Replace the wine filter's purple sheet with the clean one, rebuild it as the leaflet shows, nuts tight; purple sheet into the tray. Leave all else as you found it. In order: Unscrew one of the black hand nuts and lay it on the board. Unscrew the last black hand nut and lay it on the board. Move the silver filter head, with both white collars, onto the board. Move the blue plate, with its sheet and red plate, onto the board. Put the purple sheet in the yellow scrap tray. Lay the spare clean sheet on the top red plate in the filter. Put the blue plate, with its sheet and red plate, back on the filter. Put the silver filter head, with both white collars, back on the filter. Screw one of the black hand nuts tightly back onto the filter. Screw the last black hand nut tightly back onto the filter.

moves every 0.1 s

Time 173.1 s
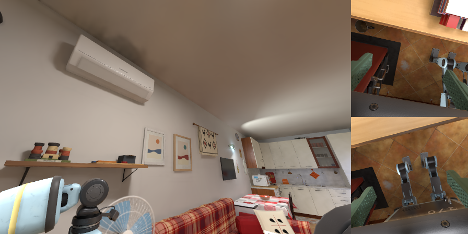C476 R525568265500600500575500434110e591537235 L439567357500600501575501433110e383529306 E542477

R500500500500500500495
R504500500500506500500e503493493
R510500500500515500490e507487485
R518501501500527500500e511475471
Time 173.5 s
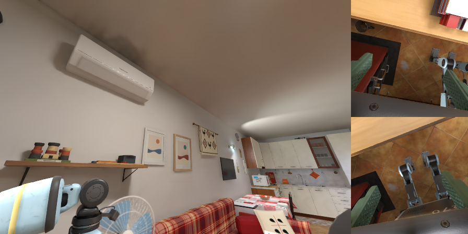C476 R528568265500600499564499423095e593534232 L439567357500600501575501433110e383529306 E542477

R527501502500539500488e514475465
R532500501500547501500e515485467
R534501501500550501489e515492470
R535501502500551500500e513494472
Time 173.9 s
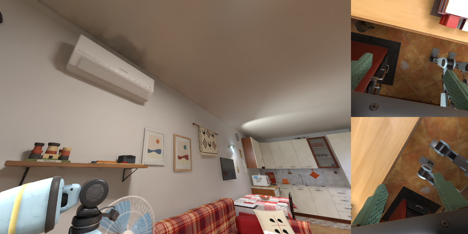C476 R540568266500600499507499400072e599527218 L439567357500600501575501433110e383529306 E542477

R535500502500551500489e511494473
R535501501500551500500e509495475
R534501501500550500490e507494476
R534501502500549500500
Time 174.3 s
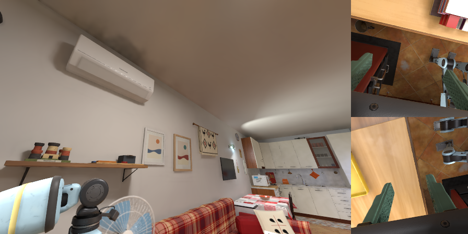C476 R557569267499600500428499431051e603524207 L439567357500600501575501433110e383529306 E542477

R532501502500547500495e507502484
R527501501500539500500e508507490
R519501501500528500500e505505494
R510500501500516499500
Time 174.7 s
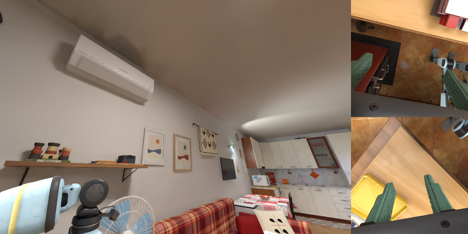C476 R567569267499600500404499474046e606526201 L439567357500600501575501433110e383529306 E542477

R504500500500506499500
hold
hold
hold
R499497500e503505503 L500497500
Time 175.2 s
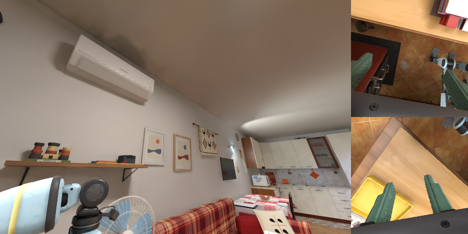C476 R568569267500600500402500479046e606526201 L439567357500600501575501433110e383529306 E542477

R499489500e507510508 L500490500e497500504
R500481499e508509511 L500481499e496497507
R500476499e505503510 L500476500501500499500e497490506
R500474500501500500500e502499510 L500474500e499485504
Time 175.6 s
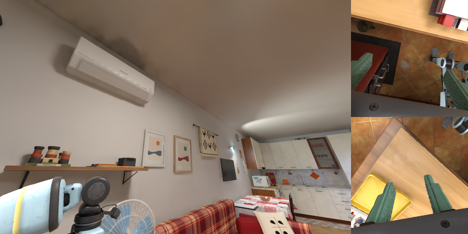C476 R569568269500600500402500479046e610535206 L440566358501600501575501433110e383533310 E542477

R500477500e501498509 L499477500e500484504
R501482500499500500500e500497508 L500481500e500484504
R501490501e500500507 L501489501499500501500e499488505
R501499501e501508507 L501498501e500496505
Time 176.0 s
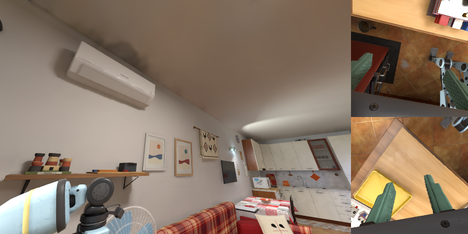C476 R572570271500600500402500479046e612544213 L442567361500600501575501433110e385537314 E542477

hold
L500501500
R499498500500500500500
hold
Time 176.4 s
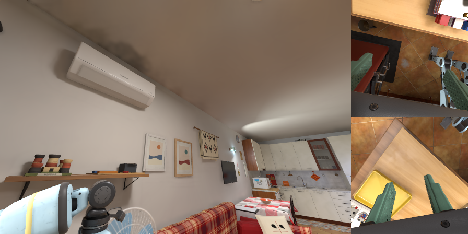C476 R572571272500600500402500479046e613547214 L443569361500600501575501433110e386538315 E542477

E502504
L500500500 E511521
E526551
E543585
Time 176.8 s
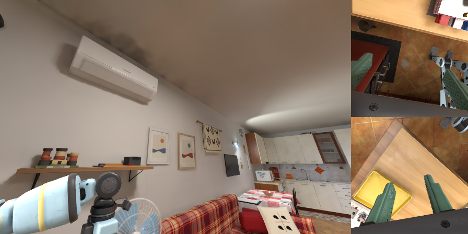C481 R574570268499600500401499483046e612545208 L448567362500600501572501430110e389536319 E544481

E558614
E568632
E571637
E566628
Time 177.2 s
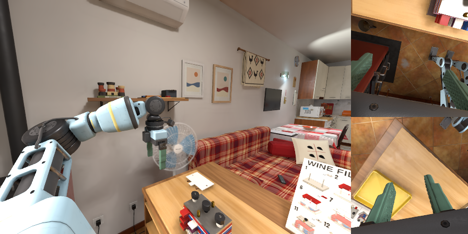C511 R581559243499600500401499510046e601534175 L485556368500600501550501413110e417525342 E560512

E554606
E536572
hold
hold
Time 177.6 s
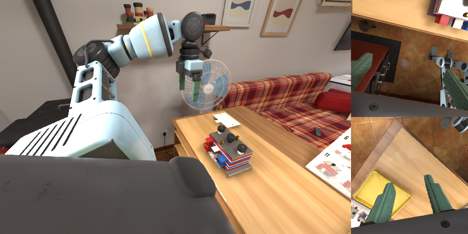C533 R582551229500600500404499529046e589526158 L513548370500600501532501405110e440517358 E571533

hold
hold
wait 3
B500501500
B500504500
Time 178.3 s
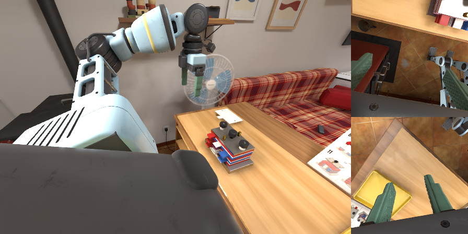C534 R582550228500600500405499530046e589526158 L514547370500600501532501405110e442517358 E572534

B500507500
B499511500
B499515501
B499519501
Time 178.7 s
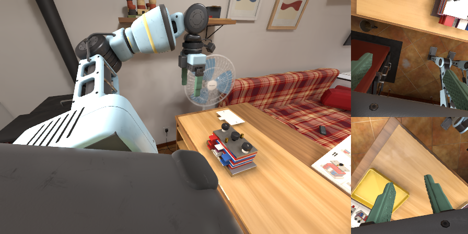C534 R582550228499600500405499530046e589526158 L514547370500600501532501405110e441517358 E571534

B500523501
B499526500
R500500501 B499528500
B499530501
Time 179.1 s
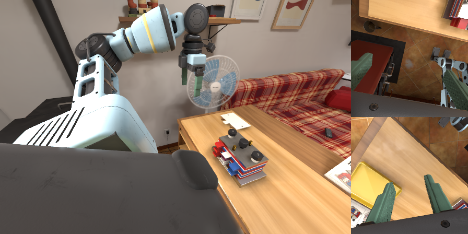C534 R582550228499600500405499530046e588526159 L514548370500600501532501405110e441517360 E571534

B499532501
B499534501
B499536501
B498537501
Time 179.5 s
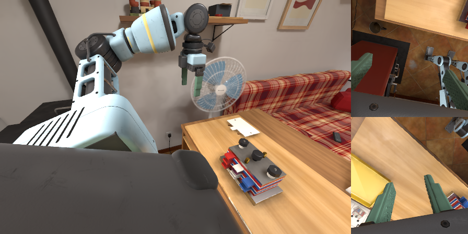C534 R582550228499600500405499530046e589526158 L514547370500600501532501405110e441517358 E572534

B498538501
B499538501
B499538501
B499537501
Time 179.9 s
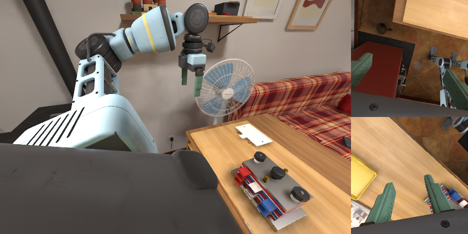C534 R582550228500600500405499530046e589526157 L514548370500600501532501405110e442517358 E572534

B498536501
B498534501
B499532501
B499530501
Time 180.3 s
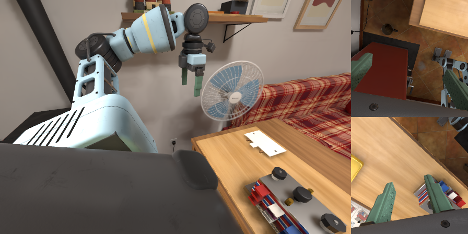C534 R582550228500600500405500530046e589526157 L514547370500600501532501405110e442517358 E572534

B499528500
B499525500
B499522501
B499519501
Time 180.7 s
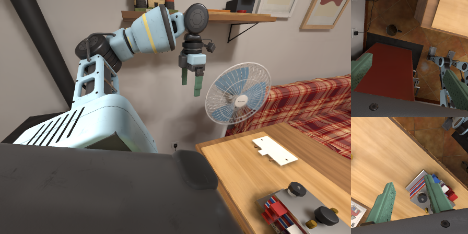C534 R582550228500600500405500530046e588526158 L514548370500600501532501405110e441517359 E572534

B500516500
B500511500
B500507500
hold
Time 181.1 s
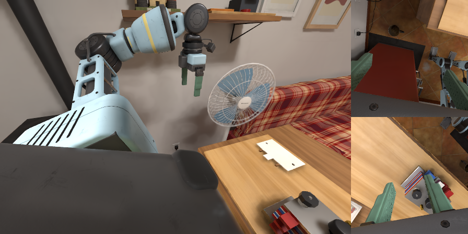C534 R582550228500600500405500530046e589526157 L514548370500600501532501405110e442517358 E572534

hold
hold
hold
hold
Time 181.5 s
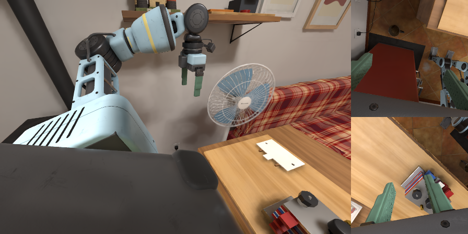C534 R582550228500600500405499530046e589526158 L514547370500600501532501405110e441517358 E572534

hold
E491500
E469500
E439500
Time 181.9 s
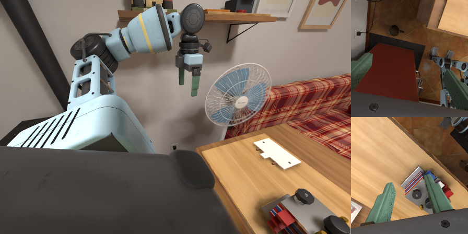C534 R582550231500600500403499526046e591526161 L508547370500600501535501406110e436517356 E569534

E406500
E379500
E359500
E350500
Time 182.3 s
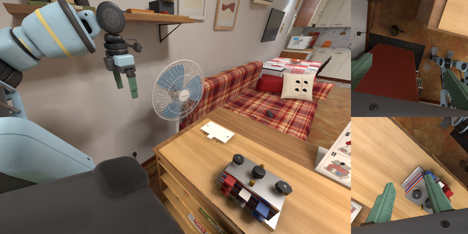C534 R572550269499600500402499479046e613526210 L443547358500600501574501433110e386517313 E542534

E350500
E362500
E382500
E410500
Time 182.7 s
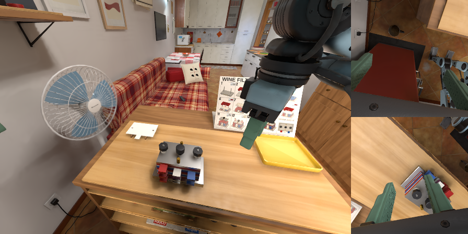C534 R536550303500600500432499426046e603526279 L379547302499600500599501488110e359517231 E507534

E444500
hold
hold
hold
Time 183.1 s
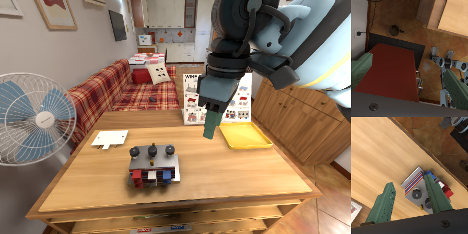C534 R521550309500600500448499415046e591526298 L367547277499600500600501508110e361517204 E496534

hold
hold
hold
R496504502500509500500e502492497
R491509505500521500500e500479493
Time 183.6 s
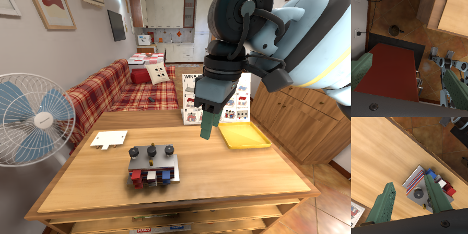C534 R520552310500600500440500420046e591525298 L367548277499600500600501508110e361517204 E495534

R485513509500533500500e497470490
R482517511500543500500e490478495
R480520513500549500500e485490501
R479522514500551501500e483497504
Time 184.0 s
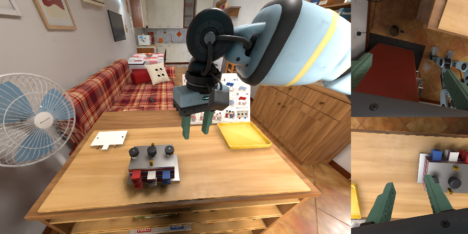C534 R512560315500600500403500474046e587516296 L367548277499600500600501508110e361517204 E495534

R478522514500552501500
R478521513500551500500
R479522512500551500500
R479521513500551501500
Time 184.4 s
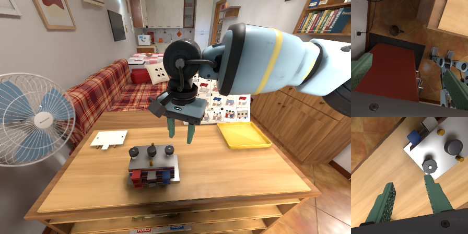C534 R504568319500600500409500541046e578515298 L367547277499600500600501508110e361517204 E495534

R479520513500549501500
R481519511500545500500
R486515508500535500500
R491509506500524500500e489498500
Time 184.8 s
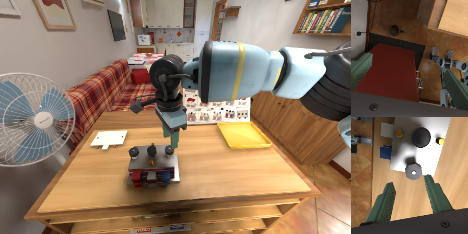C534 R496577324500600500457500590046e569517300 L367547277499600500600501508110e361517204 E495534

R495504503500512501500
R498501501
R500501500500500500500
hold
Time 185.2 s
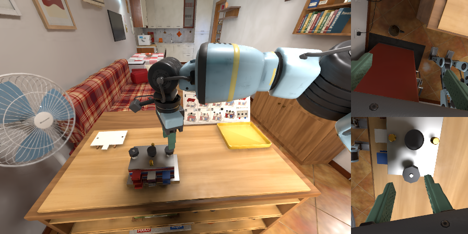C534 R495578325500600500463500593046e567516300 L367548277499600500600501508110e361517204 E495534

R500500500500501500500
R501502501500509500500
R501506502500518500500
R500512503500524500500
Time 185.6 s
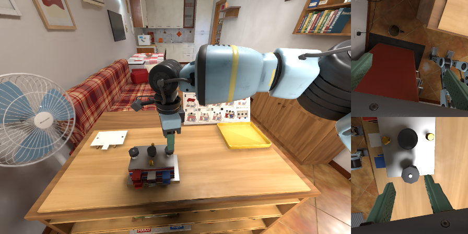C534 R495579326500600500481500598046e567516300 L367548277499600500600501508110e361517204 E495534

R500518503500525500500
R500520502500516500500
R500519500
R500518500
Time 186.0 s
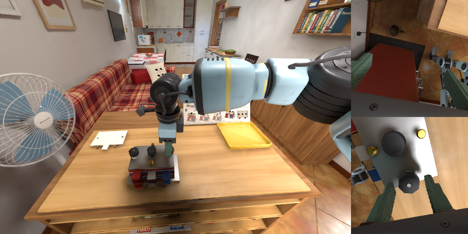C534 R495588326500600500500500600046e567519301 L367548277499600500600501508110e361517204 E495534

R501515501
R500509500
R500503500500500500474
hold
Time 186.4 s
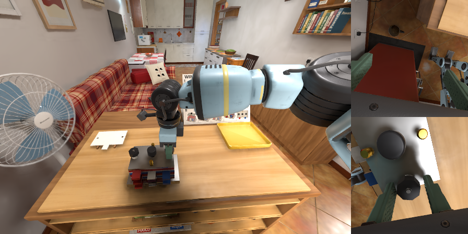C534 R495591326500600500500500600043e567521302 L367548277499600500600501508110e361517204 E495534

hold
hold
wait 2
R500499501500476500500
R500499501500451500500
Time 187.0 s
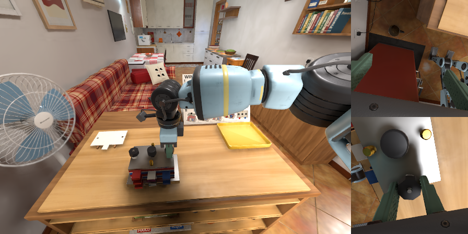C534 R495591326500600500486500599033e567522302 L367548277499600500600501508110e361517204 E495534

R500499501500441500500
R500499501501441500500
R501499501501442500500e501506502
R501499501501441500500
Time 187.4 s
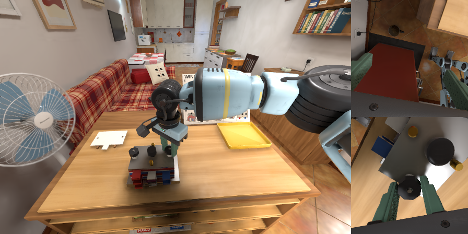C534 R495591326500600499414500552033e568526303 L367548277499600500600501508110e361517204 E495534

R501500501501441500500
R501500501501441500500
R501500501501441500500
R501500501501441500500e501504501
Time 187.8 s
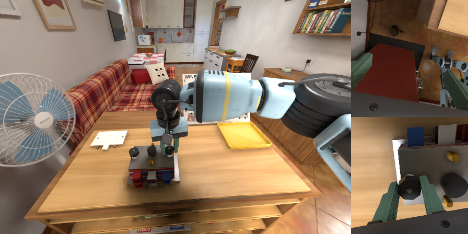C534 R495591326500600499403500475033e568530304 L367548277499600500600501508110e361517204 E495534

R501500501501442500500
R501500501501441500500
R501500501501441500500
R501500501501441500500
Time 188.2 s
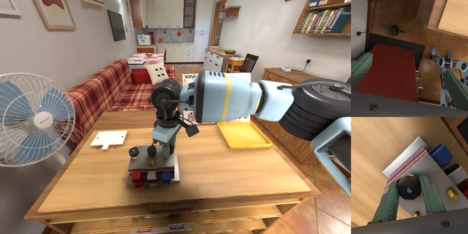C534 R495591326500600499468500405033e569532305 L367547277499600500600501508110e361517204 E495534

R501500502501442500500
R501500502501442500500e502502500
R501500502501441500500
R501500502501441500500
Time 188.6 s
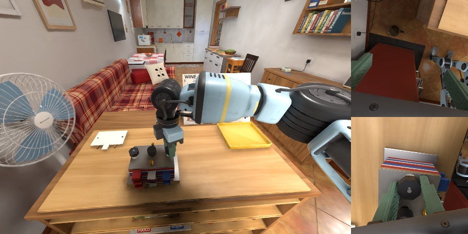C534 R495591326501600499554499416033e569534305 L367547277499600500600501508110e361517204 E495534

R501500502501441500500
R501500502501441500500
R501500502501442500500
R501500502501442500500e502502500
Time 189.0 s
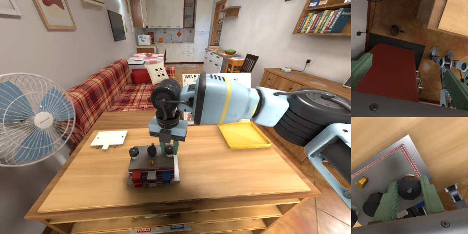C534 R495591326501600500599499489033e569537305 L367548277499600500600501508110e361517204 E495534

R501500502500441501500
R501500502500441500500
R501500502500442500500
R501500502500445500500
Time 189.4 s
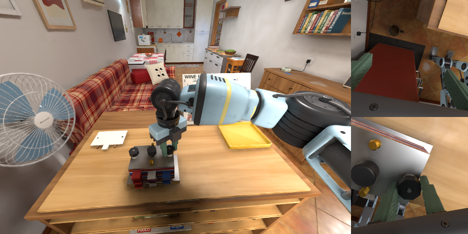C534 R495591326501600500571500571033e569539306 L367547277499600500600501508110e361517204 E495534

R501500502500466500500
hold
R501500502500498501500
hold
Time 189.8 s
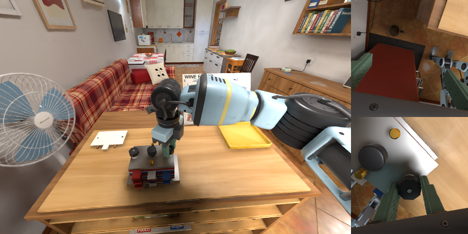C534 R495590326501600500546500589033e569539306 L367547277499600500600501508110e361517204 E495534

R501500502500501500500
hold
R500500501500500500500
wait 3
R500500500500500500500
hold
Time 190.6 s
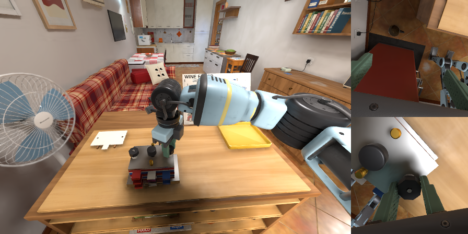C534 R495590326500600500545500589033e569539306 L367547277499600500600501508110e361517204 E495534

hold
hold
R500500500500504500512
R501500501500522500500
R501500501500539500500
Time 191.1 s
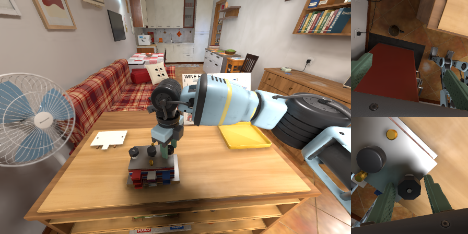C534 R495590326501600500557500582045e569539306 L367547277499600500600501508110e361517204 E495534

R501500500500548500500
R501500500500554500500
R500500500500557500500
R500500500500558500500
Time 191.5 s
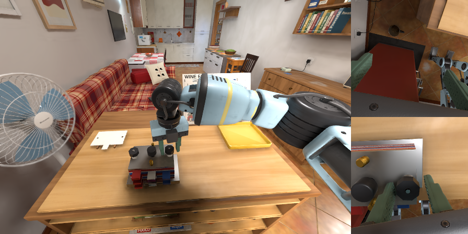C534 R495590326501600500599499516045e569538305 L367547277499600500600501508110e361517204 E495534

R500500500500559501500e502493499
R500500500500559501500
R500500500500559500500
R499500500500558500500
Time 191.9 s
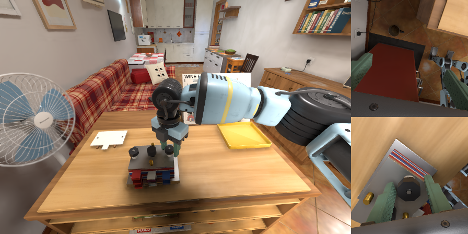C534 R495590326501600500575500434045e569536305 L367547277499600500600501508110e361517204 E495534

R499500500500559500500
R500500500500559500500
R500500500500559501500
R500500500500559501500e501494499
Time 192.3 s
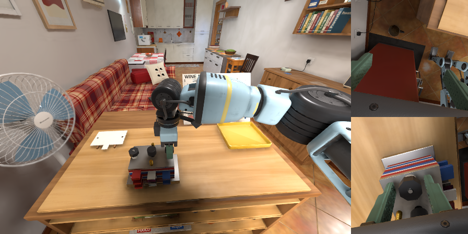C534 R495590326501600500506500400045e569535305 L367547277499600500600501508110e361517204 E495534

R500500500500558500500
R500499500500558500500
R500500500500559500500
R500500500500559500500e500491498
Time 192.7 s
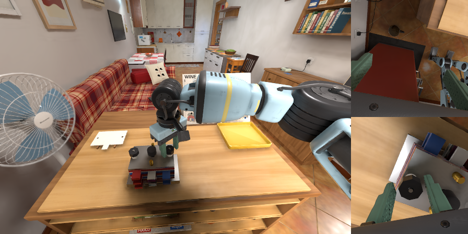C534 R495591326500600500419500441045e569533305 L367547277499600500600501508110e361517204 E495534

R500500500500559500500
R500500500500559500500
R500501500500558500500
R499499500500558501500
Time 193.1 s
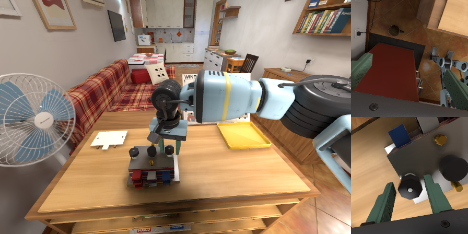C534 R495591326501600500403501526045e568530304 L367548277499600500600501508110e361517204 E495534

R499499500500559501500
R500500500500559500500e498490498 Le501500500
R500500500500558500500
R500500499500558500500
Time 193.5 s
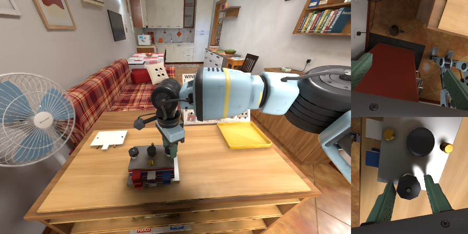C534 R495591326501600500450500586045e568525303 L367547277499600500600501508110e361516204 E495534

R500499499499533501475
R500500500499485500500
R500500501500452500500
R500501501501442500500
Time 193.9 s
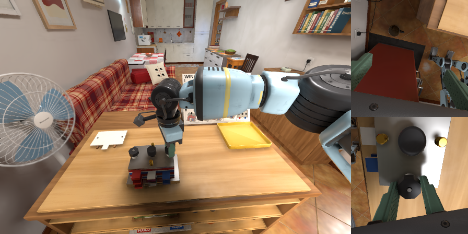C534 R495590326500600500454500589032e568526303 L367547277499600500600501508110e361516204 E495534

R500501501501441500500
R500501500500441500500e502505501
R501501500500442500500
R501501500500441500500
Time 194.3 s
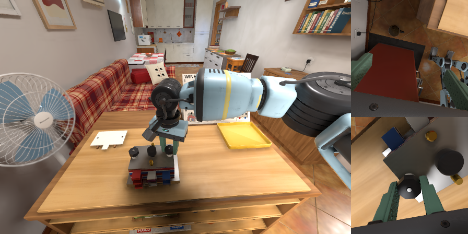C534 R495590326500600500405500531032e568529304 L367547277499600500600501508110e361516203 E495534

R501501500500441500500
R501501500501441500500
R501501500501441500500
R502501500500441500500
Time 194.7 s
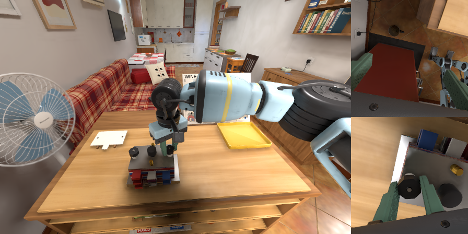C534 R495590326500600500416500445032e569533305 L367547277499600500600501508110e361516204 E495534

R502501500500442499500e501502500
R502501500500441499500
R502501501501441499500
R502501501501442499500
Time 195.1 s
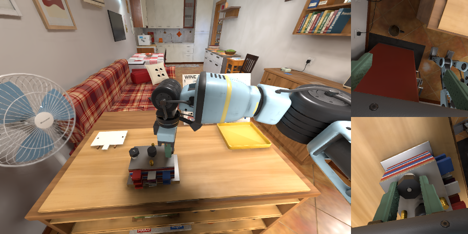C534 R495591326500600500501500400032e569535305 L367548277499600500600501508110e361517204 E495534

R502501501501441500500
R502501501500441500500
R502501501501441500500
R502501501501442500500
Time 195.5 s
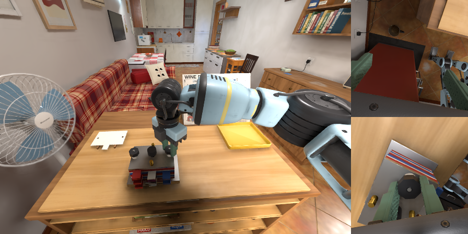C534 R495590326500600500571500430032e569538306 L367548277499600500600501508110e361517204 E495534

R502501502500442500500e502501500
R502501502500441500500
R502501502501441500500
R502501502501442500500
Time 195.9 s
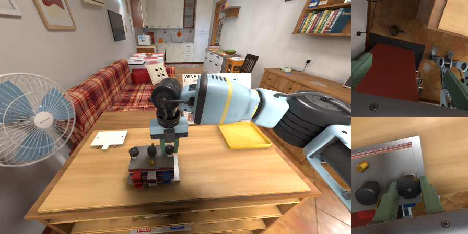C534 R495590326500600500597500523032e569538306 L367547277499600500600501508110e361516204 E495534

R502501502501442500500
R502501502500441500500
R501501502500455499500
R501501501500478499500
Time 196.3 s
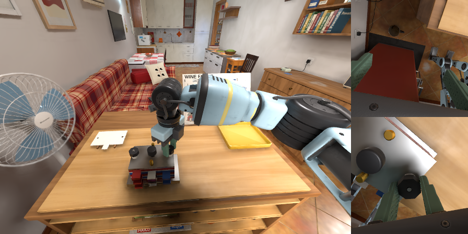C534 R495590326500600500551500586032e569540306 L367547277499600500600501508110e361516204 E495534

hold
hold
R501501501501525500513e500497500
R501501501500550500500
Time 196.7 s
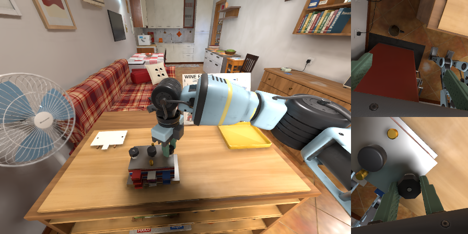C534 R495590326500600500558500581032e569540306 L367547277499600500600501508110e361516204 E495534

R501501501500559500500
R500500501500559500500e501494499
R500500500500558500500
R500500500500559500500
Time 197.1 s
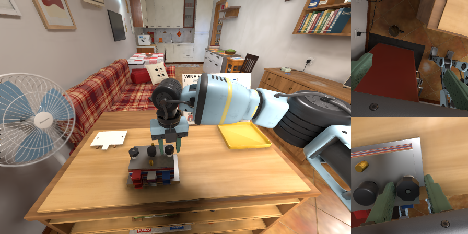C534 R495590326500600500600500505045e569538305 L367547277499600500600501508110e361516204 E495534

R500500500500559500500
R500499500500558500500
R500500500500558500500
R500500500500559500500e501494499
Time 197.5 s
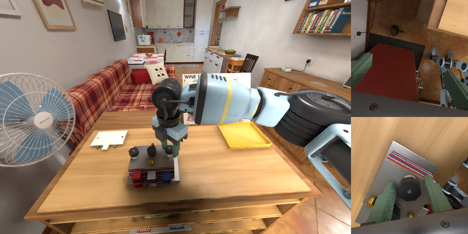C534 R495590326501600500575499433045e569537305 L367548277499600500600501508110e361516204 E495534

R500500500500559500500
R499500500500559500500
R499500500500559500500
R500500500500558500500
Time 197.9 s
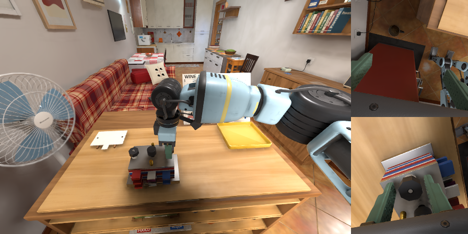C534 R495590326501600500495500400045e569535305 L367547277499600500600501508110e361516203 E495534

R500499500500559500500e502492498
R500500500500559500500
R500500500501559500500
R500500500500558500500
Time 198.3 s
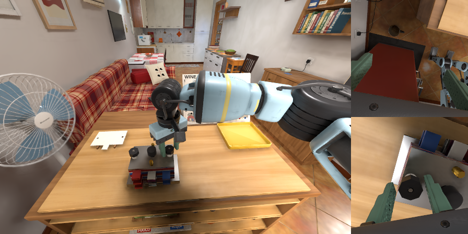C534 R495591326501600500413501451045e569532305 L367548277499600500600501508110e361517204 E495534

R500499500500558501500
R500500500500558500500
R500500500500559500500e499489498
R500500500500559500500
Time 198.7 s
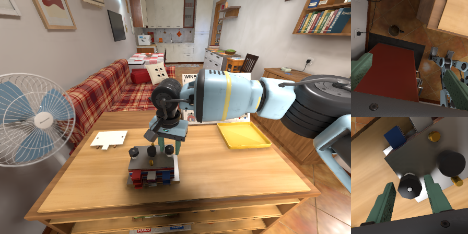C534 R495590326500600500403500526045e568529304 L367548277499600500600501508110e361517204 E495534

R499500500500558500500
R499500499500558500500
R500500500500559501500
R500500500500551501475
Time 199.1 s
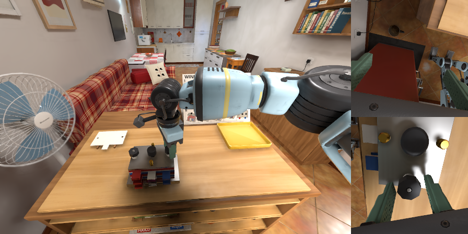C534 R495590326500600500470500595045e568526303 L367548277499600500600501508110e361516204 E495534

R500500500500509500500
R500500500500465499500
R500500501500445500500
R500500501500441500500
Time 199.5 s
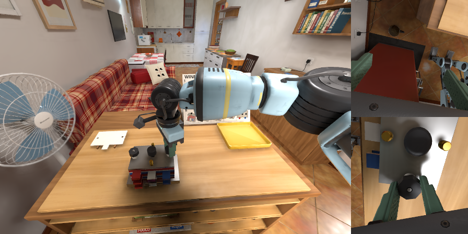C534 R495590326501600500455500589032e568527304 L367548277499600500600501508110e361516204 E495534

R500500500500441500500e501505502
R501500500500441500500
R501500500500441499500
R501500500501441499500
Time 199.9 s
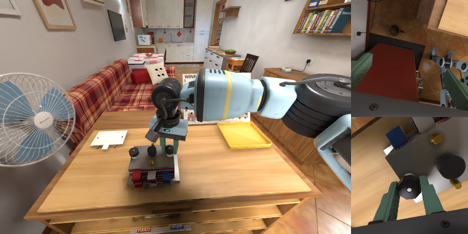C534 R495590326500600500400500510032e569530304 L367547277499600500600501508110e361516203 E495534

R501500500501441500500
R501500500500441500500
R501500500500441499500e499505501
R502501500500441499500
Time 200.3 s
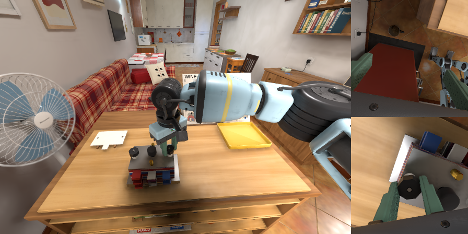C534 R495590326500600500430500428031e569533305 L367548277499600500600501508110e361516204 E495535

R501501501500441500500
R501501501500441500500
R501501501500441500500e502502500
R501501501500442500500
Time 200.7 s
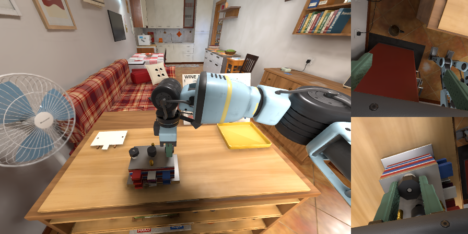C534 R495590326500600500513500401031e569535305 L367548277499600500600501508110e361517204 E495534

R501501501500442500500
R502501501500442500500
R502501501501442500500
R502501501501441500500
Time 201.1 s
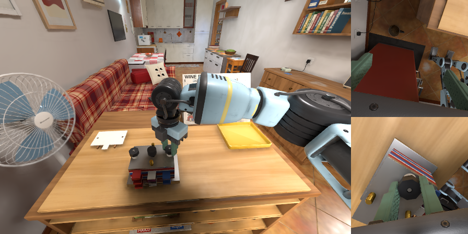C534 R495590326500600500585500447031e569537305 L367548277499600500600501508110e361516204 E495534

R501501501500441500500
R501501501500442500500e500501500
R502501501501442500500
R502501501501441500500
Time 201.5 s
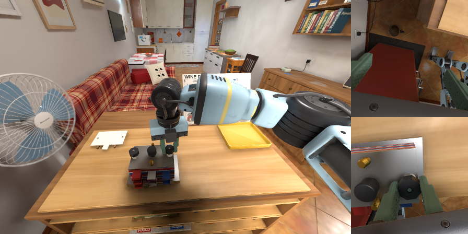C534 R495590326500600500594500533031e569539306 L367548277499600500600501508110e361517204 E495534

R502501501500441500500
R502501501500446499500
R502501501500467499500
R502501501500488500500
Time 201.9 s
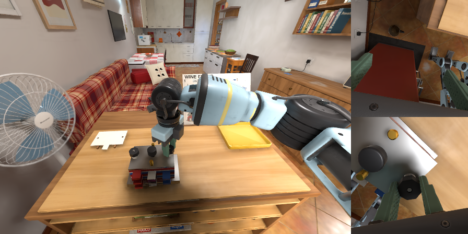C534 R495590326500600500548500588031e569540306 L367548277499600500600501508110e361517204 E495534

hold
hold
R500500500500500500500
hold
hold
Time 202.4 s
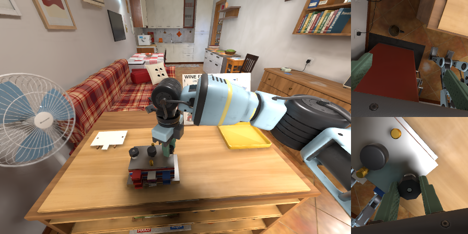C534 R494590326500600500545500589031e569540306 L367548277499600500600501508110e361517204 E495534

hold
R501500501500522500514
R501501501500543500500
R501501500500551500500
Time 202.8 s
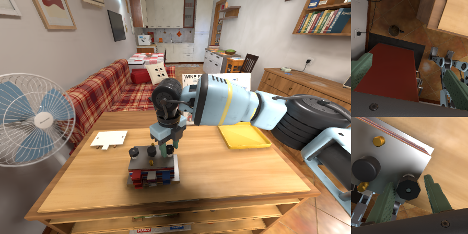C534 R495590326500600500571500570045e569540306 L367548277499600500600501508110e361517204 E495534

R500500500500555500500
R500500500500558500500
R500500500500558500500
R500500500500559500500e501493499
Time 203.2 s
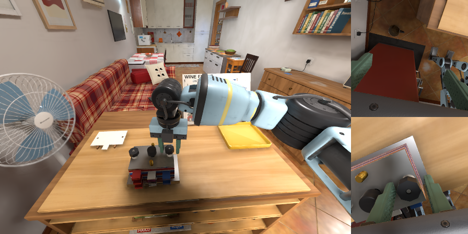C534 R495590326501600500598500481045e569539306 L367548277499600500600501508110e361517204 E495534

R500500500500559500500
R500500500500559500500
R500500500500559501500
R500499500500559501500
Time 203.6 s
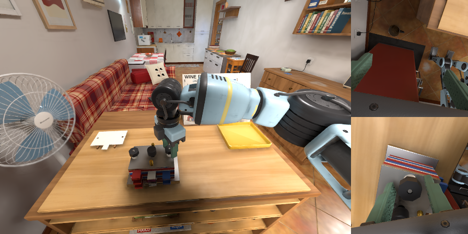C534 R495590326500600500546500411045e569537305 L367548277499600500600501508110e361516204 E495534

R500500500500558500500
R500500500500558500500
R500500500500559500500
R500500500500559500500e500494499
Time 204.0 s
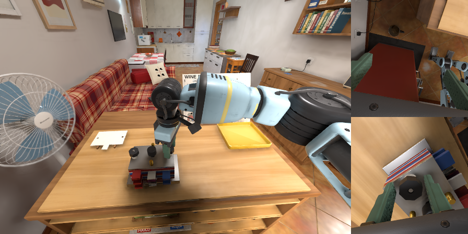C534 R495590326501600500460500408045e569536305 L367548277499600500600501508110e361516204 E495534

R499500500500559501500
R500500500500558501500
R500500500500558500500
R500499500500559500500e498492499
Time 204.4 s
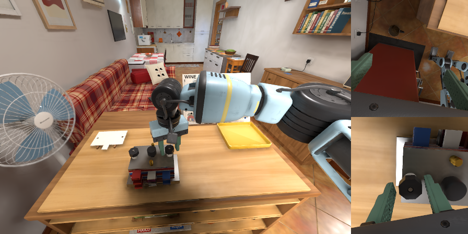C534 R495590326500600500404501473045e569534305 L367548277499600500600501508110e361516204 E495534

R500500500500559500500
R500500500500558500500
R500500499500559501500
R500500500500558501500
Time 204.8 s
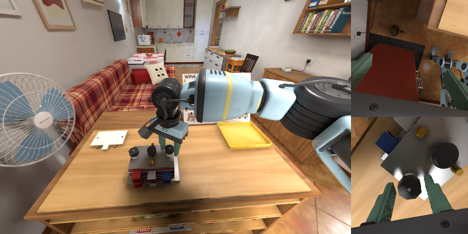C534 R495590326500600500413500549045e569531304 L367547277499600500600501508110e361516203 E495534

R500500500499559500500e499491498
R499500500499559500500
R499500500500558500475
R500500500500528500500
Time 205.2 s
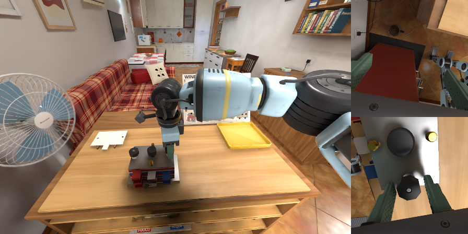C534 R495590326501600500488500599037e568528304 L367548277499600500600501508110e361517204 E495534

R500499500500480500500
R500500501500450500500
R501500501500442500500
R501500501500442500500
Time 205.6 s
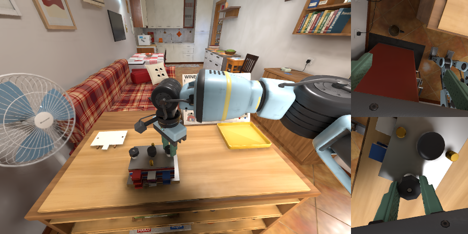C534 R495590326500600500426500568031e569530304 L367548277499600500600501508110e361517204 E495534

R501500501500441500500
R501500501501441500500e500504501
R501500501501442500500
R501500501500441500500
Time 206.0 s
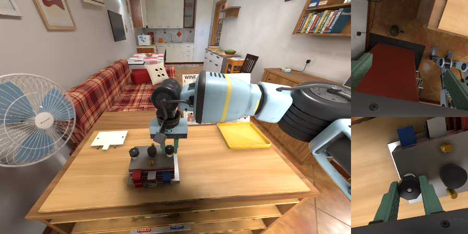C534 R495591326500600499401500485031e569533305 L367548277499600500600501508110e361517204 E495534

R501500501501441500500
R501500501501441500500
R501500501501441500500
R501500501501442500500
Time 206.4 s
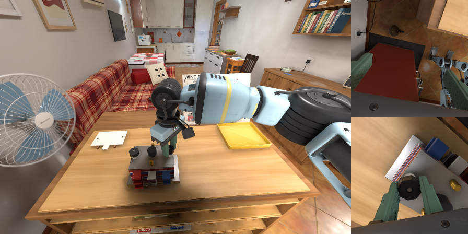C534 R495591326500600500441500419031e569536305 L367548277499600500600501508110e361517204 E495534

R501500501501441500500e502501500
R501500501501441500500
R501500501501441500500
R501500501501441500500
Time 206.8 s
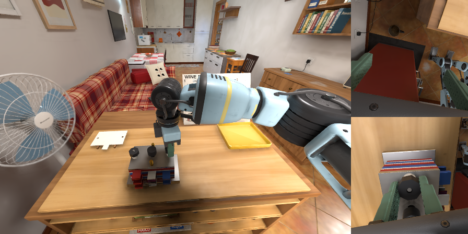C534 R495590326501600500536499407031e569537305 L367548277499600500600501508110e361517204 E495534

R501500501501441500500
R501500501501442500500
R501500501501442500500
R501500501500441500500
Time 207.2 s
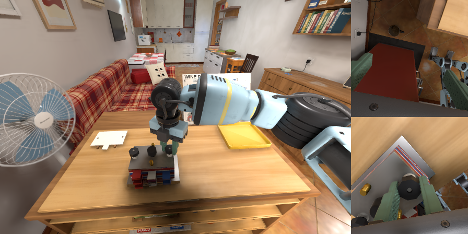C534 R495590326501600500595499469031e569539306 L367548277499600500600501508110e361517204 E495534

R501500501500441500500e500499500
R501500501501441500500
R501500501500441500500
R501500501500441500500
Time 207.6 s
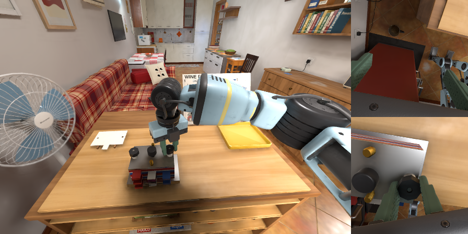C534 R495590326501600500589499546031e569540306 L367548277499600500600501508110e361517204 E495534

R501500501500442500500
R501500501500457500500
R501500501500481500500
R501500501500495500500
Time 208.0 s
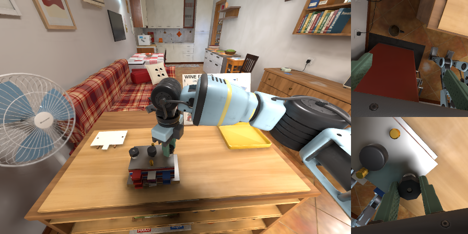C534 R495590326501600500547500589031e569541306 L367548277499600500600501508110e361517204 E495534

hold
R501500501500501500514
R501500501500516500500
R501500500500540500500
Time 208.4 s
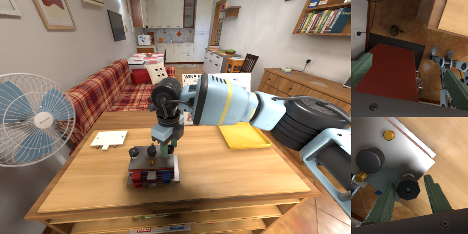C534 R495590326501600500561500579045e569541306 L367548277499600500600501508110e361517204 E495534

R500500500500555500500e502495499
R500500500500558500500
R500500500500559500500
R500500499500559501500
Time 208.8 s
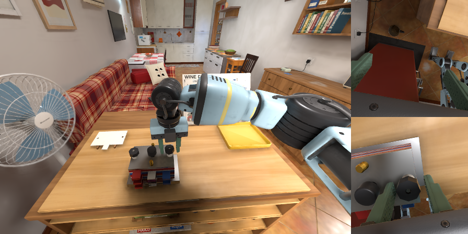C534 R495590326501600500600499503045e569539306 L367548277499600500600501508110e361517204 E495534

R499500500500558501500
R500500500500559500500
R500500500500559500500
R500500500500559500500e501493499
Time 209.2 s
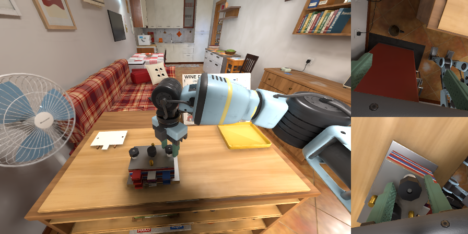C534 R495590326500600500573500432045e569539306 L367548277499600500600501508110e361517204 E495534

R500500500500559500500
R500500500500559500500
R500500500500558500500
R500500500500559500500
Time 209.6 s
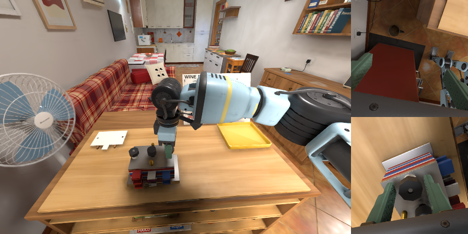C534 R495590326501600500492500400045e569536305 L367548277499600500600501508110e361517204 E495534

R500500500500559501500
R500500500500559501500
R500500500500558500500e499493499
R499500500500557500476
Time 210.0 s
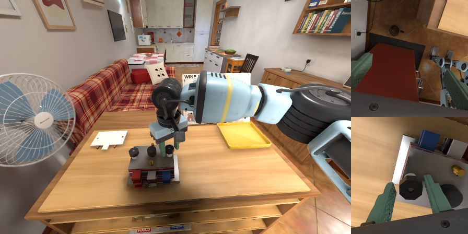C534 R495590326500600500417500444045e569534305 L367548277499600500600501508110e361517204 E495534

R499499500500527500500
R500500500500480500500
R501500500500451500500
R501500500500443499500
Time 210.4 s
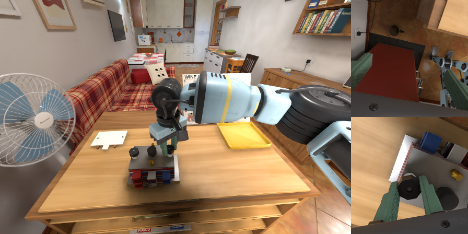C534 R495590326500600500431500428031e569535305 L367548277499600500600501508110e361517204 E495534

R501500500500441499500
R501500500500440500500e502502500
R502500501501441500500
R502500501501441500500
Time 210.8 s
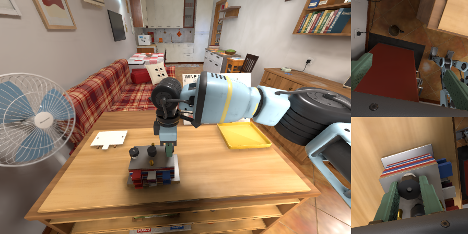C534 R495590326500600500503500400031e569536305 L367548277499600500600501508110e361517204 E495534

R502500501501441500500
R502500501501441500500
R502500501501442500500
R502500501501442500500
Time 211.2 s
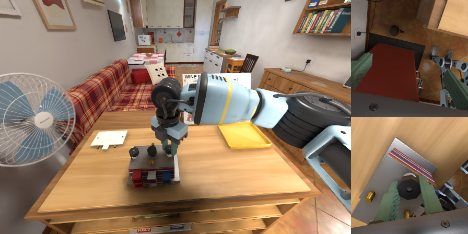C534 R495590326500600499586499449031e569538306 L367548277499600500600501508110e361517204 E495534

R502500501501441500500e501500500
R501500501501441500500
R501500501500441500500
R501500501500441500500
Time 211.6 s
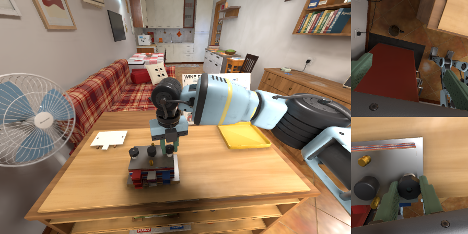C534 R495590326500600500594500535031e569540306 L367548277499600500600501508110e361517204 E495534

R501500501500442500500
R501500501501442500500
R501499501501457499500
R501497501500480499500
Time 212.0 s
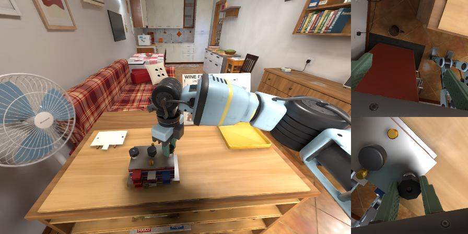C534 R495590326500600500547500588031e569541306 L367548277499600500600501508110e361517204 E495534

R501496501
hold
R500498501
hold
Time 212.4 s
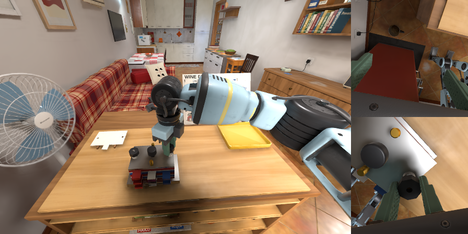C534 R495589326501600499546500589031e569541306 L367548277499600500600501508110e361517204 E495534

hold
hold
R500493500
R500485500
R500479500
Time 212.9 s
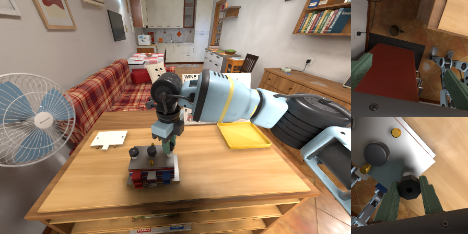C534 R495585326501600500546500589031e568539306 L367548277499600500600501508110e361517204 E495534

R502478501500502500500
R511484508500509500500e507488498
R523492517500518500500
R533503523500525501500
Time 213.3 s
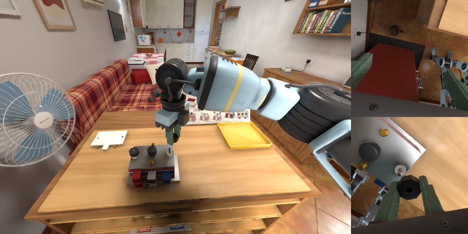C534 R500578330501600500559500581031e572534305 L367548277499600500600501508110e361516204 E495534

R536514525500529500500
R535525525500531500500
R531531523500531500500
R528536520500530500500
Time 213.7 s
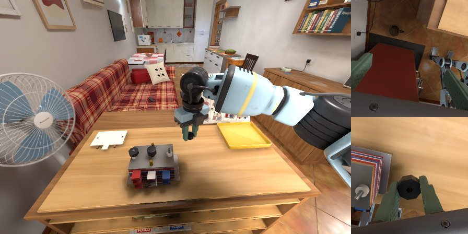C534 R515588341500600500589500547031e582540304 L367547277499600500600501508110e361516203 E495534

R524539518500529500500
R519540514501524500500
R514538510501517500500
R508534506500510500500
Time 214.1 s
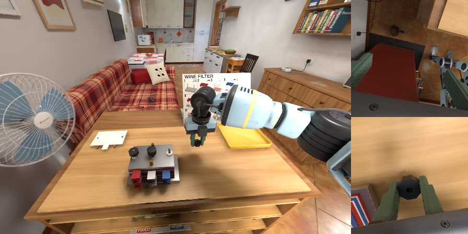C534 R523605347500600500599500512031e587548303 L367547277499600500600501508110e361516203 E495534

R504530503500504500500
R501524501
R500517500
R500508500
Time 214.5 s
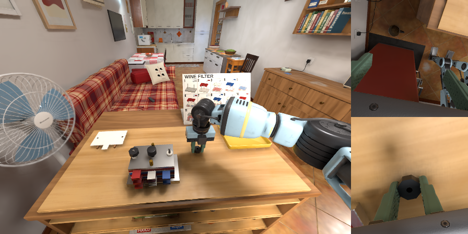C534 R524616347500600500600500509031e587554303 L367547277499600500600501508110e361516203 E495534

hold
hold
hold
L500501500
R500500500500501500500 L500503500500501499500
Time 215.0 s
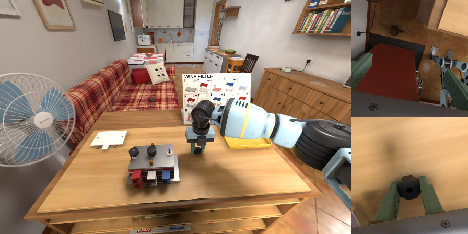C534 R525617347500600500600500509031e587554303 L367548277499600500600501508110e361516203 E495534

L499506501501503497500
L499509502502504496500e496511499
L499513503502505495500e495513499
L500516504502506493500e494517500
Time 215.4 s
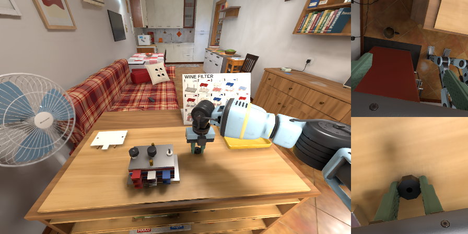C534 R525617347500600500600500508031e587554303 L367553278506600503600493501110e359522203 E495534

L502519506503508492500
L504522508504510492500
L507523511505512491500
L512525515505514490500e494529510
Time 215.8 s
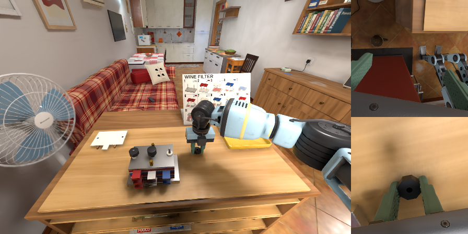C534 R525617347500600500600500508031e587554303 L369562282521598507597480484110e357532205 E495534

L516526518506516490500e494533516
L521526522507518490500e495532519
L527524525508520491500e498531524
L533523527508522492500e499530528
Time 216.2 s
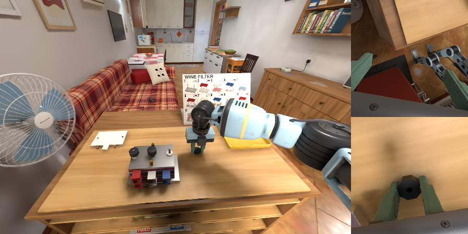C534 R525617347500600500600500508031e587554303 L378572290535593508586471459110e355546213 E495534

L539520530509524492500e502527532
Re499497500 L544517531509525493500e504522538
L549515530509527494500e508518540
L553511529511529496500e511512543
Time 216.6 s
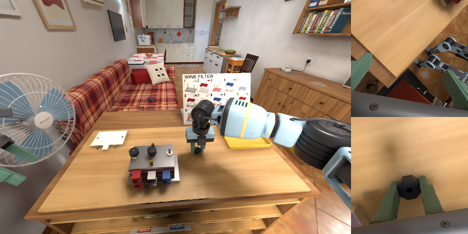C534 R525617347500600500600500508031e587553303 L400581305549587503555472422110e357556230 E495534

L557508527511530498500e514508545
L558504525511530499500e517501546
R500500500 L558501522511530500500e520495546
L556500518511530502500e522490544
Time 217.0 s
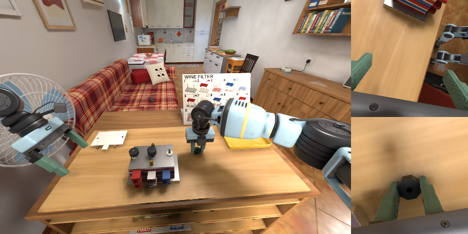C534 R524617347500600500600500508031e587554303 L425583316548587494513486402110e365557250 E495534

L554498514512529504500e523484541
L551497511511529506500e525479538
L545497508511528507500e526476534
L540497506510526508500e526473529
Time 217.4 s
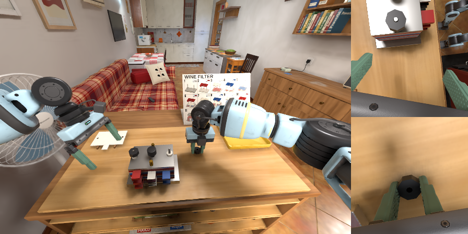C534 R524617347500600500600500508031e587553303 L446582320536593490470502405110e376549268 E495534

L534498504509524509500e527472526
L529498504509523509500e526470521
L524499504508521509500e525471517
L519498504507518509500e524474514
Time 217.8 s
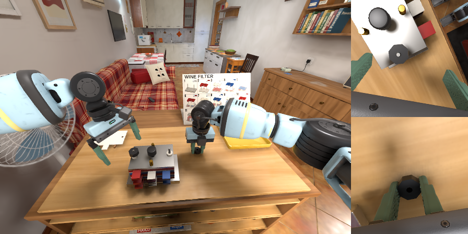C534 R524617347500600500600500508031e587553303 L458581322521597492442506419110e387536277 E495534

L515498503506516509500e522477512
L511498502505514509500e520477507
L508499502505512508500e517480505
L505499502504510507500e514483503
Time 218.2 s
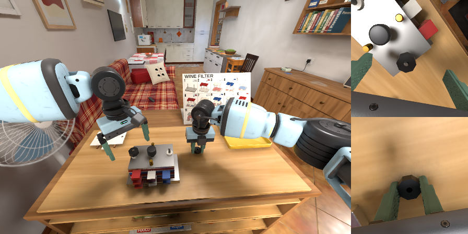C534 R524616347500600500600500508031e587553303 L463580323505600498423502436110e396526281 E495535

L504498503503507505500e510488502
L502500502502504503500e508492502
L501501501501503502500
hold
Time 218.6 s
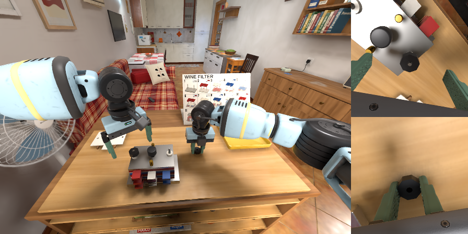C534 R524617347500600500600500508031e587553303 L464580324500600500419500441110e400522282 E495534

L500499500
hold
hold
R500500500500500500515 L500500500500508500493
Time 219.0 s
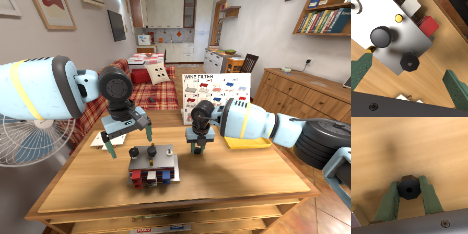C534 R524617347500600500600500508031e587553303 L464580324500600500419500441110e400522282 E495534

L500500500500519500479
L499499500500530500500
R500499500 L499499500500540500483e501504502
R500495500 L500500500499545500500
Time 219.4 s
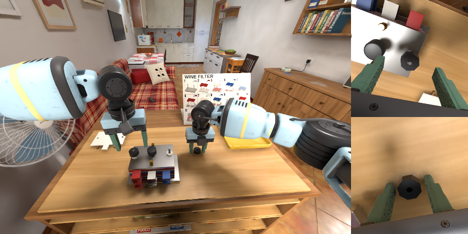C534 R525616347500600500600500508046e587553303 L464580324500600500401500489072e399524282 E495534

R500489500 L500500500500547500482e500506502
R500482500 L499500500500548500500
R500476499 L499501500500548500488e498507501
R501471495 L500504501500541500500
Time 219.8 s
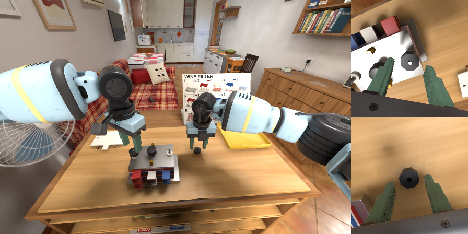C534 R525609347500600500600500508046e587550303 L463580324500600500414500551046e399527283 E495534

R503467490500499500497 L500507501500532500500e499506502
R507467483 L500513500500519500500e498506501
R510468476500500500496 L500516499e498507501
R512471471 L500518499e498508501
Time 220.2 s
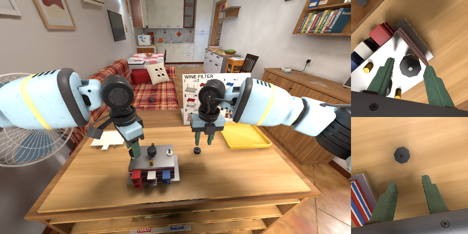C534 R528593338500600501600500508039e594543300 L464586324499600500433500575046e399530284 E495534

R512471470 L500514500
R511474471 L500509500
R509478475499500500496 L500504500500500500474
R507483481
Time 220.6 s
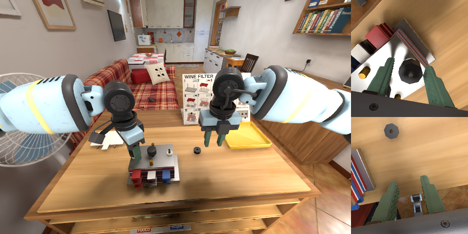C534 R532583327500600501600500508035e602538296 L463589324500600500433500575039e398532284 E495534

R505489488
R502495494
hold
hold
hold
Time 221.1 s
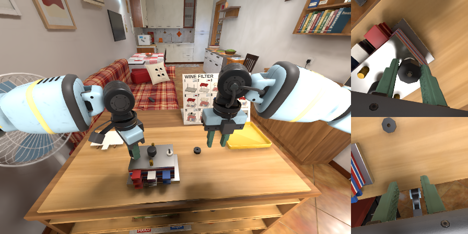C534 R533580325500600500600500508035e604537295 L463589324499600500433499574032e398532284 E495534

hold
hold
L501500499499475500500
L501500499500450500500e502495500
L501500499500442500500
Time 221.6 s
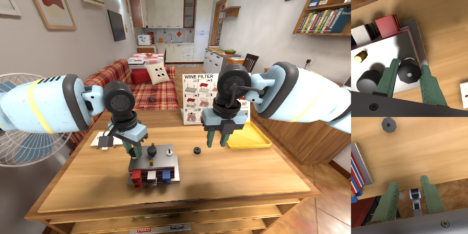C534 R533581325500600500600500508035e604537295 L463589324500600500407500536032e399531284 E495534

L501500499500442500500e501492499
L501499499500441500500
L501500499500441500500e502493498
L501500499500441501500
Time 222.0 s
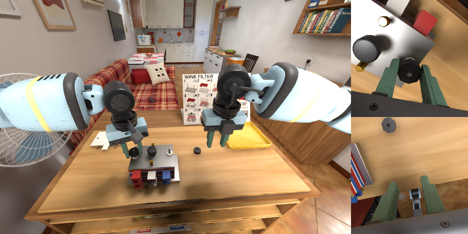C534 R533581325500600500600500508035e604537295 L463589324500600500414500449032e399528283 E495534

L501500499500441501500e502493499
L500500499500442501500
L500500499500441501500e502490498
L500500499500441501500
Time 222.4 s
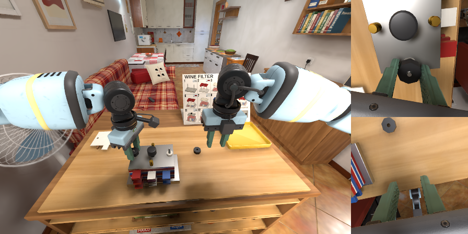C534 R533581325500600500600500508035e604537295 L463589324500600500474500403032e400525283 E495535

L500500499500441501500e502491498
L500499499500441500500
L500499499500441501500e504489498
L500499499500442501500
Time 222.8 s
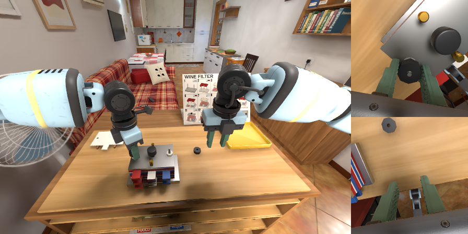C534 R533581325500600500600500508035e604537295 L463589324500600500568500426032e401521282 E495534

L500499499500441501500e506487498
L500499499500441501500
L500499499500442501500e505487497
L500499499500441501500
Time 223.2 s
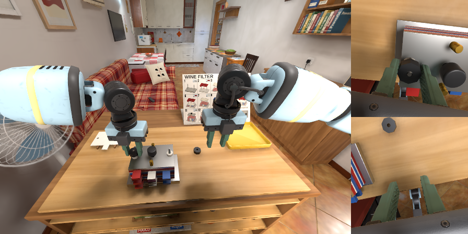C534 R533581325500600500600500508035e604537295 L463589324501600500600499506032e403517281 E495534

L500499499500441501500
L500499499500441501500e508486497
L500499499500442502500
L500499499500442502500e510486497
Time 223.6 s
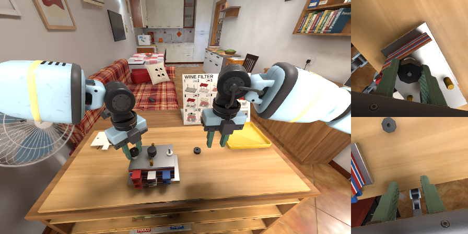C534 R533581325500600500600500508035e604537295 L463589324500600500566500575032e405511280 E495534

L500499499500442501500e511485496
L500499499500441500500
L500499499500445500500e511486496
L500499499500466500500
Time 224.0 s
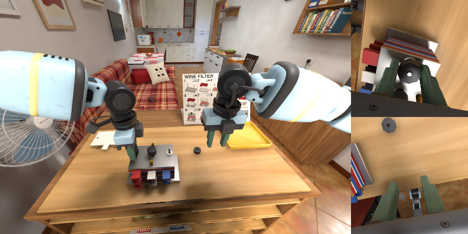C534 R533580325500600500600500508035e604537295 L463589324500600500480500598032e409505278 E495534

L500499499500488500500
hold
hold
L501500499500525500513e489515505
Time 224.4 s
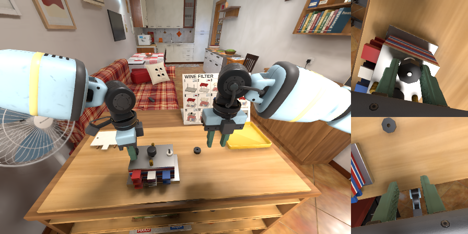C534 R533581325500600500600500508035e604537295 L463589324500600500479500598032e410504278 E495535

L500500499499550500500
L500500499499559500500
L500500500500560500500e492514504
L501500501500559499500
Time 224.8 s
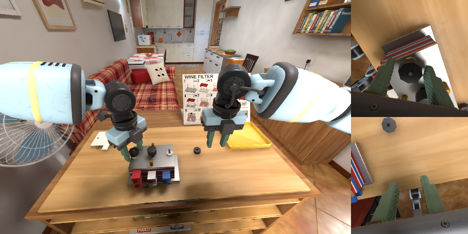C534 R533581325500600500600500508035e604537295 L463589324499600500563500578045e405513280 E495534

L500500500499559499500e495511503
R500500500 L499501500499558500500
L500500500500558500500
L500500500500559500500e496510502
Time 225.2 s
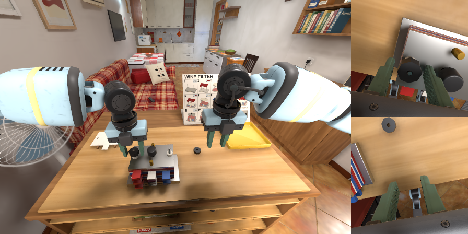C534 R533581325500600500600500508035e604537295 L463589324500600500600500500045e402518282 E495534

L500500500500559499500
L501499500500558499500e497509502
L500500500500559500500
L500500500500558500500e498508502
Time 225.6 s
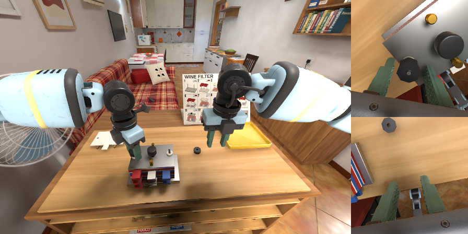C534 R533581325500600500600500508035e604537295 L463589324500600500563500422045e400522282 E495534

L500501500499558500500
L500500500500559500500e499508502
L500501500500559500500
L500499500500558500500e498507501
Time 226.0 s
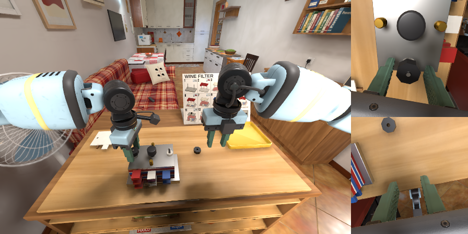C534 R533580324500600500600500508035e604537295 L463588324499600500479500402045e399526283 E495535

L500499500500558499500
L500500500500559499500e500506502
L500501500500559500500
L501500500500559500500e500505502
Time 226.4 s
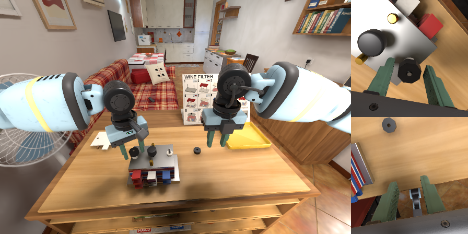C534 R533581325500600500600500508035e604537295 L464589324500600500411500455045e399529284 E495534

L500501500499559500500
L500499500500558500500e500504501
L500501500500558499500
L500500500500559499500
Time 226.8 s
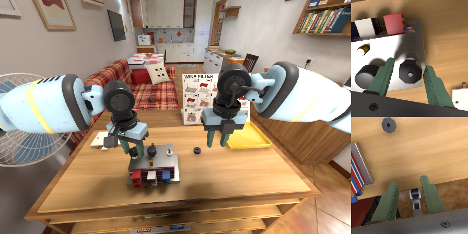C534 R533581325500600500600500508035e604537295 L464589324500600500409500541045e398532284 E495534

L500500500500550500475e500505501
L500500500500510500500
L500500500500465500500e502494500
L501500499500445500500
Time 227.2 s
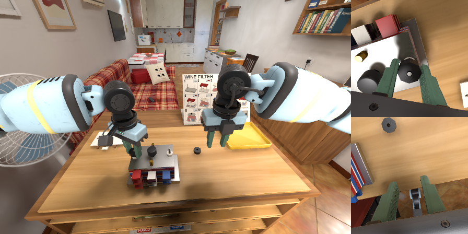C534 R533581325500600500600500508035e604537295 L463589324500600500411500546032e398532284 E495534

L501500499500441500500e500495499
L501500499500440500500
L501500499500441501500e502493500
L501500499500441501500
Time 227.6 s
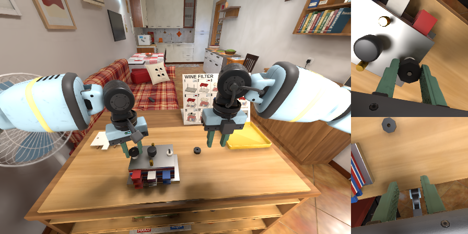C534 R533581325500600500600500508035e604537295 L463589324500600500409500460032e399530284 E495535

L501501499500441501500e503492499
L500500499500441500500
L500500499500441500500e503491499
L500500499500442500500
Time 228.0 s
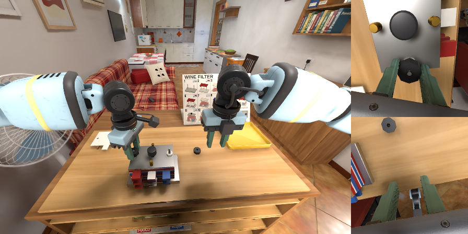C534 R533581325500600500600500508035e604537295 L463589324500600500475500403032e399527283 E495534

L500500499500442501500e503492499
L500500499500441501500
L500500499500441500500e502491498
L500500499500441500500
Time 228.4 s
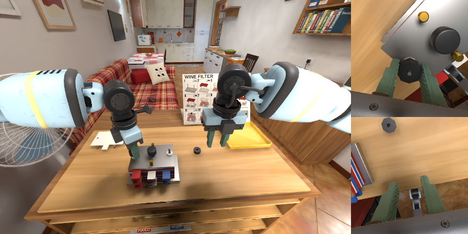C534 R533581325500600500600500508035e604537295 L463588324500600500559500419032e400523282 E495534

L500500499500441501500e504489498
L500500499500442501500
L500500499500442501500e506487498
L500500499500441501500
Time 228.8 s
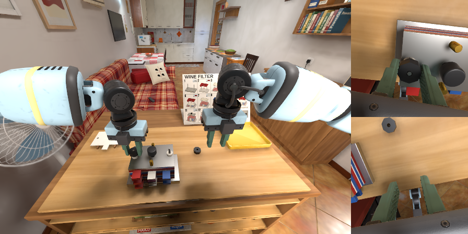C534 R533581325500600500600500508035e604537295 L463589324500600500600500506032e402519281 E495534

L500500499500441501500
L500500499500441501500e507488498
L500500499500442501500
L500500499500441501500e508488498
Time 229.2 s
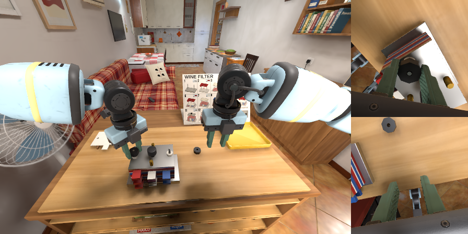C534 R533581325500600500600500508035e604537295 L463589324500600500557500582032e404514280 E495534

L500500499500441501500e509486497
L500500499500442501500
L500500499500446500500e509487497
L500500499500466500500
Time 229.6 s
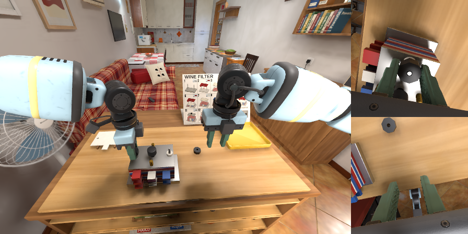C534 R533581325500600500600500508035e604537295 L463589324500600500480500598032e407508279 E495534

L500500499500488500500
hold
hold
L500500499500525500513
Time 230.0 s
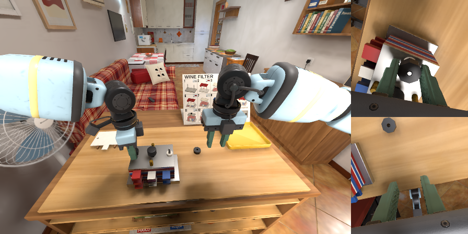C534 R533581325500600500600500508035e604537295 L463589324500600500480500598034e408507279 E495534

L500500499499550500500e494512504
L500500500499559500500
L500500501500559500500
L500500501500559499500e493512503
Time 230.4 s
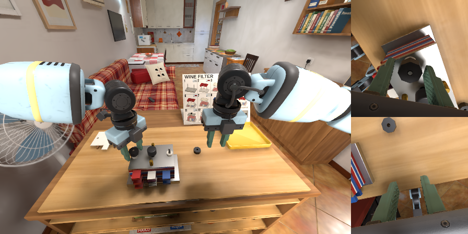C534 R533581325500600500600500508035e604537295 L463588324499600500554501584045e404513280 E495534

L500500500500558499500
L500500500500558500500e496511503
L500501500500559500500
L500500500499558500500e496510502
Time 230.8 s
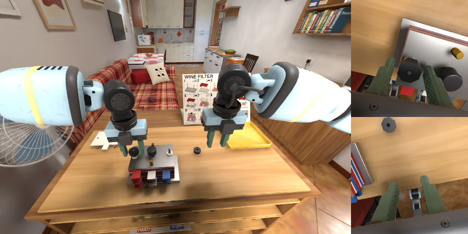C534 R533581325500600500600500508035e604537295 L463588324500600500599500512045e402518281 E495534

L500500500499559500500
L501500500500558500500e497509502
L500501500500559500500
L500500500500559500500e497507501
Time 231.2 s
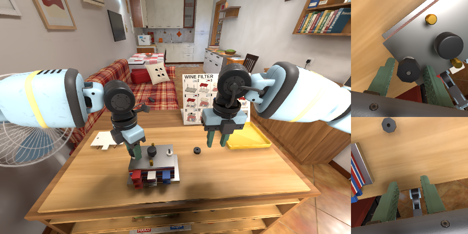C534 R533581325500600500600500508035e604537295 L463589324499600500563500422045e400523282 E495534

L500501500499559500500
L501500500499559499500e497508501
L500501500500558499500
L500499500500558500500e497506500
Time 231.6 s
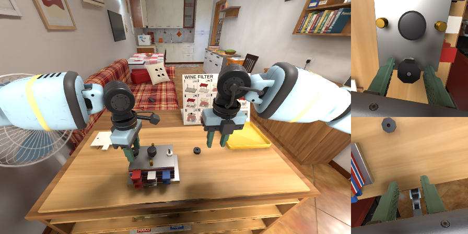C534 R533581325500600500600500508035e604537295 L463589324500600500479500402045e399527283 E495534

L500500499500559500500
L500500500500559500500e499506501
L500500501500559500500
L500500500500558500500e499506501
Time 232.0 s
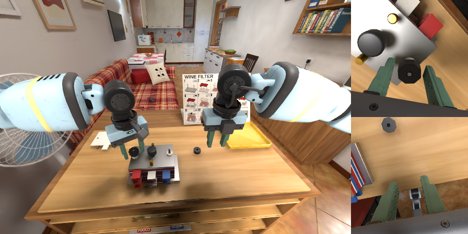C534 R533581325500600500600500508035e604537295 L464588324499600500416500445045e399529284 E495534

L500500500499559499500
L500500500499559499500e500504501
L500501500500559500500
L500500500501558500500
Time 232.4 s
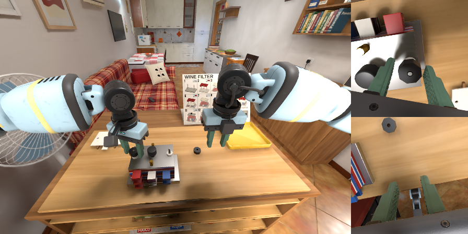C534 R533581325500600500600500508035e604537295 L463589324499600500409499541045e399532284 E495534

L500500500500550499475e498505500
L500500500500509500500
L500500500500465500500
L501500499500445500500e500495499
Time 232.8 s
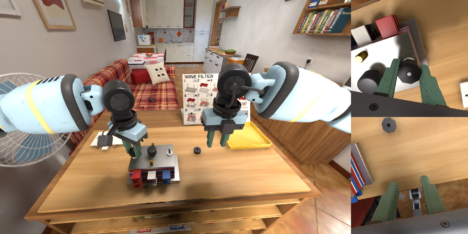C534 R533581325500600500600500508035e604537295 L463588324500600500411500546031e398533284 E495534

L501500500500441500500
L501500500500442500500e501492499
L501500500500441500500
L500500500500441501500e501493500
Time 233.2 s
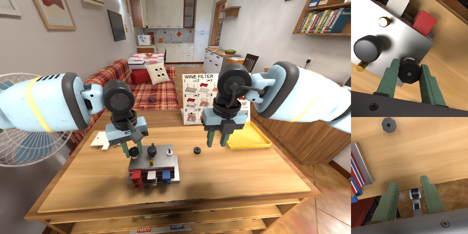C534 R533581325500600500600500508035e604537295 L463588324500600500413500450030e399530284 E495535

L500500500500441501500
L500500500500441501500e503492499
L500500499500441501500
L500500499500441501500e502490498
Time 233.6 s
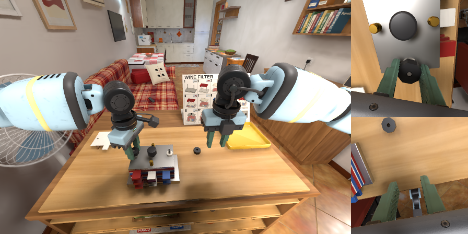C534 R533581325500600500600500508035e604537295 L464589325501600500474500403030e399528283 E495534

L500500499500441501500
L500500499500441501500e503492499
L500500499500441501500
L500500499499441501500e506488499
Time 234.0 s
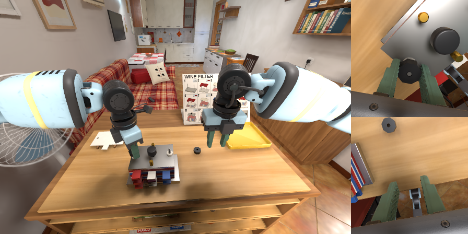C534 R533581325500600500600500508035e604537295 L464588324501600500568500427030e400524282 E495534

L500500499499442501500
L500500498499441501500
L500500498499441501500e505491499
L500500498499442501500
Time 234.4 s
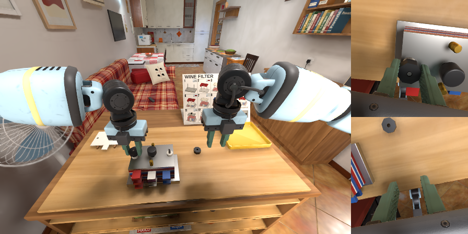C534 R533581325500600500600500508035e604537295 L464588324501600501600499496030e401519281 E495534

L500500498499442501500e507487498
L500500498499442501500
L500500498499441501500
L501500498499441501500e509487498
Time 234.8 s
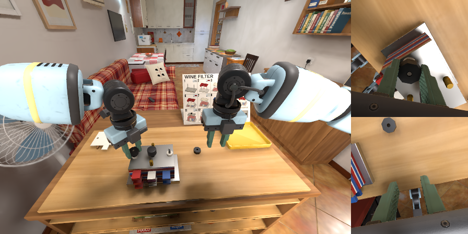C534 R533581325500600500600500508035e604537295 L463588324500600501557499582030e403514280 E495534

L501500499499441501500
L501500499499442500500e510486497
L501500499499446500500
L501500499499466500500
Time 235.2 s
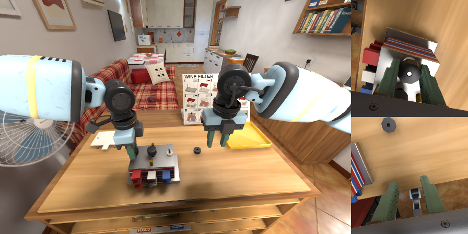C534 R533581325500600500600500508035e604537295 L463588324500600500480500598030e407508279 E495534

L501500499499488500500
hold
hold
L501500499499525500514
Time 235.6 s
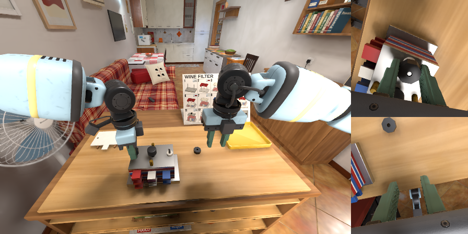C534 R533580325500600500600500508035e604537295 L463588324500600500479500598031e407507279 E495534

L501500499499550500500e493512504
L500500500499559500500
L500500501499559500500e493512503
L500501500499559500500
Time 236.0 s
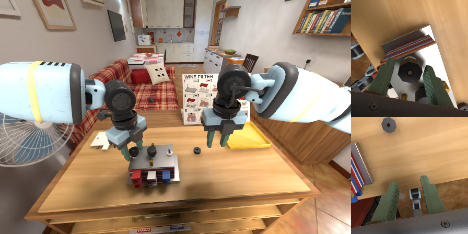C534 R533581325500600500600500508035e604537295 L464588324499600500553501585044e404513280 E495534

L500500500500559499500e494511502
L500500500500558499500
L500500500500559500500
L500500500499559500500e497510503
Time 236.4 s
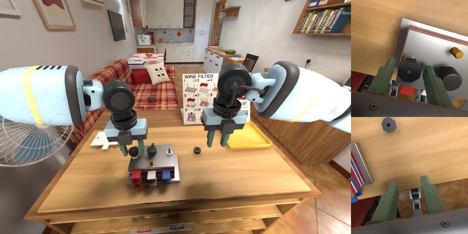C534 R533580325500600500600500508035e604537295 L464588324500600500599500512044e402518281 E495534

L500500500499559500500
L500500500500559500500e497509502
L499501500500558500500
L500500500500558500500e498506501
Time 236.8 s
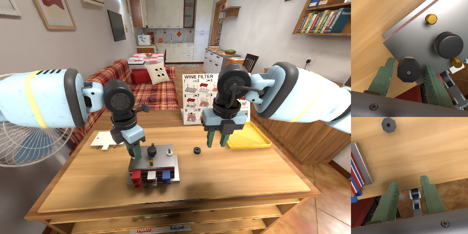C534 R533581325500600500600500508035e604537295 L463588324500600500571500430044e400523282 E495534

L500500500500559500500
L501500500500559500500
L500500500499558500500e499508502
L500500500499559500500
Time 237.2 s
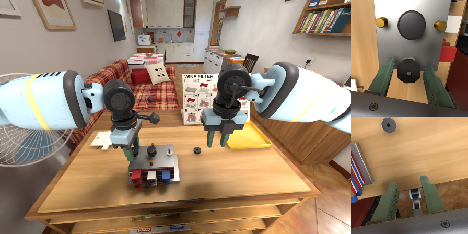C534 R533581325500600500600500508035e604537295 L463588324499600500480500402044e399526283 E495534

L500500500500559499500e498507501
L500501500500559499500
L500500500500558500500e499505501
L500500500500559500500
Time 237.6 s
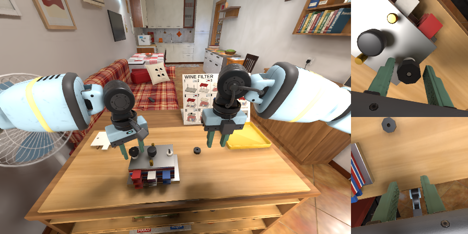C534 R533581325500600500600500508035e604537295 L463588324500600500411500455044e399530284 E495534

L501499500500559500500e500504501
L500501500500558500500
L500500500500558500500
L500500500499558500500e498505500
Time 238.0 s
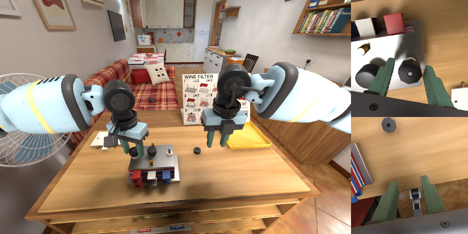C534 R533581325500600500600500508035e604537295 L464588324499600500409499541044e398533284 E495534

L500500500499551499475
L500500500500510500500
L500500500500465500500e500495499
L501500499500445500500
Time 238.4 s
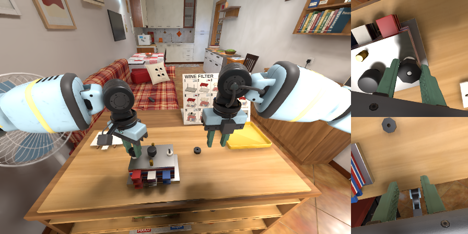C534 R533580324500600500600500508035e604537295 L463588324500600500407500536031e398532284 E495534

L501500499500441501500e501493499
L501500499500441501500
L501500499500441501500e501493499
L501500499500441501500
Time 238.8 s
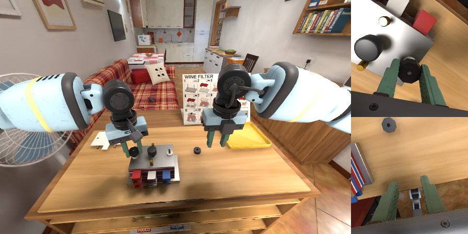C534 R533581325500600500600500508035e604537295 L463588324500600500413500450030e399530284 E495534

L500500499500440501500e502491499
L500500499500441501500
L500500499500441501500e504491499
L500500499500442501500
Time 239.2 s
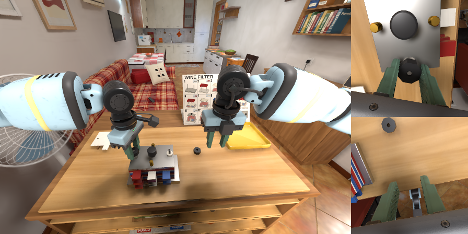C534 R533581325500600500600500508035e604537295 L463588324501600500485500401030e399527283 E495534

L500500499499442501500e504493500
L500500499499441501500
L500500499499441501500e506490500
L500500499499441501500
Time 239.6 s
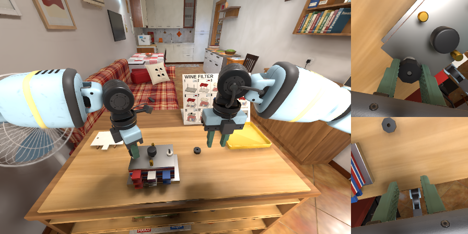C534 R533581325500600500600500508035e604537295 L463588324500600501568500427030e400523282 E495534

L500500499499441501500e505490499
L500500499499442501500
L500500499499441501500e505491499
L500500499499441501500
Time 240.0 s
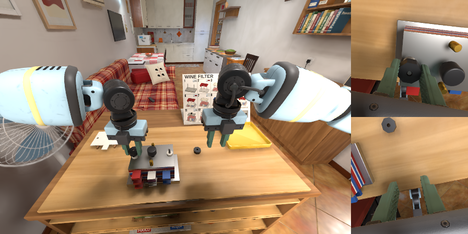C534 R533581325500600500600500508035e604537295 L463588324500600500600500507030e401519281 E495534

L500500499499441500500e506488498
L500500499500442500500
L500500499500442501500
L500500499500441500500e507487497
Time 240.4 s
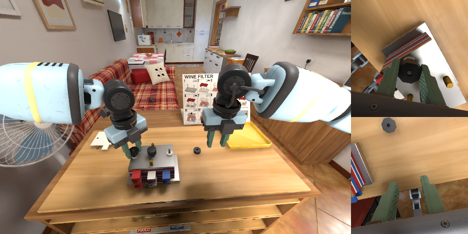C534 R533581325500600500600500508035e604537295 L463588324500600500557500582030e403515280 E495534

L500500499500441500500
L500500499500442501500e509486497
L500500499500445501500
L500500499500466500500
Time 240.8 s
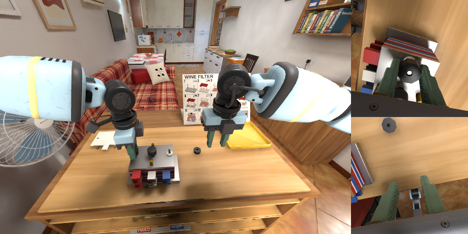C534 R533581325500600500600500508035e604537295 L463588324500600500479500598030e407509279 E495534

L500500499500488500500
hold
hold
L500500499499525500514e498504501
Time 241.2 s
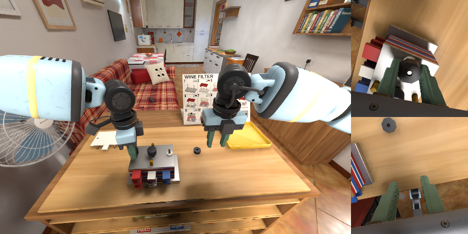C534 R533581325500600500600500508035e604537295 L463588324500600500475500597030e407508279 E495534

L500500499499550500500
L500499500500559500500
L500500501500559500500e493512503
L500501501500558500500
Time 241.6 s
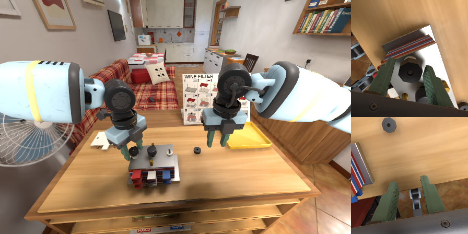C534 R533580325500600500600500508035e604537295 L464588324499600500562500578044e404513280 E495534

L500500500500559500500e495511503
L500500500499559499500
L500500500499559499500e497510503
L500501500500559500500
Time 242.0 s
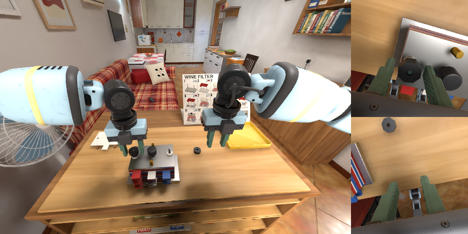C534 R533581325500600500600500508035e604537295 L463588324500600500600500500044e402519281 E495534

L500500500500559500500
L500500500500559500500e498508502
L500500500500558500500
L501500500500559500500
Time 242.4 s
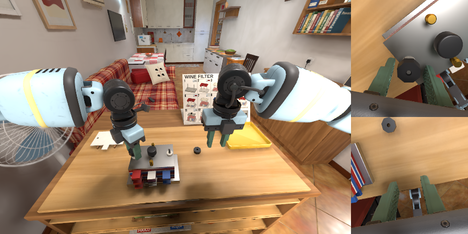C534 R533581325500600500600500508035e604537295 L464588324500600500571500430044e400522282 E495534

L500500500499559500500e498509502
L500500500499559500500
L500500500500559499500e497508501
L500501500500559499500
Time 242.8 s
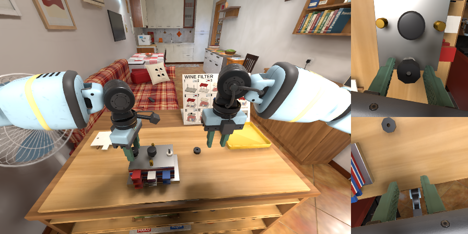C534 R533581325500600500600500508035e604537295 L463588324500600500478500402044e399527283 E495534

L500500500500550500476e499503500
L500501500500509500500
L500499500500465500500
L500499500500444501500e502493499
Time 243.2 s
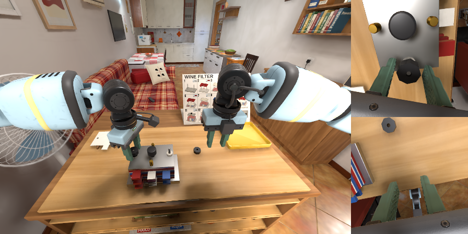C534 R533581325500600500600500508035e604537295 L463588324500600500485500401035e399527283 E495534

L500500500500441501500
L500500499500442500500e502490498
L500500499500441500500
L500500499500441501500e503490498
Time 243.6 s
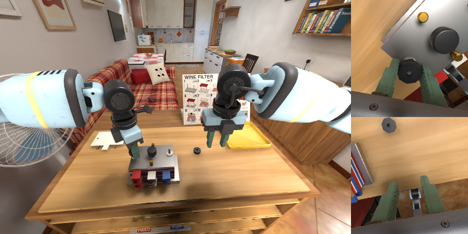C534 R533581325500600500600500508035e604537295 L463588325500600500568500427033e400524283 E495534

L500500499500442501500
L500500499500442501500e504489498
L500500498500441501500
L500500498500441501500e505489498
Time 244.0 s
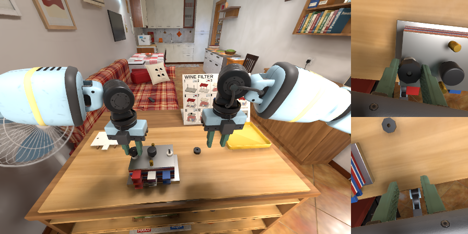C534 R533581325500600500600500508035e604537295 L463588325500600500600500495033e401520282 E495534

L500500498500441501500
L500500498500441501500e507487498
L500500498499442501500
L501500499499442501500e509487498
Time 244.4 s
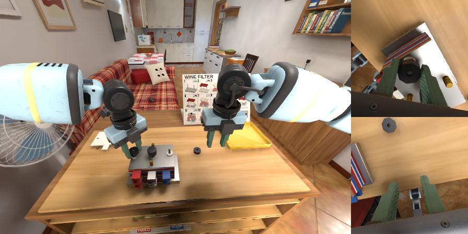C534 R533581325500600500600500508035e604537295 L463588325500600500558500582033e403515280 E495534

L501500499499442501500
L500500499500441501500
L500500499501445500500e508486496
L500498499500466500500
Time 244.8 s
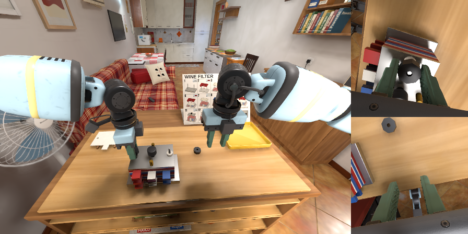C534 R533581325500600500600500508035e604537295 L463588324500600500479500598033e406509279 E495534

L501496500500489500500
L501496500
L500497500500500500500
hold
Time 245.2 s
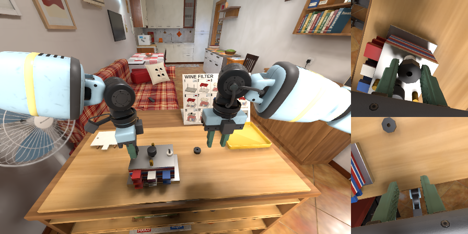C534 R533581325500600500600500508035e604537295 L463586324500600500475500597033e407507278 E495534

hold
hold
L500493500
L500486500
L500480500
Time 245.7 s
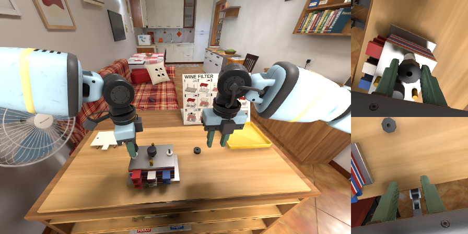C534 R533581325500600500600500508035e604537295 L463584324500600500475500597033e407506278 E495534

L498478501500503500500
L487483506500516500500
L475492511500531500500
L466505514499542500500e472532503
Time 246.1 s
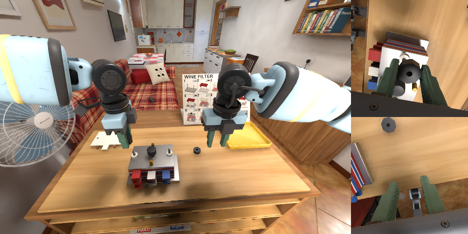C534 R533581325500600500600500508035e604537295 L458576327500600500500500600033e402507276 E495534

L463515516499549500500e467548505
L464524516499551500500e473545503
L468528514500549500500e480539501
L473532511500549500500
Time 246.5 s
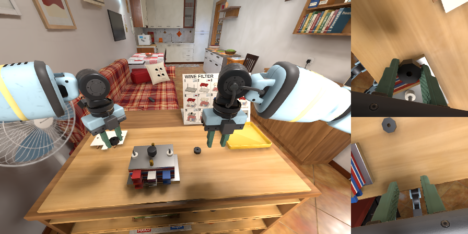C534 R533580325500600500600500508035e604537295 L444584332500600499561501580033e391526277 E495534

L475535510500549500500
L479538509500543500500
L483540507500535500500
L489538504501524500500
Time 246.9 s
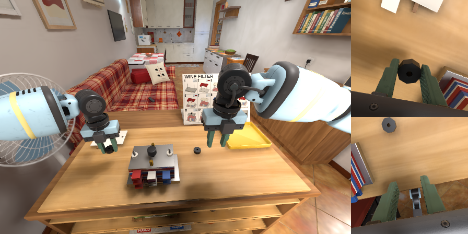C534 R533580325500600500600500508035e604537295 L434600337500600499597501524033e387538277 E495534

L495533502501512500500e499514501
L498525501500504500500e501507501
L500519500
L500511500
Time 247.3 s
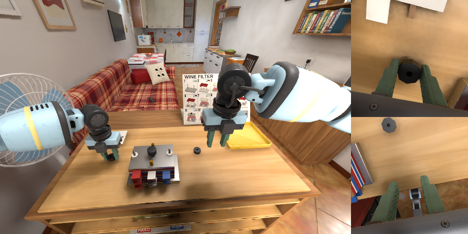C534 R533581325500600500600500508035e604537295 L431613338499600500600501507033e387543278 E495534

L501504500
hold
hold
L500500500500500500513
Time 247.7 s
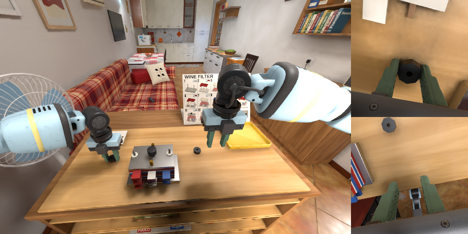C534 R533581325500600500600500508035e604537295 L432615338499600500600501508035e387543278 E495534

hold
hold
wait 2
L500496500
L500490500
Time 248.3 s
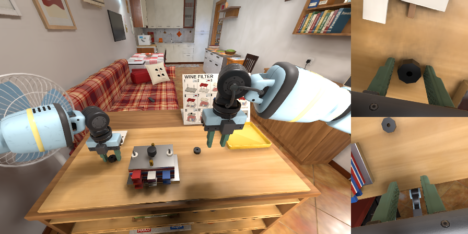C534 R533581325500600500600500508035e604537295 L432614338499600500600501508046e387543278 E495534

L500483500
L500478500
L505470498
L512464496
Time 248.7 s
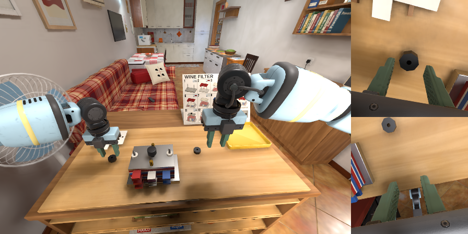C534 R533581325500600500600500508035e604537295 L432605337500600500600500508046e386539277 E495534

L519460494e506479501
L524461492e508479502
L529464490e511481504
L532468489e514483505
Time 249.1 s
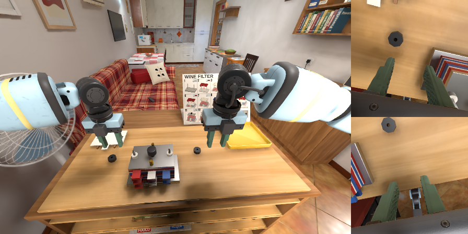C534 R533581325500600500600500508035e604537295 L441589335499600500600501508046e390531278 E495535

L537474488e517484507
L540483486e519487508
L543487486500500499500
L544493485500500499503
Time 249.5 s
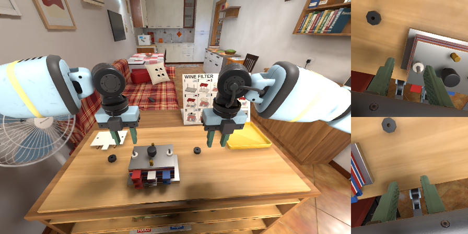C534 R533580325500600500600500508035e604537295 L457579329500600500600500508046e399524282 E495534

L542494486
L540495486500501500500
L531496489
L521497493e515494504
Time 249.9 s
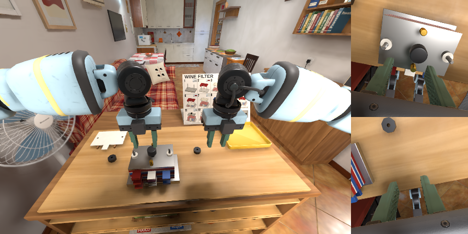C534 R533580325500600500600500508035e604537295 L475577323500600500600500507049e409522286 E495534

L510499497
L503500499
hold
hold
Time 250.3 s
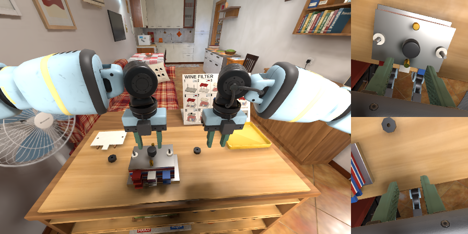C534 R533581325500600500600500508035e604537295 L479576321500600500600500507049e411521287 E495534

L499508508
L499516514
L499520511
L499519504
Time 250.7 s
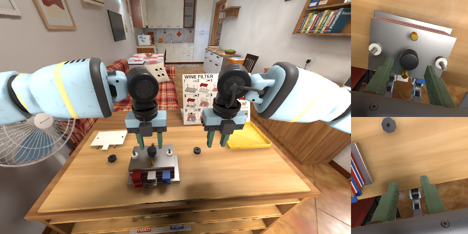C534 R533581325500600500600500508035e604537295 L479582325500600500600500507049e412525288 E495534

L500518500
L500515500
L500509500
L500503500
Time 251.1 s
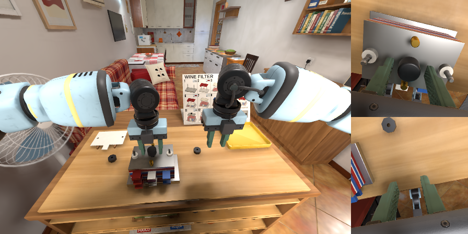C534 R533581325500600500600500508035e604537295 L479588326500600500600500507049e412528289 E495534

hold
hold
L500500500500499500466
hold
hold
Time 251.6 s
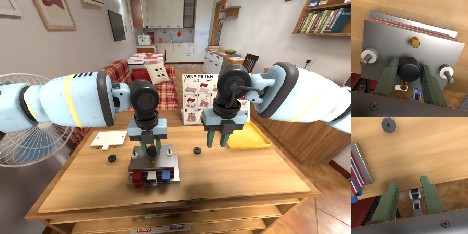C534 R533581325500600500600500508035e604537295 L479588326500600500600500508031e412528289 E495534

hold
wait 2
L500492500
L500483500e501488497
L500473500
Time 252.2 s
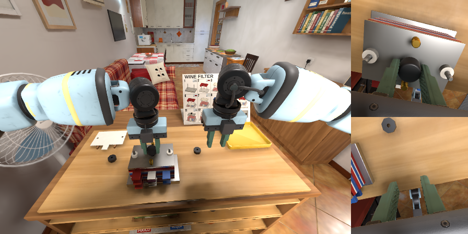C534 R533581325500600500600500508035e604537295 L479587325500600500600500508031e412526288 E495534

L501467500
L501467500
L498471500
L486477496
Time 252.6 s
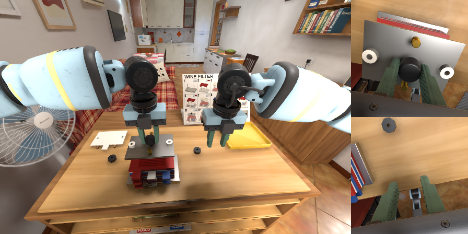C534 R533581325500600500600500508035e604537295 L479573325500600500600500508031e412521287 E495534

L472484493
L460493490e464498483
L454501489e459501479
L452505488e460505478
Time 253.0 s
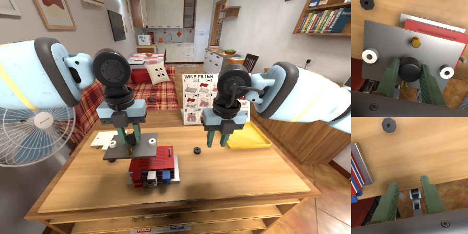C534 R533581325500600500600500508035e604537295 L463571322500600500600500508031e398520280 E495534

L452505488e462508477
L452506488500500500500e461509473
L454510488e466511474
L458517489e470513475
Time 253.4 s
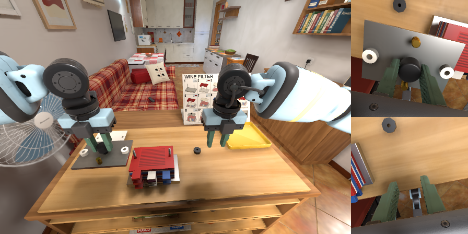C534 R533581325500600500600500508035e604537295 L444574317500600500600500507031e381525269 E495534

L461524490e473516476
L467531492e477519479
L471537493e482520483
L475538493e484517484
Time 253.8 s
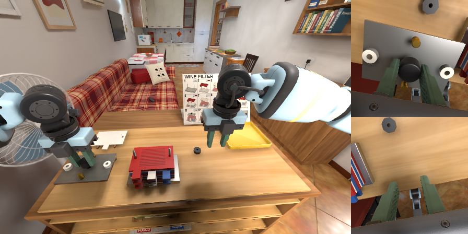C534 R533581325500600500600500508035e604537295 L427590313500600500600500507031e371533260 E495535

L478537494e488517486
L484533495e493515492
L490527497e495511494
L496520499e498507498
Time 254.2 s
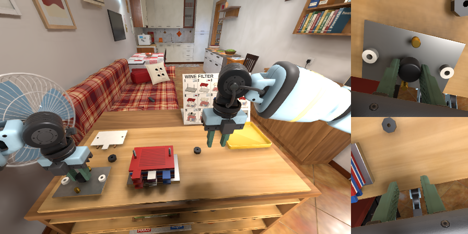C534 R533581325500600500600500508035e604537295 L419606311500600500600500507031e367540255 E495535

L499514499e501505502
L500506499e501503502
L500499500
hold
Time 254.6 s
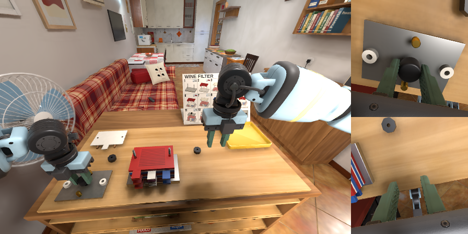C534 R533580325500600500600500508035e604537295 L419610311500600500600500508031e367541255 E495535

hold
L500497500
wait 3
R493500497 L500497500500500500517
R484500495 L500500500
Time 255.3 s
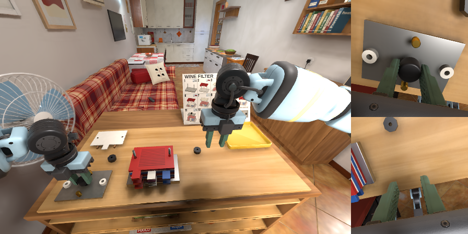C534 R531580324500600500600500508035e603537295 L419609311500600500600500508038e367541255 E495534

R473500492
R464500490 L500501499
R459500489 L500496500
R456499488 L500490500
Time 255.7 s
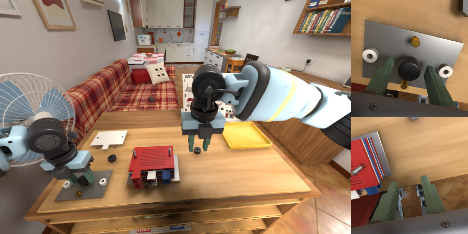C534 R515580319500600500600500508035e592536300 L419608311500600500600500508048e367541255 E495534

R456499488 L500482499
R456499488e461493508 L500477502500500500497
R459500488 L499478516
R464500489 L499482532500500500496
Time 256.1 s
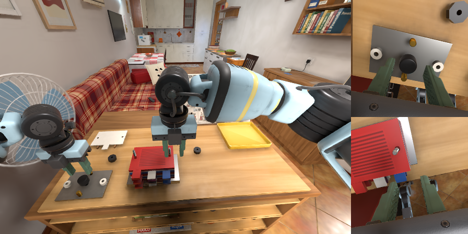C534 R497580314500600500600500508035e575534304 L418599316500600500600500508042e368538256 E495534

R473500493 L499489543
R482500496 L499496548500500500497e523494529
R491500498 L498498549
L498498549500501500497
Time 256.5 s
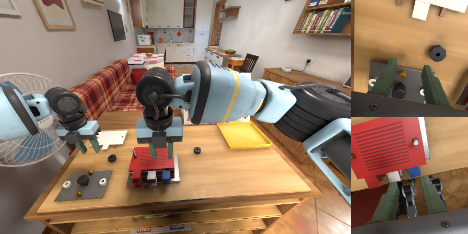C534 R490580312500600500600500508035e566533305 L418596336501600500600499507036e377536268 E495534

L498499547
L499499542
L499499533501500501500
L499500522
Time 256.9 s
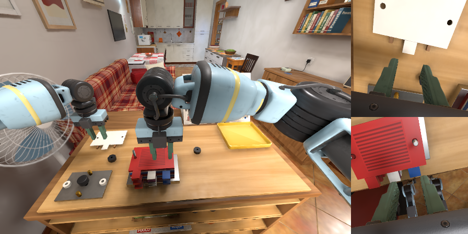C534 R490580312500600500600500508035e566533305 L417596351501600499600499507036e390538280 E495534

L499500511
hold
hold
hold
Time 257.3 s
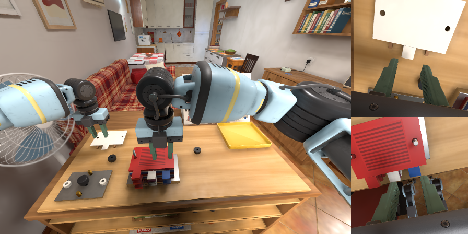C534 R490580312500600500600500508035e567533305 L417596354500600500600500507036e393539282 E495534

R502510498
R505520496
R506528495
R505532496
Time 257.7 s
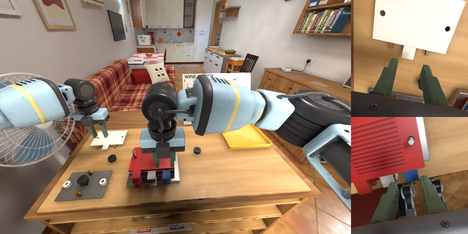C534 R492590310500600500600500508035e569537305 L417596354500600500600500507036e392539282 E495534

R503530498
R501524499
R500520500
R500516500
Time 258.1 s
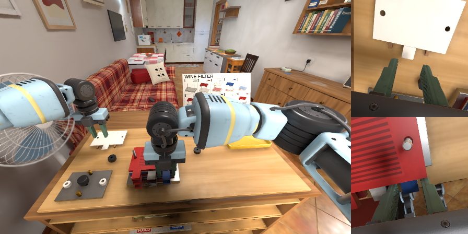C534 R493599310500600500600500508035e570544306 L417596354500600500600500507036e392539281 E495534

R500510500
hold
hold
R500499500500500500475
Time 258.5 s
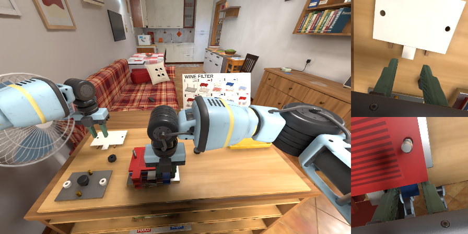C534 R493602310500600500600500508035e570545306 L417596354500600500600500507036e392539282 E495534

hold
hold
hold
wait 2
R500492500
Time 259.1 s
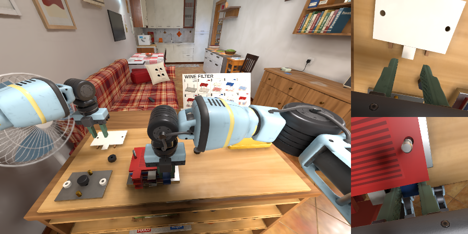C534 R493601310500600500600500508025e570545306 L417596354500600500600500507036e392539282 E495534

R500483500
R499476500
R499473500e498484499
R500472500e500481498
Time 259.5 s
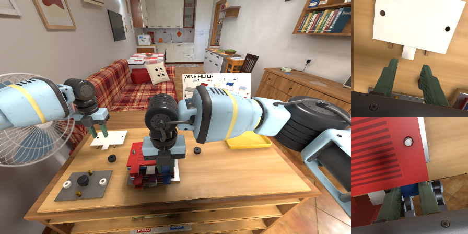C534 R492592310500600500600500508025e569540306 L417596354500600500600500507036e392539281 E495534

R500471500
R500472500
R502474499500499500500
R514478499
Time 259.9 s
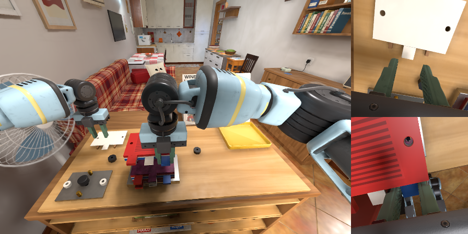C534 R493581310500600500600500509025e569534305 L417596354500600500600500507036e393539282 E495534

R528486500
R540496499
R547504499
R549507499
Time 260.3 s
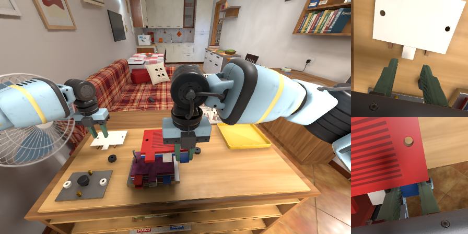C534 R506578310500600500600500509025e585534302 L417596354500600500600500507036e393539282 E495534

R549507499e549505484
R549508499
R548511499
R545519500
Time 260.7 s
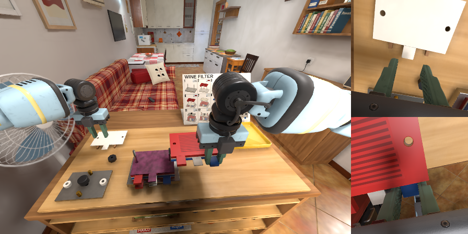C534 R530583309500600499600500509025e605538294 L417596354500600500600500507036e392539282 E495534

R540527500
R534533500
R529537500501501500500
R526540500e522516481
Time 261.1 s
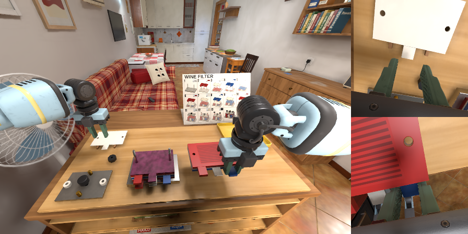C534 R546597309500600499600500509025e619546285 L417596354500600500600500507036e392539282 E495534

R524540500e517514483
R518535500
R511529500
R504522500
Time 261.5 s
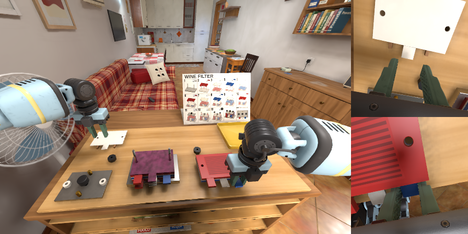C534 R553611309500600499600500508025e625552279 L417596354500600500600500507036e392539281 E495534

R501516500
R499508500501500500500
R500502500
hold
hold
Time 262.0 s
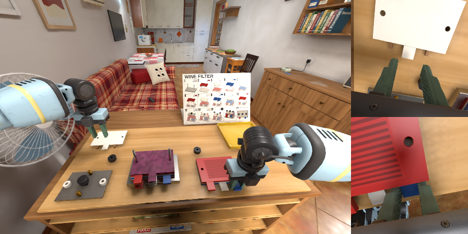C534 R554617309500600500600500509025e625554279 L417596354500600500600500507036e392539282 E495534

R500501500500500499510
hold
hold
hold
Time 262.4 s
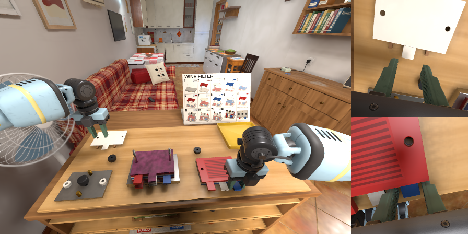C534 R554617309500600500600500509035e625554279 L417596354500600500600500507036e392539282 E495534

R500497500
R500491500
R500483500
R500476499
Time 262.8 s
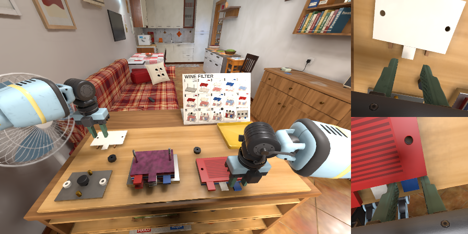C534 R554612309501600500600499509035e625553279 L417596354500600500600500507036e392539281 E495534

R492472500
R478472501e485486516
R465477501e474487525
R456482501e467491529
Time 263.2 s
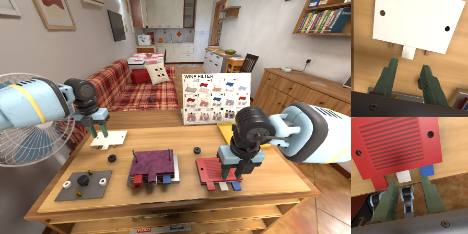C534 R543601309501600500600499509035e619547286 L417596354500600500600500507036e392539282 E495534

R453486502e462492529
R451486502500500501500
R451486501
R452486501
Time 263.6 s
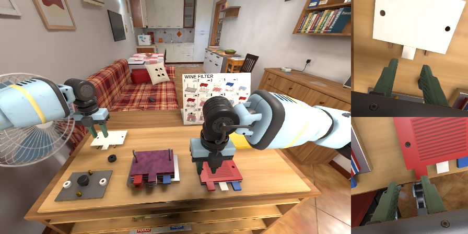C534 R522595310500600500600500508035e600544298 L417596354500600500600500507036e392539282 E495534

R453486502
R452487502
R452487501
R452486501500499500500e453488508
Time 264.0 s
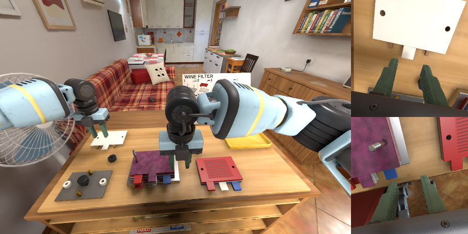C534 R503589310501600500600499508035e580541304 L417596354500600500600500507036e392539282 E495534

R454487502
R456490502
R462495501
R473502500
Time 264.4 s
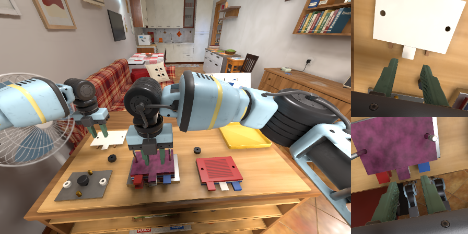C534 R483585311501600500600499509035e560537305 L417596354500600500600500507036e393539282 E495534

R485504501
R494503501
hold
hold
hold
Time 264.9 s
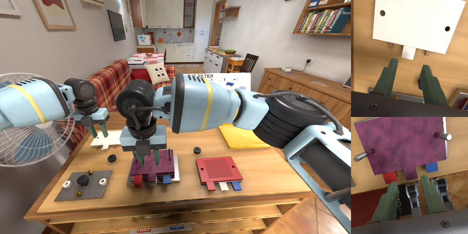C534 R480586311501600500600499509035e556538305 L417596354500600500600500507036e392539281 E495534

R501509498
R501520496500500501500
R501528495
R501531496
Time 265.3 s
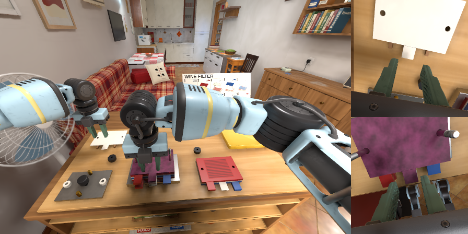C534 R480594310500600500600500509035e558542306 L417596354500600500600500507036e392539281 E495534

R501529498
R500522499
R500511500
R500503500
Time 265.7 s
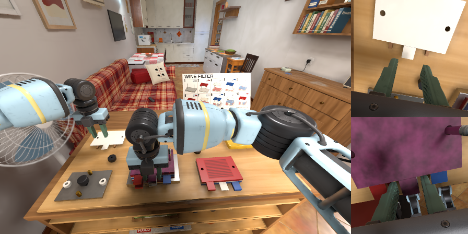C534 R481603309500600500600500509035e558547306 L417596354500600500600500507036e392539281 E495534

hold
R500500500500500500475
hold
hold
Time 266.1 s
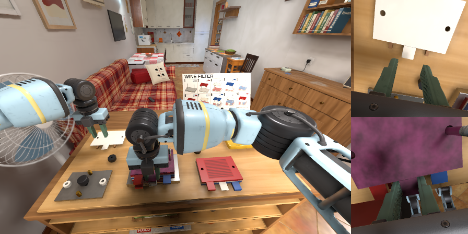C534 R481603309500600500600500509025e558547306 L417596354500600500600500507036e392539281 E495534

hold
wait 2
R500492500
R500482500
R500475500
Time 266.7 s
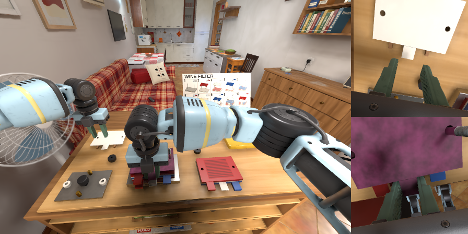C534 R481601309500600500600500509025e558545306 L417596354500600500600500507036e392539281 E495534

R500473499
R500472499
R500472499
R500472499
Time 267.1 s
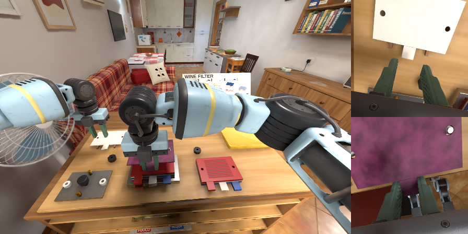C534 R481589309500600500600500509025e558539305 L417596354500600500600500507036e392539281 E495534

R503472500
R514479507
R527487514e524493500
R538497519e536498499 Le500498500
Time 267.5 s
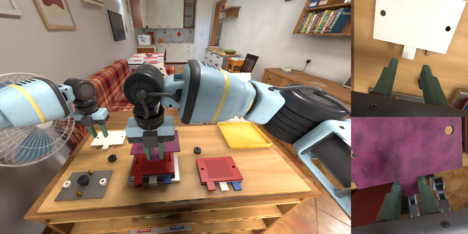C534 R487578312500600500600500509025e563534305 L417595354500600500600500507036e393538281 E495534

R544504522
R546506523
R546509522
R546508523500501500500
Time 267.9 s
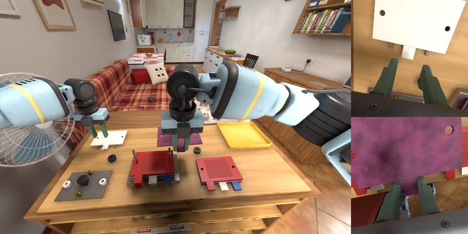C534 R504580320500600500600501509025e581537304 L417596354500600500600500507036e392538281 E495534

R546508523
R545509522
R545511522
R545513522e529505488
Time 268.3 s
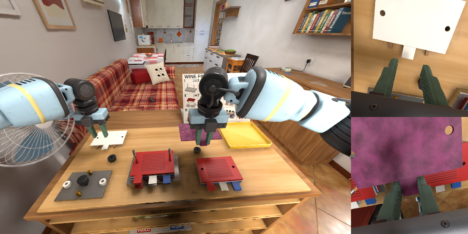C534 R524584330499600500600501508025e596541299 L417596354500600500600500507036e392538281 E495534

R545514522
R544514522
R544515522
R544515522501501500500
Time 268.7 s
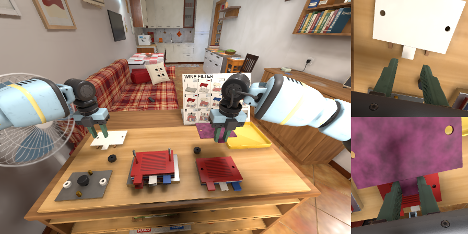C534 R546592341499600499600501508025e607544294 L417596354500600500600500507036e393538282 E495534

R544514522
R544514521
R544515521
R544515522
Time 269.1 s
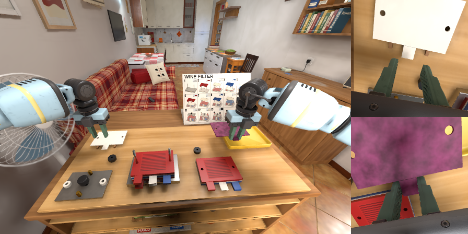C534 R565598351499600500600501508025e613548290 L417596354500600500600500507036e393538282 E495534

R544514522
R542514521
R538513519
R530510514
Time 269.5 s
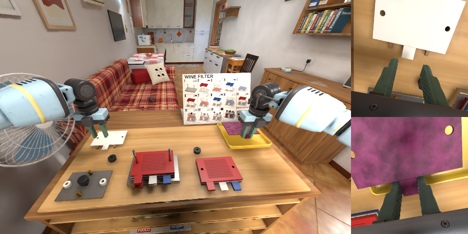C534 R584604360499600500600501508025e614550289 L417596354500600500600500507036e393538282 E495534

R520506509
R509502505
hold
R499500500500501500500
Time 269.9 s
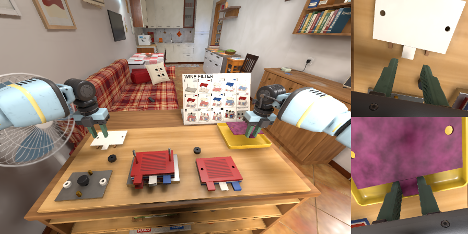C534 R589606363499600500600501508025e614551289 L417596354500600500600500507036e393538282 E495534

R500500500
hold
R500501500e500497501
R499510501
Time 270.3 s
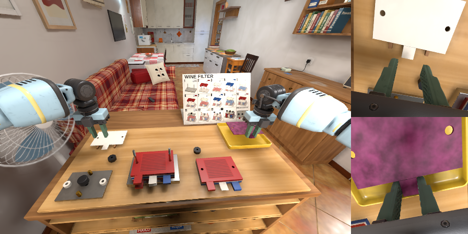C534 R589606363499600500600501507025e614550290 L417596354500600500600500507036e393538282 E495534

R499518501
R499523501
R500520501
R500513500
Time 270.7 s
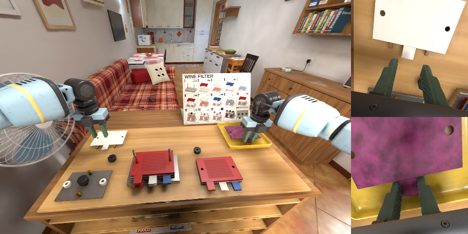C534 R589615363499600500600501507025e613554290 L417596354500600500600500507036e393538281 E495534

hold
hold
hold
R500500500500500500510 L500510500
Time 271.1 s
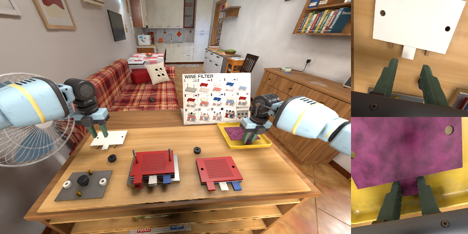C534 R589616363499600500600501507025e613554290 L417596354500600500600500507036e393538281 E495534

L499521499
L499530498
R500499500 L499532498
R500493500 L500529499501499500500e499510500
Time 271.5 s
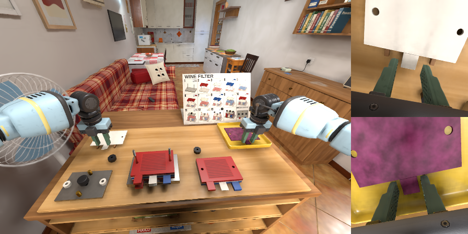C534 R589616363499600500600501507035e613554290 L417607354500600500600500507036e392544282 E495534

R500485500 L500522500
R500476500 L500511500
R499471498 L500504500500500500474
R491473487
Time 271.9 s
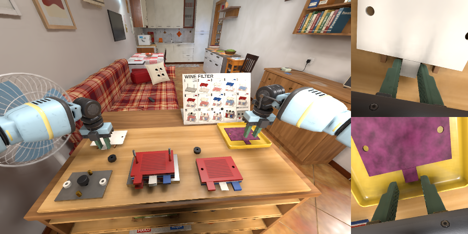C534 R588605362499600500600501507035e614550290 L417613354500600501600500508025e392546282 E495534

R482479475
R476487467
R473492462500499499500
R471496461
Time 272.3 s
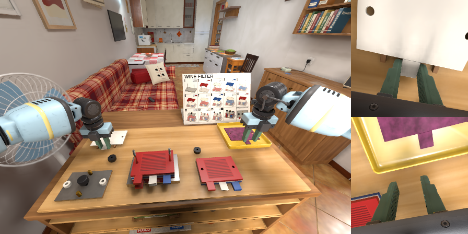C534 R578599347500600501600500508035e620548284 L417613354500600501600500508025e392546282 E495534

R471496461
R471496460e508496492
R471496460e506495494
R471496460
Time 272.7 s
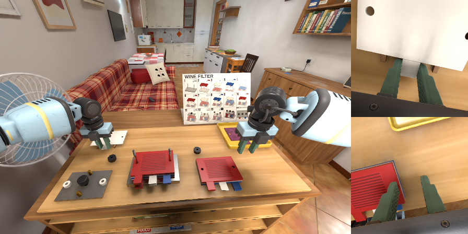C534 R565597330500600501600500508035e624547280 L417613354500600501600500508025e392546282 E495534

R471496461499499500500
R472496463
R475496466
R480497474
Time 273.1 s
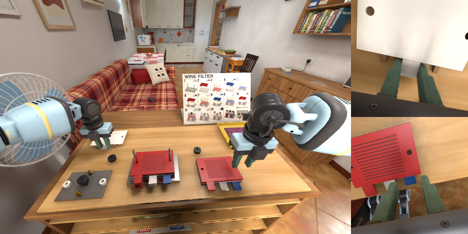C534 R555595316500600500600500508035e624546281 L417613354500600500600500508025e392546282 E495534

R487498483
R494500491
R498500497500500500500
hold
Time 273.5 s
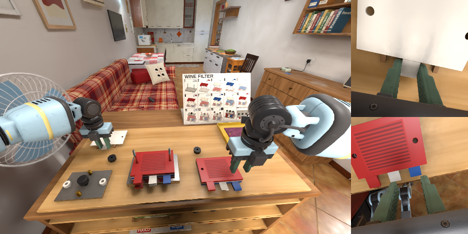C534 R551595311500600500600500508035e623546282 L417613354500600500600500508025e392546282 E495534

hold
L500493500
L501485499
L508476494
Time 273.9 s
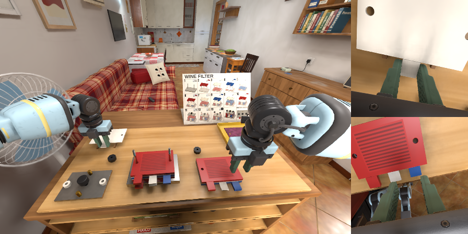C534 R551595311500600500600500509035e623546282 L417609353500600500600500508025e391544281 E495534

L516470489
L524468484
L529470479e498480497
L532471477
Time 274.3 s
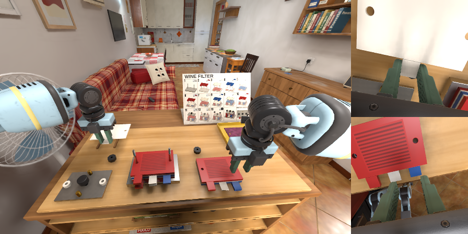C534 R551595311500600500600500509035e623546282 L426597347500600501600500508025e389537279 E495534

L533471477
L534473477
L536478476
L538484474e509487503
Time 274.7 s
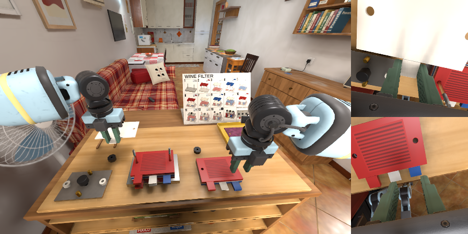C534 R551595311500600500600500509035e623546282 L442585336500600501600500508025e391530279 E495534

L539488473e510489504
L539493472e510491504
L539497472e513492506
L540498472e516494508
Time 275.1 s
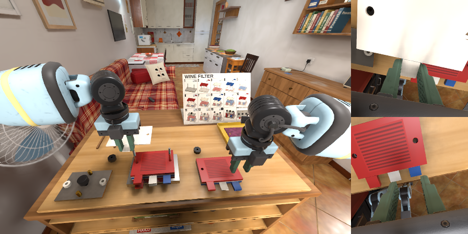C534 R551595311500600500600500509035e623546282 L459582324500600501600500508025e395526281 E495535

L540498473e520492509
L538499474
L534499476
L526499481
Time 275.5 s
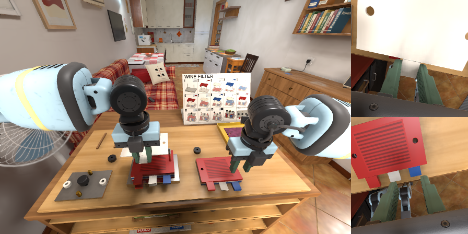C534 R551595311500600500600500509035e623546282 L475582313500600501600500508025e404523284 E495534

L518499488
L509499494
hold
hold
hold
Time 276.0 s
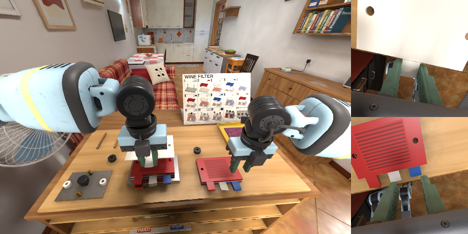C534 R551595311500600500600500509035e623546282 L480581309500600501600500508025e407523286 E495534

L499501501
L499503501499500500500
L499504500
L500504500
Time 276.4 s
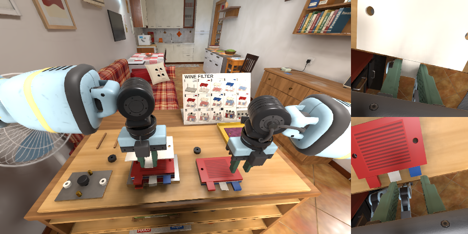C534 R551595311500600500600500509035e623546282 L480583310500600500600500508025e407523286 E495534

L500505500
L500505500
L500505500
L500506500
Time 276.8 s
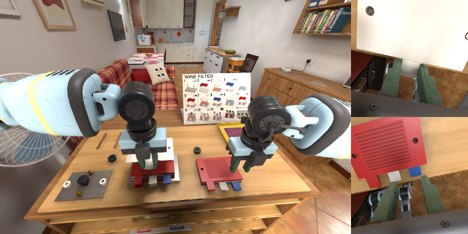C534 R551595311500600500600500509035e623546282 L480585310500600500600500508025e407525286 E495534

L500506500
L500505500
L500505500
L500506500
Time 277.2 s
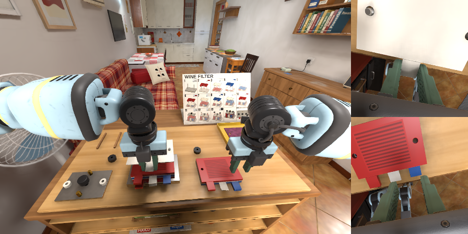C534 R551595311500600500600500509035e623546282 L480588310500600500600500508025e407526287 E495534

L500506500
L500505500
L500505500
L500506500
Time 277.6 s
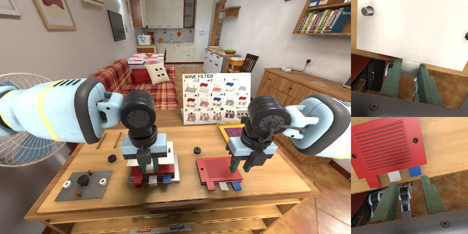C534 R551595311500600500600500509035e623546282 L480590310500600500600500508025e407527287 E495534

L500506500
L500505500
L500505500e501499500
L500505500
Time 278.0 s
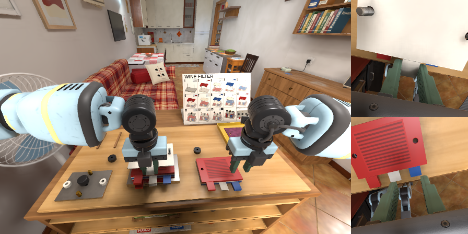C534 R551595311500600500600500509035e623546282 L480592310500600500600500508025e407528287 E495534

L500505500
L500506500
L500506500
L500505500
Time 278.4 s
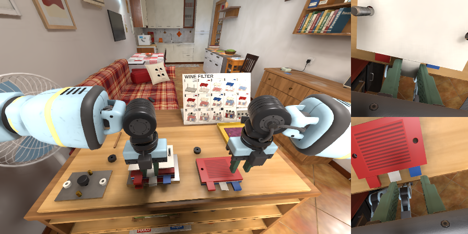C534 R551595311500600500600500509035e623546282 L480595310500600500600500508025e407529287 E495534

L500505500
L500505500
L500506499
L500506499
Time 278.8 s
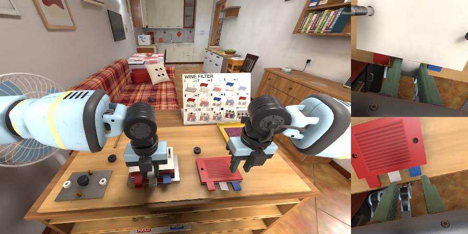C534 R551595311500600500600500509035e623546282 L480597309500600500600500508025e407530288 E495534

L500505500
L500505500
L500506500
L500506500
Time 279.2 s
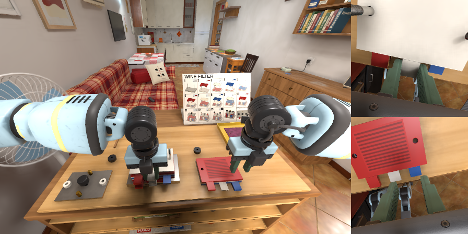C534 R551595311500600500600500509035e623546282 L480599309500600500600500508025e407532288 E495534

L500505500
L500505500
L500504500
L500502500
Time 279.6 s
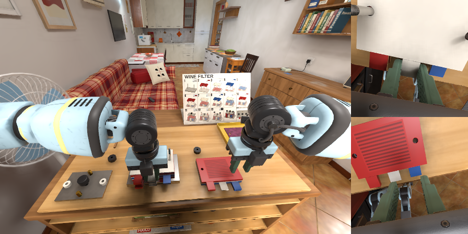C534 R551595311500600500600500509035e623546282 L480601310500600500600500508025e407533288 E495534

hold
hold
R501506500 L500501500499500500510
R503512498
R505518497
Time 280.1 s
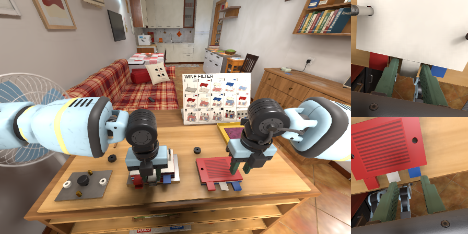C534 R552597311500600500600500509035e623547281 L480602310500600500600500508034e407533288 E495534

R506523496500499500500
R505525496 L500496500
R503523498e504506496 L500492500
R501521499 L500488500
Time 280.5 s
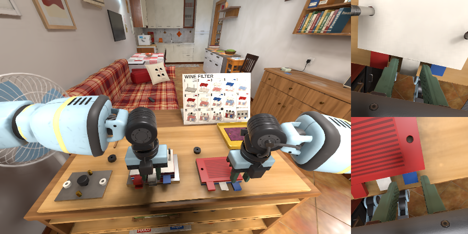C534 R554607309500600500600500510035e625551279 L480601309500600500600500508035e407532288 E495534

R500521500 L497486500500500500503
R500520500 L482485500e483491491
R500517500 L464487499e469492483
R499510500 L452494498e459497477
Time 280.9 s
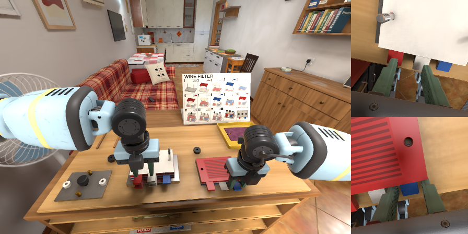C534 R554616309500600500600500510035e625554279 L472594309500600500600500508038e400529284 E495534

R499502500500500500475 L447501498500500500504
L446504498
L447505498499500500503
L446505498e465507467
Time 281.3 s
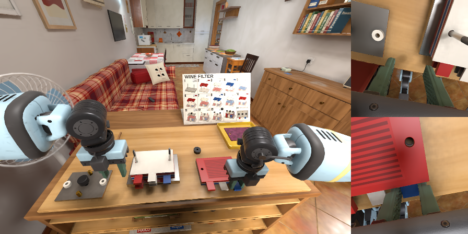C534 R554617309500600500600500510026e625555279 L449595308501600500600499508045e382532272 E495534

L445505498e467505465
L448503498
L452503499500501501503
L462503499
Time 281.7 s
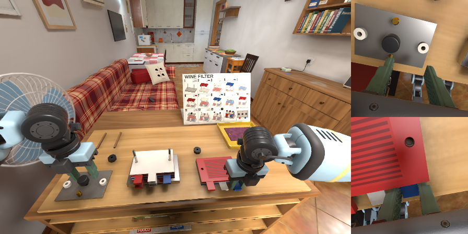C534 R554617309500600500600500510025e625555279 L428596307501600500600499507048e369535257 E495534

L475502499
L488501500
hold
L500500500
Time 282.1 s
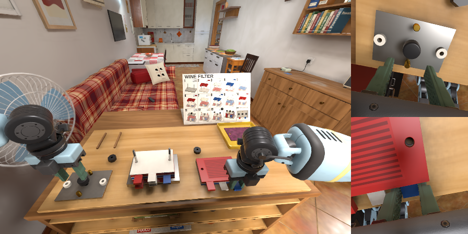C534 R554617309500600500600500510025e625555279 L419597307500600499600500507048e366537252 E495534

hold
hold
R500494500
R499485500
R494472500
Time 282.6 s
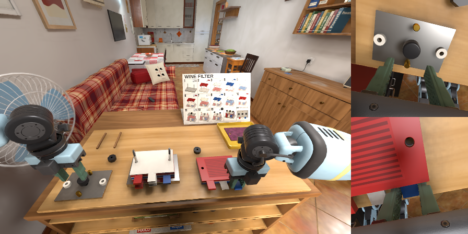C534 R554614309500600500600500510025e625554279 L419597307500600499600500507048e366537252 E495534

R488462500
R481457500500500501500
R476456500e482480517
R472456501e478477519
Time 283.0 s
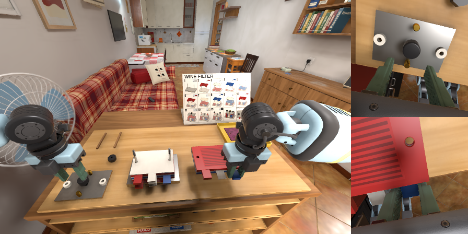C534 R547596309500600499600500509025e619546285 L419597307500600499600500507048e366537252 E495534

R470459501e475478519
R464466500e469481521
R458474500e462485523
R452485501e457489523
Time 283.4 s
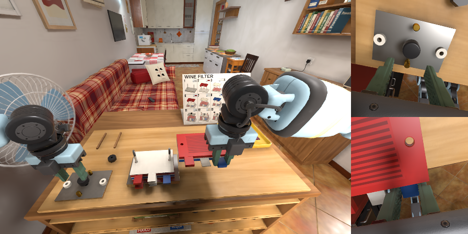C534 R531582309501600499600499509025e605538294 L419597307500600499600500507048e366537252 E495534

R449493502e455492521
R449497502e453494518
R450499501e453497515
R451501501e456497511 Le499497500
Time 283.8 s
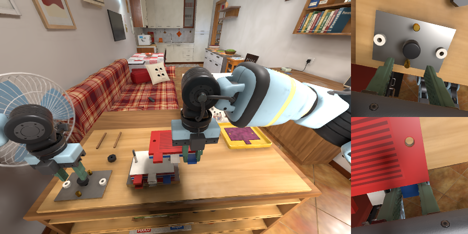C534 R509579310501600499600499509025e584535302 L419597307500600499600500507048e366536252 E495534

R455503501e458499508
R465504501e469499504
R478507500
R489504501
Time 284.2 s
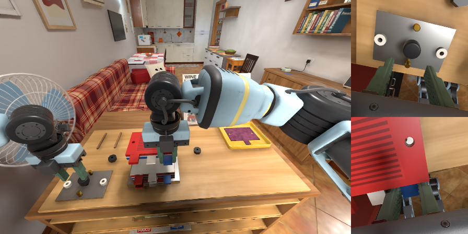C534 R493582310501600500600499509025e570536305 L419598308500600500600500507048e366536253 E495534

hold
hold
hold
hold
R500501500
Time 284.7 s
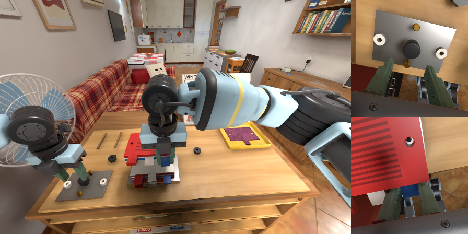C534 R493583310500600500600500509025e569536305 L419598307500600499600500507048e366536253 E495534

R500503500501499501500
R500504500
R500503500
R500504500
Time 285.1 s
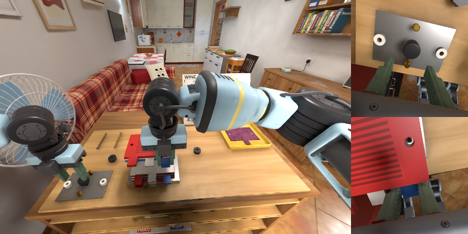C534 R492585310500600500599500510025e569537305 L419598307500600499600500507048e366536253 E495534

R500505500
R500505500
R500505500
R500505500
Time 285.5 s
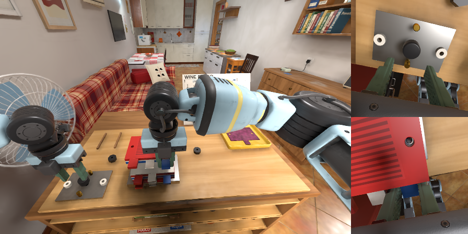C534 R493588310500600500599500510025e569539305 L419598307500600499600500507048e366536253 E495534

R499505500
R499504500
R500504500
R500505500
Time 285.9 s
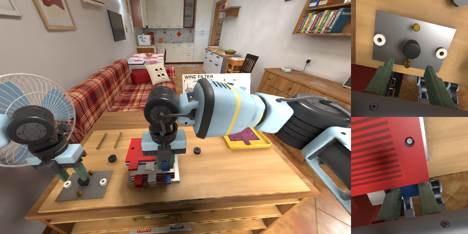C534 R492590310500600500599500510025e570540306 L419598307500600499600500507048e366536253 E495534

R500505500
R500505500
R500505500
R500505500
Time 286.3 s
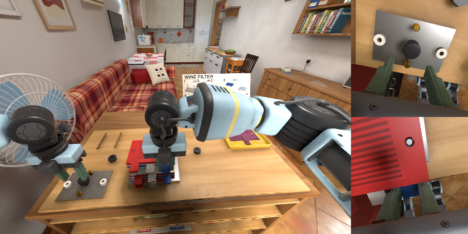C534 R492592310500600500599500510025e570541306 L419598307500600499600500507048e366536253 E495534

R500505500
R500505500
R500505500
R499497500
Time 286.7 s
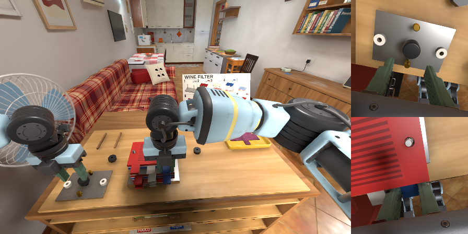C534 R493595310500600500599500510025e570543306 L419598307500600499600500507048e366536253 E495534

hold
hold
hold
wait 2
R501500500
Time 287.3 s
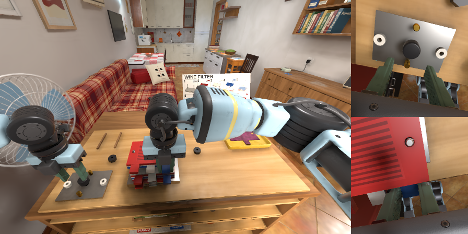C534 R492594310500600500599500510025e569542306 L419598307500600499600500507048e366536253 E495534

R501501501
hold
hold
R499499500
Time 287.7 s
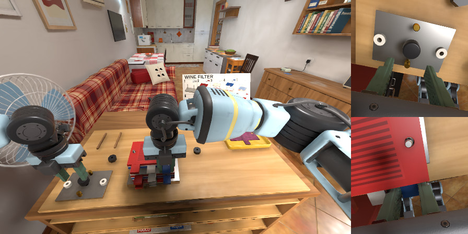C534 R493594311500600500599500510025e570542306 L419598307500600499600500507048e366536253 E495534

hold
R499499500
R499499499
hold
R500499499
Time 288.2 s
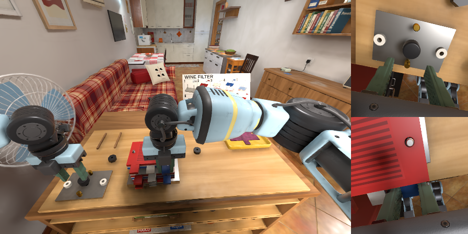C534 R492594310500600500599500510025e569542306 L419598307500600499600500507048e366536253 E495534

R501499499
hold
R501499500
hold
hold
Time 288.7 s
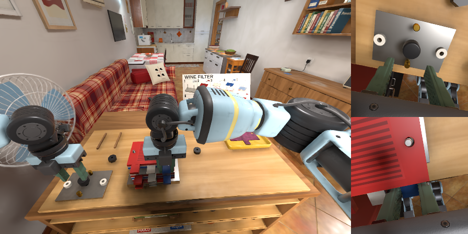C534 R493594310500600500600500510025e570542306 L419598307500600499600500507048e366536253 E495534

R499500500
hold
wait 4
R500500500
R500502501
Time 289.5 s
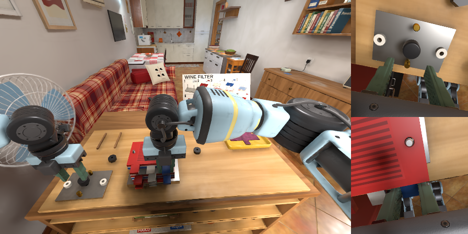C534 R492594310500600500599500510025e570542306 L419598307500600499600500507048e366536253 E495534

R500504501500500500500
R500505500
R500505500
R500505500
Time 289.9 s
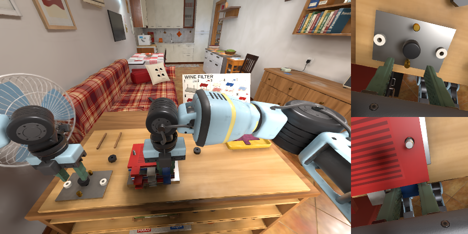C534 R492597310500600500599500510025e570544306 L419598307500600499600500507048e366536253 E495534

R500505500
R500505500
R500504500
R500504500
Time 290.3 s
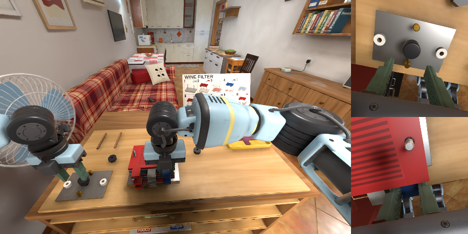C534 R492599310500600500599500510025e570545306 L419598307500600499600500507048e366536253 E495534

R500505500
R500505500
R500505500
R499505501
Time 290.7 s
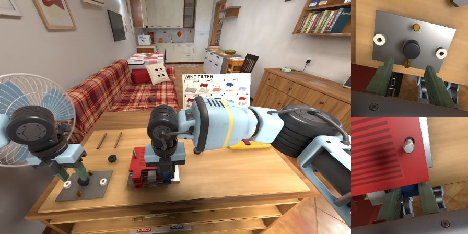C534 R493602310500600500599500510025e570546306 L419598307500600499600500507048e366536253 E495534

R499503501
R500499500
hold
hold
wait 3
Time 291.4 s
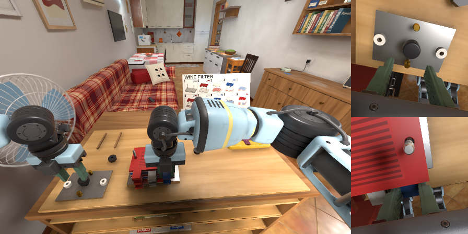C534 R493602310500600500599500510025e570547306 L419598307500600499600500507048e366536253 E495534

R500499500500500501510 L500508507
R500500500500500500500 L499516512501500500500
L499520509
R499500500 L500520503
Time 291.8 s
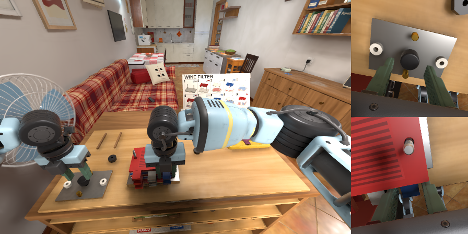C534 R492602310500600500599500510035e569547306 L419604311500600500600500507048e367538255 E495534

R500494500 L500518500
R500487500 L500515500
R500479500 L500509500
R501473500 L500503500500499500467
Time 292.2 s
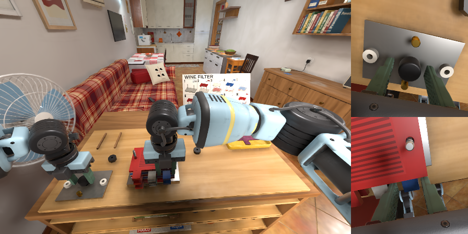C534 R492597311500600500599500510035e569544306 L419610311500600500600500507048e367541256 E495534

R504467504
R510467510500499500503 L500499500500500500500
R518476520
R526488529500498500500
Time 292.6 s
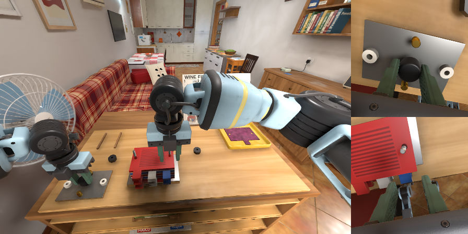C534 R497584316500600500599500511038e573538305 L419610311500600500600500508031e367541256 E495534

R530499534500498500500
R530509534500497500503
R529517533500497500500
R527522531500498500500
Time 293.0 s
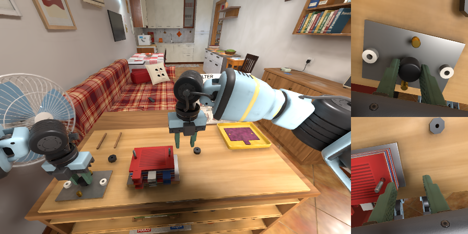C534 R508586329500600500599500515041e582541304 L419610311500600500600500508031e367541256 E495534

R525528529500498500500
R523531527501498500504
R522531524501498499500
R519527522501498500500
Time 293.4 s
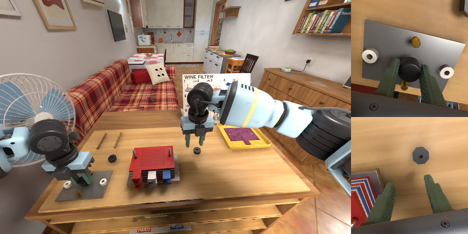C534 R520600342500600500598500518045e586547303 L419610311500600500600500508031e367541256 E495534

R515521517500498500500
R510514511
R504506505
R501502501
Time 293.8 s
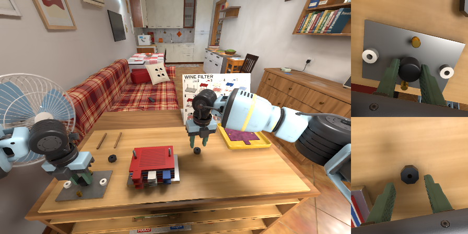C534 R524606347500600500598500520045e587551303 L419610311500600500600500508031e367541256 E495534

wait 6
L500498500
hold
hold
L500491500
L501483500
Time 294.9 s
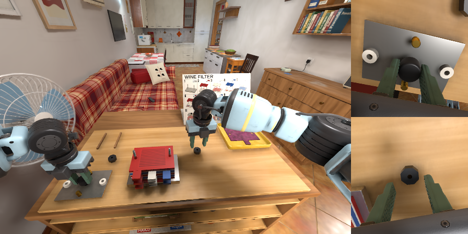C534 R524606347500600500598500520045e587551303 L419608311500600500600500507031e367541256 E495534

L507471502e502485501
L513460503
L521454505
L526456506
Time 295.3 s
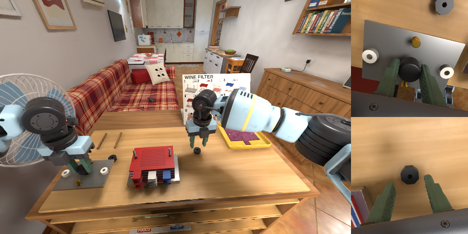C534 R524607348500600500598500520045e587551303 L425593312500600500600500507031e370534258 E495534

L530459508
L533462508e521478519
L538470509e525481522
L543477510e530483525
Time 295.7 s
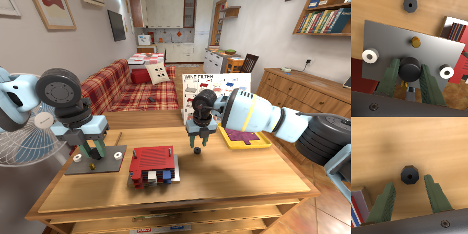C534 R524606347500600500598500520045e587551303 L438579316500600500600500508031e379526267 E495534

L547486511e534487527
L548492512e536490526
L547496511e538493525
L547495511e539495523
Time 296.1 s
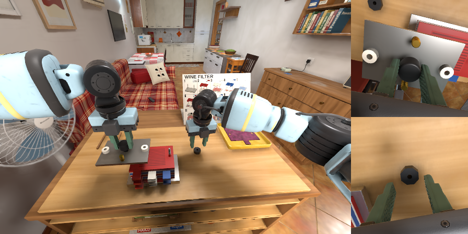C534 R524606347500600500598500520045e587551303 L461576321500600500600500507031e395522279 E495534

L545496510e537496519
L541497509e536496516
L532496507
L521496505
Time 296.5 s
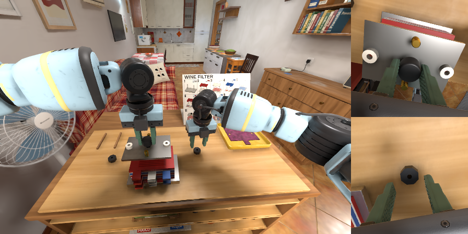C534 R524607347500600500598500520045e587551303 L478576325500600500600500507031e410521286 E495534

L509497502
hold
hold
L500497500500499500500
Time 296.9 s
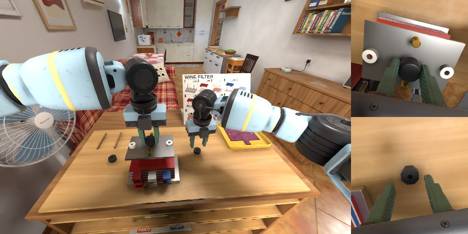C534 R524607347500600500598500520045e587551303 L479576326500600500600500507031e413521287 E495534

hold
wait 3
L500497499
L500498499
hold
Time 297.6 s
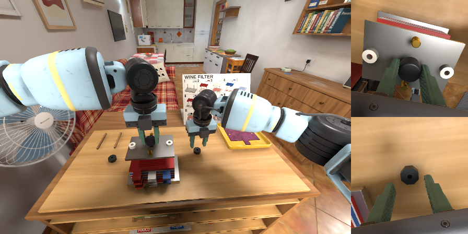C534 R524607347500600500598500520045e587551303 L479576326500600500600500508031e413521287 E495534

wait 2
L500498499
L499499499
L499501499501501500500
L500502500
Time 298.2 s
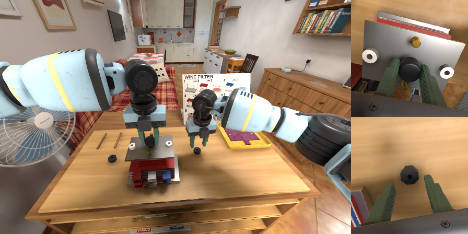C534 R524607347500600500598500520045e587551303 L479577325500600500600500508031e412521287 E495534

L500502500
L500502499
L500502499
L500503500
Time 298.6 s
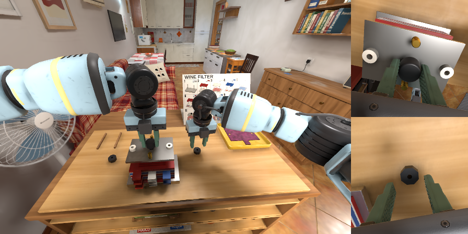C534 R524607347500600500598500520045e587551303 L479579325500600501600500507031e412522287 E495534

L500503500
L500503499
L500502499
L500502500
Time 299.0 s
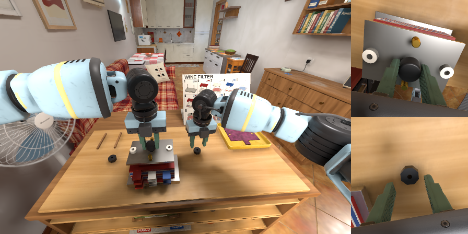C534 R524607347500600500598500520045e587551303 L479581325500600501600500507031e412524288 E495534

L500502500
L500503499
L500503499
L500503499
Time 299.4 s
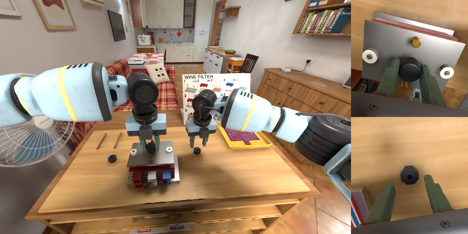C534 R524607347500600500598500520045e587551303 L479584325500600501600500507031e412525288 E495534

L500502500
L500502500
L501503500
L501503499
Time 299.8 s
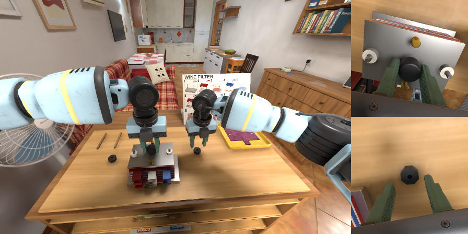C534 R524607347500600500598500520045e587551303 L479586326500600501600500507031e412526288 E495534

L500503499e500500500
L500503500
L500501500
L500499499
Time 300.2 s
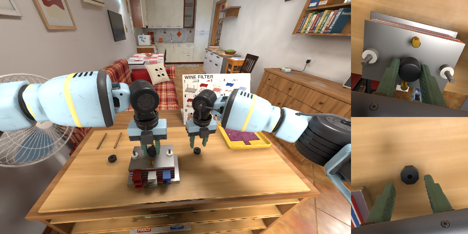C534 R524607348500600500598500520045e587551303 L479589326500600501600500507031e412527289 E495534

L500497500
L500497500
hold
hold
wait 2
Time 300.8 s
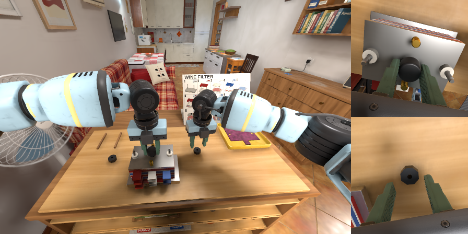C534 R524607348500600500598500520045e587551303 L479589326500600501600500507031e412527289 E495534

R500507501 L500500499500500499517
R500515502
R501518501
R501517501 L500500500
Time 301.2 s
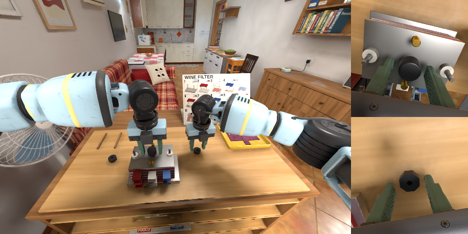C534 R525613348500600500598500520045e587553303 L479589326501600501600499507048e411527289 E495534

R500517500 L500495500
R500514500 L500489500
R500508500 L500481500
R500502500500500500475 L497477501500498501500
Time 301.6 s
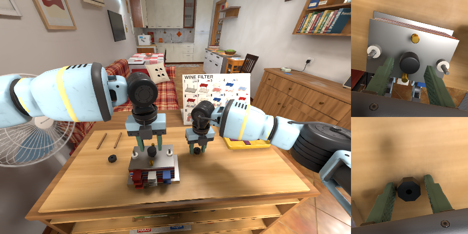C534 R525618348500600500598500520044e587556303 L479582326501600501600499508048e411525288 E495534

L482482505500487501500
L466490509499475500500
R499500500 L455500511499467500500e472498487
L451507513500464500500e471498485
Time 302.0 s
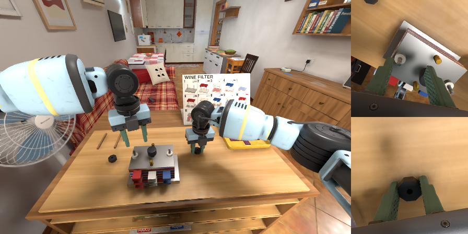C534 R524618348500600500598500520032e587556303 L463580330500600500589500546048e404523284 E495534

L451513513500462500500
L453519512500461500500
L456526511500461500500
L461532510500461500500
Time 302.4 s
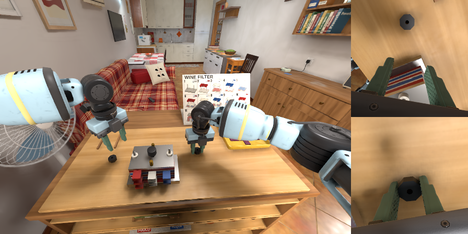C534 R524618348500600500598500520032e587556303 L443589335501600500548500588048e392527279 E495534

L467536509500463501500e488513495
L473537507500467501497e492511497
L481529505500475500500
L487520503500483500500
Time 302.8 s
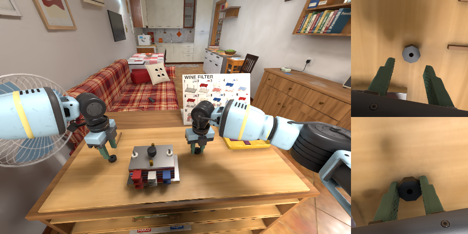C534 R524618348500600500598500520032e587556303 L433603337501600499505501600045e388533277 E495534

L494508502500492500500
L499503500500498500500
hold
L500500500
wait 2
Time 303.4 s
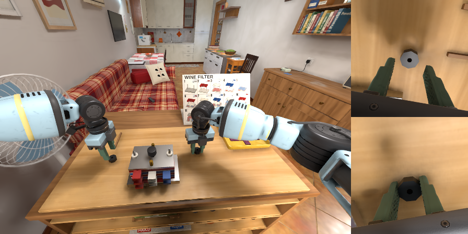C534 R524618348500600500598500520032e587556303 L432605338501600499501501600045e387534277 E495534

L500499500
hold
hold
R500493500
R500484500
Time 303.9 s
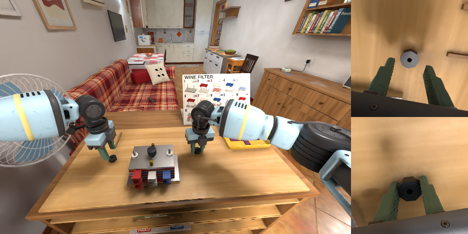C534 R524617348500600500598500520032e587556303 L432605338501600499501501600045e387534277 E495534

R498472498501498500500
R495463495500496500500
R489458492500492500500
R483458488500487500500
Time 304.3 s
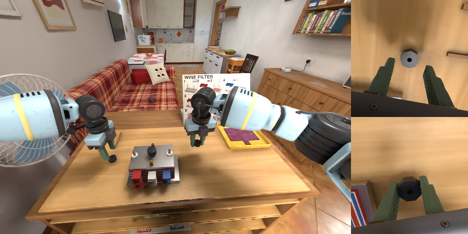C534 R522602346500600500596500527032e586549303 L432605338500600499501501600045e387534277 E495534

R478459484500484499500
R473460480500481499500
R469466477499480500500
R467471476499480500500
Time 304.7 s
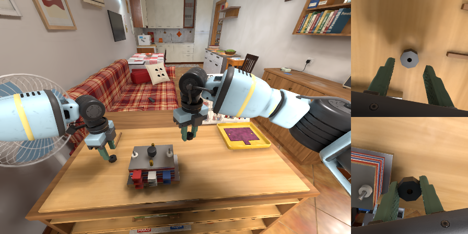C534 R511585338500600500585500552032e579540305 L432605338500600499501501600045e387534277 E495534

R466477475500481500500
R466482475500482500500
R473488481500487500500
R482493488500492500500
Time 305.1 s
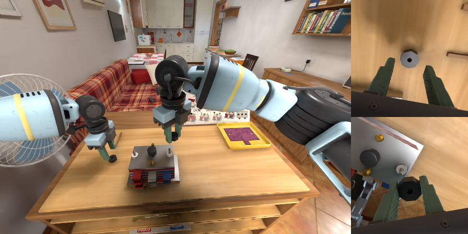C534 R498577329500600500570500571032e569536305 L432605338500600499501501600045e387534277 E495534

R491497494500496500500
hold
hold
R500500500500500501500
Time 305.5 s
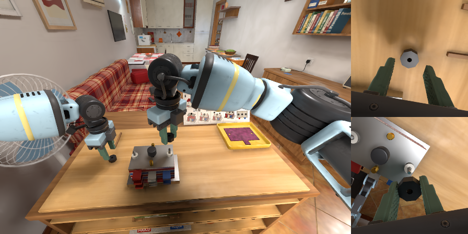C534 R494576326501600500567499575032e567535305 L432605338500600499501501600045e387534277 E495534

R500500500
R500502501500498500500
R500509501500491500500
R500517501500483500500
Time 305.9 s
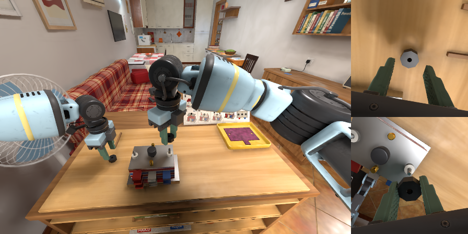C534 R494577327500600500562500578032e567537305 L432605338501600499501501600045e387534277 E495534

R500521501500481500500
R499521500500482500500
R499513500500489500500
R500504500
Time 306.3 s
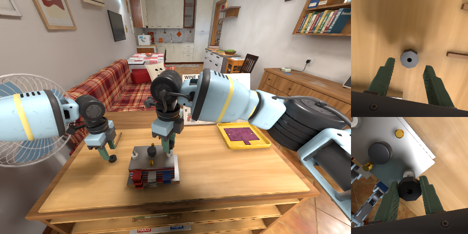C534 R494585327500600500542500591032e568541306 L432605338501600499501501600045e387534277 E495534

hold
hold
R500501500
R500503500
R500505500
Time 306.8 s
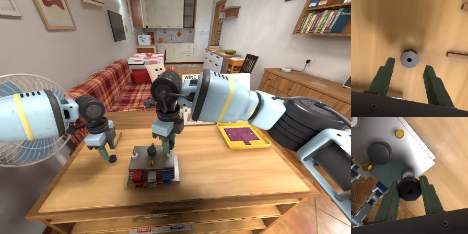C534 R494586327500600500541500591032e568542306 L432605338501600499501501600045e387534277 E495534

R500506500
R500506500
R500506501
R500505501
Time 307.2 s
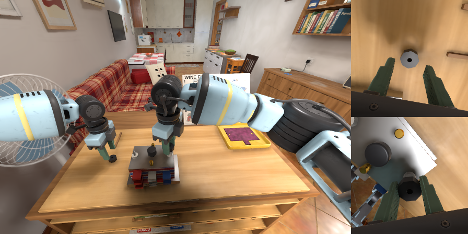C534 R494588327500600500541500591032e568543306 L432605338501600499501501600045e387534277 E495534

R500505501e501499500
R500506501
R500506501
R500504501
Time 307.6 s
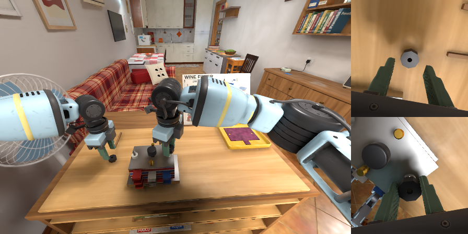C534 R494590326500600500541500591032e568543306 L432604338500600500501500600045e387534277 E495534

R500500500
R500500501
hold
hold
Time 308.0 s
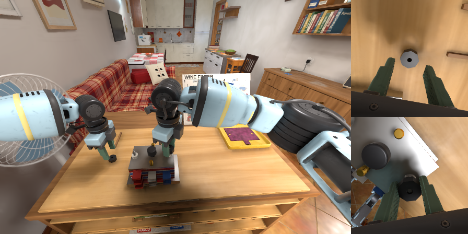C534 R494590326500600500541500591031e568543306 L432604338501600499501501600045e387534277 E495534

hold
hold
R500501501500523500500
R501501501500547500500
R501501501500556500500
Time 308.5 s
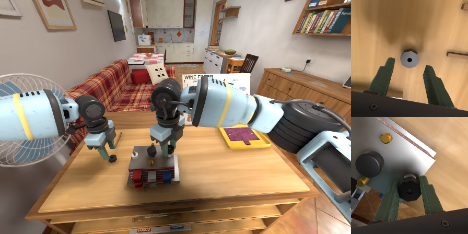C534 R494590326500600500570500572031e568543306 L432604338501600500501500600045e387534277 E495534

R500501501499556500500
R500501501499557500500
R500501501499557500500
R500501501499559500500
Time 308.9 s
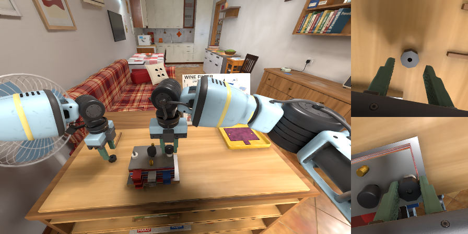C534 R494591327500600500600500494031e568543306 L432604338500600500501500600045e387534277 E495534

R499501501499559501500
R499501501500558501500
R499501501500559501500e500496500
R498501501500559501500
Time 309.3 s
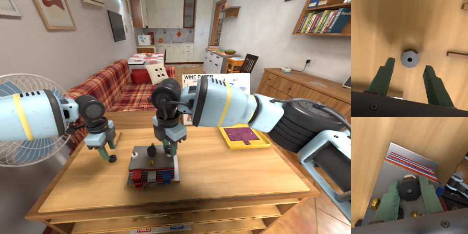C534 R495591327501600500558500419031e568542306 L432604338500600499501500600045e387534277 E495534

R498501501500559501500
R498501501500559501500
R498501502500559501500
R498501502500559501500
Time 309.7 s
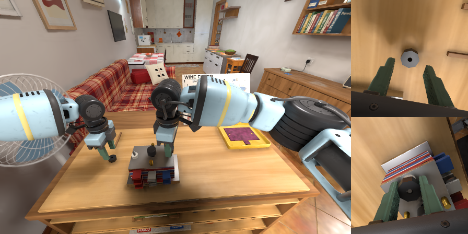C534 R495591326501600500473500404031e568541306 L432604338500600500501500600045e387534277 E495534

R498501502500559501500
R498501503500559501500e499496500
R498501503500558501500
R498501503500559501500
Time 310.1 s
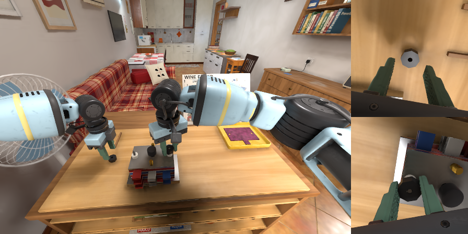C534 R495591326501600499408500460031e568540306 L432604338500600500501500600045e387534277 E495534

R498501503500559501500
R499501503501559501500
R499501503500559501500
R499501503500559500500
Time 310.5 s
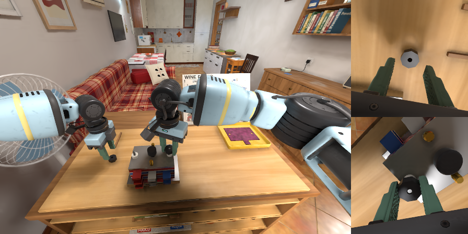C534 R494591326500600499407501537031e568539306 L432604338501600500501500600045e387534277 E495534

R500501503500559500500
R500501503500559500500e501493499
R500501503500558500500
R500501503500538500500
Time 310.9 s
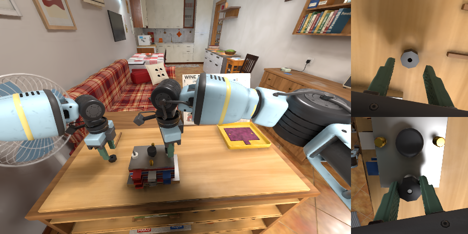C534 R494591326500600499480501598031e568537306 L432604338501600500501500600045e387534277 E495534

R500501502500516500500
hold
hold
R500500502501475500514
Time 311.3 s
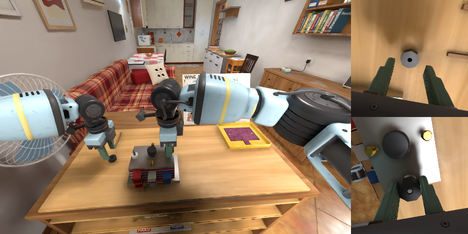C534 R494591326500600499494501600031e568537305 L432604338501600500501500600045e387534277 E495534

R500500501501450500500
R500500501500441500500
R501500500500441500500
R500500499500441500500
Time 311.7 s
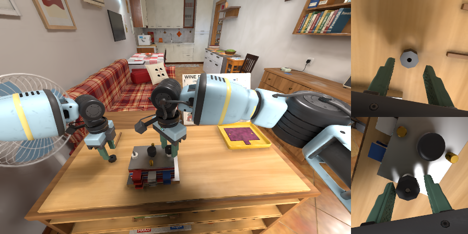C534 R494591326500600500423500564045e569538305 L432604338501600499501501600045e387534277 E495534

R500500500501441500500
R500500500501441500500
R500500500500442500500
R500500500500442500500
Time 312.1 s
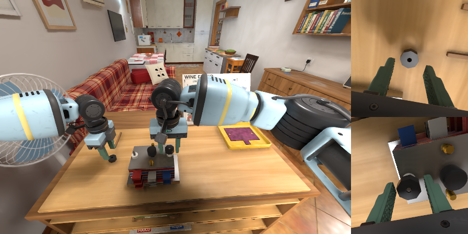C534 R494591326500600500400500492045e569540306 L432604338501600499501501600045e387534277 E495534

R500500500500441500500
R500500500501441500500e500499500
R500500500501441500500
R500500500500442500500
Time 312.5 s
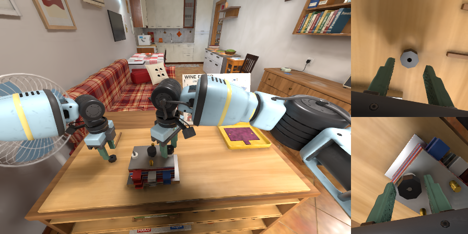C534 R494590326500600500444500417045e569541306 L432604338501600499501501600045e387534277 E495534

R500501500500441500500
R500500500500441500500
R500500500500442500500
R500500500500441500500
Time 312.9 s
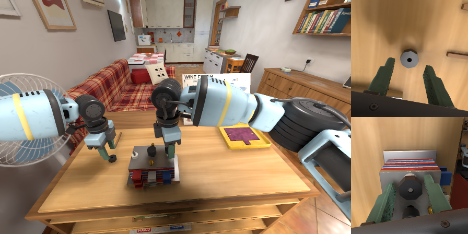C534 R494591326500600500529500404045e568542306 L432604338501600499501501600045e387534277 E495534

R500500500501441500500
R500500500501441500500
R500500500500441500500e500499500
R500500500500441500500
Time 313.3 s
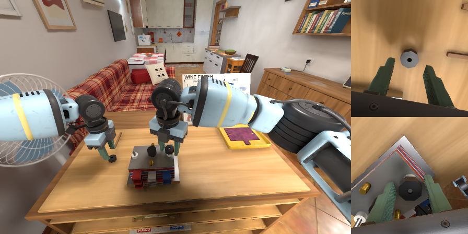C534 R494591326500600500596500474045e568543306 L432604338501600499501501600045e387534277 E495534

R500500500500441500500
R500501500500442500500
R500500500501442500500
R500500500501443500500
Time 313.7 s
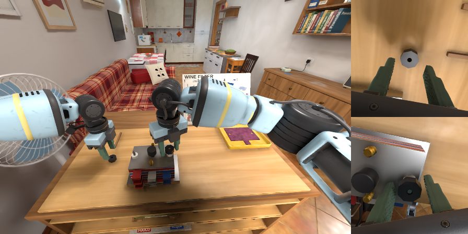C534 R494591326500600500587500549045e568543306 L432604338501600499501501600045e387534277 E495534

R500500500500449500475
R500500500500486500500
R500500500500530500500
R500500501500553500500e499495500
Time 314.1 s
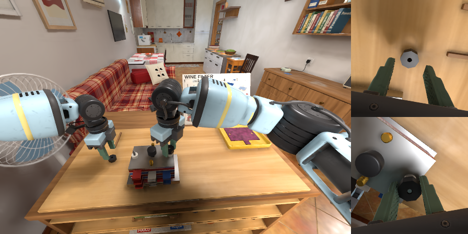C534 R494591326500600500560500580032e568544306 L432604338501600499501501600045e387534277 E495534

R500500501500558500500
R500500500499559500500
R500500500499558500500
R500500500499559500500
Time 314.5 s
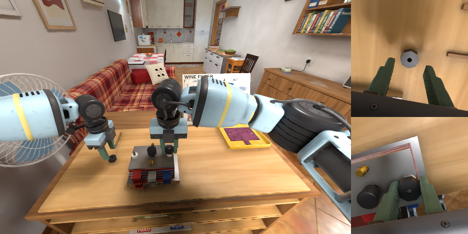C534 R494591326500600500600500494031e569543306 L432604338501600499501501600045e387534277 E495534

R499500500499559500500
R499500500499559500500
R499500500499558501500
R499500501499558501500
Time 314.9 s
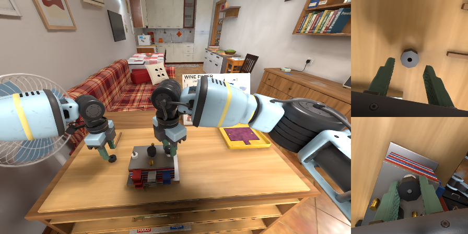C534 R495591326500600500558500419031e568542306 L432604338500600499501501600045e387534277 E495534

R499500501499559501500
R498500501500559501500e499496500
R498500501500559501500
R498500501500559501500
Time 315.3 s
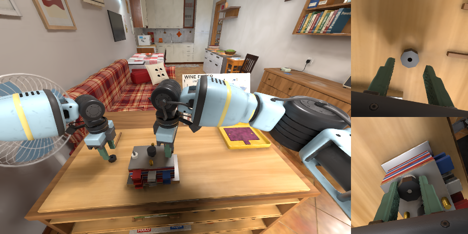C534 R495591326501600500473500404031e568541306 L432604338500600499501501600045e387534277 E495534

R498500502500559501500
R498500502500559501500
R498500502500559501500
R499500502500559501500
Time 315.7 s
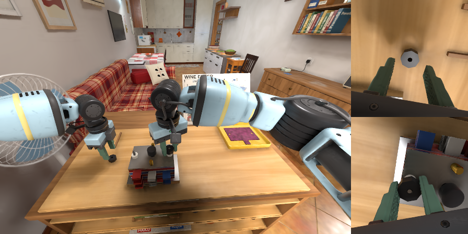C534 R495591326501600500408501461031e568541306 L432604338500600500501500600045e387534277 E495534

R499500502500559501500e502494499
R499500502500559501500
R499500502500559501500
R499500502500559501500
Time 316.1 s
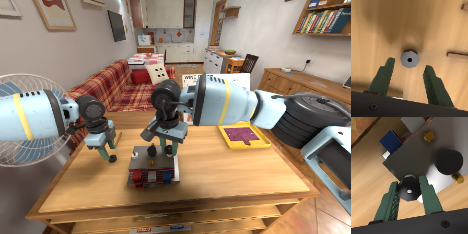C534 R494591326501600499412501547031e568539306 L432605338501600499501500600045e387534277 E495534

R499500502500558501500
R500500502500559501500
R500500502500558501500
R500500502500539500500
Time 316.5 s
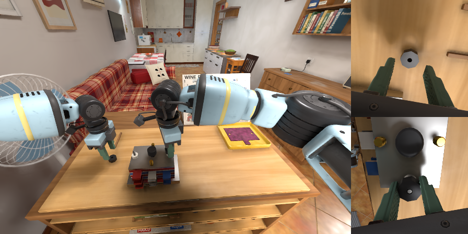C534 R494591326500600499480501598031e569538306 L432604338501600499501501600045e387534277 E495534

R500500502501516500500
hold
hold
R500500500500500500500
hold
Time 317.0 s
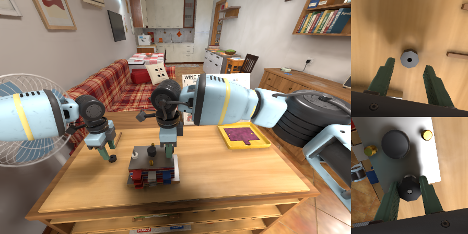C534 R494591326500600499494501600031e568538306 L432604338501600499501500600045e387534277 E495534

hold
hold
R500500501500496500515
R500500501501476500500
R500500501501454500500
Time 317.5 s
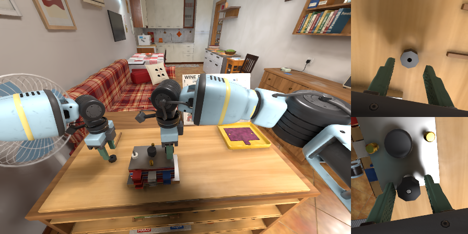C534 R494591326500600500479500598046e568538306 L432604338501600499501501600045e387534277 E495534

R500500500500444500500
R500500500500443500500
R500500500500442500500
R500500500500441500500
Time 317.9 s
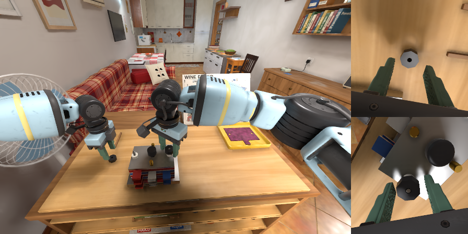C534 R494591326500600500412500548046e568540306 L432604338501600499501501600045e387534277 E495534

R500500500500441500500
R500500500501441500500
R500500500501441500500
R500500500500442500500
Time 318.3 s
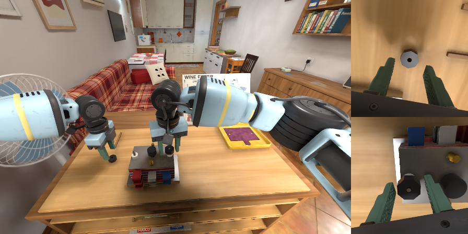C534 R494591326500600500404500471046e568541306 L432604338501600499501501600045e387534277 E495534

R500500500500442500500e500499500
R500500500500441500500
R500500500500442500500
R500500500500442500500
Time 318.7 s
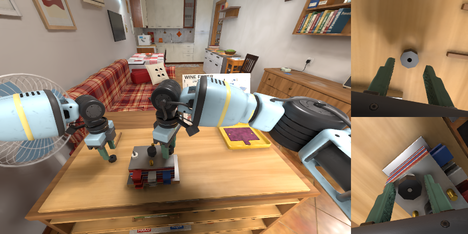C534 R494591326500600500472500404046e568542306 L432604338501600499501501600045e387534277 E495534

R500500500500442500500
R500500500500441500500
R500500500500441500500
R500500500500441500500
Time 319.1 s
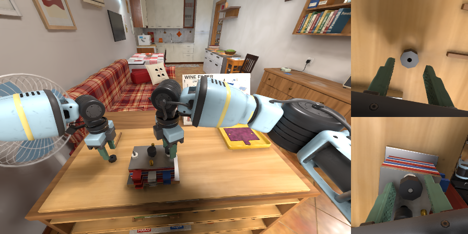C534 R494591326500600500548500412046e568543306 L432604338501600499501501600045e387534277 E495534

R500500500500442500500
R500500500500443500500
R500500500501443500500e501498500
R500500500500443500500
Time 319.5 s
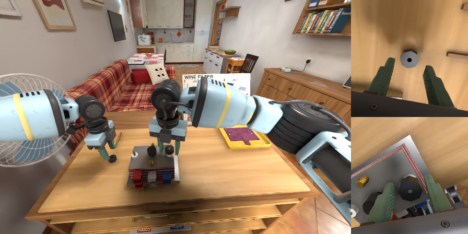C534 R494591326500600500600500491046e568543306 L432604338500600499501501600045e387534277 E495534

R500500500500442500500
R500500500500441500500
R500500500500442500500
R500500500500445500475
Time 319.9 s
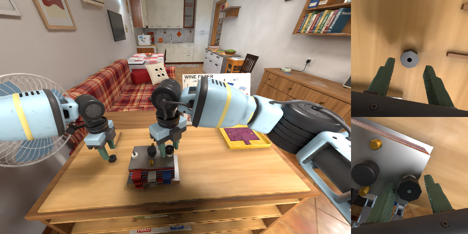C534 R494591326500600500570500572046e568544306 L432604338501600499501501600045e387534277 E495534

R500500500500478500500
R500500500500523500500
R500500501500550500500
R500500501500558500500
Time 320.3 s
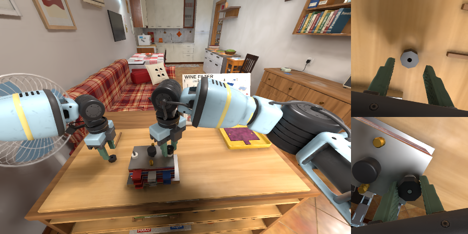C534 R494591326500600500580500561032e568544306 L432604338501600499501501600045e387534277 E495534

R500500500500559500500e499495500
R500500500500559500500
R500500500500558500500
R499500500499557500500
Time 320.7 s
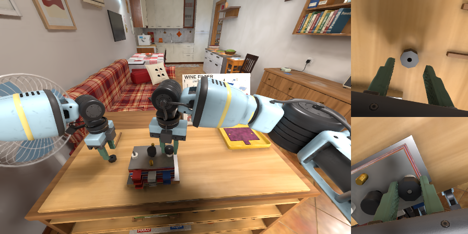C534 R494591326500600500599500487032e568543306 L432604338501600499501501600045e387534277 E495534

R499500500499556500500
R499500500500557500500
R499500500500558500500
R499500501500559500500
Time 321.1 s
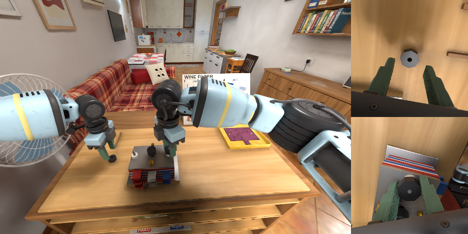C534 R495591326500600500545500411032e568543306 L432604338500600499501501600045e387534277 E495534

R498500501500559500500
R498500501500559500500
R498500501500559500500e501495499
R498500501500559501500
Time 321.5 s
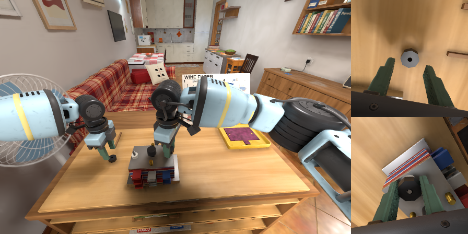C534 R495591326501600500458500409032e568542306 L432604338500600500501500600045e387534277 E495535

R498500502500559501500
R498500502500559501500
R499500502500559501500
R499500501500558500500
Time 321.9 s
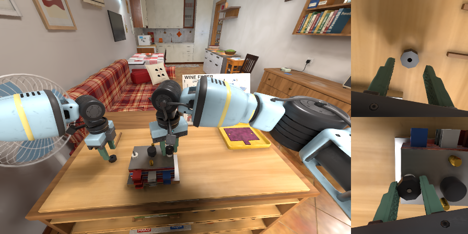C534 R494591326500600500406500465032e569541306 L432605338500600499501501600045e387534277 E495534

R499500500499559500500
R499500500499559500500
R499500500499559500500e501494499
R499500500499559501500
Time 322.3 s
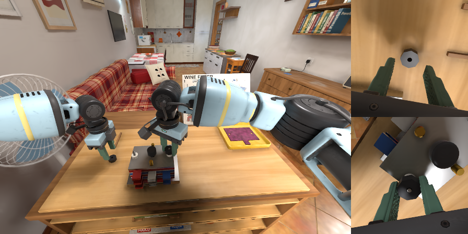C534 R495592327501600500420500560031e568540306 L432605338500600499501501600045e387534277 E495534

R499500500499558501500
R498500501500559501500
R498500501500546501500
R498500501500522501500
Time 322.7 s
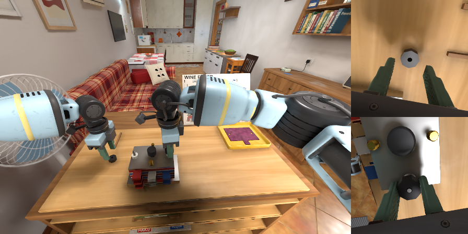C534 R495592326501600500489500599031e568538306 L431605338500600499501500600045e387534277 E495534

hold
hold
R500500500500500500500
hold
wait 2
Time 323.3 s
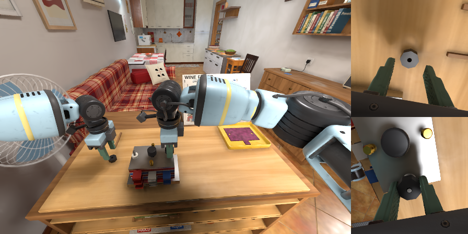C534 R495592326501600500494500600031e569538306 L432605338501600499501501600045e387534277 E495534

R499500501500476501514
R499500501500452501500
R499500501500443500500
R500500500500443500500
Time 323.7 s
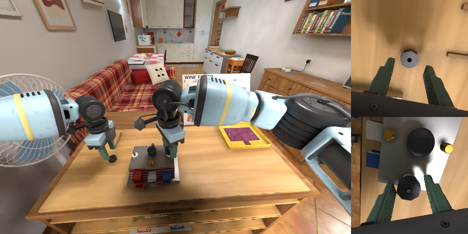C534 R494592327500600500441500581045e569540306 L432605338501600499501501600045e387534277 E495534

R500500499501442500500
R500500500501441500500
R500500500500441500500
R500500500500441500500
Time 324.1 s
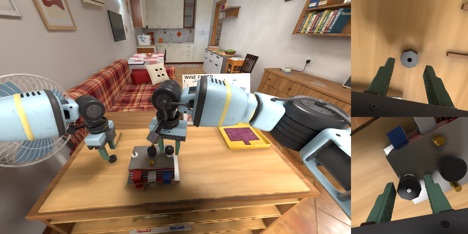C534 R494592326500600500400500505045e569541306 L432605338501600499501501600045e387534277 E495534

R500500500501441500500
R500500500501442500500
R500500500500441500500e500499500
R500500500500441500500
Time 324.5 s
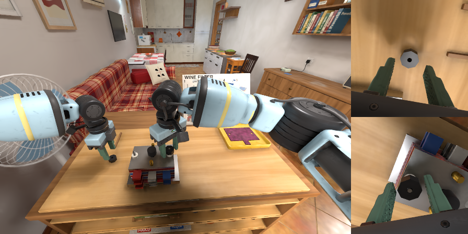C534 R494591326500600500426500433045e569542306 L432605338501600499501501600045e387534277 E495534

R500500500500441500500
R500500500500441500500
R500500500501441500500
R500500500501441500500
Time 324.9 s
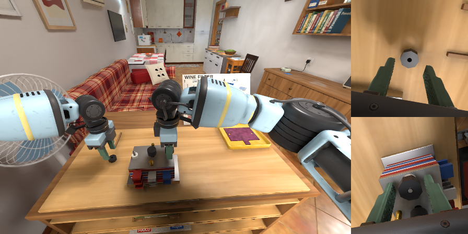C534 R494591326500600500517500401045e569543306 L432605338501600499501501600045e387534277 E495534

R500500500500442500500
R500501500500442500500
R500501500500442500500
R500500500500443500500
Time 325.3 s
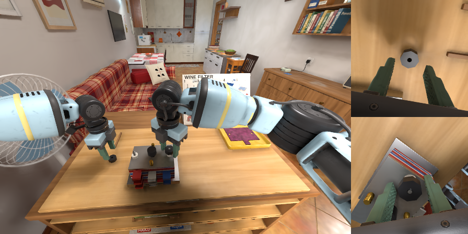C534 R494592326500600500587500450045e569544306 L432605338501600499501501600045e387534277 E495534

R500499500500443500500e499497500
R500500500501442500500
R500500500501442500500
R500500500500441500500
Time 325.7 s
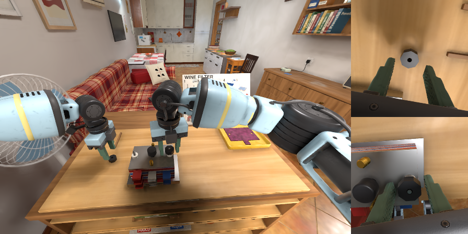C534 R494592326500600500594500535045e569544306 L432605338501600499501501600045e387534277 E495534

R500500500500443500500
R500500500500445500475
R500500500500478500500
R500500500500523500500
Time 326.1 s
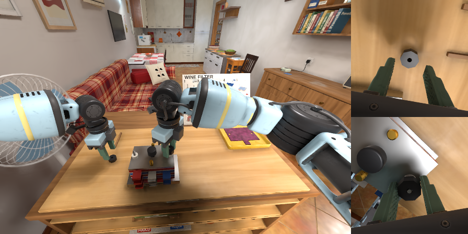C534 R494591326500600499552501585033e569544306 L432605338501600499501501600045e387534277 E495534

R500500501500550500500
R500500501500557499500
R500500501500559500500
R500500501500559500500e500496500
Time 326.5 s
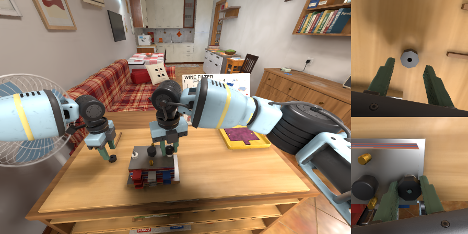C534 R494591326500600500598500521032e568544306 L432605338501600499501501600045e387534277 E495534

R500500501500558500500
R500500501500557500500
R500500501500557500500
R500500501500558500500
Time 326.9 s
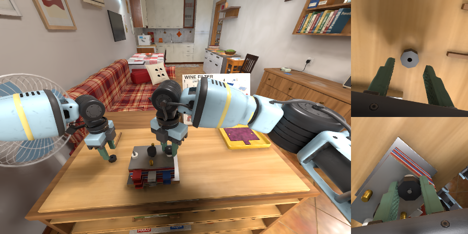C534 R494591326500600500579500438032e568543306 L432604338500600499501500600045e387534277 E495534

R500500501500559500500
R500500501500559500500
R500500501500559500500
R499500501500558500500e501495499
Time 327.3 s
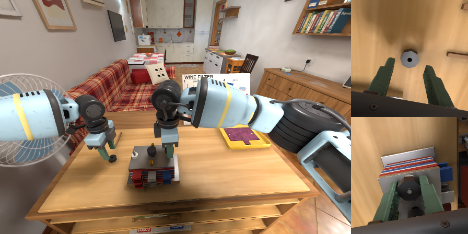C534 R495591326500600500502500400032e569543306 L432604338501600500501500600045e387534277 E495534

R499500501500559501500
R499500501500559501500
R500500501499559500500
R500500501499559500500
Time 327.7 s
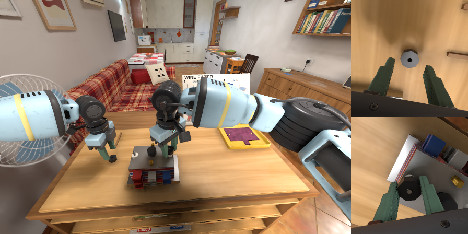C534 R495592326500600500423500436032e569542306 L432605338501600499501501600045e387534277 E495534

R500500501500559500500
R500500501500559500500
R500500501500558501500
R500500501500559500500
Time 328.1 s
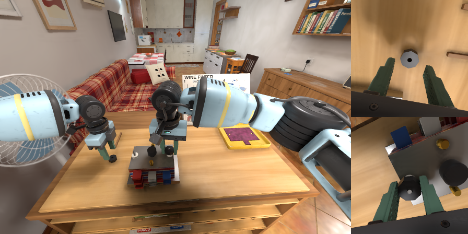C534 R495592326500600500402500519032e569541306 L432605338501600499501501600045e387534277 E495534

R500500501500559500500e499496500
R500500501500558500500
R500500501500559500500
R499500501500559501500
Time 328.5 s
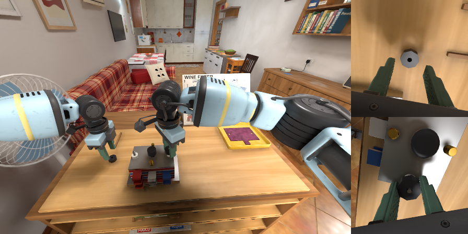C534 R495592326500600500454500589031e569540306 L432605338500600499501501600045e387534277 E495534

R499500501500545501500
R499500501500522501500
hold
hold
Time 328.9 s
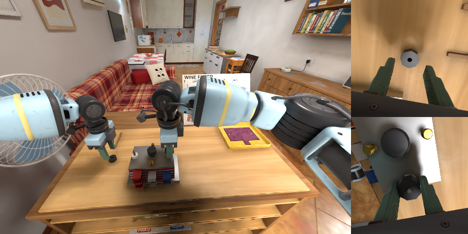C534 R495592326500600500494500600031e569540306 L432605338500600500501500600045e387534277 E495534

R500500500500500500500
hold
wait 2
R499500501500476500514
R499500501500452500500
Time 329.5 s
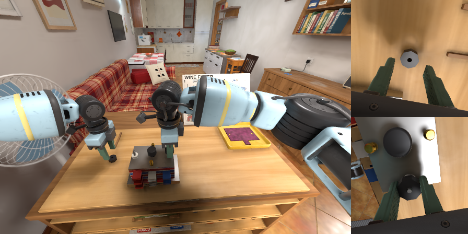C534 R495592326500600500480500598035e569540306 L432605338501600499501501600045e387534277 E495534

R499500500500443500500
R500501500500442500500
R500500500500441500500
R500500500501441500500
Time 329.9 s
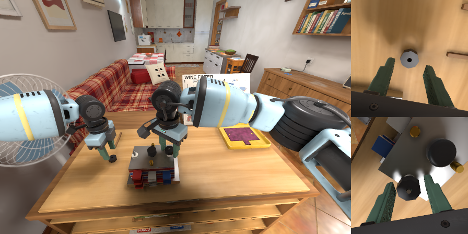C534 R494592327500600499412501548045e568541306 L432605338501600499501501600045e387534277 E495534

R500500500501441500500
R500500500500442500500
R500500500500441500500
R500500500500441500500
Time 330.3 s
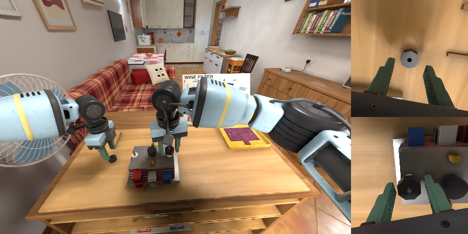C534 R494592326500600500408500461045e568543306 L432605338501600499501501600045e387534277 E495534

R500500500500442500500
R500500500500441500500e500498500
R500500500500441500500
R501500500501441500500
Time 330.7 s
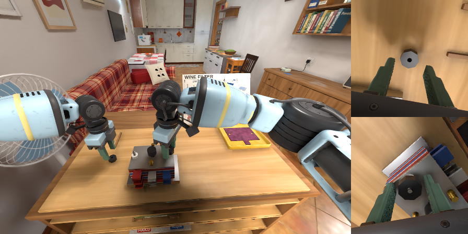C534 R494592326500600500462500407045e568542306 L432605338500600499501501600045e387534277 E495534

R500500500500442500500
R500500500500442500500
R500500500500441500500
R500500500500441500500
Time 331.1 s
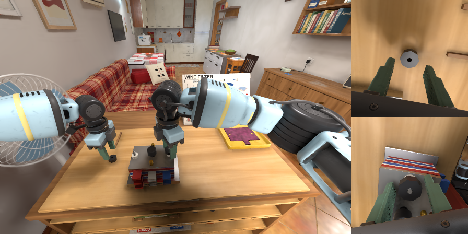C534 R494592326500600500548500412045e568543306 L432604338501600499501501600045e387534277 E495534

R500500500500442500500
R500500500500444500500
R500500500500443500500
R500500500500442500500
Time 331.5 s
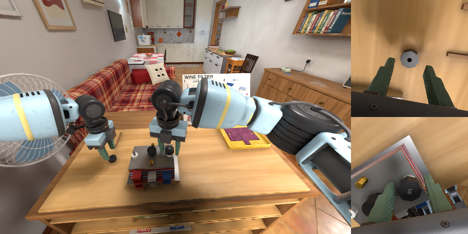C534 R495592326500600500598500480045e568544306 L432604338501600499501501600045e387534277 E495534

R500500500500441500500e500498500
R500500500500441500500
R500500500501443500500
R500500500501445500475
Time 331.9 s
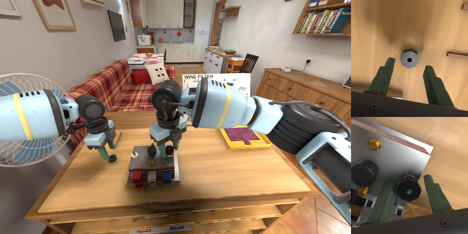C534 R495591326500600500570500572045e569544306 L432604338501600499501501600045e387534277 E495534

R500500500500478500500
R500500500499524500500
R500500501500550500500
R500500501500557500500
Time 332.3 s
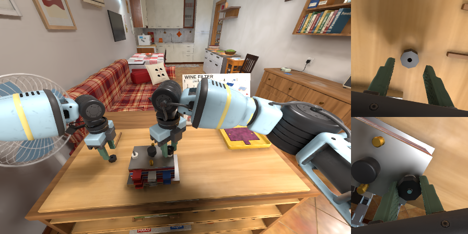C534 R494592326500600500579500561032e568544306 L432604338501600499501500600045e387534277 E495534

R500500501500559500500
R500500501500559500500
R500500501500558501500e500496500
R500500500500557501500
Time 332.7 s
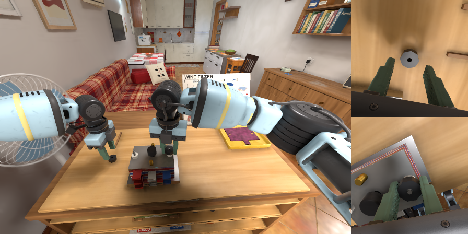C534 R495592326501600500597500477031e568544306 L432604338501600499501501600045e387534277 E495534

R500500500500557501500
R500500500500558501500
R499500500500558501500
R499500500500558501500
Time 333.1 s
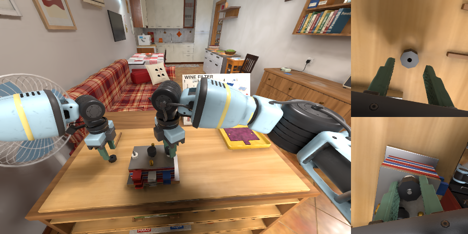C534 R495592326501600500544500410031e568543306 L432605338501600499501501600045e387534277 E495534

R499500501500558501500
R499500501500559501500
R499500501500560501500
R499500501500559501500e500497500
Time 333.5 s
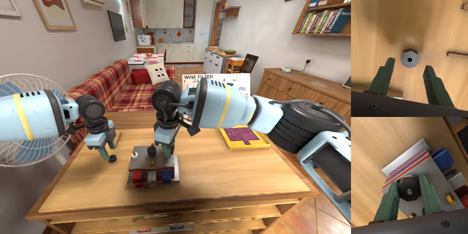C534 R495592326501600500458500409031e568543306 L432604338500600499501500600045e387534277 E495534

R499500501500559501500
R499500502500559501500
R499500502500550501500
R499500502500534500500
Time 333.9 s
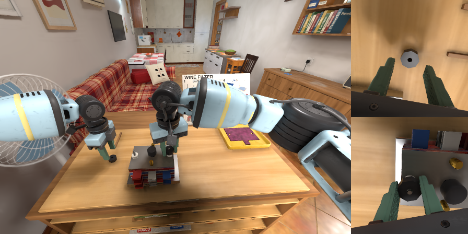C534 R494592326500600500405500470031e569542306 L432605338500600500501500600045e387534277 E495534

R500500502500524500500
R500500502500521500500
R500500502500520500500
R500500502500520500500
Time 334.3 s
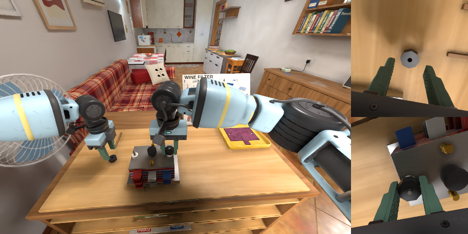C534 R494592326500600500400500502031e568542306 L432605338501600500501500600045e387534277 E495534

R500500502500520500500
R500500502500520500500
R500500502500520500500
R500500502500520500500
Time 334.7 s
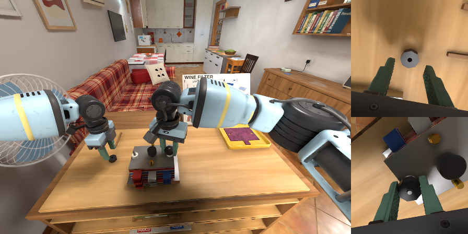C534 R494592326500600500405501531031e568542306 L432605338501600500501500600045e387534277 E495534

R500500502500520500500
R500500502500520500500
R500500502500520500500e500497500
R500500502500520500500
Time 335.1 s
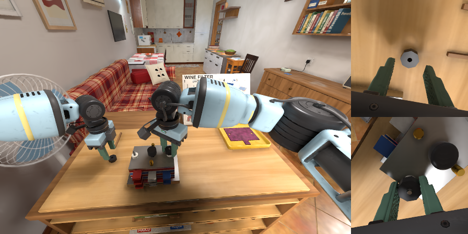C534 R494592326500600499417501556031e568541306 L432604338500600500501500600045e387534277 E495534

R500500502500520500500
R500500502500520500500
R501500502500521500500
R501500502500521500500
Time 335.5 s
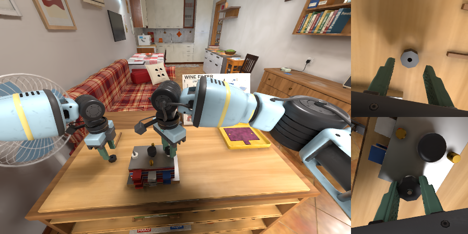C534 R494592326500600499437501578031e568541306 L432604338501600500501500600045e387534277 E495534

R501500502500520500500
R500500500500492500500
hold
hold
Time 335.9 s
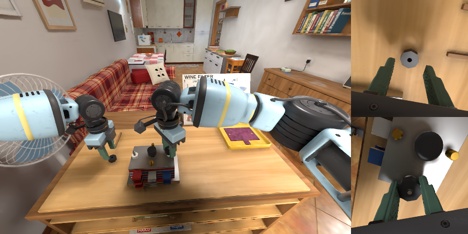C534 R494592326500600499439501579031e569541306 L432604338501600499501501600045e387534277 E495534

hold
hold
R500500500500499500515 L500507500
L500515499
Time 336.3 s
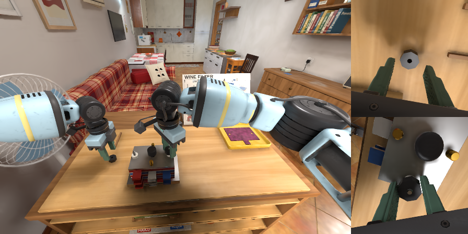C534 R494592326500600499438501579041e568541306 L432607338501600499501501600045e387534277 E495534

L500518499501500501500
R500499500 L500518500
R500495500 L500517500500500500500
R500489500 L500514500
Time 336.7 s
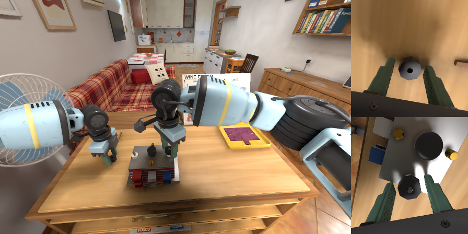C534 R494590326500600500438501578046e568541306 L432614338500600500501500600045e388538278 E495534

R500481500 L500508500
R502476499500497500503 L500502500500500500475
R514477496500484500500
R528481494500470500500
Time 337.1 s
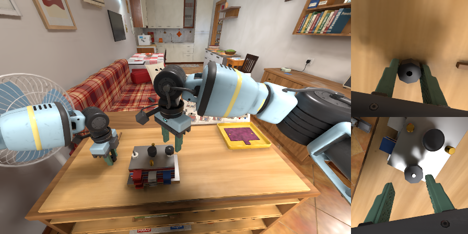C534 R499581325500600500426500567049e571536305 L432615338500600500501500600033e388539278 E495534

R537488493500460500500
R540494492500455500505 L500500500
R541497491500454500500
R542496491500453500503
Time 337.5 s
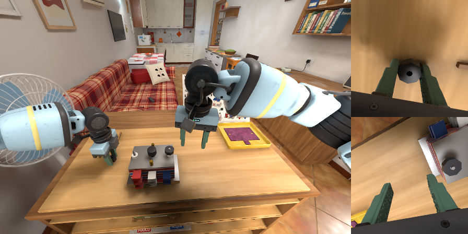C534 R516578321500600500400500505057e587537302 L432615338500600500501500600033e388539278 E495534

R542497491500453499500e537503487
R540497491500453499500e538494483
R538496491500456500500e536491481
R535497492500460500503
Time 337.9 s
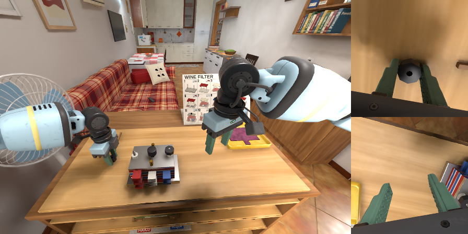C534 R534576318500600500419500441060e604536295 L432615338500600500501500600033e388539278 E495534

R527498494500469500500
R518498497500479500500
R508500499500490499500
hold
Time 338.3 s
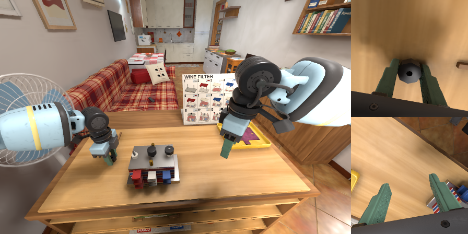C534 R540576316500600500438500422060e611537291 L432615337500600500501500600033e388539278 E495534

R500500500
hold
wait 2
L500493500
L501485500
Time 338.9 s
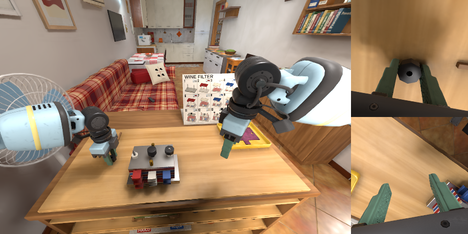C534 R540575316500600500438500422060e611537291 L432615337500600500501500600033e388539278 E495534

L503473499e500483497
L506465497
L513459495
L519459492
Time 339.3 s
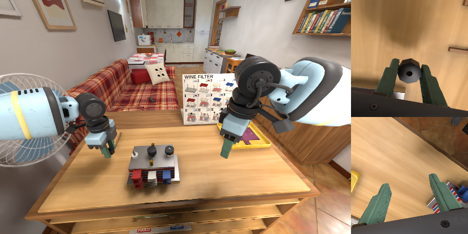C534 R540575316500600500437500422060e611537291 L435600336500600500501500600033e388531277 E495534

L524459491
L528462489500501500500
L533466487e514480503
L536470485e517479504
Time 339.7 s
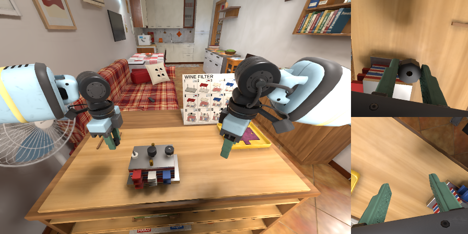C534 R540576316501600500437500422060e611537291 L447583331500600500502500600033e392523277 E495534

L536475485e518483505
L535481486e518486505
L527487489
L518491493500501500500
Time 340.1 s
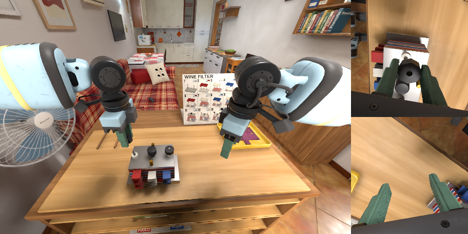C534 R540575316500600500437500422060e611537291 L461574325500600500502500600033e400516279 E495534

L509496496
hold
hold
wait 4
L500500501
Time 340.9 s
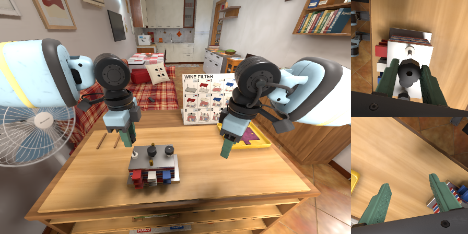C534 R540575316500600500437500422060e611537291 L463573324500600500503500600033e401516280 E495534

hold
hold
hold
L500509500500491500500
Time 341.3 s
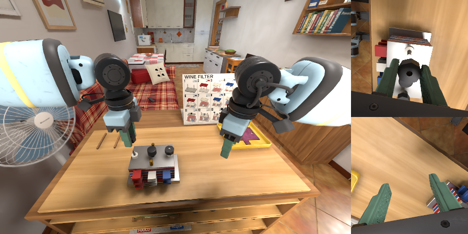C534 R540575316500600500437500422060e611537291 L463573325500600500503500600033e401516280 E495534

L500518500500482500500
L500522499500479500500
L500520499500481499500
L500513500500488499500
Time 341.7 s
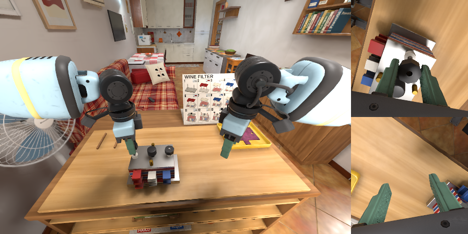C534 R540575316500600500437500422060e611537291 L464582324500600500475500597033e401518281 E495534

hold
hold
hold
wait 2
L500502500
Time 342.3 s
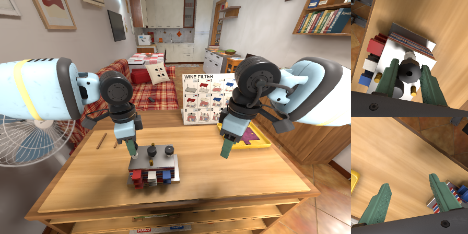C534 R540575316500600500437500422060e611537291 L463583325501600500471500596033e401519281 E495534

L500505500
L500506500
L500505500e502499501
L500506500
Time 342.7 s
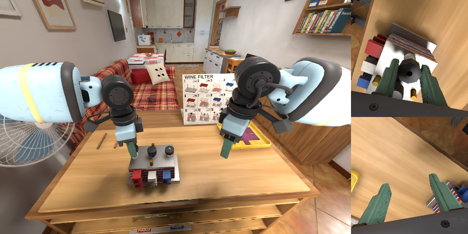C534 R540576316500600500437500422060e611537291 L463585325500600500471500596033e401520282 E495534

L500505500
L500506499
L500505500
L500505500
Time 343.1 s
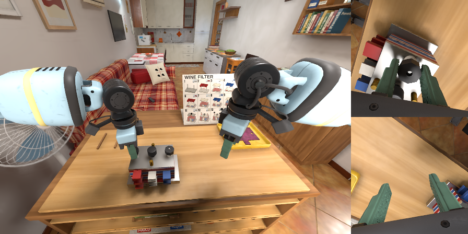C534 R540576316500600500437500422060e611537291 L463588325500600500471500596033e401521282 E495534

L500505500
hold
hold
hold
L501503500500525500500
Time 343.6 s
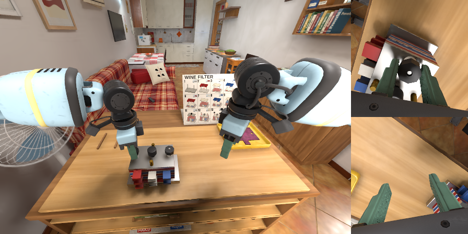C534 R540576316500600500437500422060e611537291 L463588325500600500476500597033e401521282 E495534

L501504500500550500500e499507502
L501504500500558500500
L501504500500559500500
L501504500500560500500e497511502
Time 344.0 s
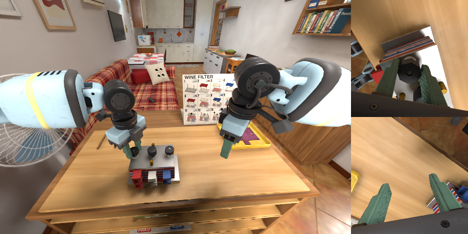C534 R540576316500600500437500422060e611537291 L463588325500600500558500581033e400525283 E495534

L501504500500560500500e499508502
L501504499500560500500e498507501
L501504499499559500500e499509502
L501504499499559500500e500510503
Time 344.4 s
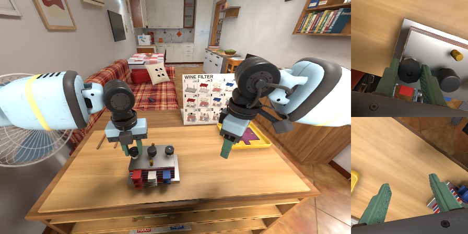C534 R540576316500600500437500422060e611537291 L463588325500600500599500516033e399527283 E495534

L501504499499560499500e498509502
L501504499499560500500e499508502
L501504499499559500500e499509501
L501504499499559500500e498509501
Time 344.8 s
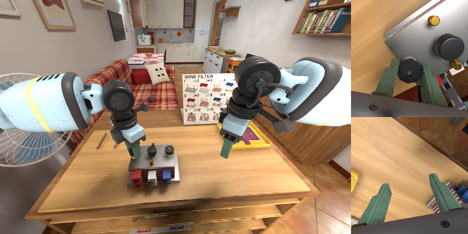C534 R540575316500600500437500422060e611538291 L463588325500600501567501426033e399531284 E495534

L501504499499559500500e499507501
L501504499499560500500e500509502
L501504499499560500500e499508501
L501504499499560500500e499508501
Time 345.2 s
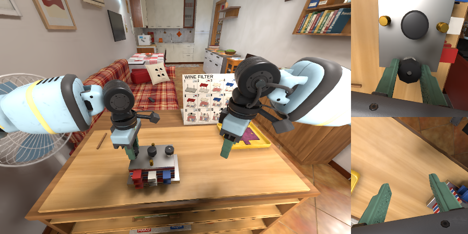C534 R540576316500600500437500422060e611537291 L463589325500600501484501401033e398533284 E495534

L501504499499560500500e500505501
L501504499499560500500e500505501
L501504499499559500500e500506501
L501504499499559500500e501508502
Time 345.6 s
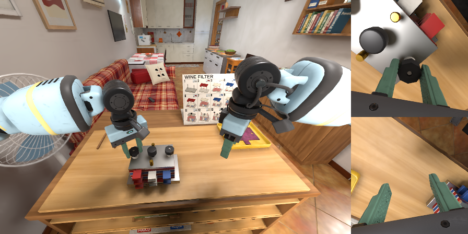C534 R540576316500600500437500422060e611537291 L463588325500600501413500450033e398535284 E495534

L501504499499559500500e501508502
L501504500499560500500e500507501
L501504500499560500500e501504501
L501504500499559500500e501504501
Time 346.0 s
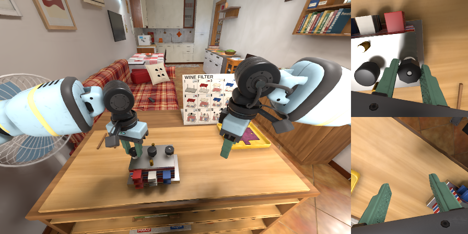C534 R540576316500600500437501422060e611537291 L463589325500600500403500526033e398537285 E495534

L501504499499555500500
L501504499500535500500
L501504500500513500500
hold
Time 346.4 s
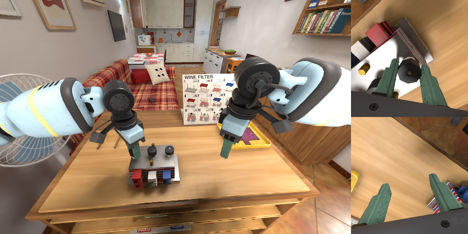C534 R540576316501600500437500422060e611537291 L463589325500600500430500571033e398538285 E495534

hold
L501503500499475500512
L501503500500451500500e500498500
L501503500500442501500
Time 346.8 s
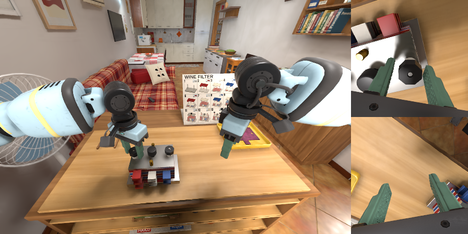C534 R540576316500600500437500422060e611537291 L463589325500600500409500542045e398538285 E495534

L500499500500442501500e500494499
L500499500500441500500
L500500500500441500500e500494499
L500501500500441500500
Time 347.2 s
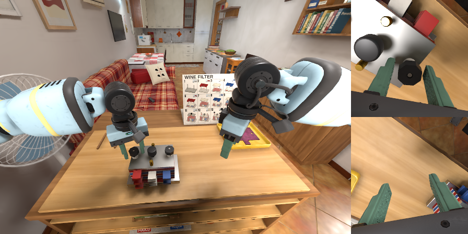C534 R540576316500600500437500422060e611537291 L464589325500600500416500446045e398536285 E495534

L500499500501441501500
L500500499500441501500e500494499
L500500500500442500500
L500500500500442500500
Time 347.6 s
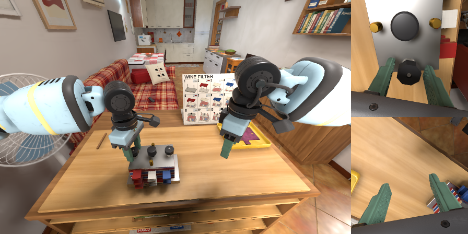C534 R540576316500600500437500422060e611537291 L464589324500600500478500402045e398534284 E495534

L500500500500441500500e500495499
L500500500500441500500
L500500500500441500500e501492499
L500501500500441500500
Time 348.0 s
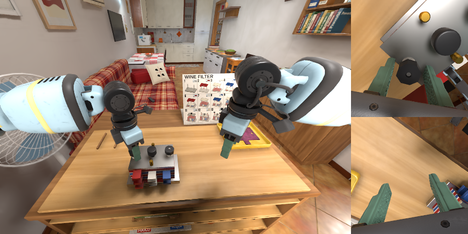C534 R540575316500600500437500422060e611537291 L463589324500600500571500429045e398531284 E495534

L500500500500441501500
L500500500500442501500e502493500
L500500500500442500500
L500499500500441500500e501492498
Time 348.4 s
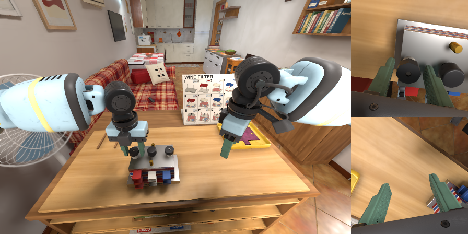C534 R540576316500600500437500422060e611537291 L464589325500600500600500499045e399529284 E495534

L499501500500441500500
L500500501501441500500e502490498
L500501500500441500500
L500499500500442500500
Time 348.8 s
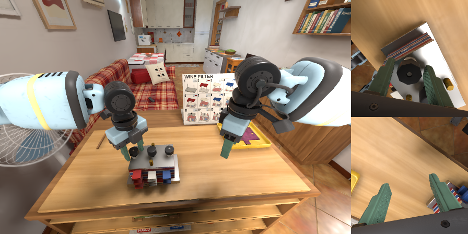C534 R540576316501600500437500422060e611537291 L464589324500600500563500577045e400525283 E495535

L500499500500441500500e502491498
L500500500500441500500
L500500500500450501475
L500500500500491501500
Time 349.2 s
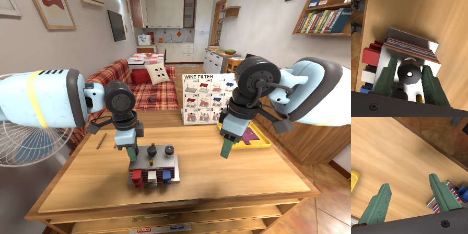C534 R540575316500600500437500422060e611537291 L463589325499600499483500599033e401522282 E495534

L500500500500535500500e498503500
L500500500500555499500
L500500500500559499500
L501500500500559499500e496507500
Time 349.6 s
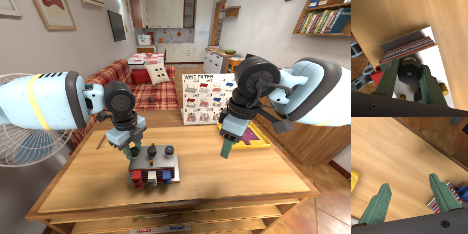C534 R540576316500600500437500422060e611537291 L463589325500600500559500580033e400525283 E495534

L501500500500559499500
L501500500500558499500
L501500500499559499500e498507501
L501500500499558499500
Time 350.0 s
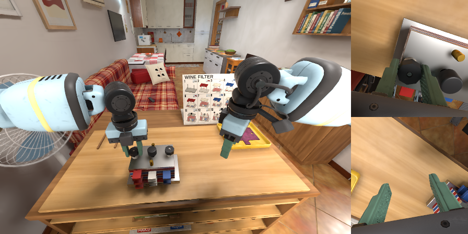C534 R540576316500600500437500422060e611538291 L463590325500600500600500505033e399529284 E495534

L501500500500558499500
L501500500500559499500e499505501
L501500500499559500500
L501500500499559499500
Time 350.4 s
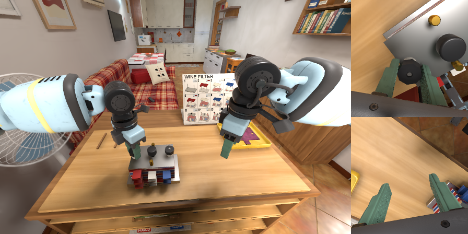C534 R540576316501600500437500422060e611537291 L463589325499600500574501433033e399531284 E495535

L501500500499559499500e499507501
L501500500499559499500
L501500500499559499500e500505501
L501500499499559499500
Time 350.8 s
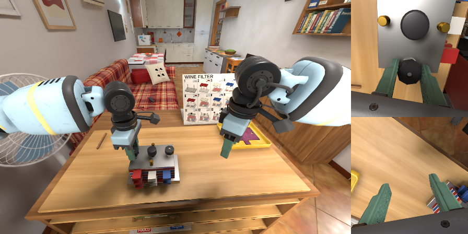C534 R540575316500600500437500422060e611537291 L463589325500600501483500401033e398534284 E495534

L501500499499559500500e500505501
L501500499499559500500
L501500499499559500500e501503501
L501500499499559500500
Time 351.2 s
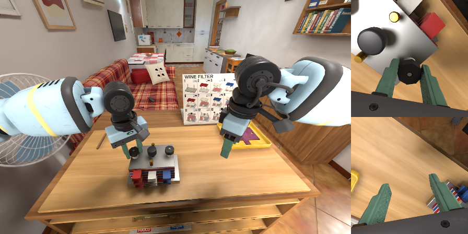C534 R540575316500600500437500422060e611537291 L463589325500600501413500451033e398536284 E495534

L501500499499558500500
L501500499499559500500e501503501
L501500499499559500500
L501500499499559500500
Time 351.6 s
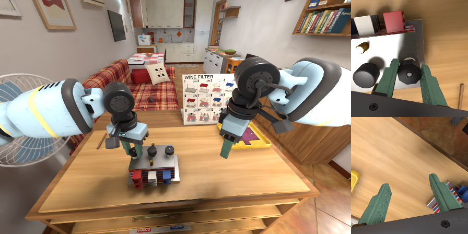C534 R540576316501600500437500422060e611537291 L463590325500600501407500537033e398538285 E495534

L501500499499554500500e501503501
L501500499499534500500
L501500499499513500500
hold
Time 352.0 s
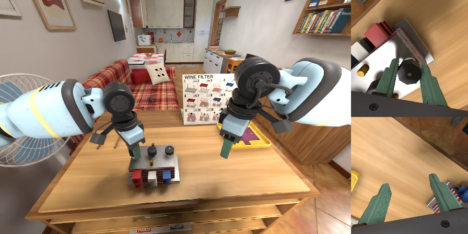C534 R540576316501600500437500422060e611537291 L463590325500600500430500572033e398539285 E495534

hold
L501500499500475500512
L501500499500450500500e501495500
L500500500499441501500
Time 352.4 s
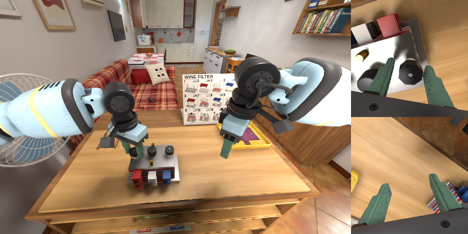C534 R540576316500600500437500422060e611537291 L464589325500600500405500532045e398538285 E495534

L500500500499441501500
L500500500500441500500e501496500
L500500500500441500500
L499500500500441500500
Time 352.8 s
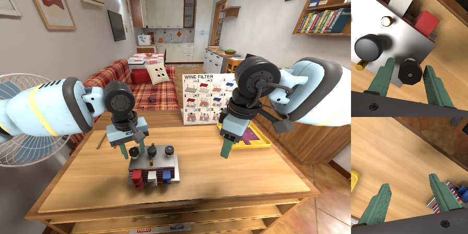C534 R540576316500600500437500422060e611537291 L464589325500600500416500446045e398536285 E495534

L500500500500441501500e500494499
L500500500500442501500
L500500500500442500500
L500500500500442500500e500495499
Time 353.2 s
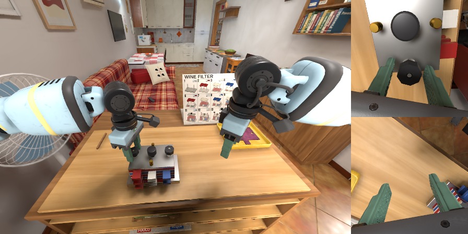C534 R540575316500600500437500422060e611537291 L463589324500600500489500401045e398535284 E495534

L500500500500441501500
L500500500500441501500e501492499
L500500500500442500500
L500499500500441500500
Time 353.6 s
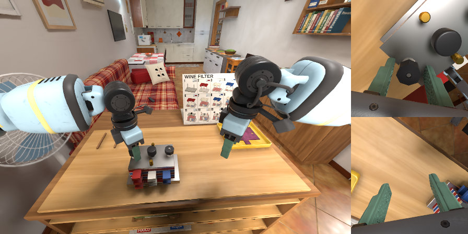C534 R540575316500600500437500422060e611537291 L463589324500600500571500429045e399531284 E495535

L500499500500441500500e501492499
L500500500500442501500
L500500500500441501500
L500501500501441500500e500493498
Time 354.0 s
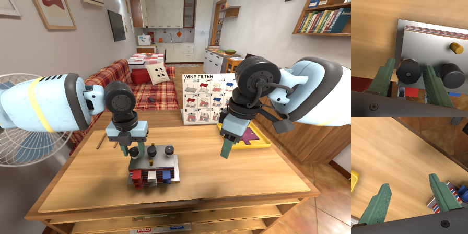C534 R540576316500600500437500422060e611537291 L464589324500600500599501511045e399529284 E495535

L499500500501441500500
L500499500500442500500e501492498
L500501500500442500500
L500499500500441500500e502490498
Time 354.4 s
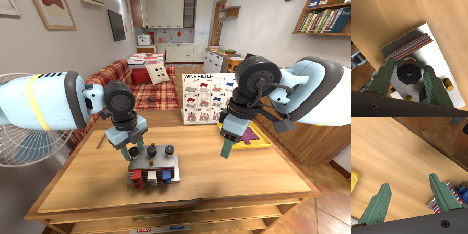C534 R540575316500600500437500422060e611537291 L464589324500600500554500584045e400526283 E495535

L500499500500441500500
L500500500500442500500
L500502500500450500475
L500500500500491500500e501496499
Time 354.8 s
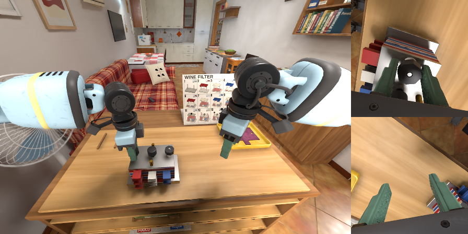C534 R540576316500600500437500422060e611537291 L463590325500600500482500598033e400523283 E495534

L500500500500535500500
L500500500500555500500
L500500500500559500500e497508501
L500500500500559500500
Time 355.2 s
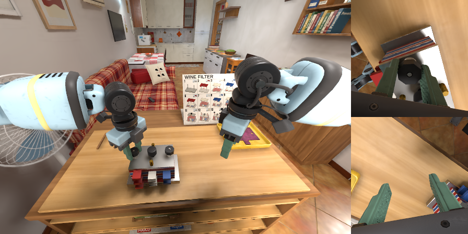C534 R540576316500600500437500422060e611537291 L463590325500600500559500581033e400525283 E495534

L500500500500560500500
L500500500500559500500e498507501
L500500500499559499500
L501500500499559499500e498506501
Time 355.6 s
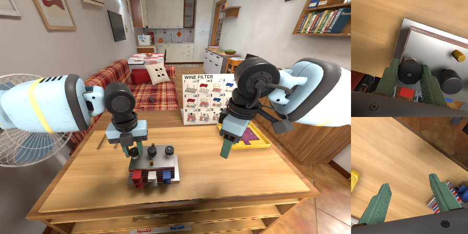C534 R540576316500600500437500422060e611537291 L463590325500600500600500505033e399529284 E495534

L501500500500558500500
L501500500500559499500
L501500500500559499500e500504501
L501500500499558499500
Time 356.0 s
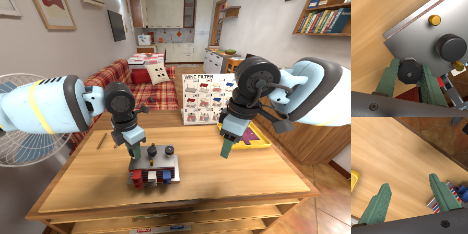C534 R540576316500600500437500422060e611537291 L463590325499600500566501425033e399532284 E495534

L501500500499559499500
L501500500499559499500e499507501
L501500500499558499500
L501500499499558499500e500505501
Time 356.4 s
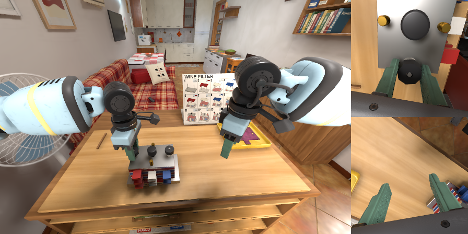C534 R540575316501600500437500422060e611537291 L463589325500600501484500401033e398534284 E495535

L501500499499560500500
L501500499499560500500e501503501
L501500499499559500500
L501500499499559500500
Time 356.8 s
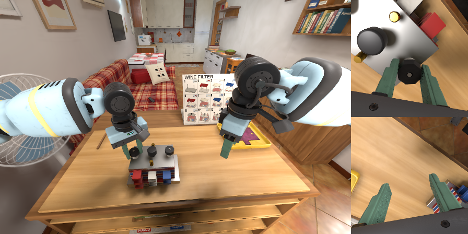C534 R540576316500600500437500422060e611537291 L463590325500600501413500451033e398536284 E495534

L501500499499559500500e501503501
L501500499499559500500
L501500499499558500500
L501500499499559500500e501503501
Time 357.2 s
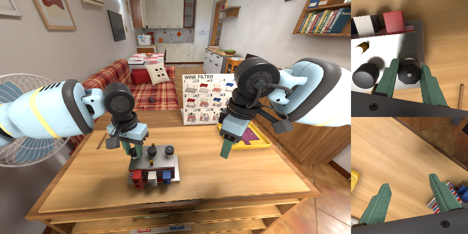C534 R540576316501600500437500422060e611537291 L463590325500600500407500537033e398539285 E495534

L501500499499555500500
L501500499499534500500
L501500499500511500500
L501500499500502500500
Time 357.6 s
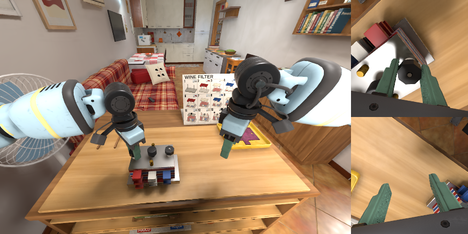C534 R540576316501600500437500422060e611537291 L463590325500600500430500571033e398539285 E495534

hold
L501500499500496500512
L501500499500475500500
L500500500500453500500e501495500
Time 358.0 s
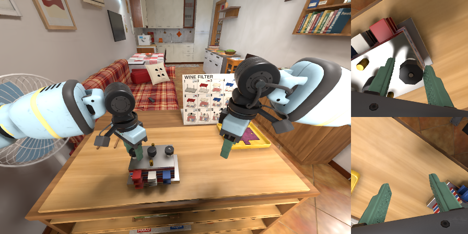C534 R540576316500600500437500422060e611537291 L464590325500600500414500552045e398539285 E495534

L499500500500443500500
L499499500500441500500
L500500500500442500500e501495500
L500500500500441501500
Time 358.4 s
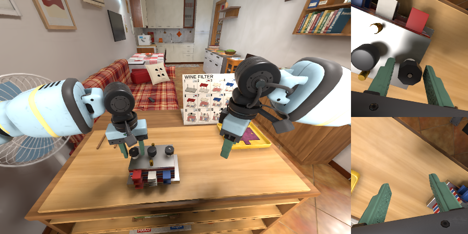C534 R540575316501600500437500422060e611537291 L464590324500600500406500466045e398537285 E495534

L500500500500441501500
L500500500500441500500e500495499
L500500500500441500500
L500500500500442500500e500494499
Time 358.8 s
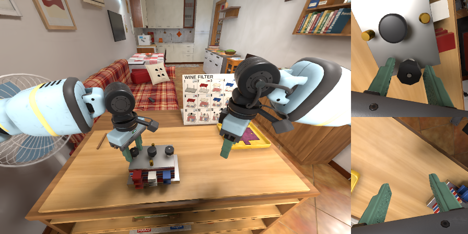C534 R540576316500600500437500422060e611537291 L464590325500600500468500405045e398535285 E495534

L500501500500442500500
L500499500500441500500e502494500
L500499500500441500500
L500500500500441500500e501492499
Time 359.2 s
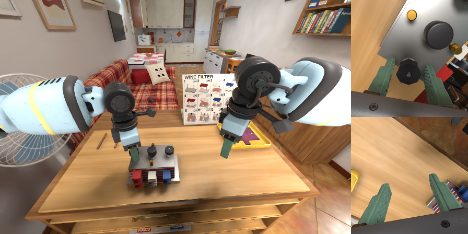C534 R540576316500600500437500422060e611537291 L464590325500600500554500416045e398533284 E495534

L500501500500442501500
L500499500500442501500
L500499500500441500500
L500500500500441500500e500494499
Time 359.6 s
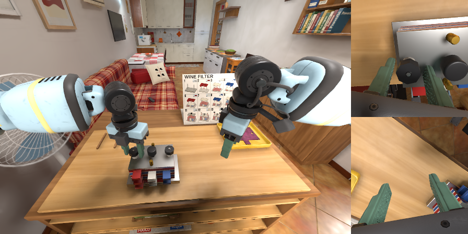C534 R540575316500600500437500422060e611537291 L464589324500600500599500488045e399530284 E495535

L499501500500442500500
L500500500500441500500e501491497
L500500500500441500500
L500499500501441501500
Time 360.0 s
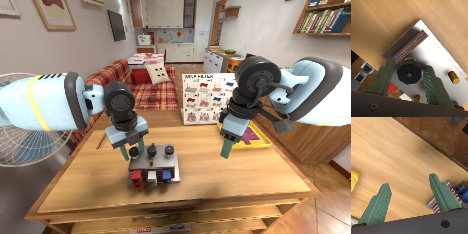C534 R540575316500600500437500422060e611537291 L463589324500600500571500570045e399527283 E495535

L500500500501442500500e503491499
L500501500500441500500
L500500500500442500500
L500500500500450500475e502491498
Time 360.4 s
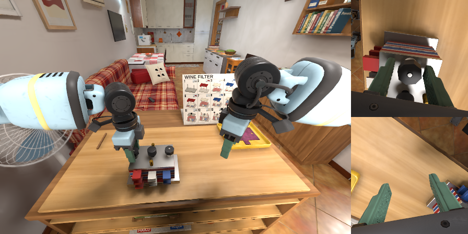C534 R540576316500600500437500422060e611537291 L463590324500600500492500600044e400524283 E495534

L500499500500491500500
L500500500500534500500
L500500500500555500500
L500500500500559500500e498507501
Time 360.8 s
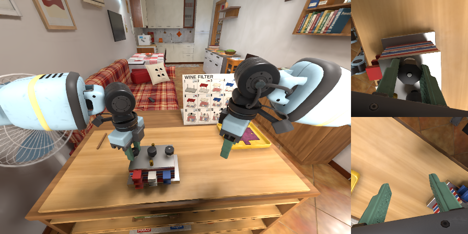C534 R540576316500600500437500422060e611537291 L463590325500600500540500592031e400525283 E495534

L501500500499559500500
L501500500499559500500
L501500500499559499500e498507501
L501500500500558499500
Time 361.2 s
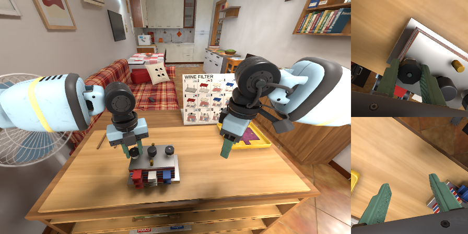C534 R540576316500600500437500422060e611537291 L463590325500600500596500526031e399529284 E495534

L501500500500559500500
L501500500500559500500e499506501
L501500500500559499500
L501500500499559499500e498505500
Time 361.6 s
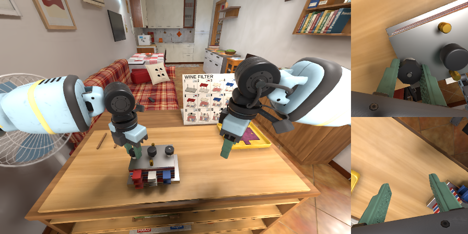C534 R540576316500600500437500422060e611537291 L463590325500600500581500441031e398531284 E495534

L501500500499559500500
L501500500500558500500
L500500499500558500500e499503500
L500500499500559499500
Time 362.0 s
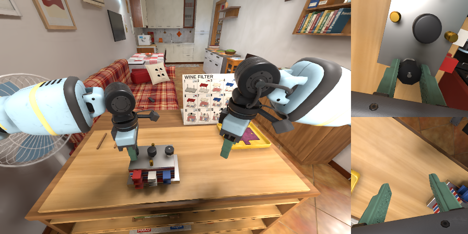C534 R540576316500600500437500422060e611537291 L463590325499600500506500400031e398534284 E495534

L500500499499559499500
L500500500499559500500e500505501
L500500500500559500500
L500500500500559500500e499504500
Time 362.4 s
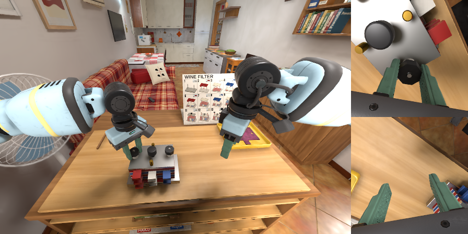C534 R540576316500600500437500422060e611537291 L463590325500600500426500433031e398536285 E495535

L500500500499558500500
L501500500499558500500e501503501
L501500500499559500500
L501500500499559500500e499504500
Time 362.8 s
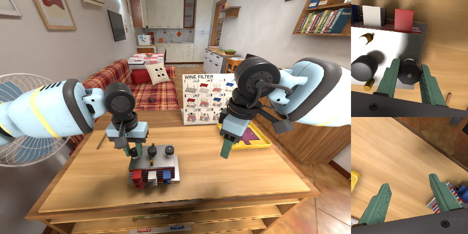C534 R540576316501600500437500422060e611537291 L463590325499600500401499515031e398538285 E495534

L501500500500559499500
L501500500500555499500e501502501
L501500500499534499500
L501500500499512499500
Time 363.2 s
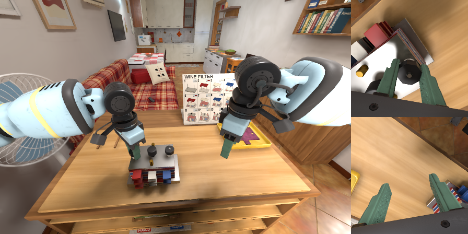C534 R540575316501600500437500422060e611537291 L463590325499600500429499570031e398538285 E495534

hold
hold
L501500500499475500514
L501500500500450500500
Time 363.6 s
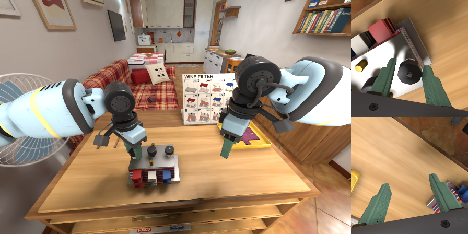C534 R540575316500600500437500422060e611537291 L463590325499600500414499552045e398539285 E495534

L501500500500441500500e501496500
L500501500500441500500
L500500500500442500500e500494499
L500500500500441500500
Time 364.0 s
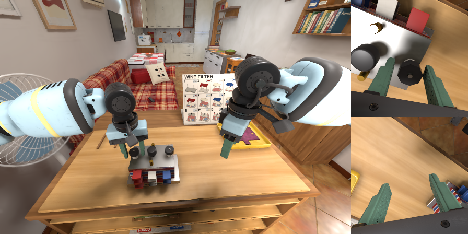C534 R540576316500600500437500422060e611537291 L464590325500600500406500466045e398537285 E495534

L500499500500441500500
L500501499500441500500e500494499
L500500500500442500500
L500500500500442501500
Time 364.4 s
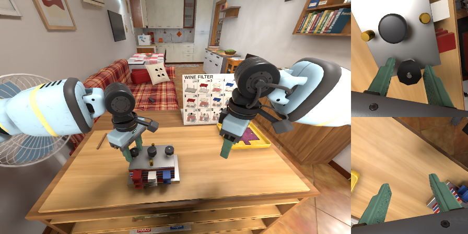C534 R540576316500600500437500422060e611537291 L464590325500600500458500409045e398535285 E495534

L500500500500442501500e502494500
L500500500500441500500
L500500500500441500500
L499500500500441500500e500494499
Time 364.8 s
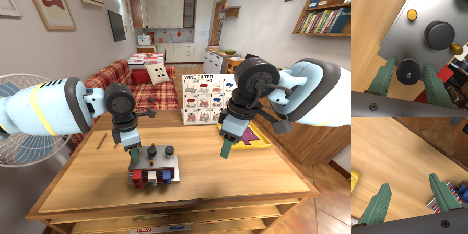C534 R540576316500600500437500422060e611537291 L463591325500600500544500410045e398534285 E495534

L500499500500442501500
L500500500500441501500
L500499500501441500500e501493499
L500500500501442500500
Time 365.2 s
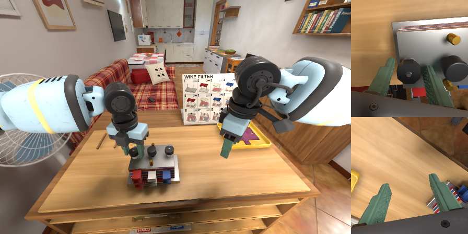C534 R540576316500600500437500422060e611537291 L463590325500600500599500489045e399531284 E495534

L500500500500442500500e501494500
L500501500500441500500
L500500500500441500500e501492498
L500500500500441500500
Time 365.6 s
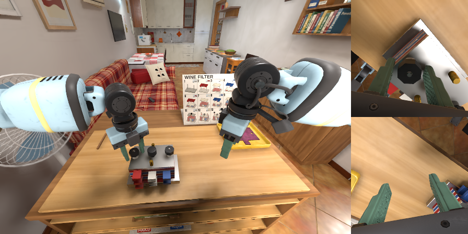C534 R540576316500600500437500422060e611537291 L463590325500600500571500570045e399528284 E495534

L500500500500441500500e502490498
L500500500500441500500
L500499500500442501500
L500499500500449501475
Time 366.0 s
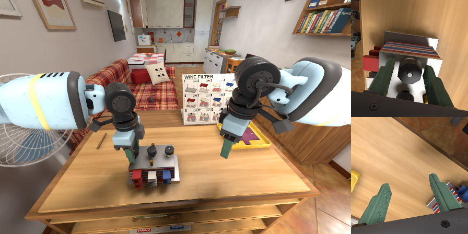C534 R540576316500600500437500422060e611537291 L464590325500600500501500600045e400524283 E495534

L500500500500491500500e500497499
L500501500500536499500
L500501500500555500500
L500501500500558500500e498507501
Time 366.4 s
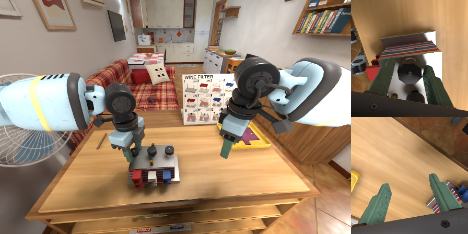C534 R540576316500600500437500422060e611537291 L464590325500600500540500592036e400526283 E495534

L500500500500559499500
L500499500500558499500
L500499500500559500500e498507501
L500499501500559500500
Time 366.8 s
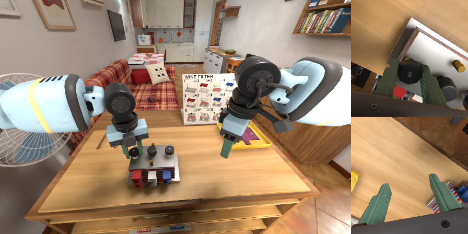C534 R540575316500600500437500422060e611537291 L463590324500600500597500526032e399529284 E495534

L500499501500558499500e499506501
L501499501500558499500
L501499501500559500500e500504501
L501499501499559499500
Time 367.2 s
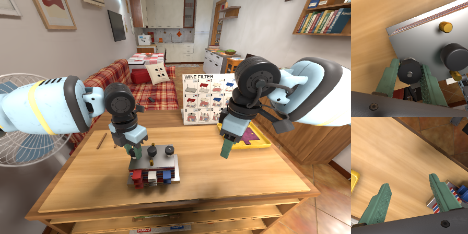C534 R540575316501600500437500422060e611537291 L463590324499600500581501442032e399532284 E495534

L501499500499559499500e500505501
L502499500500559499500
L502500500500559499500e500505501
L502499500499559499500
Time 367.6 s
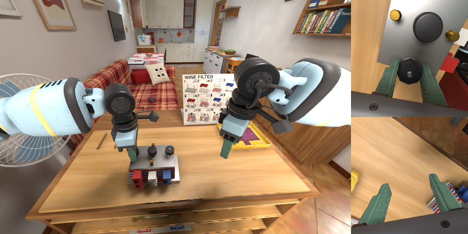C534 R540576316501600500437500422060e611537291 L463591325499600500506500400032e398534284 E495534

L502500500499559499500e500505501
L502500499499559499500
L502500499499560499500e501502501
L502500499499557500500
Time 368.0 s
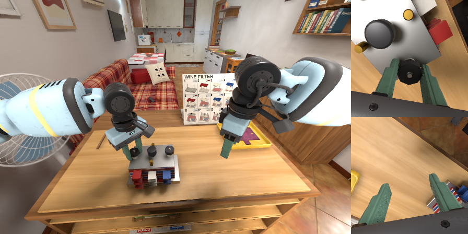C534 R540575316501600500437500422060e611537291 L463590325500600500434500425033e398536284 E495534

L501499499500543500500
L500500500500527500500
L500500501500521500500
L500499501500520500500
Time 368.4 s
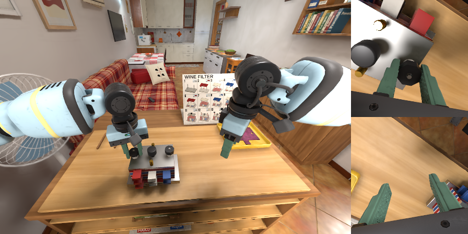C534 R540575316500600500437500422060e611537291 L463590324499600500406500466030e398537285 E495534

L501499501500519500500
L501499501500519500500e500500500
L501499501500520500500
L501499501500520500500
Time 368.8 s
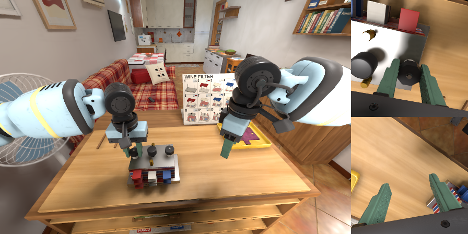C534 R540575316501600500437500422060e611537291 L463590324499600500400499497030e398538285 E495534

L501499501500520500500
L501499501500520500500e499498499
L501499501500520500500
L501499501500520500500
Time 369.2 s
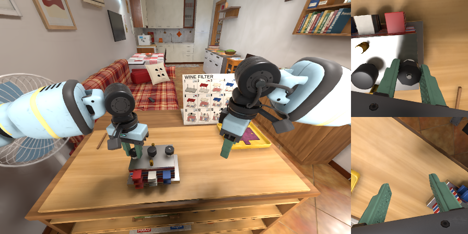C534 R540576316501600500437500422060e611537291 L463590324500600500404499526030e398538285 E495534

L501499501499520500500
L501499501499520500500
L501500501500520500500
L502500501500520499500
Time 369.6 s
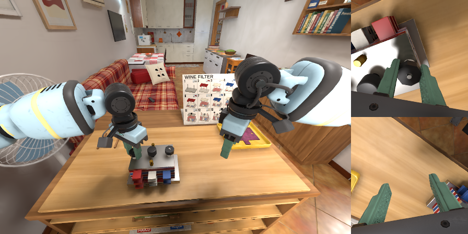C534 R540576316501600500437500422060e611537291 L463590324499600500413500550030e398539285 E495534

L502500501500520499500e500499500
L502500500500520499500
L502500500500515499500
hold
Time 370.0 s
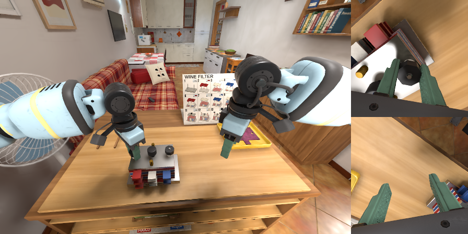C534 R540575316501600500437500422060e611537291 L463590324499600500429500571030e398539285 E495534

L500500500500499500500
hold
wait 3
L501500500500499500515
hold
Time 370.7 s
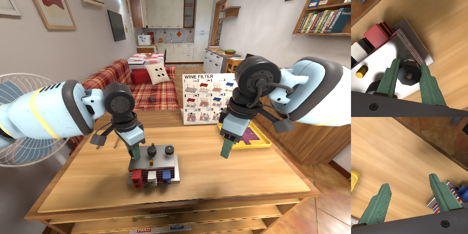C534 R540575316500600500437500422060e611537291 L463590324499600500429500570034e398539285 E495534

L500500500
hold
hold
L500496500
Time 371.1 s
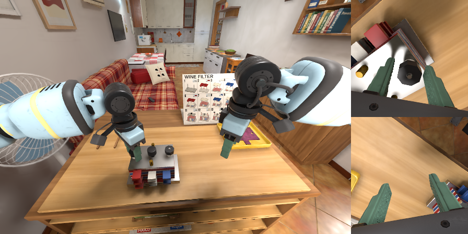C534 R540575316500600500437500422060e611537291 L463590324499600500428500570045e398539285 E495534

L500490500
L500482500
L499477500500499500503
L490476495500487500500
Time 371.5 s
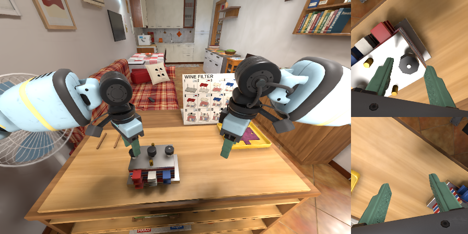C534 R540575316500600500437500422060e611537291 L463583324499600500428500569048e398536285 E495534

L477479490500472500503e481486486
L467486486500462500500
L463492483500456500500
L462495483500453500500
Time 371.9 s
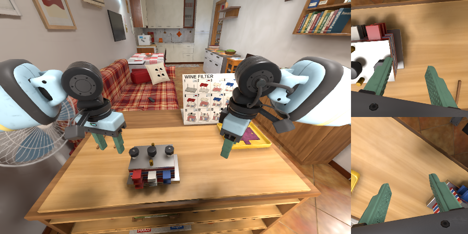C534 R540575316500600500437500422060e611537291 L448576317500600500401500514051e387532276 E495534

L462496484500452500505e470497473
L462496483499453500500e472496470
Re500498500 L462495483499453500500e473497469
L463497484500455501500e476500470
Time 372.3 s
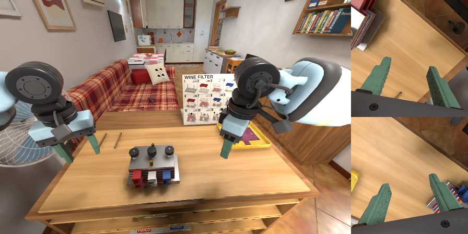C534 R540576316501600500438500422060e611536291 L431575310500600500417500445056e374531263 E495534

Re499502501 L466496485500459501504
L474495489500468500500
L482499492499478500500
L491498496500488500500
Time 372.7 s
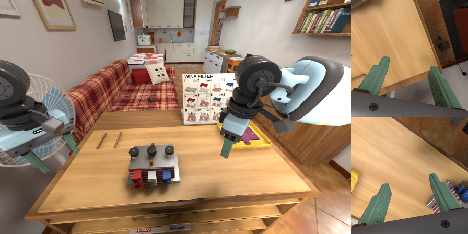C534 R540575316500600500437500422060e611537291 L421573306500600500447500415060e367532253 E495534

hold
L500500500
hold
hold
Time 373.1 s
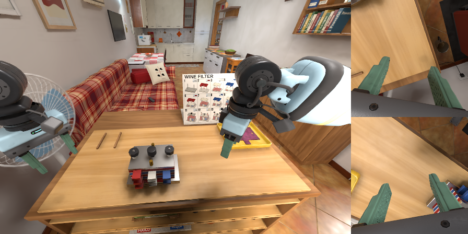C534 R540575316500600500437500422060e611537291 L421573305500600500448500414060e367533253 E495534

hold
hold
hold
hold
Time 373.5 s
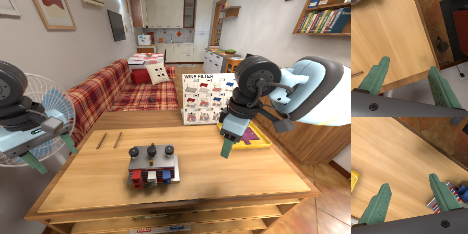C534 R540575316500600500437500422060e611537291 L421573305500600500448500414060e367533253 E495534

done
